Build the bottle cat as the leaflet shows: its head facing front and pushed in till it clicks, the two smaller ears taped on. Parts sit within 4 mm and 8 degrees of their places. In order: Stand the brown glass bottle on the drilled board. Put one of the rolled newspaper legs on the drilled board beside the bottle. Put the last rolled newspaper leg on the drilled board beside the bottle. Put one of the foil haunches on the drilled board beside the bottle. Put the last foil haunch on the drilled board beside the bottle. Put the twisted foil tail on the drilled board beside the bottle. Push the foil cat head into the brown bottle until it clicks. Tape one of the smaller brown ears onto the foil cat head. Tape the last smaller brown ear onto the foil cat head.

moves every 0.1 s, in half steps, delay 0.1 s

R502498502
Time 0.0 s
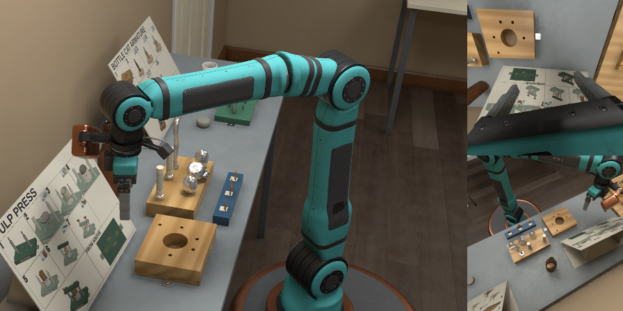C532 R457729565500600500506500400110

E506500
E522501
E547502
E576504
E604505
E629506
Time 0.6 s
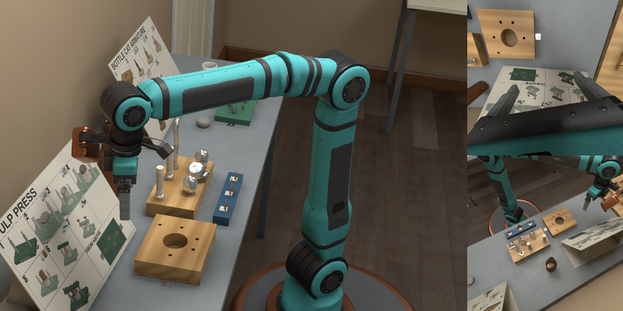C532 R457729565500600500506500400110

E650507
E666507
E676508
E680508
E678508
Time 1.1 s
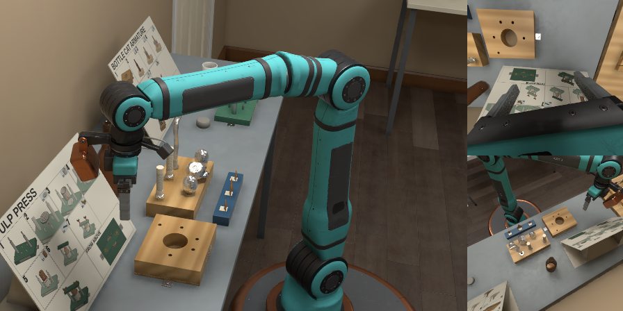C532 R457729565500600500506500400110

E671508
E657507
E638506
E614505
E586504
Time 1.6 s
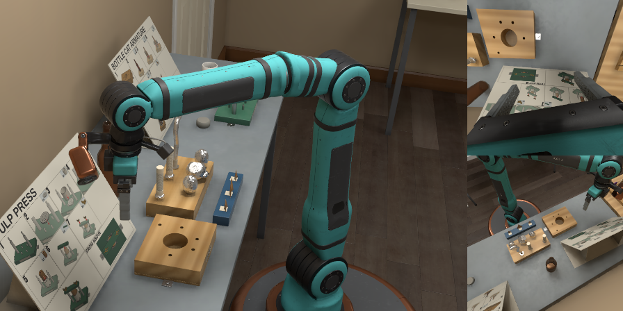C532 R457729565500600500506500400110

E556503
hold
hold
hold
hold
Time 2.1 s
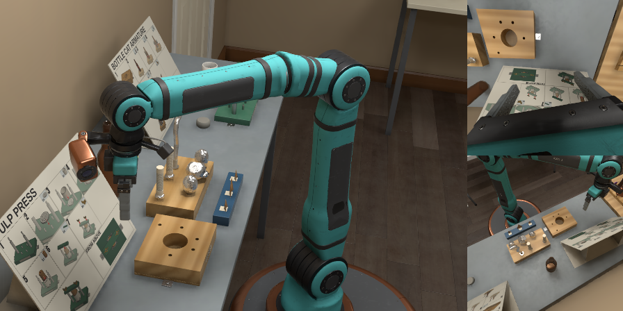C532 R457729565500600500506500400110

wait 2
R502496504
R497492522
R491488544
R484482571
R478478593500502502500
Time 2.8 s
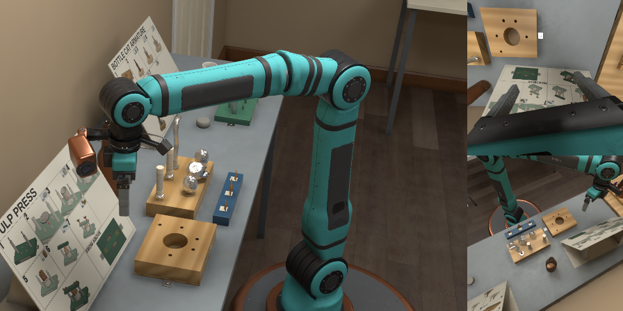C532 R456728569500600500506500400110

R473476615500504504500
R470476628500508506500
R466478638499514508500
R465478640501520510500
R463480641503522512500
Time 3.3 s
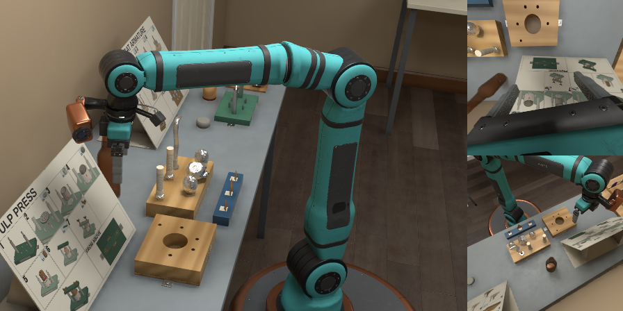C532 R449724594497600499501499400110

R464484641503522512460
R464488643503520510460
R464494643503516508460
R465500643503512506471
R464508640503510506500
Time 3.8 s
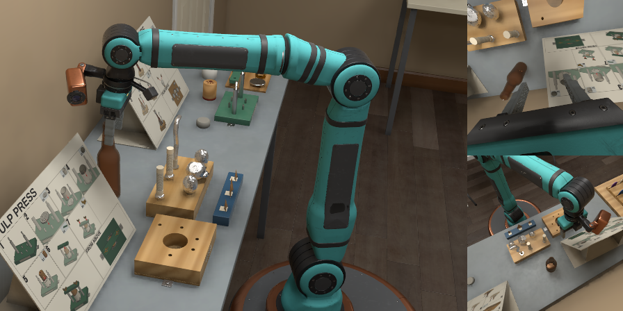C532 R441721624490599501486499401061

R467514635503508507500
R471518623503506505500
R475520603
R480522582502504502500
R489524555
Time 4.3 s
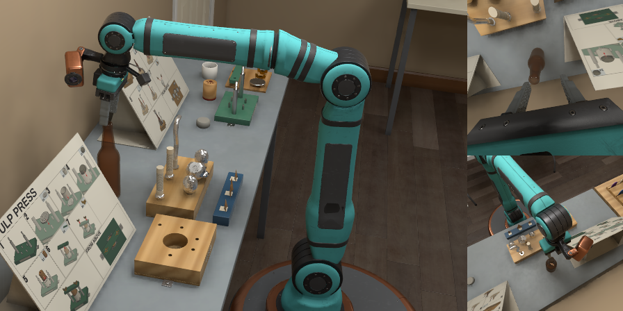C532 R434725650487599502482499402060

R495526530
R500520510
hold
hold
hold
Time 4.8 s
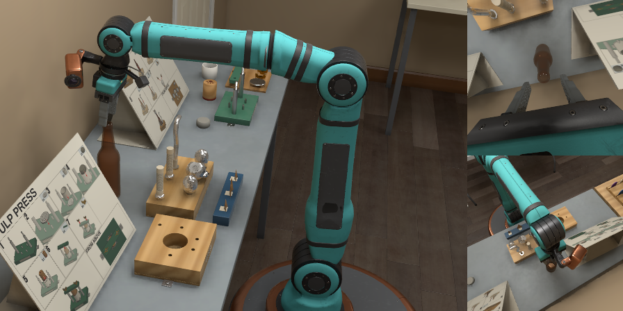C532 R433729655486599502481500402060

hold
hold
R502496500
hold
hold
R502496498
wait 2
R502508502
R499520504
R499534504
R500542502
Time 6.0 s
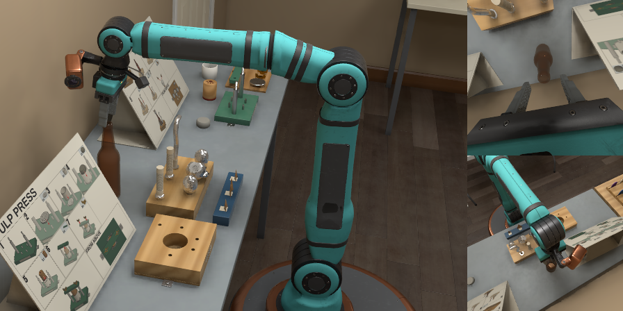C532 R433730656486599502481500402060

R502542500
R502536500
R502526500
R502518500
hold
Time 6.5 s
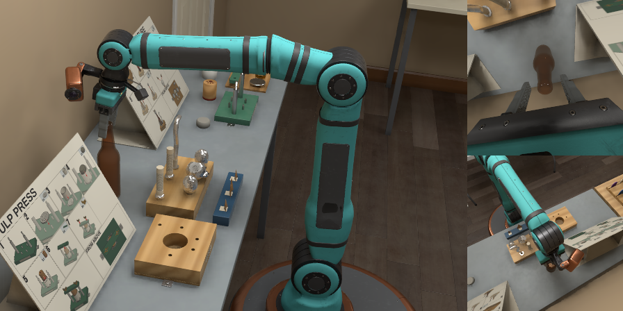C532 R433739656486599502481500402060

hold
R502498498
R502498498502500500494
hold
hold
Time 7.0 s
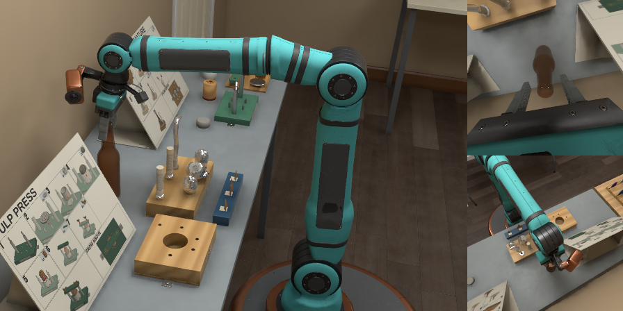C532 R433740656486599503481500402060

R502496500500500500494
hold
R502498500500500500494
hold
R502498498500500500494
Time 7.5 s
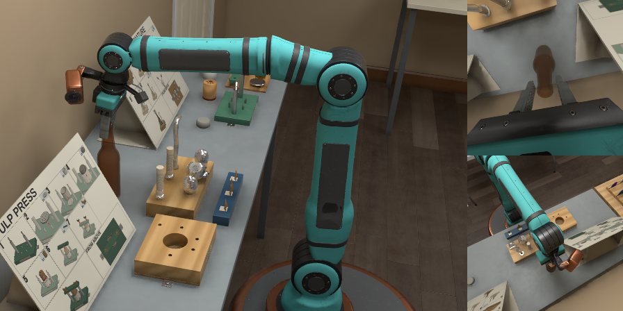C532 R433740656486599503481500402042

hold
R502496498500500500494
R502498500
R502498500500500500494
hold
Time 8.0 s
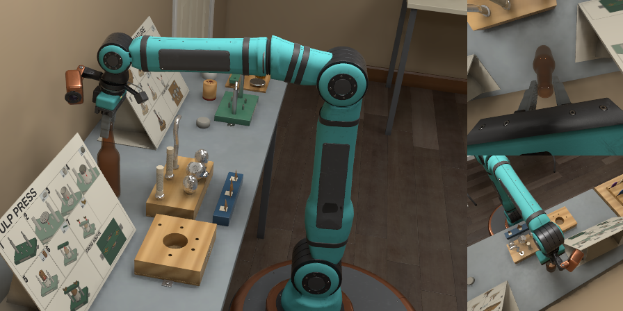C532 R433740656486599503481500402030

hold
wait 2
R502478500
R502456500
R502430500
R502418498
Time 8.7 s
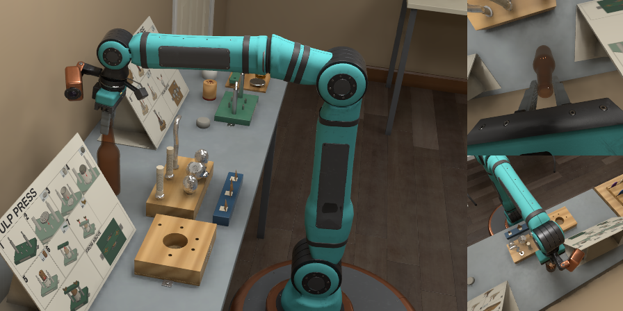C532 R433736656487599503481500402029

R503420496
R507432493
R517448483
R534458467
R553460446
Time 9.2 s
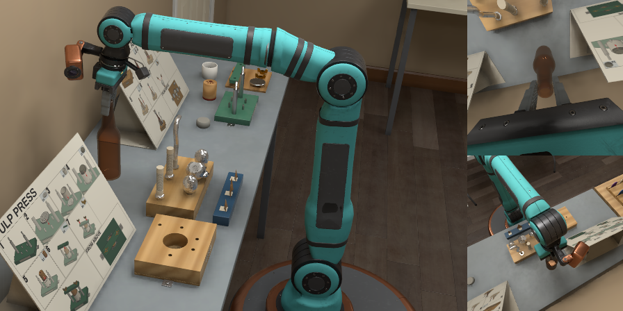C532 R434722654487599503480500402029

R568458428
R581456414
R587458405
R590466397
R591472394
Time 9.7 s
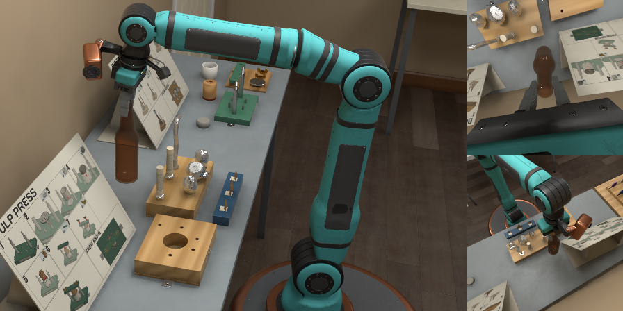C532 R449714638486599504481501402029

R590482389
R590490389
R588502387
R586510387
R580522390
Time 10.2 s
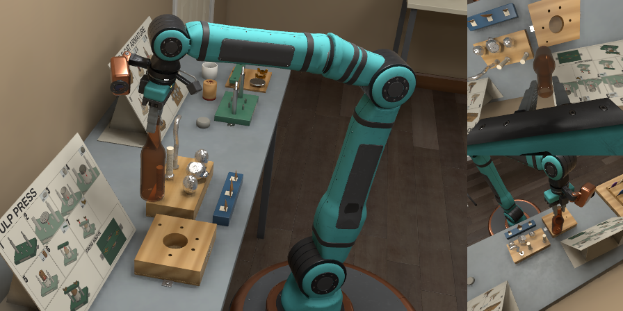C532 R468712614486599504480501402029

R574534397
R561546415
R547554437
R531552463
R515546482
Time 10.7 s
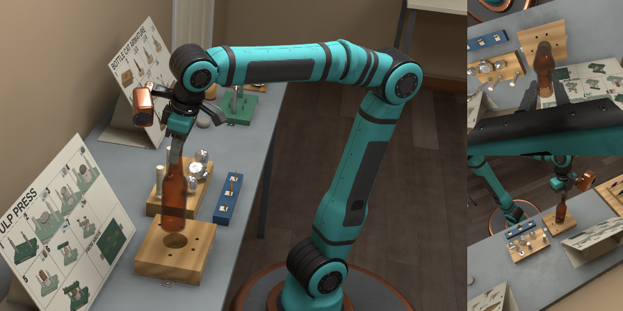C532 R481721596486599503481501402029

R507528495
hold
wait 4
R502498500
R502502502
R501504504
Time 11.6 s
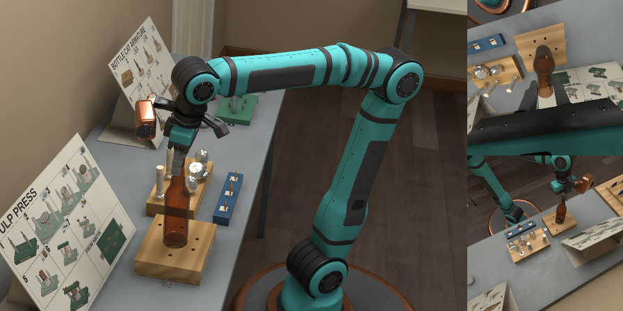C532 R482726594487599503481500402029

R501504506
R501504506
R499508504
R502510502
R502512500
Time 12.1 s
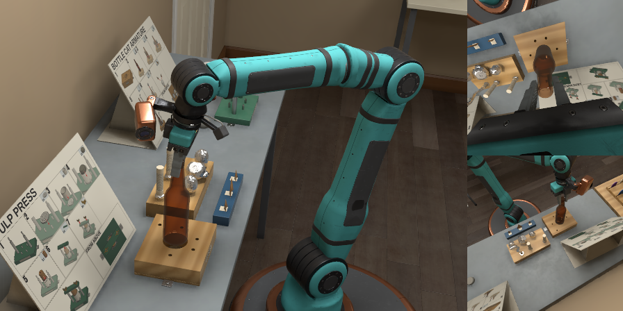C532 R482727595487599503481500402029

R502512500
R502512500
R502510500
R502510500
R502510500
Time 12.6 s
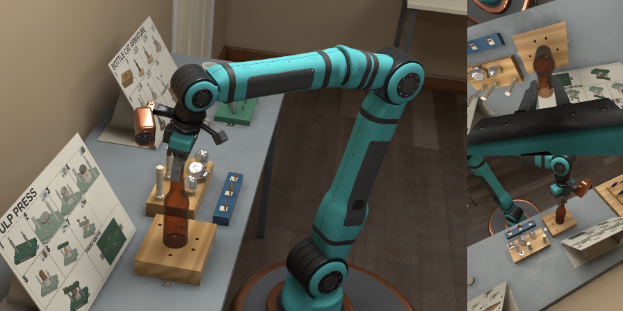C532 R482731595487599503481500402029

R502512500
R502512500
R502512500
R502510500
R502510500
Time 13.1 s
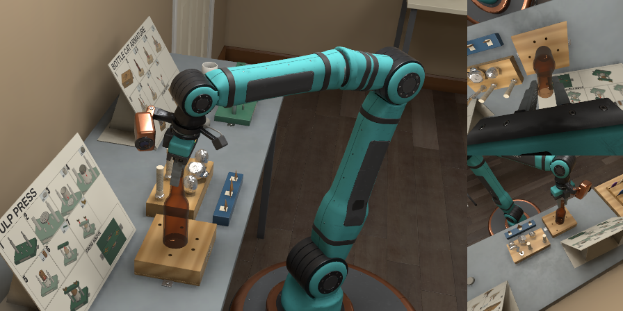C532 R482733595487599503481500402029

R502510500
R504512501
R504512501
R502512502
R502512502
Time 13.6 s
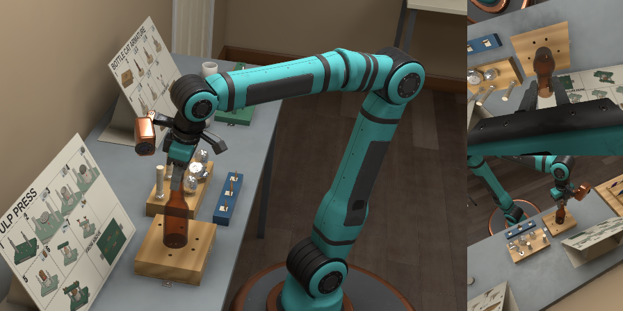C532 R482737595487599503480500402029

R502512500
R502508500
R502496500
hold
hold
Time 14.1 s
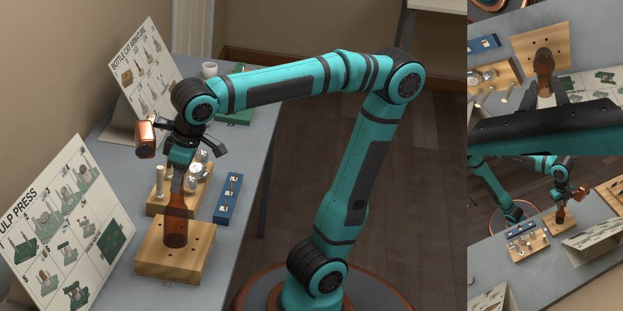C532 R482739595486599503481500402029

hold
hold
hold
R502498500500500500515
hold
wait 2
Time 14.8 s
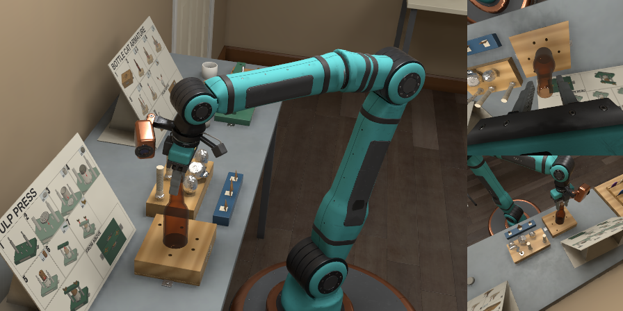C532 R482738595487599503481500402044

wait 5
R502498502
hold
hold
hold
R504478501
R504458503
R501438508500500502500
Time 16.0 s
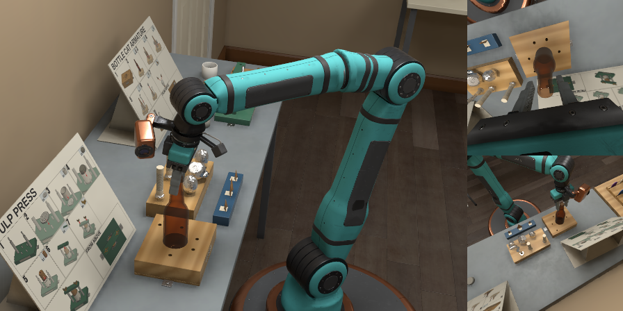C532 R482738595487599503481500402044

R499434518499500504500
R495438540501502506500
R492448566502506511500
R486466597503510515500
R482484619504512517500
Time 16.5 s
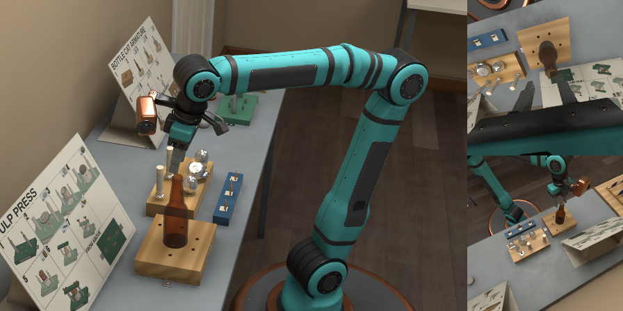C532 R481726601483599503480500402044

R482502634507512521500
R484516638508512521496
R483530638508512520500
R484540636508510518500
R485552633506510516500
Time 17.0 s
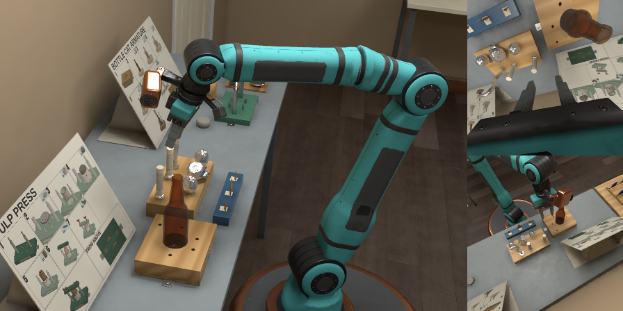C532 R477726628471595508471499404040

R487558628507508514500
R489564617505508512500
R489568605506506510500
R493564587505504507500
R494556567
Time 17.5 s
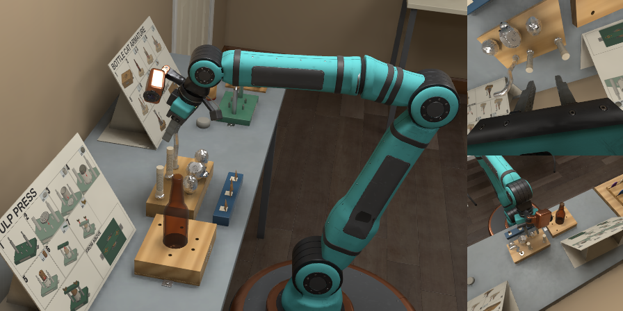C532 R474738654463592513465499406040

R498546542503502504500
R499538522
R502524508
hold
hold
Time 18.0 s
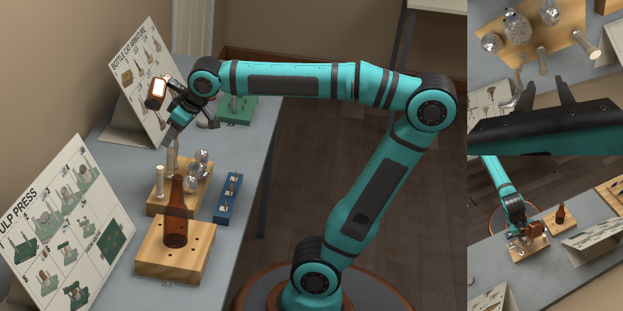C532 R473748663461591515464500407040

hold
R500508500
R500518500
R500530500
R500534500
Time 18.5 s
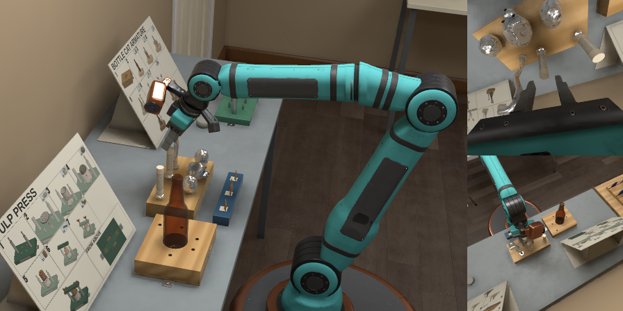C532 R473751663460591515464500407040

R502534501
R502530501
R503522499
R503514499
hold
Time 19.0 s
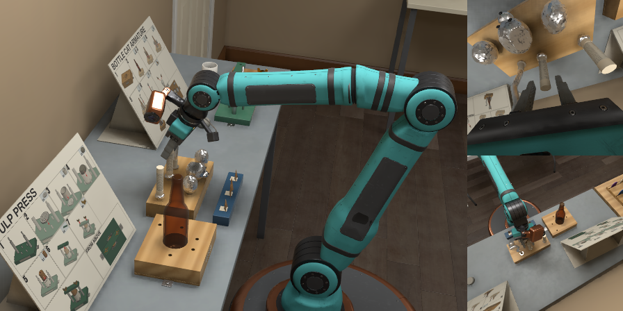C532 R473758663461591515464500407040

R502502501
hold
R502498501500500500494
hold
R503496499500500500494
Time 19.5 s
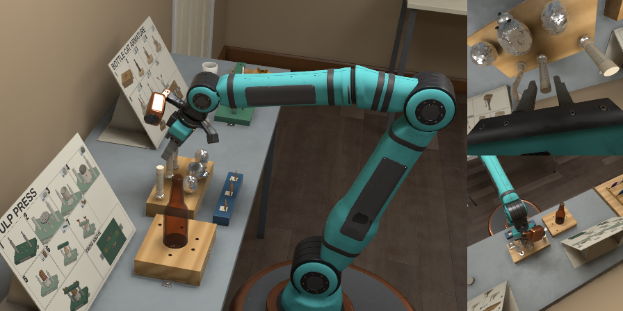C532 R472758664461591515464500407034

hold
R503498499500500500494
hold
R500498500500500500494
hold
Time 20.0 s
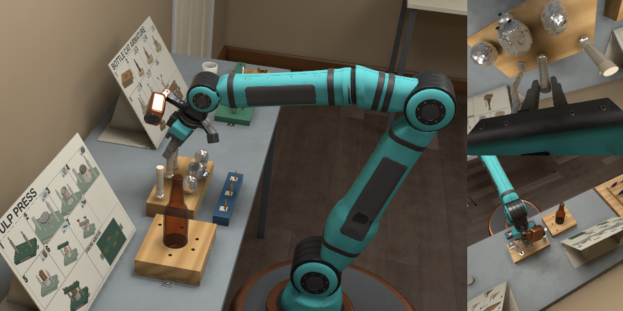C532 R473758663461591515464500407017

R500498500500500500494
hold
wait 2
R503480499
R503460499
R506448494
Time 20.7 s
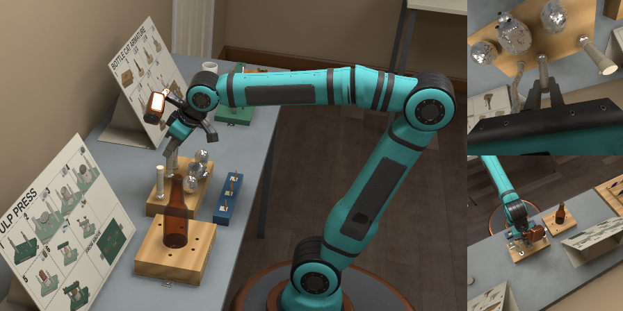C532 R472757663461591515464500407017

R508450486
R511450467
R518450446
R526444421
R535442401
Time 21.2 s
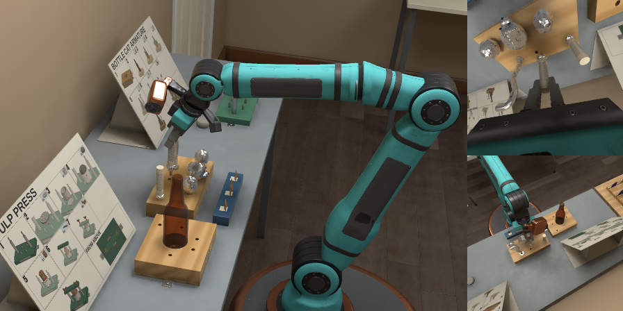C532 R474746657461591515464500407017

R544448387
R547458380
R553472379
R555484380
R555496380
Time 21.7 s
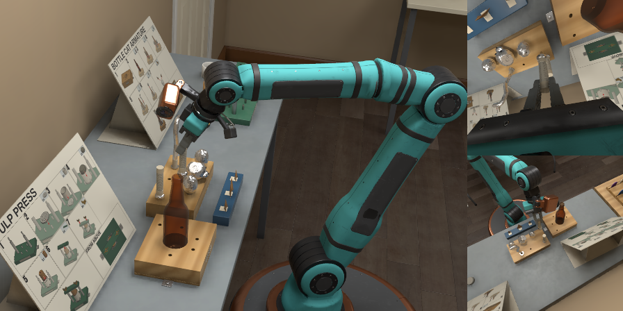C532 R483737633460590516464501407017

R555502380497500496500
R550508377
R543516371497500494500
R531526372
R515538379
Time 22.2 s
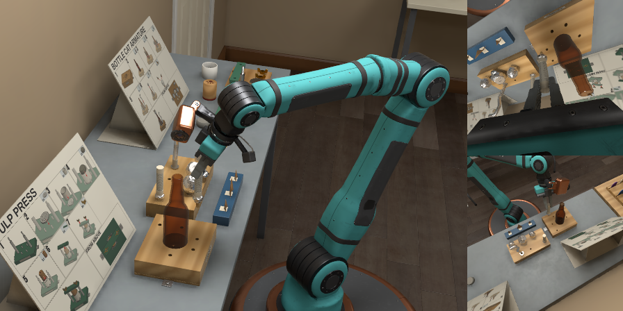C532 R494738607462591516464501407017

R497548400
R485554423499500502500
R483552449500500504500
R486546473
R495532488
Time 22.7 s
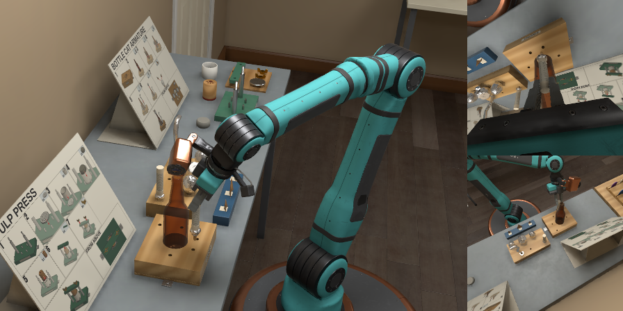C532 R492748589461591516464501407017

R499518497
hold
hold
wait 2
R503502499
R504506500500498500500
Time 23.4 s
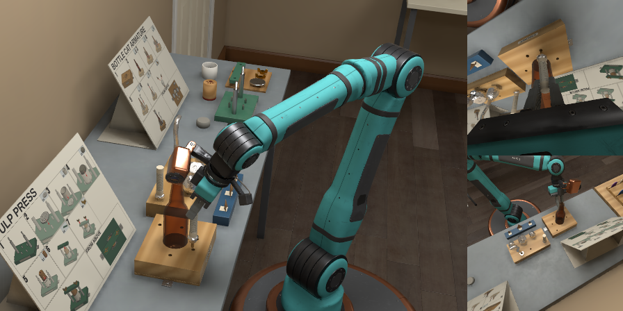C532 R492752588461591515464500407017

R504510500
R504512500
R502512501
R502514501
R502512501
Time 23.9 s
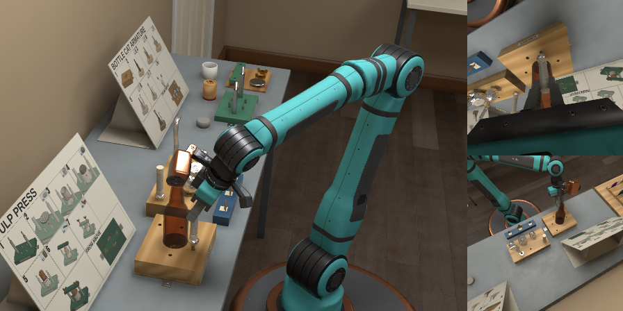C532 R492754588461591515465500407017

R503512499
R503512499
R503512499
R502512501
R502512501
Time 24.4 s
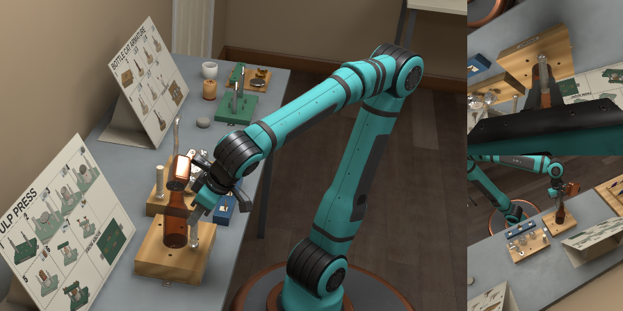C532 R492757588461591515465500407017

hold
R502498501
hold
hold
hold
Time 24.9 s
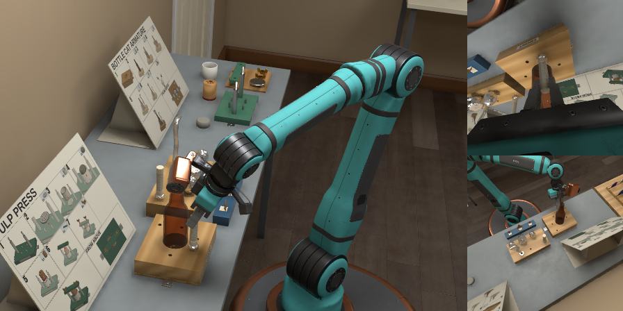C532 R492758588461591515465500406017

hold
hold
R503498499500500500514
R503498499500500500512
hold
R502498501
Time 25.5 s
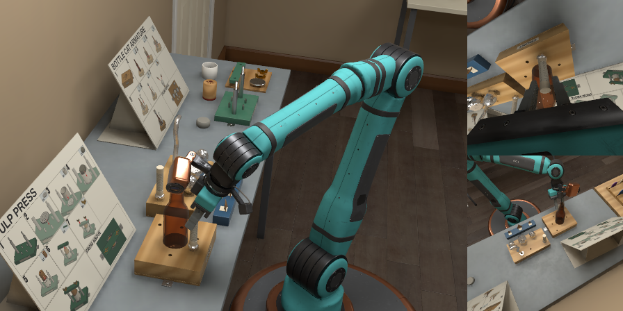C532 R492758588461591515465500407029

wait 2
R502478501
R502460501
R505442512500496500500
R507434524499490497500
R511430551499478497500
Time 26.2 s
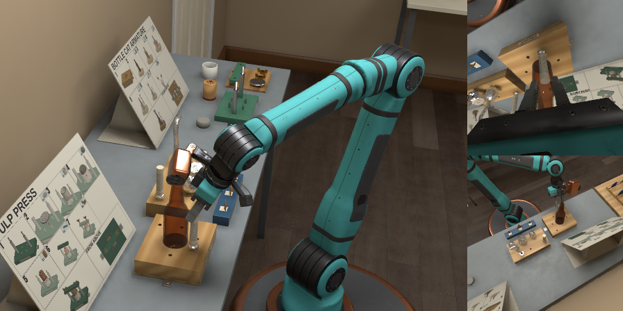C532 R492752589461591515466500406029

R510432572498470495500
R501442589500466496500
R490452596499466497500
R475464598501468498511
R463474593500468500500
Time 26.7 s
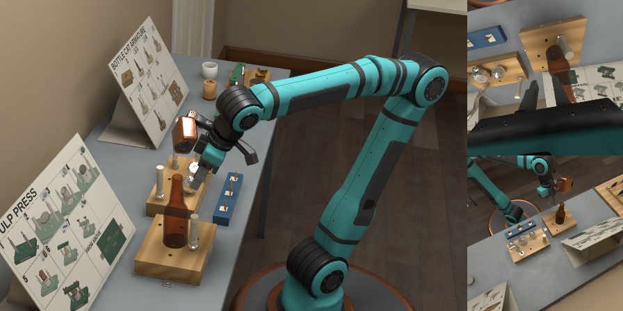C532 R493740603462592506485500401029

R453482592500468500500
R442490588500468500500
R434496588501468499500
R428510585503468500500
R426526584503466500500
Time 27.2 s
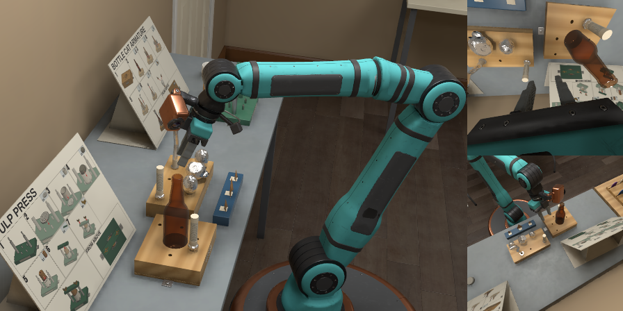C532 R481737624463593495512499401040

R432540573501468502500
R445550559502472499500
R465548539500480500500
R482544521
R494530510
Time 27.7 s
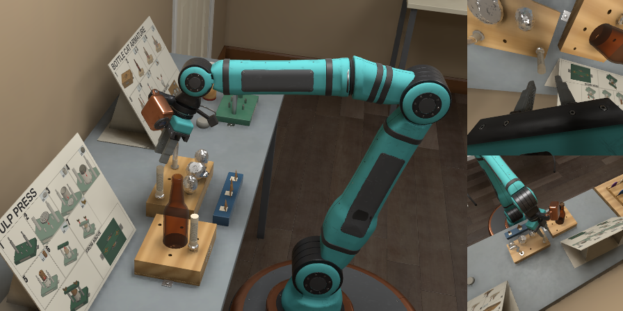C532 R469746638465593488532500405040

R499516503
hold
hold
hold
R502508499
R502518499
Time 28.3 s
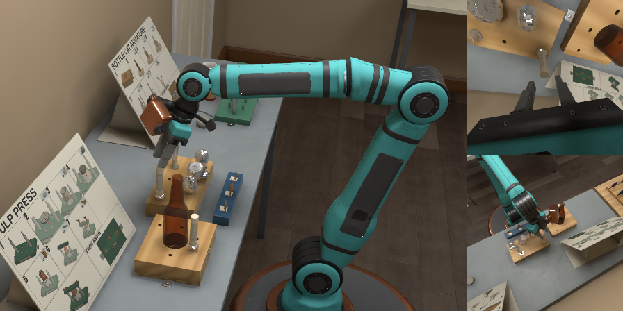C532 R468749638465593488532500405040

R502530499502500499500
R500534500
R502534499
R502530499
R502522499
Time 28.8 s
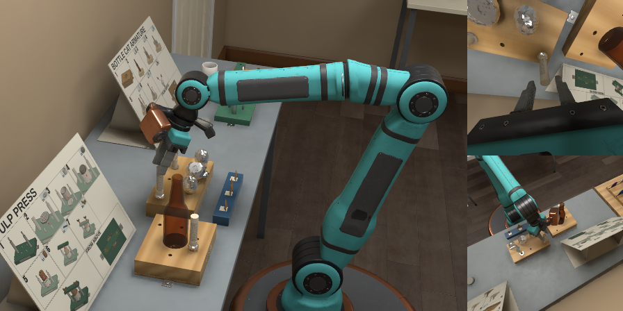C532 R468754638465593488532500405040

R502514499
R503508501
hold
hold
hold
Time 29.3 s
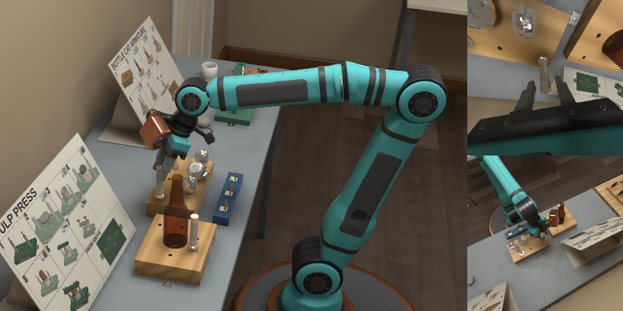C532 R468759638465593488532500405040

R502498499500500500494
hold
R502498499500500500494
hold
R502498499500500500494
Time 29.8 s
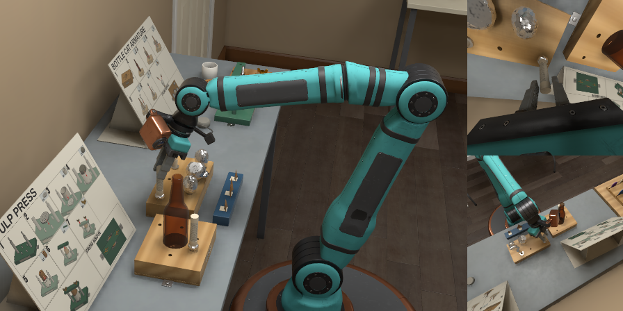C532 R468759638465593488532500405028

hold
R501498502500500500494
hold
R503498501498500501494
R502498499
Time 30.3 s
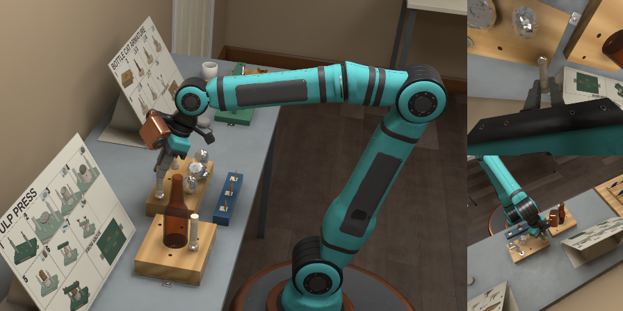C532 R468759638465593488532500405017

hold
hold
R502480499
R502464499
R505452497
R508454494
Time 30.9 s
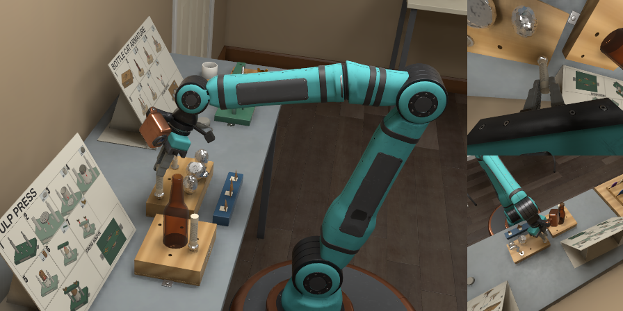C532 R468756638465593488532500405017

R517456481
R530460466
R545458446
R556456431500500500500
R567458417
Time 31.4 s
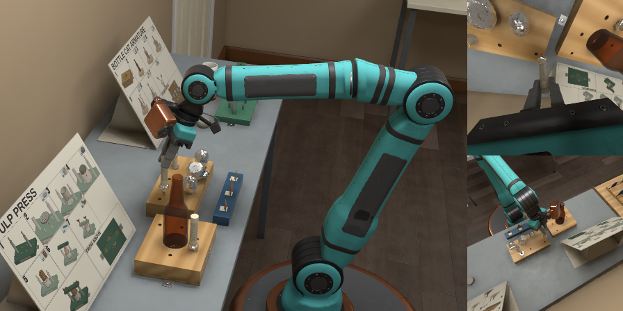C532 R472747633465593488532500405017

R571464408
R576476401499498498500
R575492399
R567510400500498496500
R555524408
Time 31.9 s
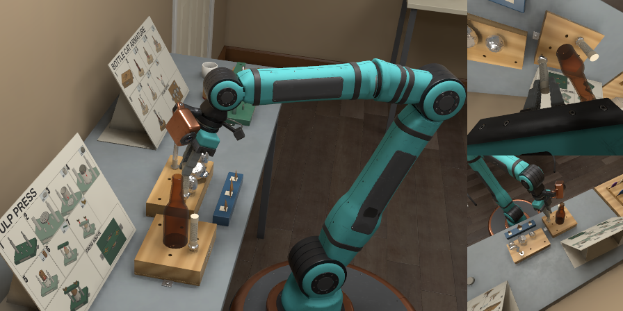C532 R487741614465593489533501405017

R537538423497500499500
R522548442496500502500
R510548463
R505542482
R502526495
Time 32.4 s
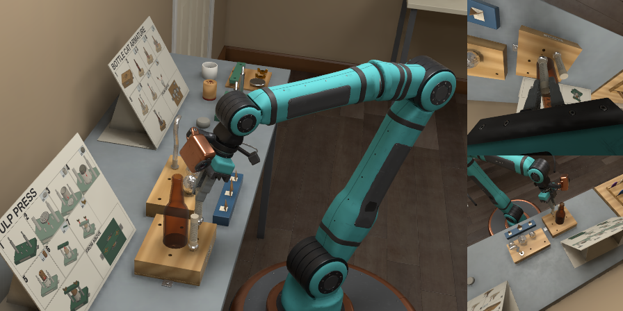C532 R495749598465593489533501405017

R502512499
hold
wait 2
R502502499
R501508497
R501512497501500502500
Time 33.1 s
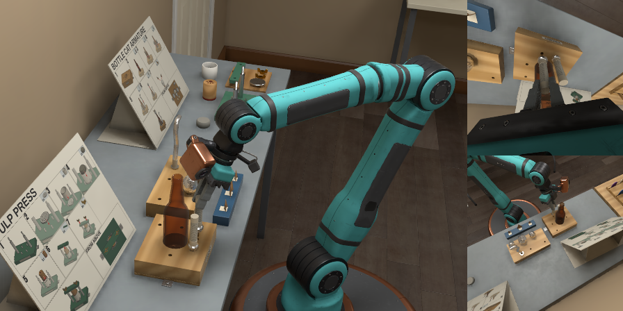C532 R495752598465593488533500406017

R499512498
R500512500
R501512502
R503514501
R502514499
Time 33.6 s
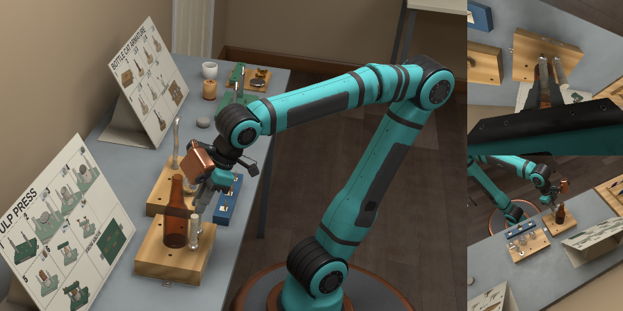C532 R495755597465593488533501406017

R502514499
R500512500
R500512500
R500512500
hold
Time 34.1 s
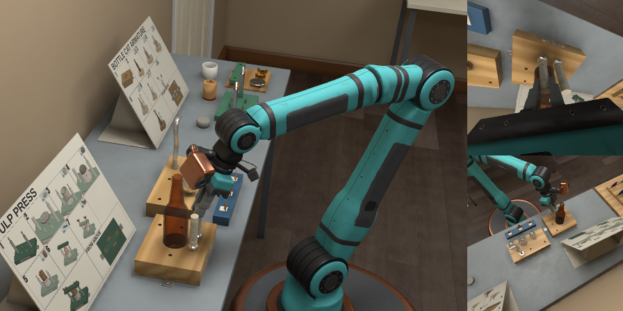C532 R495758597465593488533501406017

R502498499
hold
hold
hold
hold
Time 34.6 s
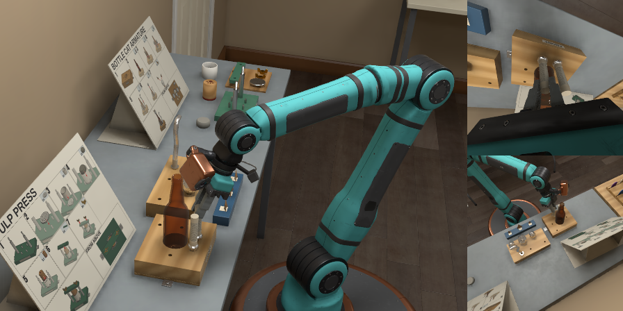C532 R495759597464593488533501406017

hold
R501498502500500500515
R501498502500500500512
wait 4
R502482499
R503462501
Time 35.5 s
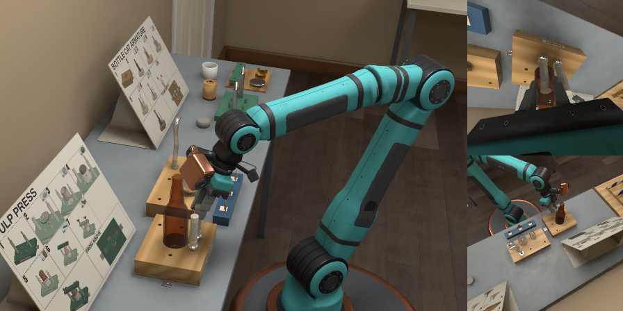C532 R494758597465593488533501406029

R501446506501496497500
R501442517503492492500
R499442536504486485500
R496442557508480480500
R493450581511474477500
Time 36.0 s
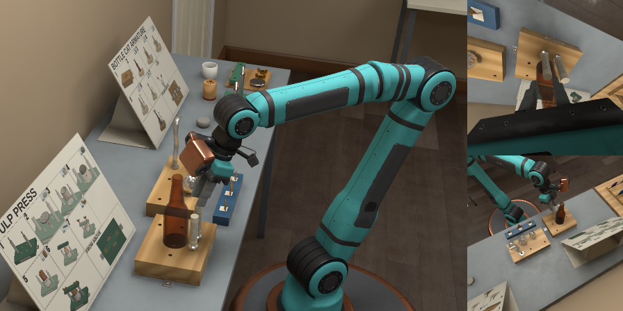C532 R495750599467594488535500406029

R490462601513470473529
R488480615516468471500
R486496621518468471500
R487516622521468473500
R487532620523468474500
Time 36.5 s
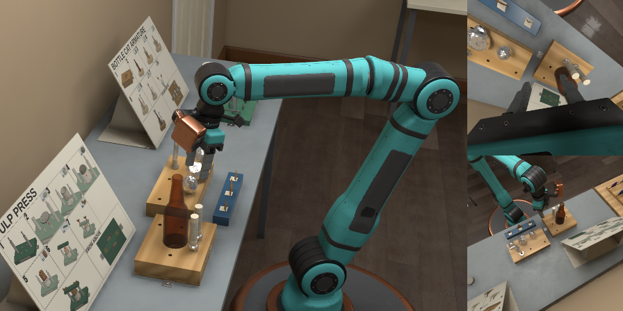C532 R492742621489599492556500417058

R488548611524468475500
R490560599524470476500
R493566578521472479500
R496564559519478484500
R499556535514484490500
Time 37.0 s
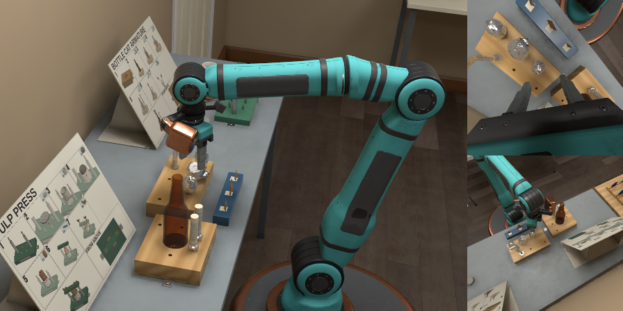C532 R490750641505600505572500430058

R501544519
R501528507
hold
hold
hold
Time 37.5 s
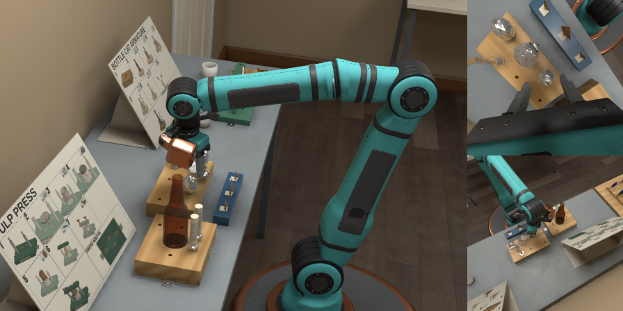C532 R489761648510599513578500437058

R503498499
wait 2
R502510501
R502524501501500498500
R503538499
R501546498
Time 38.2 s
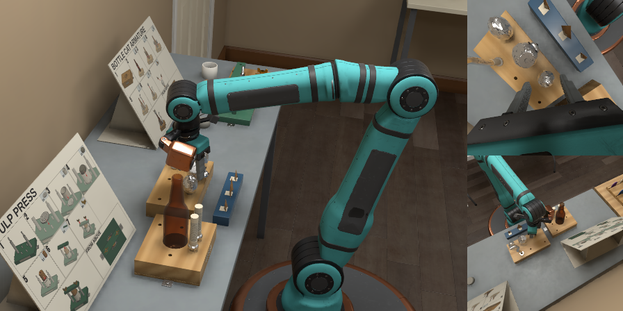C532 R489763648511598514578500437058

R503546499
R502540501
R502530501
R502520501
hold
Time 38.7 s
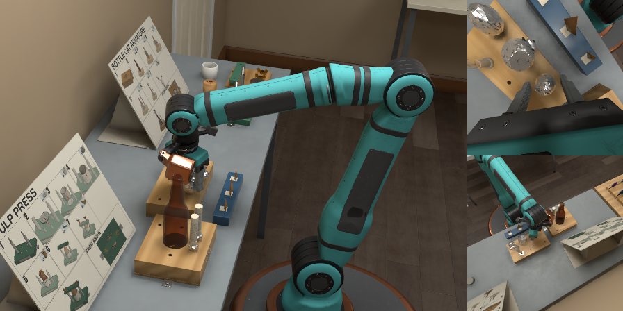C532 R489772648512598514578500437058

hold
R503500499
R503498499500500500494
hold
hold
R500498500500500500494
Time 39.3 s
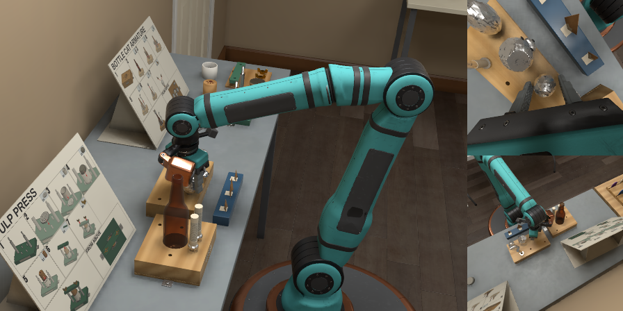C532 R489773648511598514578500437052

hold
R502498501499500502494
hold
R503498499500500500494
hold
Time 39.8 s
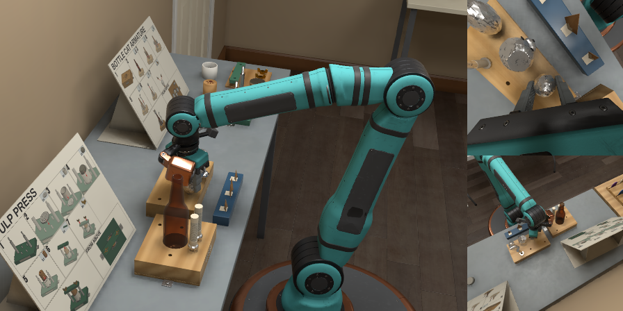C532 R489773648511598514578500437039

hold
R502498501
R502498501499500502494
hold
hold
R502498501500500500500
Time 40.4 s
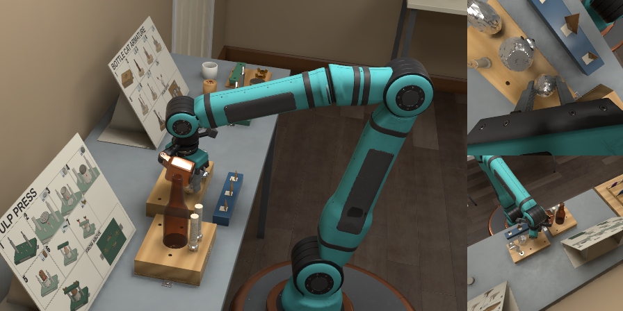C532 R489773647511598514578500437039

hold
R502488501
R503472499
R501456498
R497450496
R485450490
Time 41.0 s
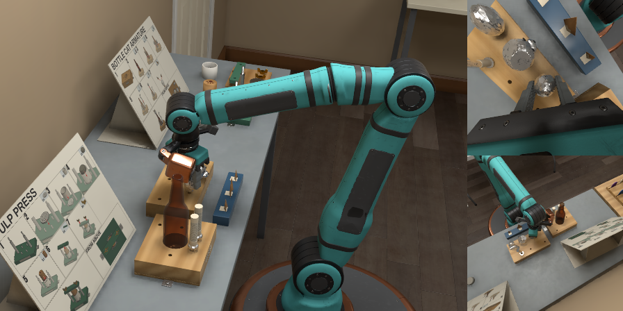C532 R489770647511598514578500437039

R471448482
R454444467500502500500
R438436453
R431434435
R429438416
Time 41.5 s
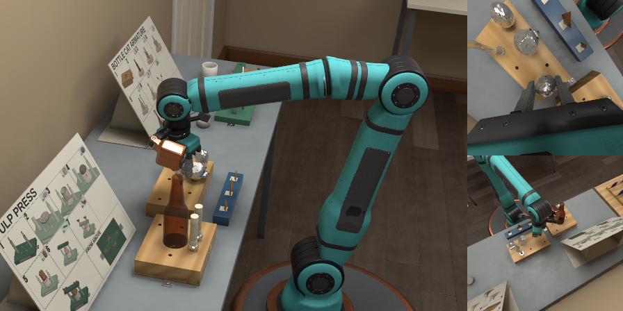C532 R482758643511598514577500437039

R434448399
R442460386
R454472378
R466482371
R481492366
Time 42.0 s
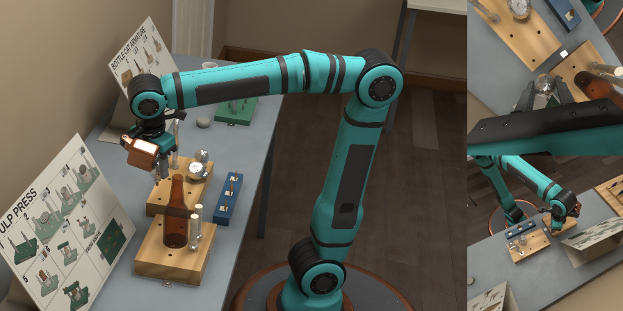C532 R468748622511598514577500436039

R495502366
R516514369
R536526376
R555540393
R565552415
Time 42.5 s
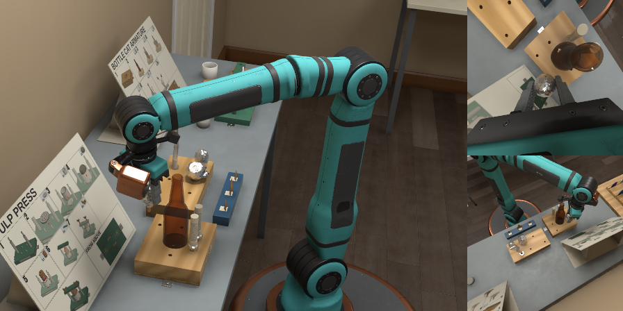C532 R467749594511598514577501436039

R563562443
R555566470
R543564489498498499500
R527554499
R513538501
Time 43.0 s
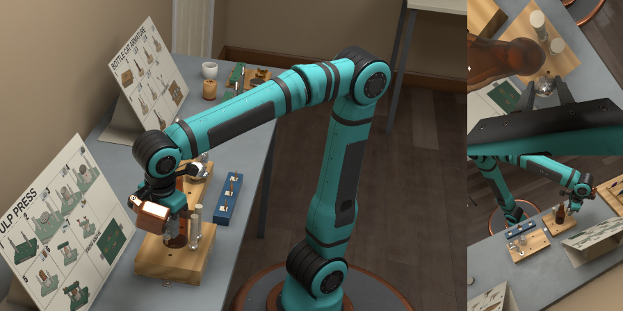C532 R479762581511598514577500437039

hold
R502506501
R502500501
hold
hold
R502500501
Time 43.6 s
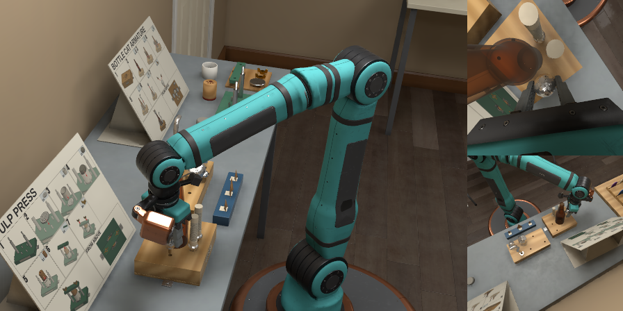C532 R480767581511598514578500437039

R501504503
R501508503
R501510503
R502512501
R502512501
R504512502
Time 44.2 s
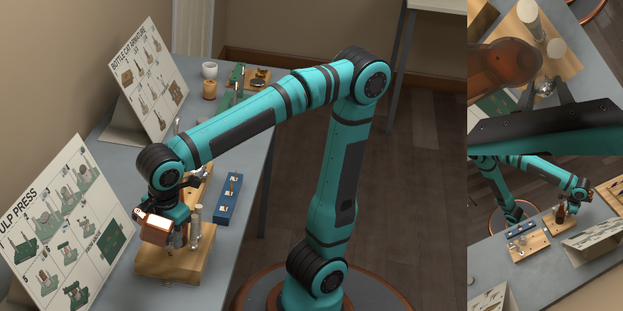C532 R480769581511598514578500437039

R502512501
R502512501
R502512501
R502512501
R502512501
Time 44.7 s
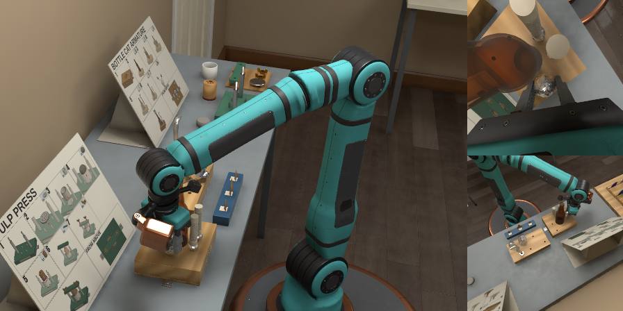C532 R480772581511598514578500437039

R502510501
hold
R502498501
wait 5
R502498501500502500514
R502498501500502500511
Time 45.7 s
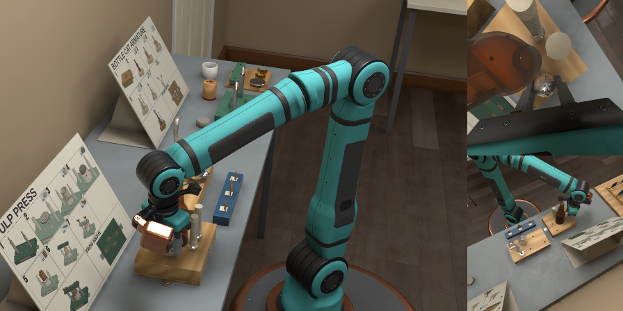C532 R480773581511598514578500437039

hold
hold
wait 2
R501478503
R501454503
R499424502497498501500
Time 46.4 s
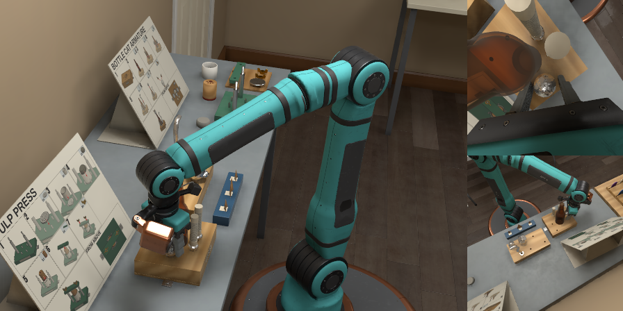C532 R480773581511598514577500437050

R493404501
R479386503494496504500
R462378508493494505500
R445384519488490510500
R435400529484486512500
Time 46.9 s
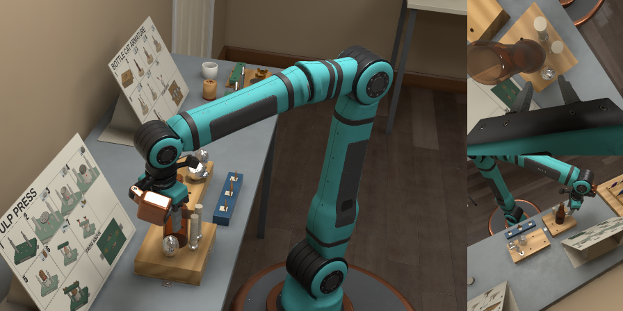C532 R477753582509599511579499438050

R437422549481486514500
R451440568480486515500
R474456593481488515500
R495466612482488513500
R518478627482488512500
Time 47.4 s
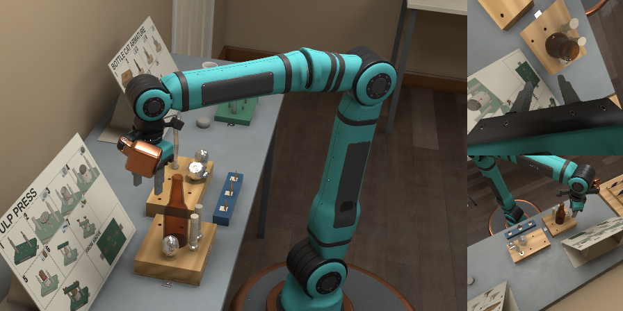C532 R465736592500600498584499446050

R531488632481490512508
R543498631481490512500
R548508628482490511500
R553514623483490511500
R555518615482490512500
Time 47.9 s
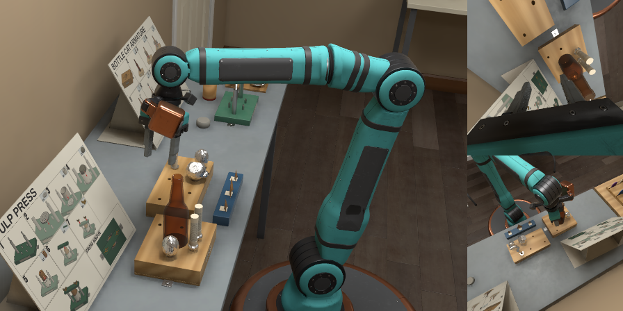C532 R471734620492598482589499454058

R556522611483490510500
R558524606482488509500
R555528605481488508500
R552532604480488508500
R549538607482490508500
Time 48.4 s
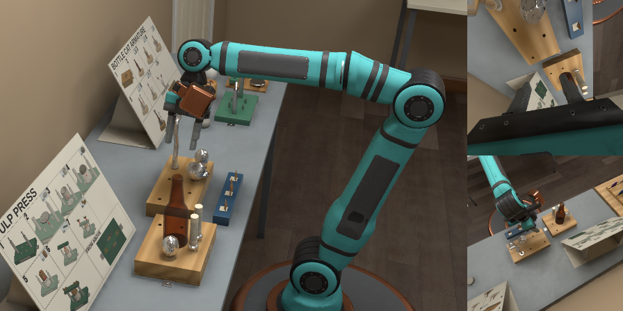C532 R483739643486593467592500461058

R545546608481490507500
R543552610481490506500
R536558608481488505500
R531558600483488503500
R524556585486490502500
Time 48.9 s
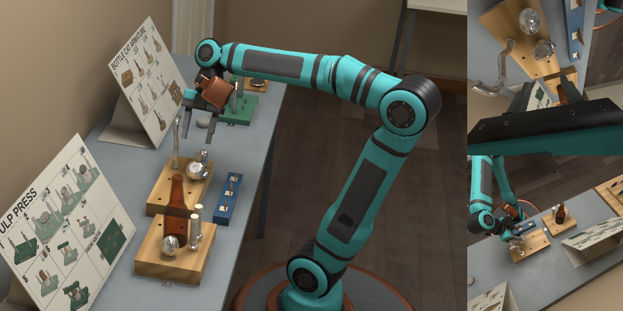C532 R492748666484586452595500469058

R519550566490494502500
R512544542494496500500
R507536519
R503524506
hold
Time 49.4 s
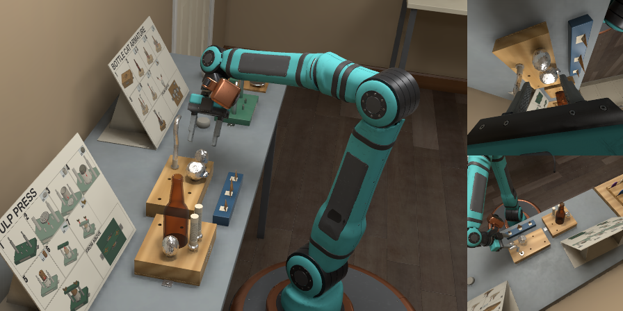C532 R495759680485582444597500474058

hold
hold
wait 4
R501510499
R501522499
R501538499
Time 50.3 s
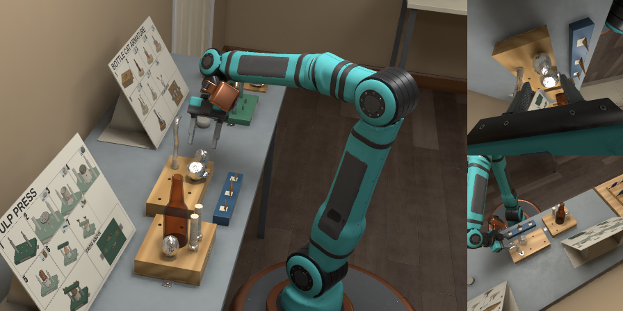C532 R495761680485582445597500474058

R503546500
R503546500
R503540500
R501530499
R501520499
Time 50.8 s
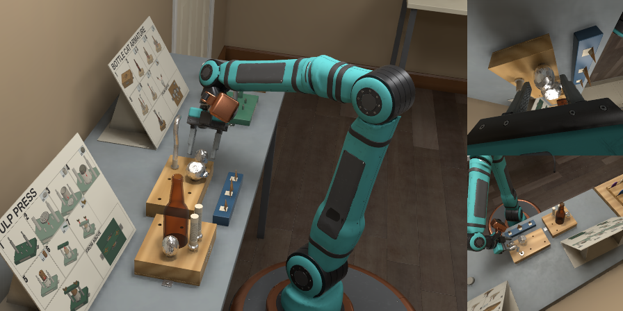C532 R495769680486582445597500474058

R500510500
hold
hold
R503498500499500501494
hold
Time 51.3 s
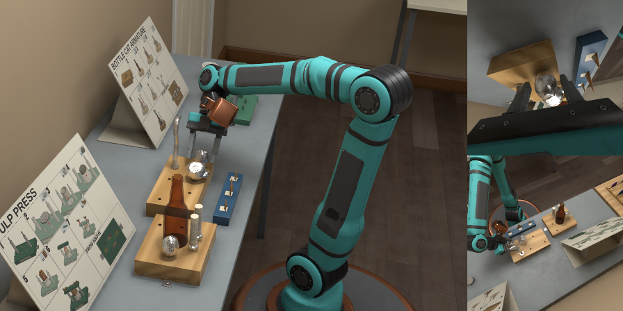C532 R495773680486582445597499474058

R503498500500500500494
hold
R501498499501500501494
hold
R501498499500500500494
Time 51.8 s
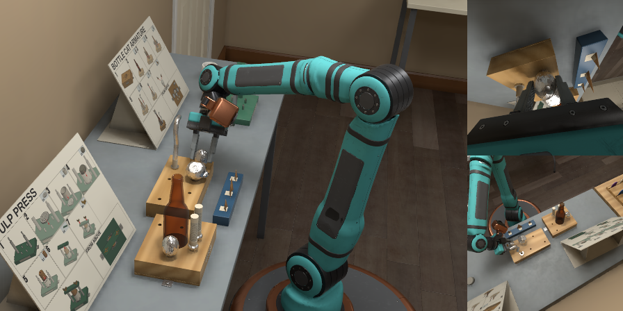C532 R495773680485582445597500474040

hold
R501498499500500500494
hold
hold
R503480500
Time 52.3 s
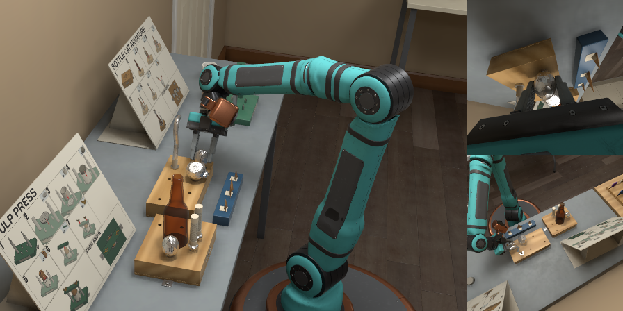C532 R495773680485582445597500474039

R503460500
R504434496497504500500
R505420488496506502500
R509414470496506502500
R507414450496504502500
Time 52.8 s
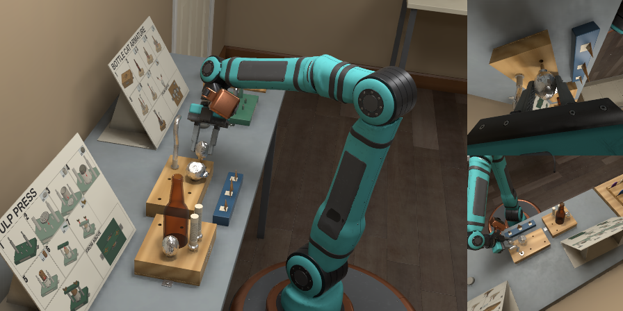C532 R495764679484581444596500472039

R504424420499500501500
R498436400500496500500
R493456381503494500500
R487474373
R484490369
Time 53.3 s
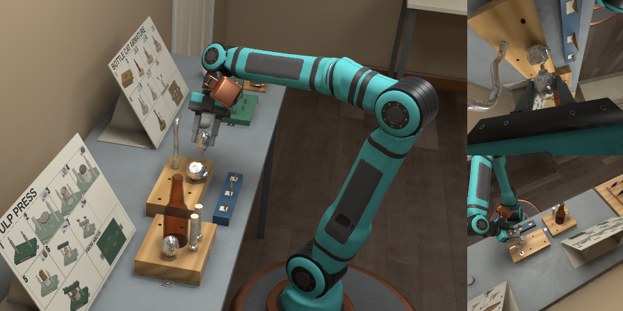C532 R495749663484582444596500472039

R480504371
R478516372
R477528374499500501500
R477538374
R477544379
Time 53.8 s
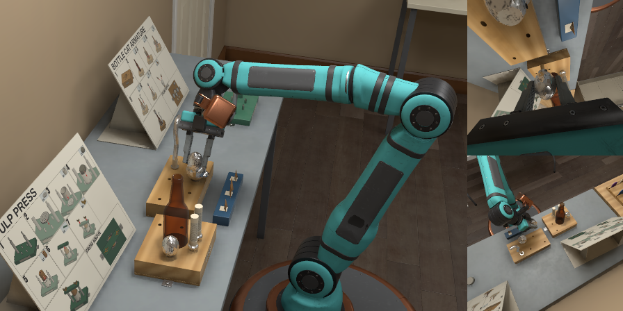C532 R491750635485582445596500473039

R479548386499498501500
R481546399
R484544416
R489540435
R493536461
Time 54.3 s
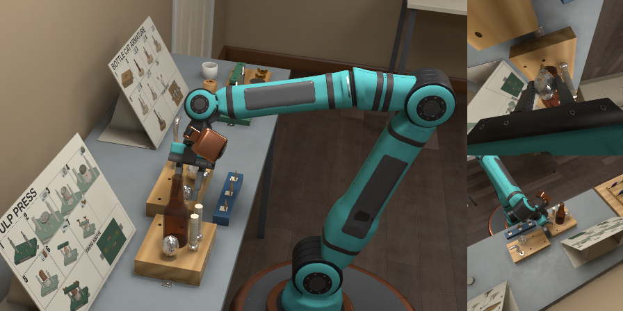C532 R486760612485582445597500474039

R496532480
R500520494
R501510499
hold
hold
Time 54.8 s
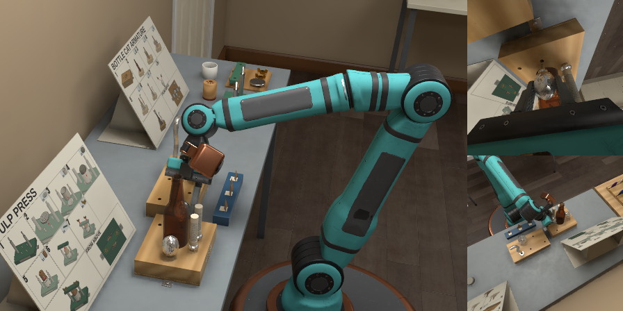C532 R485766607485582445597500474039

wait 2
R503504500
R503508503
R503512503
R501512501
R503512500
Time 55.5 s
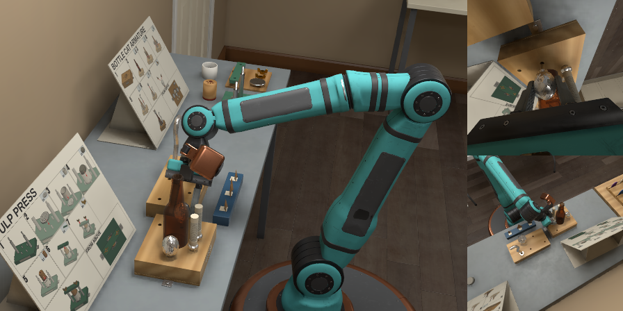C532 R485768607485582445597500474039

R503512500
R501512501500500500500
R500512500
R500512500
R501512499
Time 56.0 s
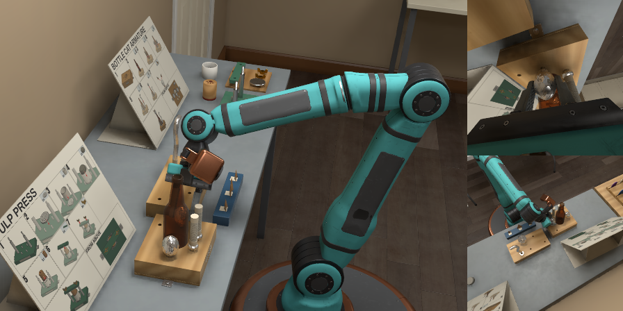C532 R485771607485582445597500474039

R503514500
R503512500
R501508501
R501498499
hold
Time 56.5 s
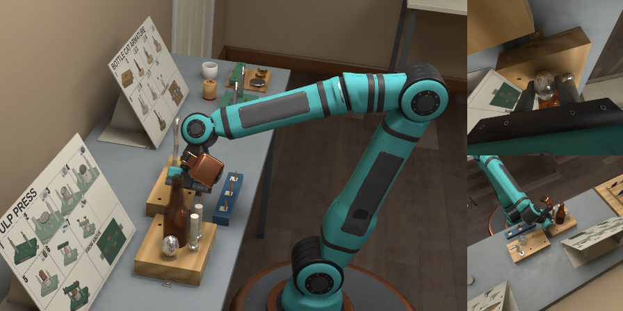C532 R485773607485582444597500474039

hold
hold
hold
hold
R501498501500500500515
R501498501500500500511
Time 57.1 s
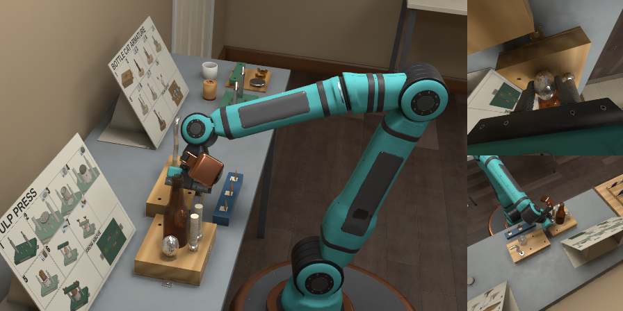C532 R485773607485582445597500474039

hold
hold
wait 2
R501480499
R501460501
R500436511504500498500
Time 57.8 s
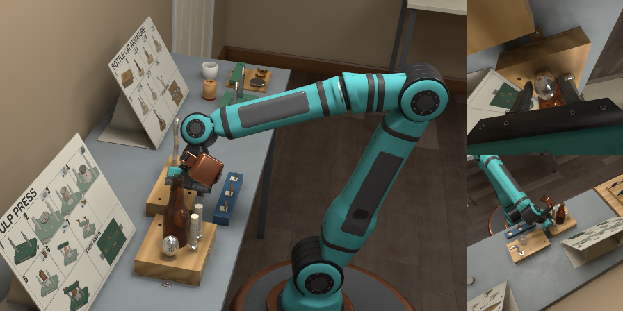C532 R485772607486582445597500474050

R501426525510498498500
R496418551517496496500
R494414575522494496500
R491418598524494494500
R490424612521494494500
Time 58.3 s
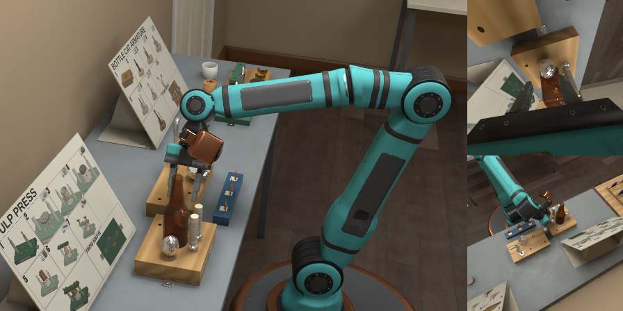C532 R484757614488586451597500476050

R486434620517496495500
R486440623512496497494
R486446628510496497500
R486452631508498499494
R485456633508498499500
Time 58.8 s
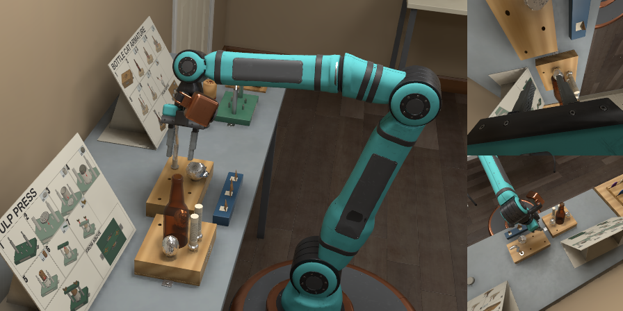C532 R481743639492592461598500479044

R486460630
R485466623507498497500
R486472612
R488480596506500499500
R493488578506500499503
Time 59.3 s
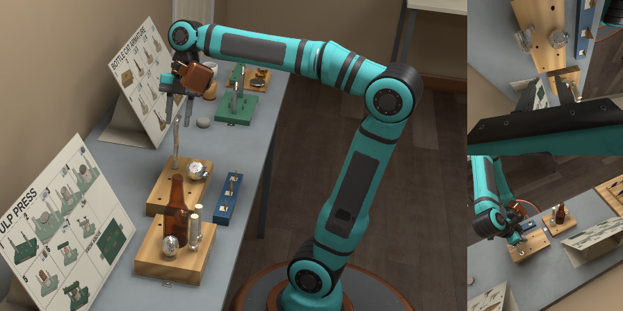C532 R478735666493593464598500481038

R497502551
R499514528503500499495
R501514510
hold
hold
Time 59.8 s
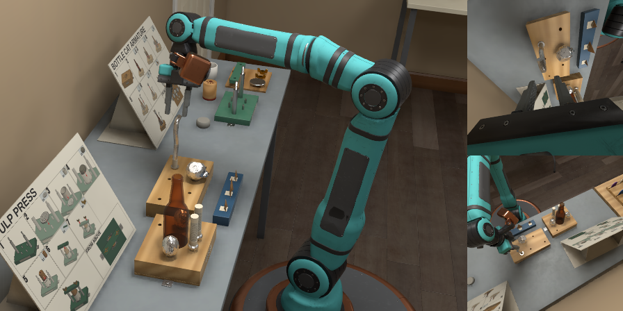C532 R476735677493594466598500480036

hold
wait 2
R501510498
R501524498500498500500
R503538499
R503544499
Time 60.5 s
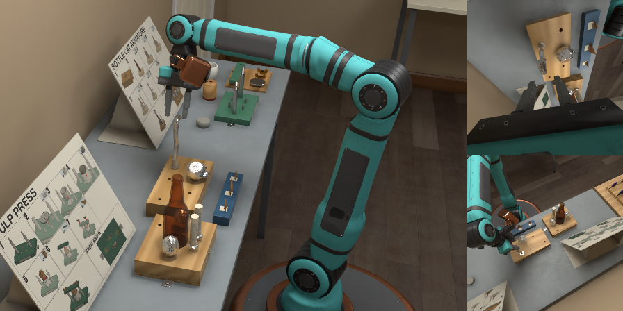C532 R476736677493594467598500480036

R503542499
R503538499
R503528499
R503520499
hold
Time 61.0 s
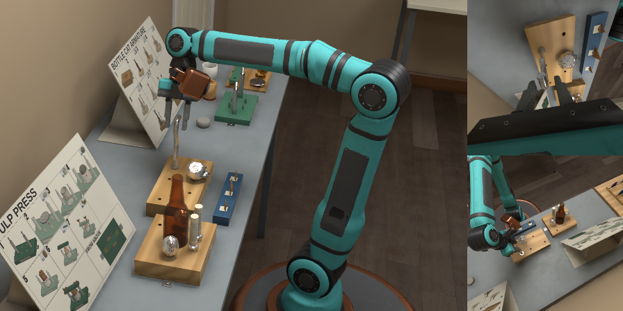C532 R476746677494594466598500481036

hold
hold
R501498498500500500494
hold
R503498499500500500494
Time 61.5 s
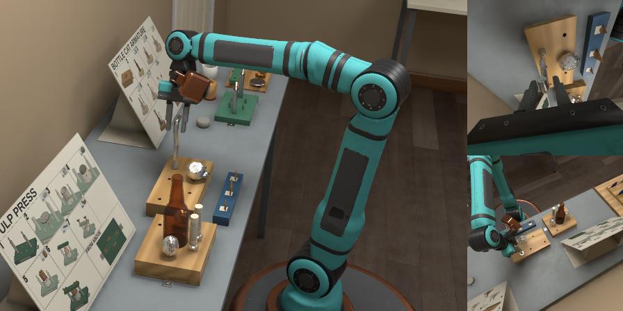C532 R476748677494594466598500481030

R503498499
R503498499500500500494
hold
R501498498500500500494
hold
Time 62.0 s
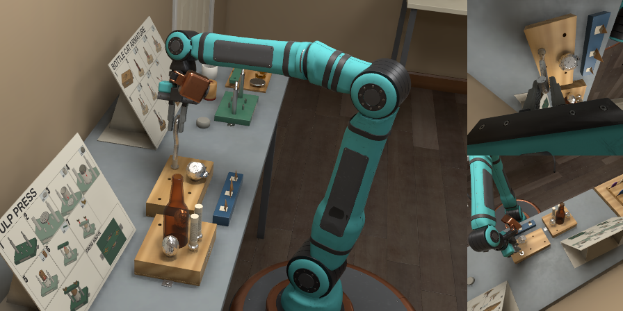C532 R476748677494594466598500481014

R503498499500500500496
hold
R502498501500500500496
R502498501500500500504
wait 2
R501498498
hold
R501488498
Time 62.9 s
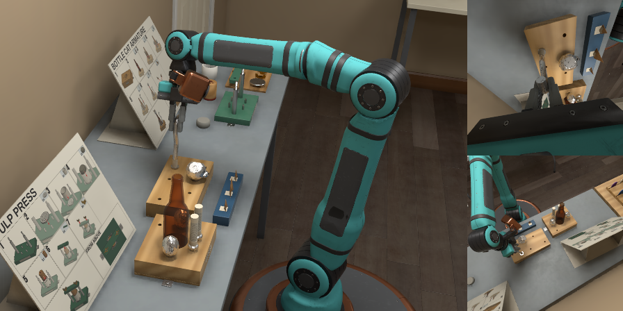C532 R476748677494594466598499481013

R503470499
R502456497
R501450491
R500452474
R498452456
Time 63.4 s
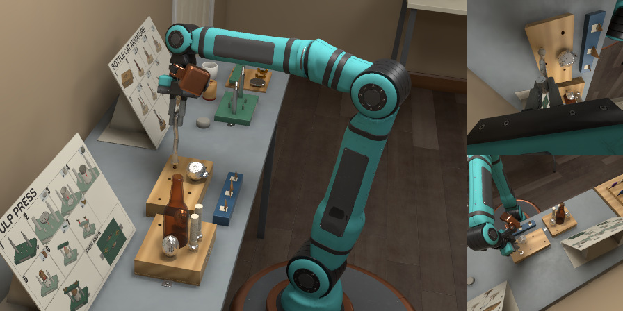C532 R476742676494594466598499481013

R498450430
R496448407
R494450387
R493458374499500502500
R490468366
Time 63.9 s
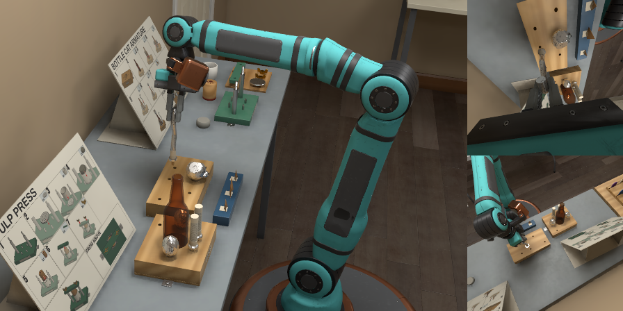C532 R475732661494594467598499481013

R490480362
R490496360
R492510361
R492524368
R493538378
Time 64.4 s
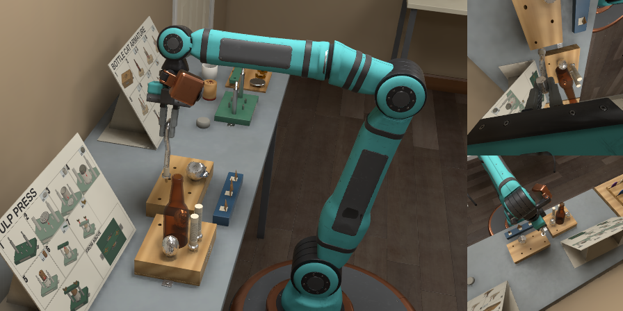C532 R473729633494594468598500481013

R494544395
R496544415
R498540442
R499538468
R501530487
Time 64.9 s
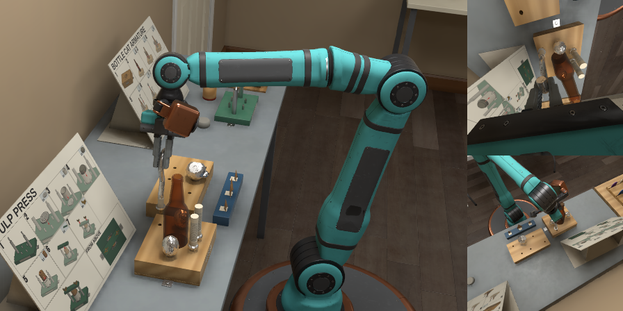C532 R471737611494594467598500481013

hold
hold
hold
hold
R500502500
R502506501
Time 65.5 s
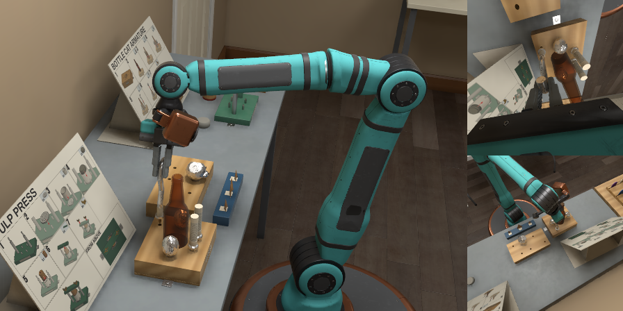C532 R471741609494594466598500481013

R502510501
R502510501
R503512499
R503512499
R503512499
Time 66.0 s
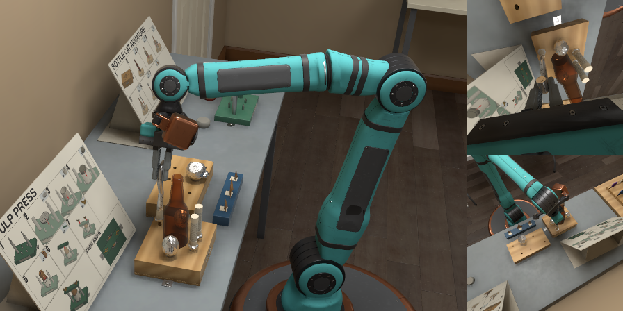C532 R471744610494594466598500481013

R502512501
R502512501
R502512501
R502512501
R502512501
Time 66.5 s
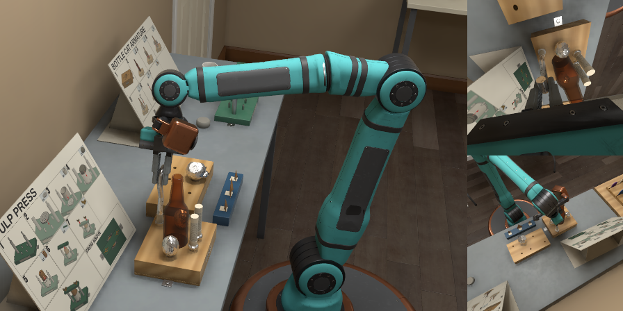C532 R471747610494594466598500481013

R503510499
hold
R501498498
R500498500
hold
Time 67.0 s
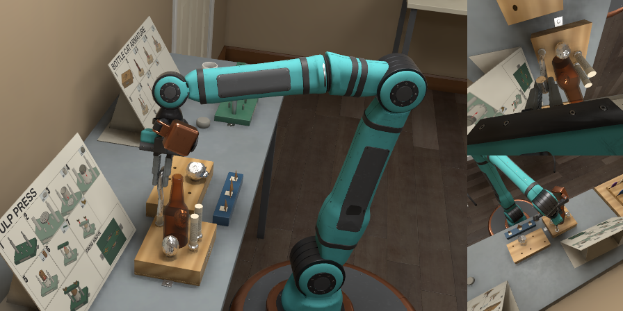C532 R471748610494594466598500481013

hold
hold
hold
R503498499500500500515
hold
hold
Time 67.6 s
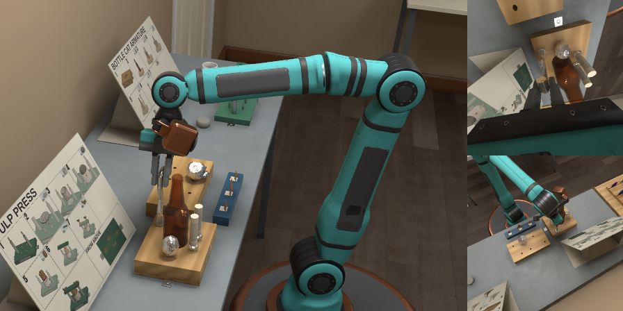C532 R471748610494594466598499481027

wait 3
R502478501
R502460501
R502446504500502500500
R505446508500506500500
R509446520500512500500
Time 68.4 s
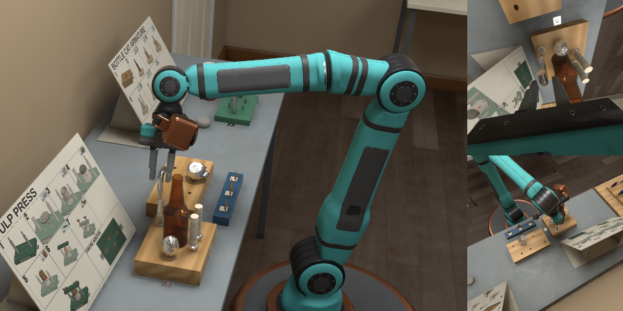C532 R471743610494594466598499481028

R514448535502520501500
R519448554502530501500
R524452571503538499500
R531462587503542499500
R536476595505544498500
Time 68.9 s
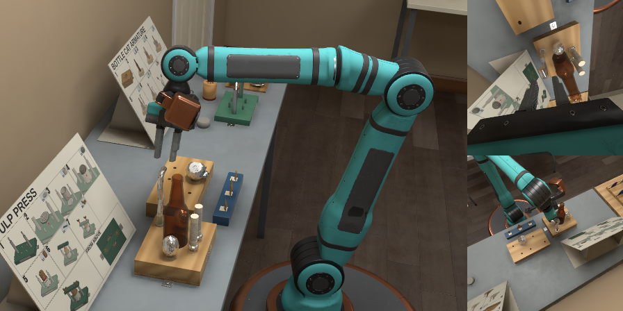C532 R474732618489594468594500465028

R538494600505546498500
R539510602505548497540
R539526601504548499540
R539538594504548498535
R536550587504548498500
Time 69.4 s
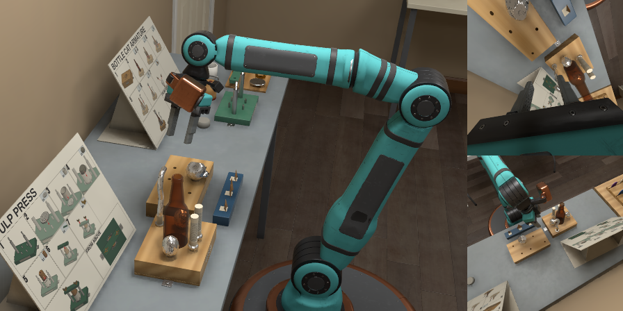C532 R481731639481595476577499436058

R532558582504548498500
R530566575504548498500
R527572568504548497500
R523574558505548496500
R521574550505546496500
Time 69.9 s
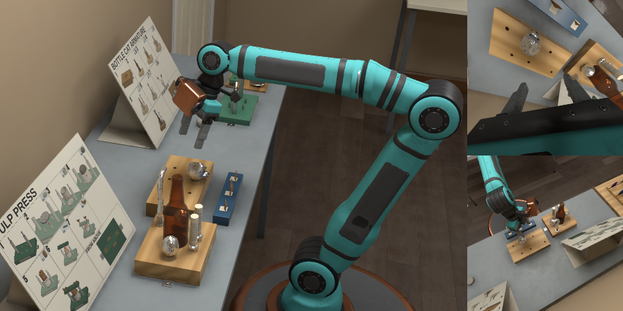C532 R488743656475596485549499413072

R516570537503542496500
R512564528502534496500
R507554517502524499500
R506544511
R504528505
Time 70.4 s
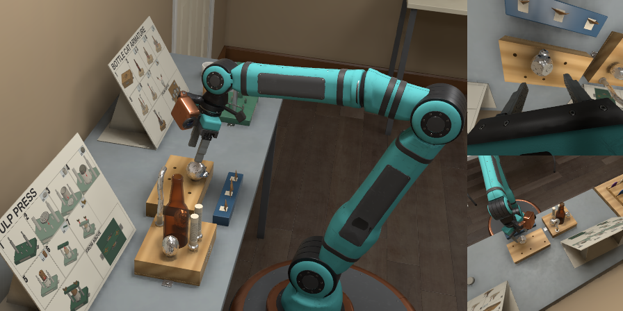C532 R491758664475597494523499403072

hold
R501502499500500500500
hold
hold
R501510501500498500500
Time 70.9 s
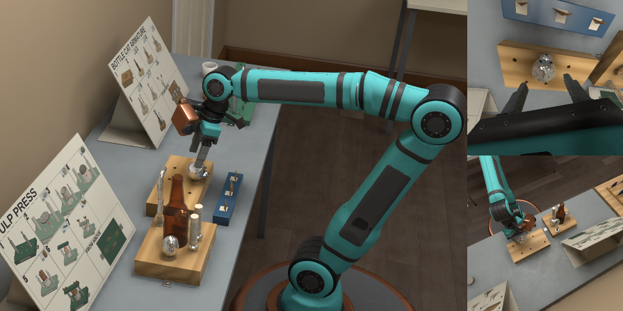C532 R491762664475597494520500402072

R501524501500494500500
R501540501
R500546500500494500500
R502546499
R502540499
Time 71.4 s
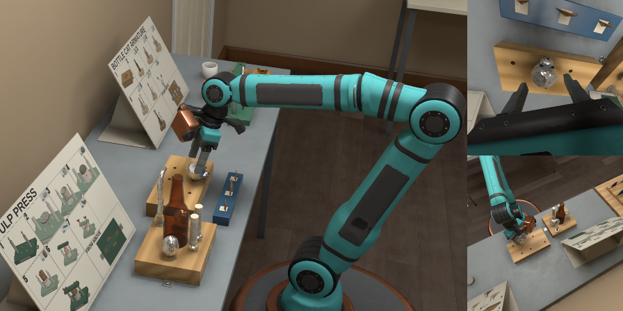C532 R491767664475597494523500403072

R503530500
R503522500
hold
hold
hold
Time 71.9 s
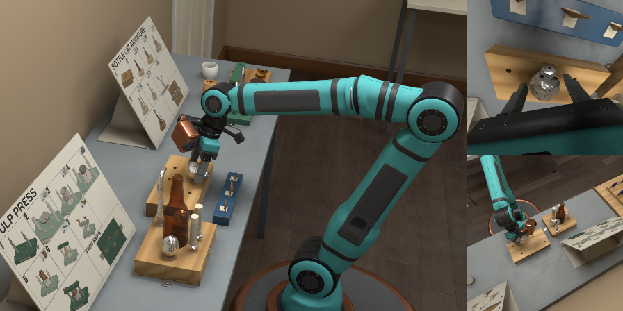C532 R491774664475597494524500403072

R501498502500500500494
hold
hold
R502498499500500500494
hold
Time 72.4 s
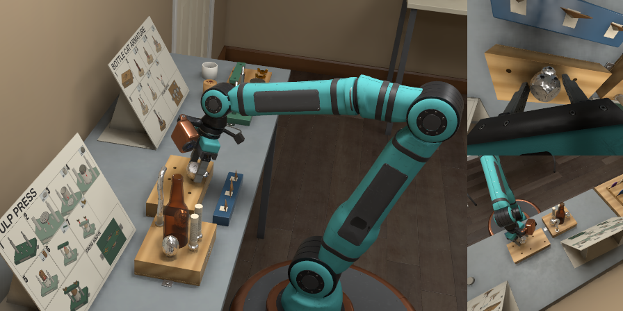C532 R491774664475597494524500403060

R502498499500500500494
hold
R501498502500500500494
hold
hold
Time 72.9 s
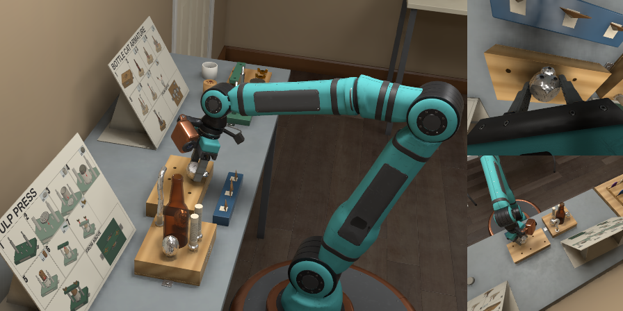C532 R491774664475597494524500403054

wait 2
R502480499
R502460499
R503436500
R502424499
R501414492
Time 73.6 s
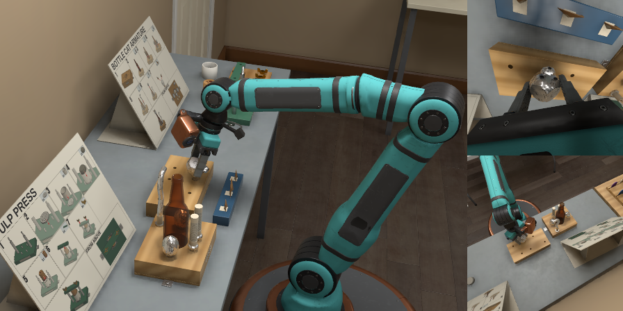C532 R491769664475597494524500403054

R497406479
R494398463
R491394444
R491392428
R490394419
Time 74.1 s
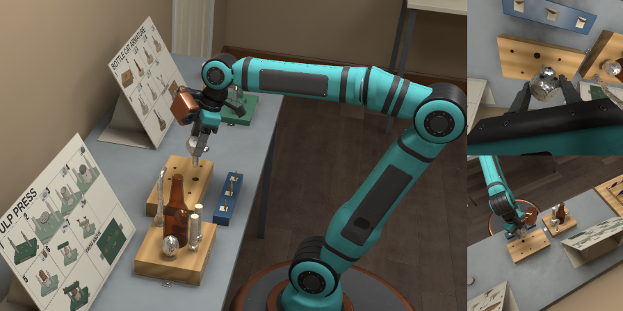C532 R490749659475597494524500403054

R490400413
R487404407
R488412401
R487418394
R486430387
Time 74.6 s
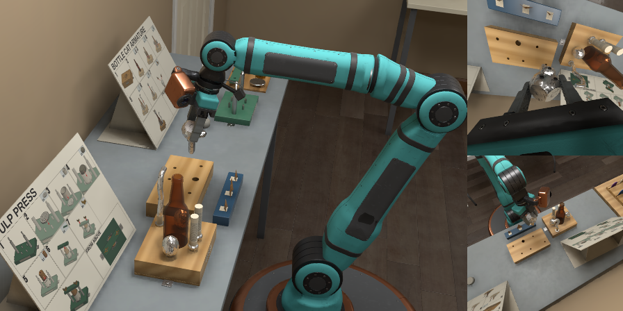C532 R488728640475597494524501403054

R483440381
R482452377
R482460374
R485470380
R485478387
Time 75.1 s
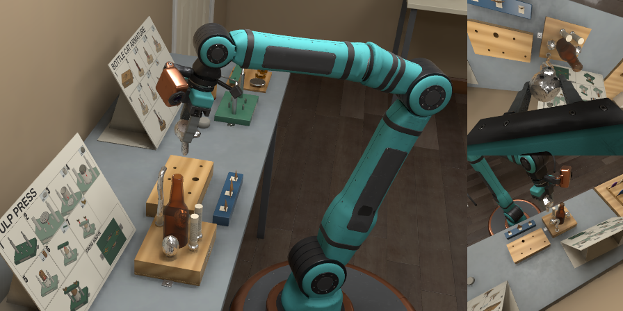C532 R484715615475597495524501403054

R489486406
R492494424
R495508451
R499516474
R501516492
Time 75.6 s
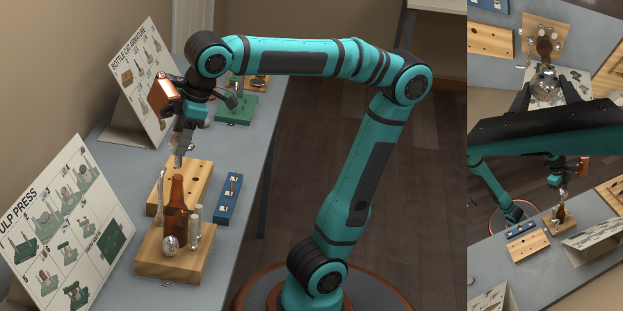C532 R481713596475597494524500403054

hold
hold
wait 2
R502500499
R503504500
R503510500
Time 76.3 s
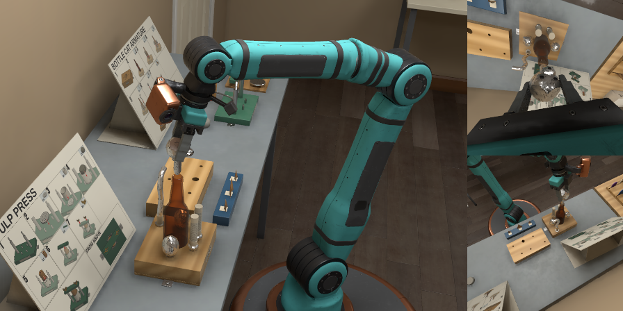C532 R481715595475597493524500403054

R503512500
R503512500
R501512502
R501512502
R501512502
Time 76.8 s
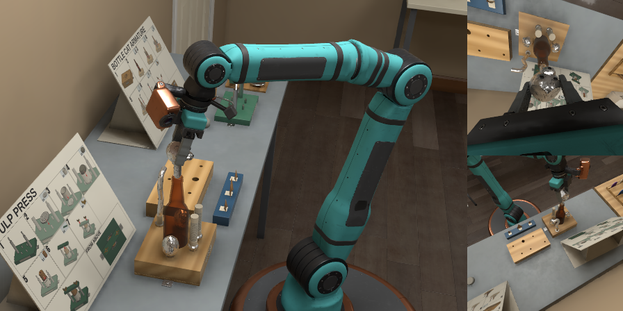C532 R481718595475597494524500403054

R502512499
R503512500
R503512500
R503512500
R503512500
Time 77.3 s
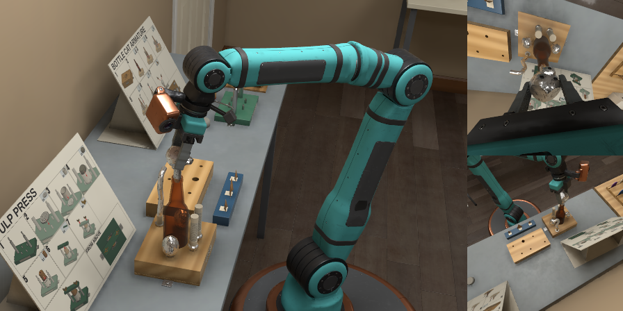C532 R481721595475597494524500403054

R500514500
R500516500
R503516500
R503516500
R503518500
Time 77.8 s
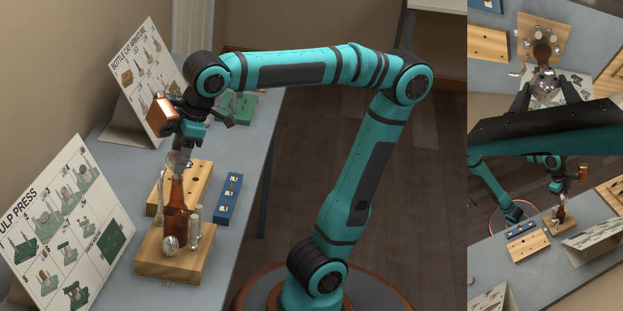C532 R481723595475597493524500403054

R500518500
R500518500
R503518500
R503518500
R503514500
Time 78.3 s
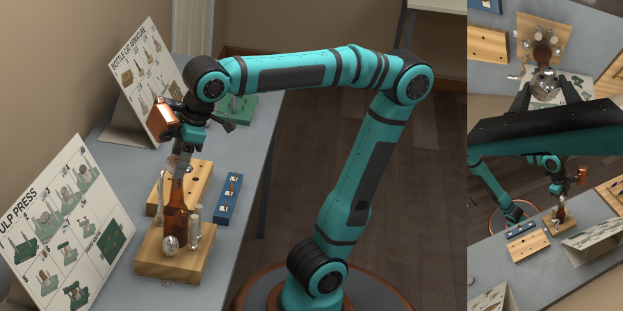C532 R481726595475597493524500403054

hold
R500510500502500499500
hold
hold
R502498499500500500500
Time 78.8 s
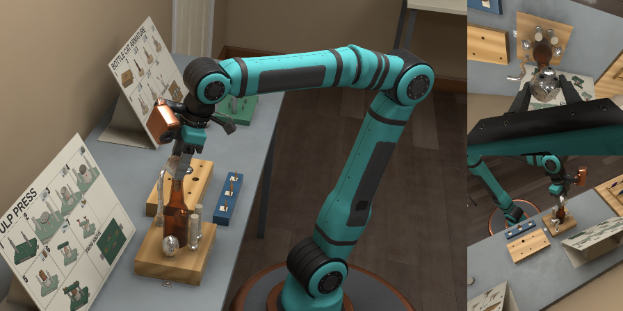C532 R481727595475597494524500403054

hold
hold
hold
R501498502498500501516
hold
hold
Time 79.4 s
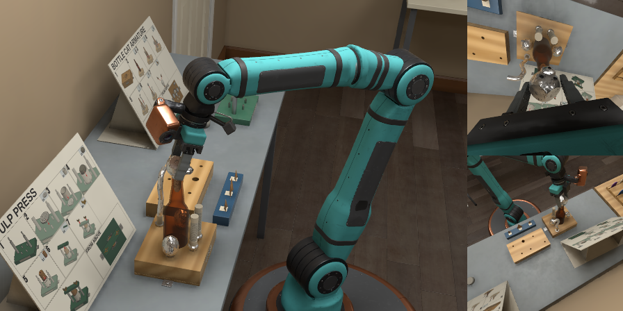C532 R481727595475597494524500403068

R503498500500500500500
hold
R503498500
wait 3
R503486500
R503472500502500499500
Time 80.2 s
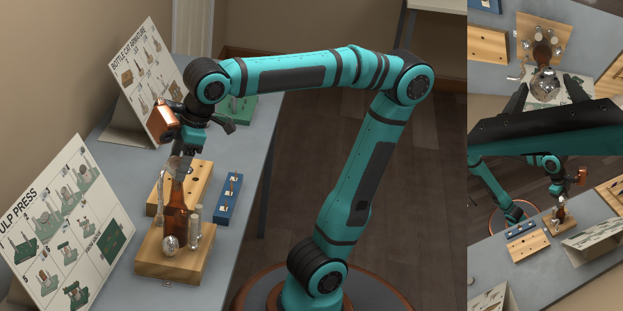C532 R481727595475597493524500403070

R508458504500496500500
R519452510500492500500
R535452525500484503500
R547458542498478504500
R555476564498474507500
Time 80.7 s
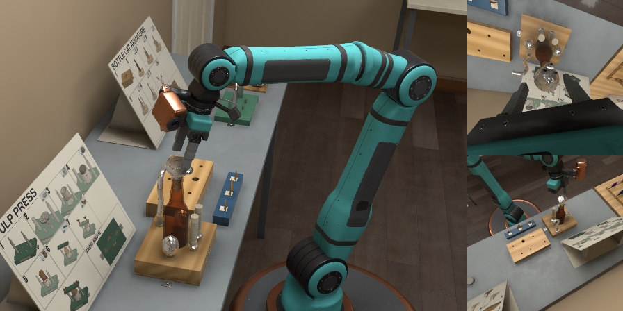C532 R485719597475596492530500405070

R560496582497470507500
R557518594497468507500
R556532597497466506500
R547542593498468505500
R544546588498468505500
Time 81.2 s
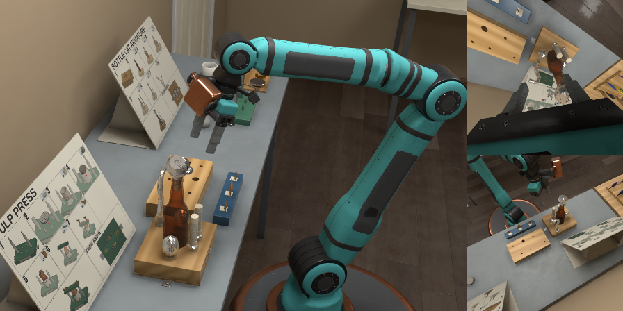C532 R496720615473595483551499414070

R538548585497470505494
R536550582497470505500
R534552580499470504500
R533554578498470504494
R530558577498470504500
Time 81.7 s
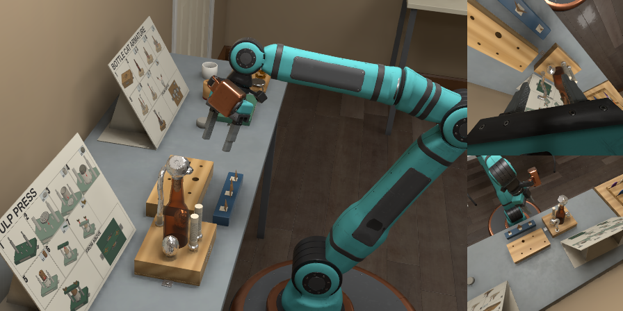C532 R504731633474593474570500428058

R530560579496470504494
R532562581496470502500
R533566583496468501494
R534572586496466501500
R534580590495464503494
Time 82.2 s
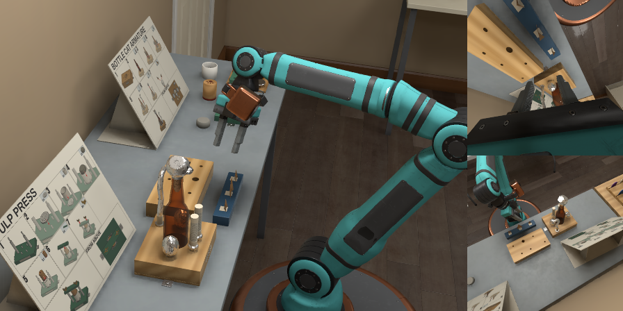C532 R511744650477591465584500447046

R535586592496464501500
R534586587496464500494
R531582579496468500500
R526572565496472500496
R520560546498480499500
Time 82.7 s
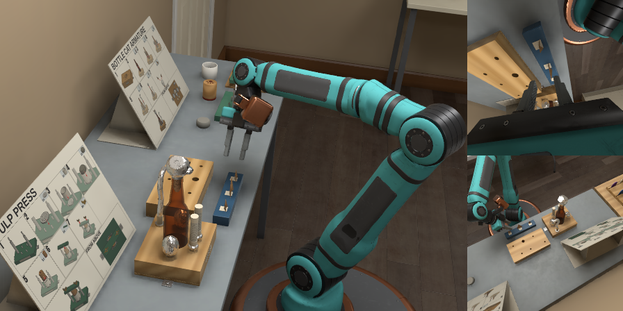C532 R518762667485589456595501470030

R512548528500488497500
R508534513
R503518505
hold
hold
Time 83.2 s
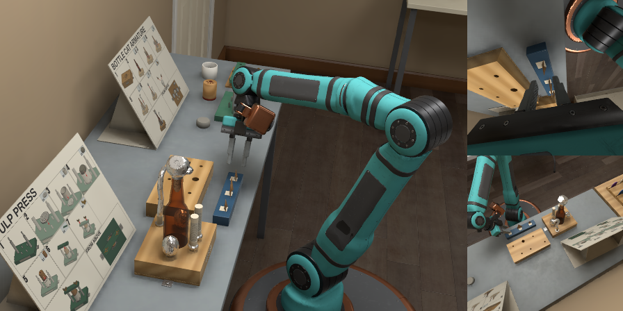C532 R520770672489588454597500477030

hold
R502508501500496500500
R502520501500494500500
R502532501500492500500
R501538498
R501536498500496500500
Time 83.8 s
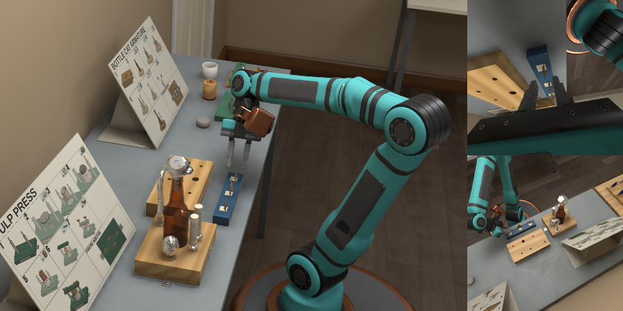C532 R520773672490588454598500479030

R501532498500498500496
R502524501
R501516501500500500496
R501508501
hold
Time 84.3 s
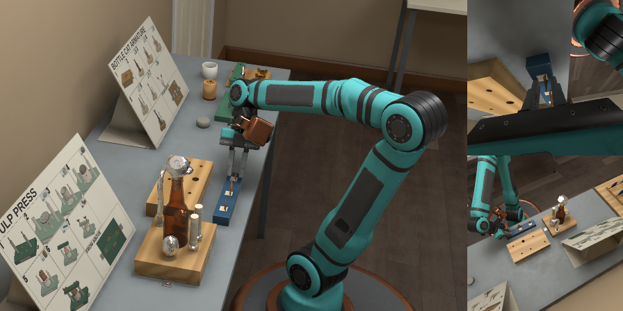C532 R520780672491588454598500481022

hold
R503498500500500500496
hold
R501498501500500500496
hold
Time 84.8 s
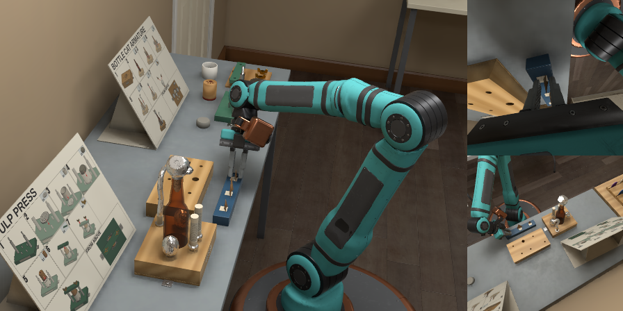C532 R520780672491588454598500481018

R500498500501500501496
hold
hold
hold
hold
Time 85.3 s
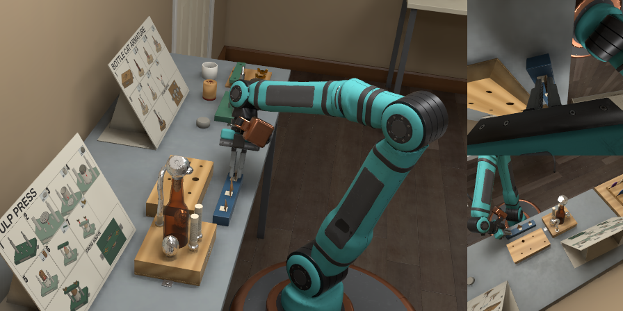C532 R520780672491589454598500481010

hold
R503500500500500500503
R503500500500500500503
R503498500500500500497
hold
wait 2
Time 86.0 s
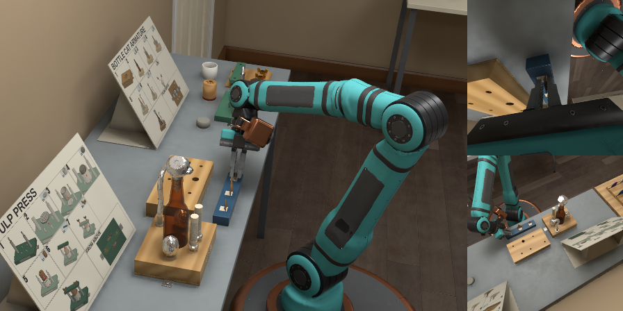C532 R520780672491589455598500481010

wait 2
R502500501500500500503
R502500501500500500503
R500500500500500500503
R500498500500500500503
R501498498500500500503
R503498500500500500503
R503498500500500500497
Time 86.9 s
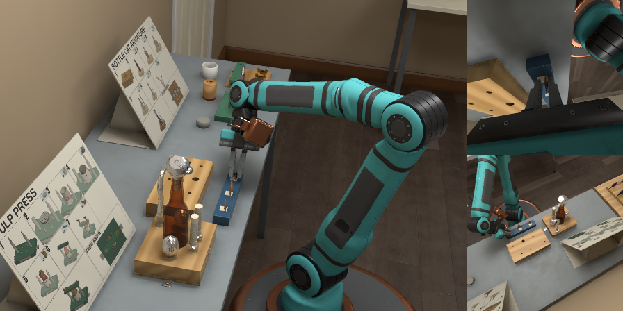C532 R520780672491589455598500481013

hold
hold
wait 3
R502498501499500502503
R502498501499500502503
R502498501500500500497
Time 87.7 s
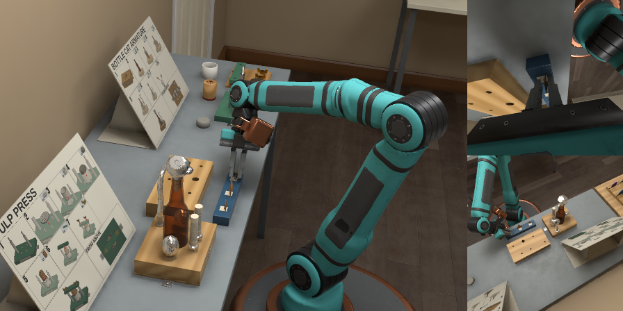C532 R520780672491588454598500481013

hold
hold
hold
R501498498500500500497
hold
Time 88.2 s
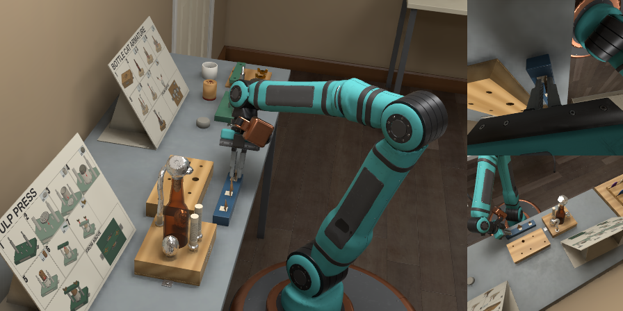C532 R520780672491589454598500481006

hold
hold
R502500501499500502497
hold
hold
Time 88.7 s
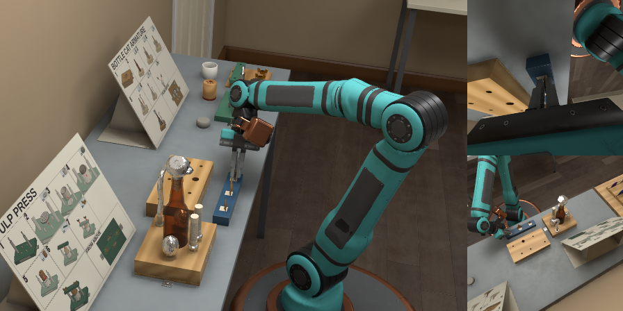C532 R520780672491588454598500481005

R501500501500500500506
hold
hold
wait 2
R501482499
R500460497503500500500
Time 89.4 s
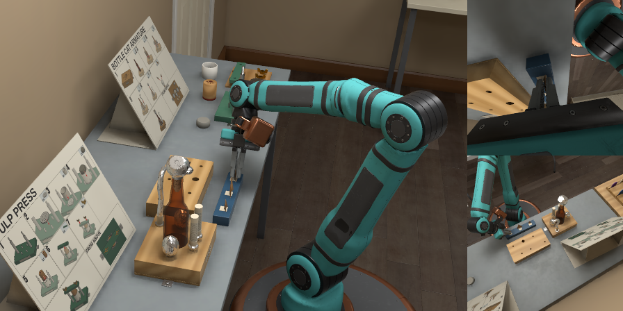C532 R520780672491588454598500481006

R496434486506500500500
R491416474507500498500
R485404453510500498500
R479396441514500499500
R475394430517500498500
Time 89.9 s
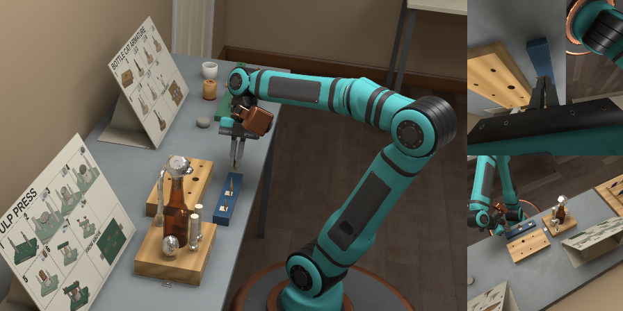C532 R518767668492590458598500481006

R473394424518498499500
R472398421517498500500
R473400420517498499500
R472406423517500499500
R472408421517500498500
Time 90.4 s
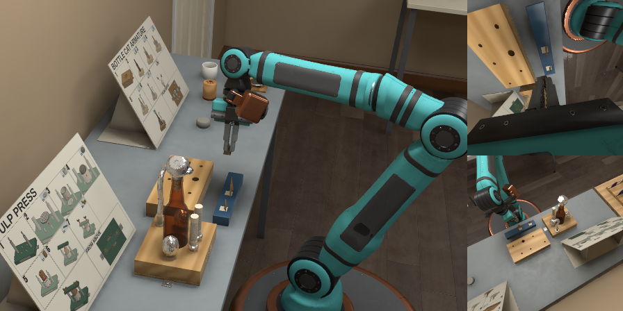C532 R513745652494596471598501482006

R470412422516500499500
R470412419515500500500
R471412418515498499500
R469412417515498498500
R465414413515498497500
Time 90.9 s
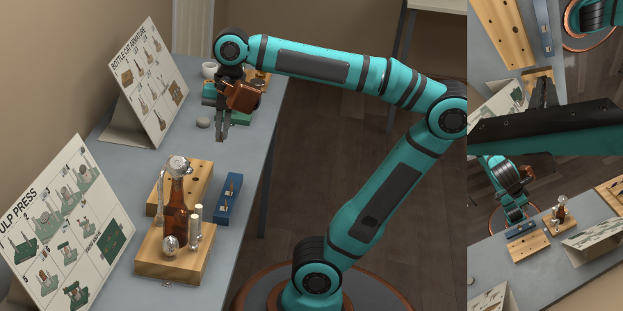C532 R507726636496599485598502482006

R464416407516500498500
R457424402516500498500
R453436395516500498500
R446458389516500497500
R440482384516500496500
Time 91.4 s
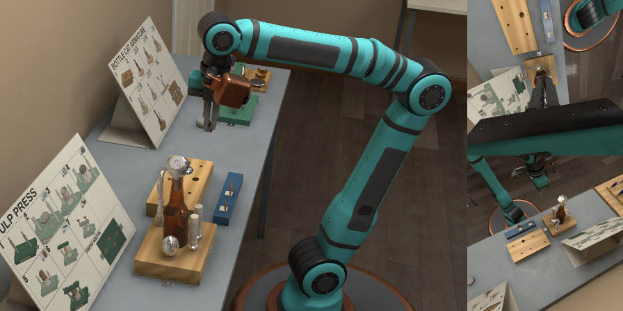C532 R498709616497600498598502482006

R439504387516500497500
R440520396514500498500
R448528412512500498500
R458532431508500499500
R471532454
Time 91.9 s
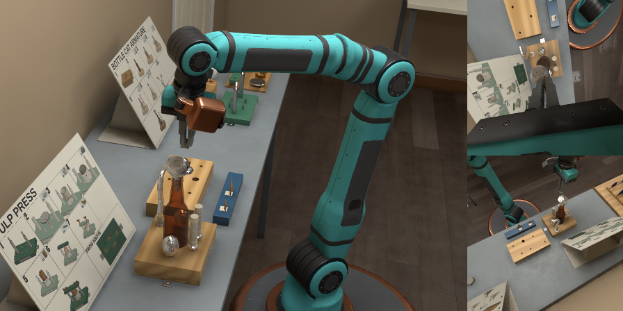C532 R487708595499600509598503482006

R484530481503498501500
R496524500
hold
R502506504500500500500
hold
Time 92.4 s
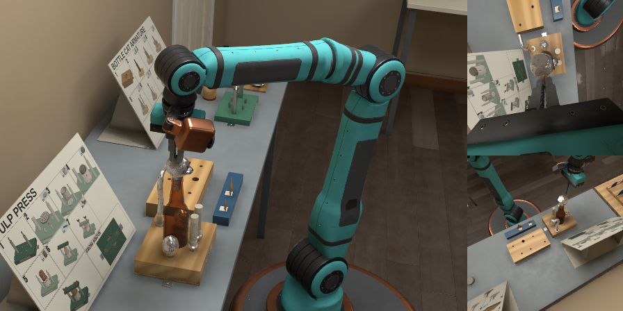C532 R482715588499599513599503483006

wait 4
R501496502
hold
hold
hold
R503502505501504502500
R505504509500508504500
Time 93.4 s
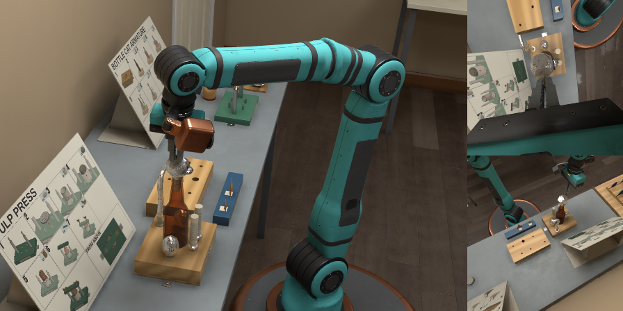C532 R482715588499599513599503483006

R506506511500508504500
R506506511
R504508507
R503508505
R503506505
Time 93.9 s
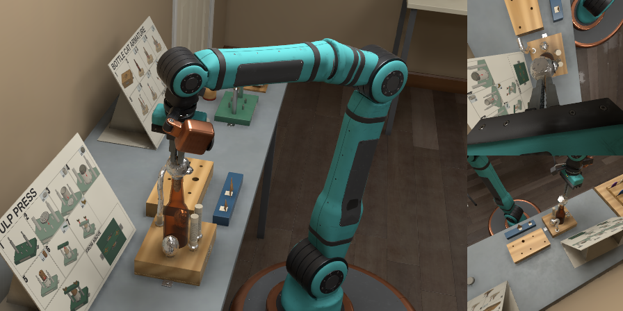C532 R482717590498599513598505479006

R503504505
R502504504
R502506504
hold
R502508504
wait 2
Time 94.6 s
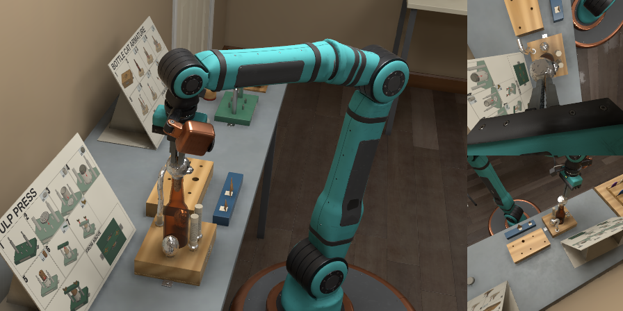C532 R482718590498599513598505479006

R501508502
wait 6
R501506502
R501504502
R501502502
hold
R503500501
R503500501500500500516
hold
hold
hold
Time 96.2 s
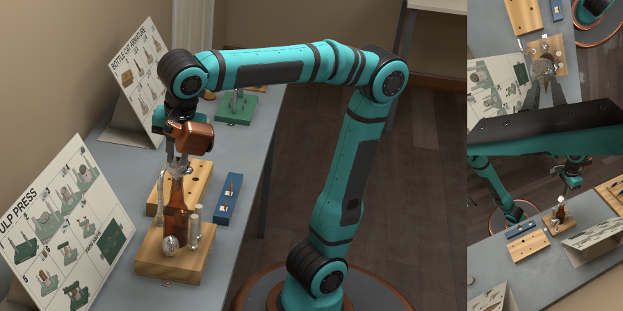C532 R482718590498599513598505479022

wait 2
R500484491
R498470480
R500460479
R508462489
R522468515502500499500
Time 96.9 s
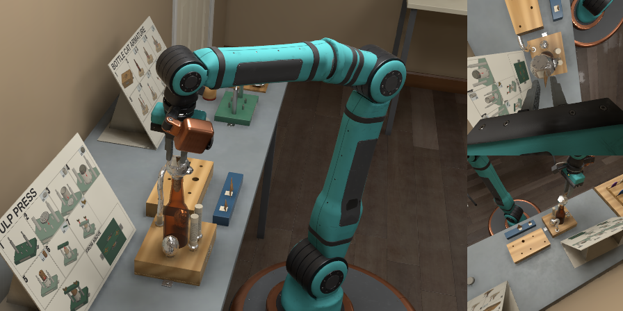C532 R482714588498599513598505479022

R537476539
R553482567504500500500
R566490584504500500500
R573502599506500499500
R576516604507500496500
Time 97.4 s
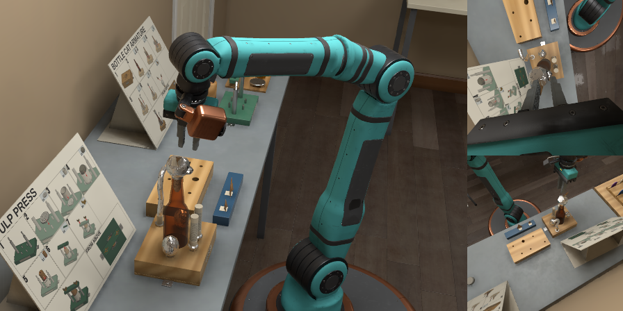C532 R489710597498599515598505479022

R572538602509500495500
R565560594509500496508
R552582583509500496500
R544600574509500496500
R535612564509500495500
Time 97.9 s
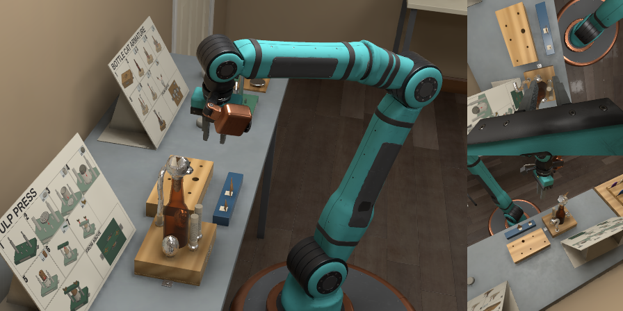C532 R504719617501598520598504480030

R530620558510500497500
R527622554511500498500
R526622550513500496500
R524620547514498494500
R520616540514498494500
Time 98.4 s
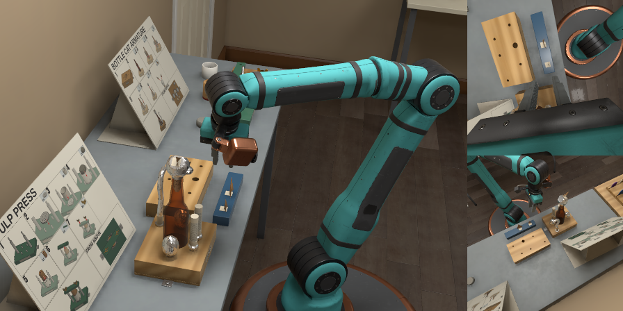C532 R510744630503596527598502480030

R515606531515498495500
R511590524511500496500
R507570515507500498500
R505550506504500498500
R502528501
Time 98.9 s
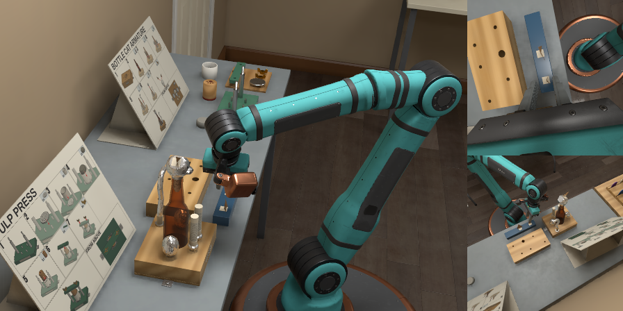C532 R513766637507593536598500481030

hold
hold
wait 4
R501500498
hold
hold
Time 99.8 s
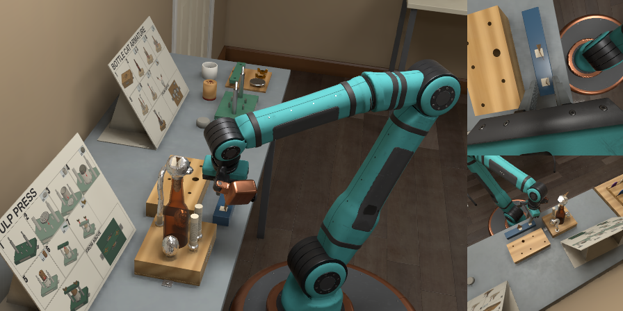C532 R513770637508593537598500481030

hold
R500508500499502502500
R499518497
R499530497500504500500
R501536498
R500536500
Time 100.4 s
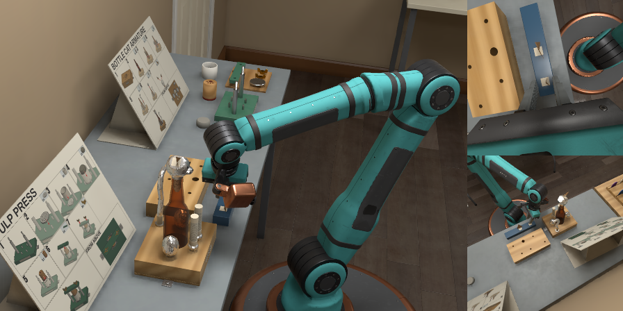C532 R513773637508593537598500480030

R502532501500500500496
R502524501
R503516499499500502496
hold
hold
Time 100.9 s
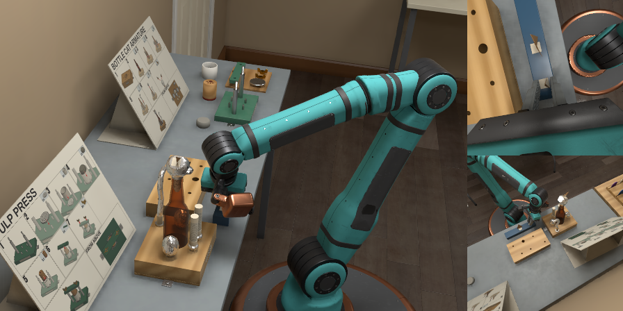C532 R513780637508593537598500479022

hold
R500500500500500500496
hold
R500498500500500500496
R502498501
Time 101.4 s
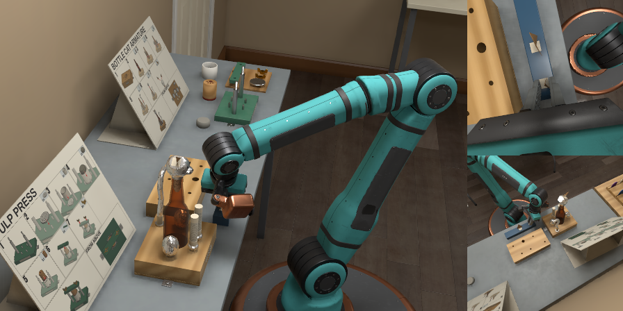C532 R513780637508593536598500479018

R502498501500500500496
hold
hold
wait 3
R501498498500500500503
R501498498500500500503
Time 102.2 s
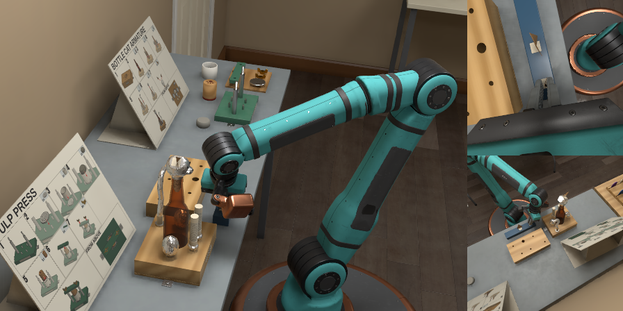C532 R513780637508593536598500479010

R501498498500500500497
R502498501500500500497
R499498502500500500497
R502498501500500500497
hold
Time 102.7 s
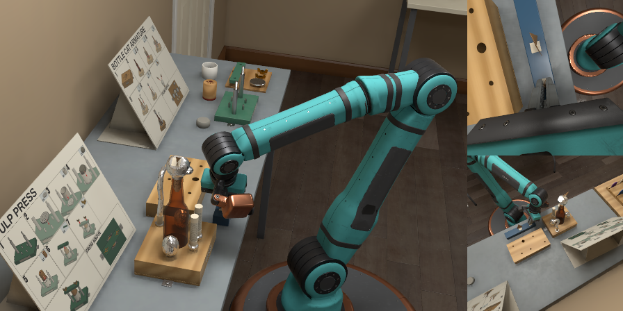C532 R513780637508593536598500479006

hold
R500500500500500500497
hold
hold
R500500500502500501506
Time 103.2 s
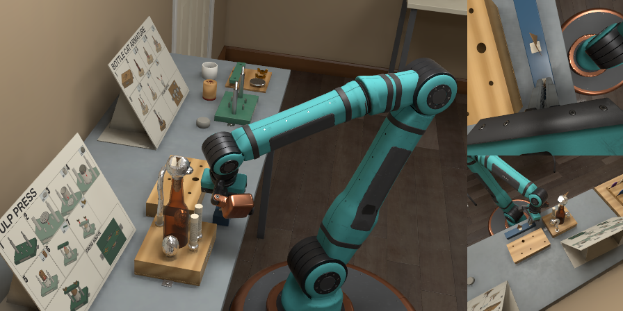C532 R513780637508593536598499479006

hold
hold
R503498499
hold
hold
R503480499498500499500
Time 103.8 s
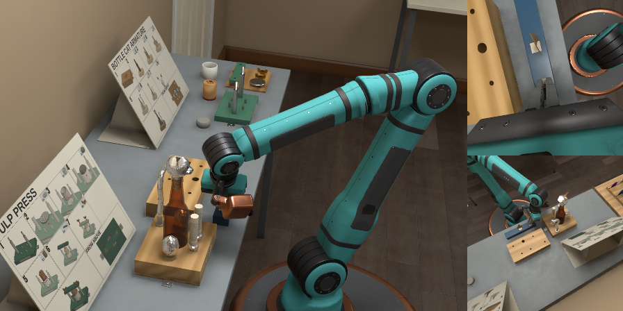C532 R513780637508593537598500479006

R500460500
R495432497496500502500
R491414492493500503500
R482396484488500504500
R475384476481500504500
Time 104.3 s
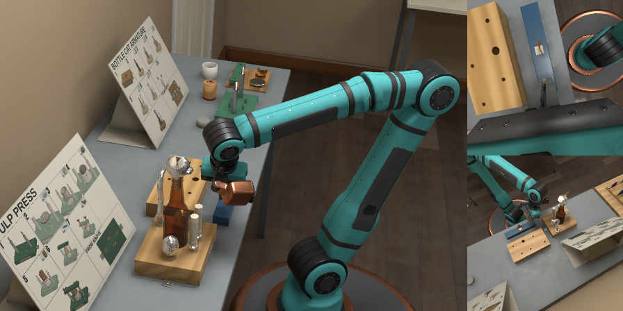C532 R512769636507594534598500479006

R465378470477500505500
R460376464472500506500
R457378462469500508500
R454378458469500508500
R452380453468500508500
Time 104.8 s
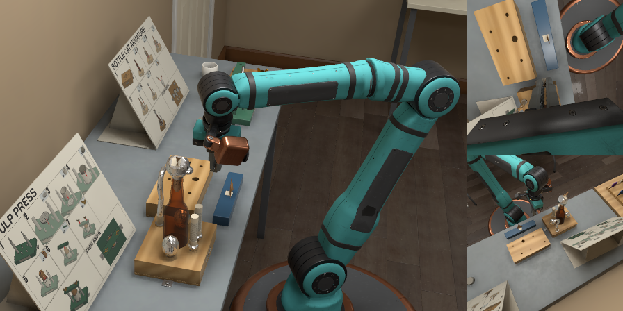C532 R504743629503599516598501479006

R451382448468500509500
R447386441469500508500
R445392436469500508500
R446412429471500508500
R448434426475500508500
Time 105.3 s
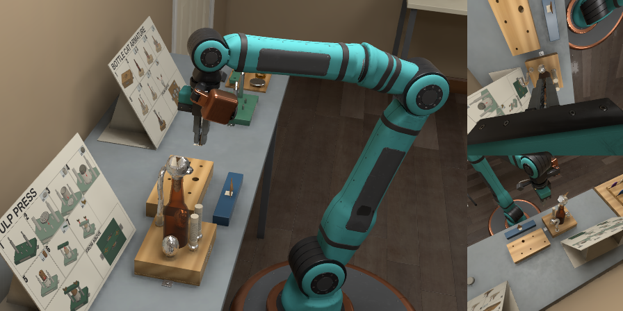C532 R494721619497600495598502479006

R457464426478500507500
R464486431481500506500
R478508445
R487518462493500502500
R497516480
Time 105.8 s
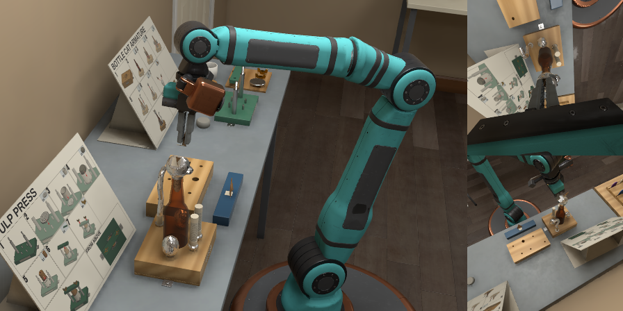C532 R485713603493598480598502479006

hold
hold
hold
R501502498
R501506496
R502510494
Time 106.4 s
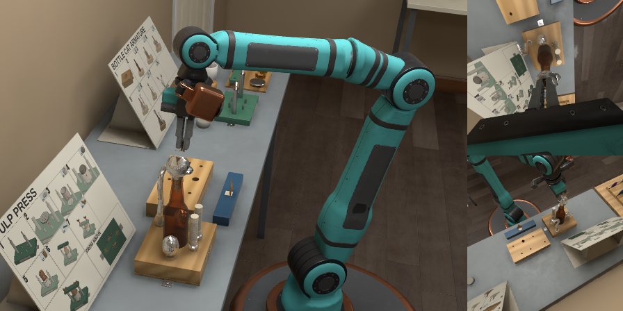C532 R484715601493598479598503479006

R502510494
R502508494
R502506494
R501504496
R501504496
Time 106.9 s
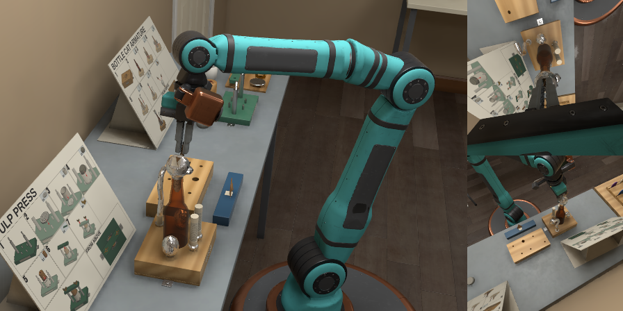C532 R484717600493598479598503479006

R501504498
R501504498
R501506498
hold
R503508499
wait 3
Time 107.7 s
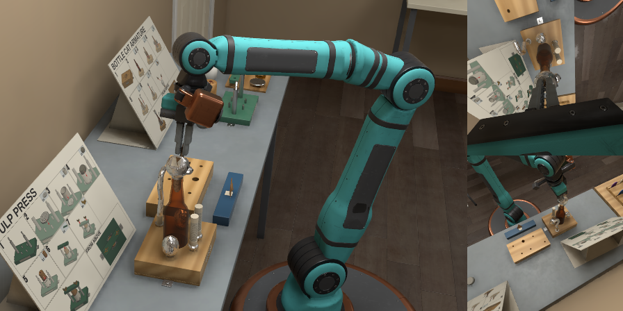C532 R484718600492597479598503479006

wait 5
R501504498
hold
R502502501
R502500501
hold
R503500499500500500516
hold
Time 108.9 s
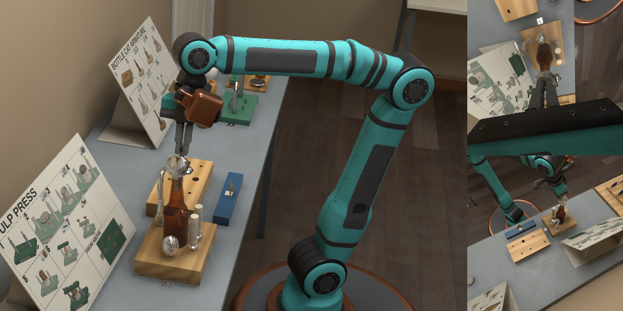C532 R484718600493598479598503479007

hold
hold
R501496503
R503484511
R506468521
R511446531
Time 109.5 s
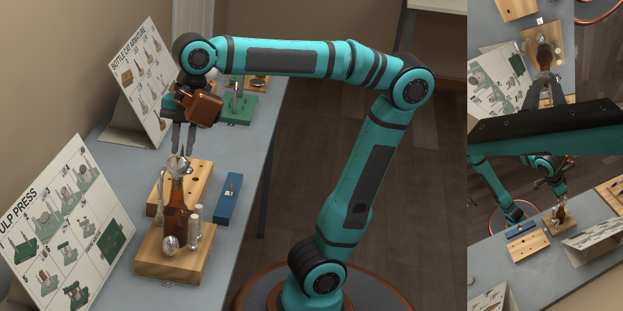C532 R484718600493598479598503479022

R514430536500500500528
R519412533
R523402526
R526404517
R524414510
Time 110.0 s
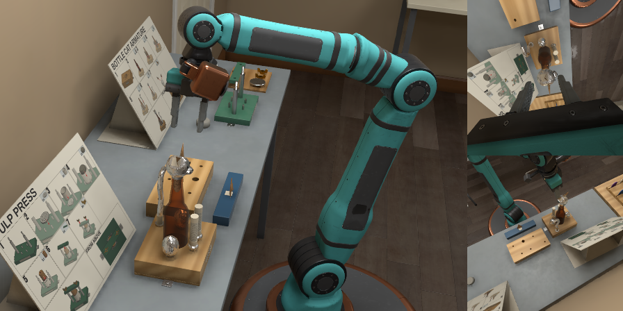C532 R486705606493597479598503479050

R519434506
R513452504
R508472502
R506486502
hold
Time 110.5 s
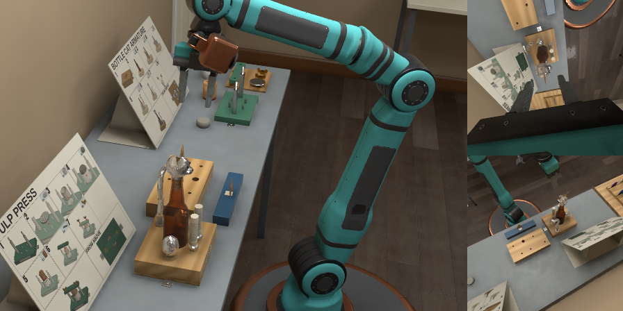C532 R490689608493597479598503479050

hold
hold
hold
hold
hold
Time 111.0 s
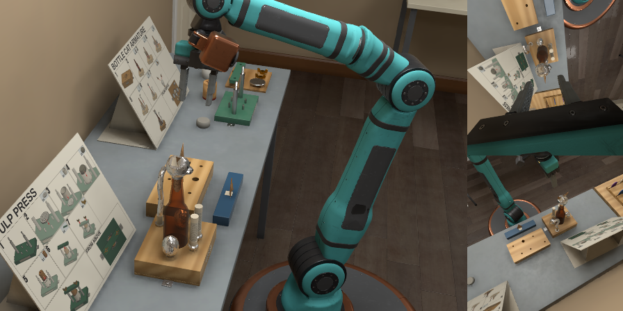C532 R490689608493598479598503479050

hold
hold
hold
hold
hold
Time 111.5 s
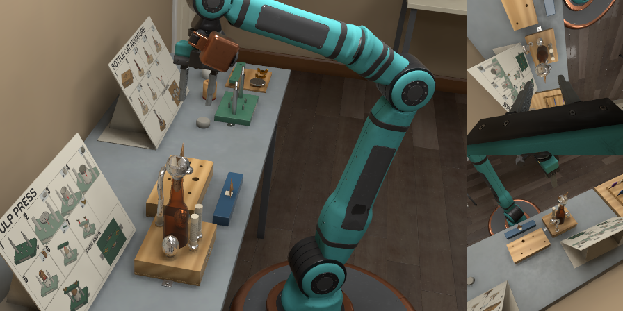C532 R490689608493598479598503479050

done
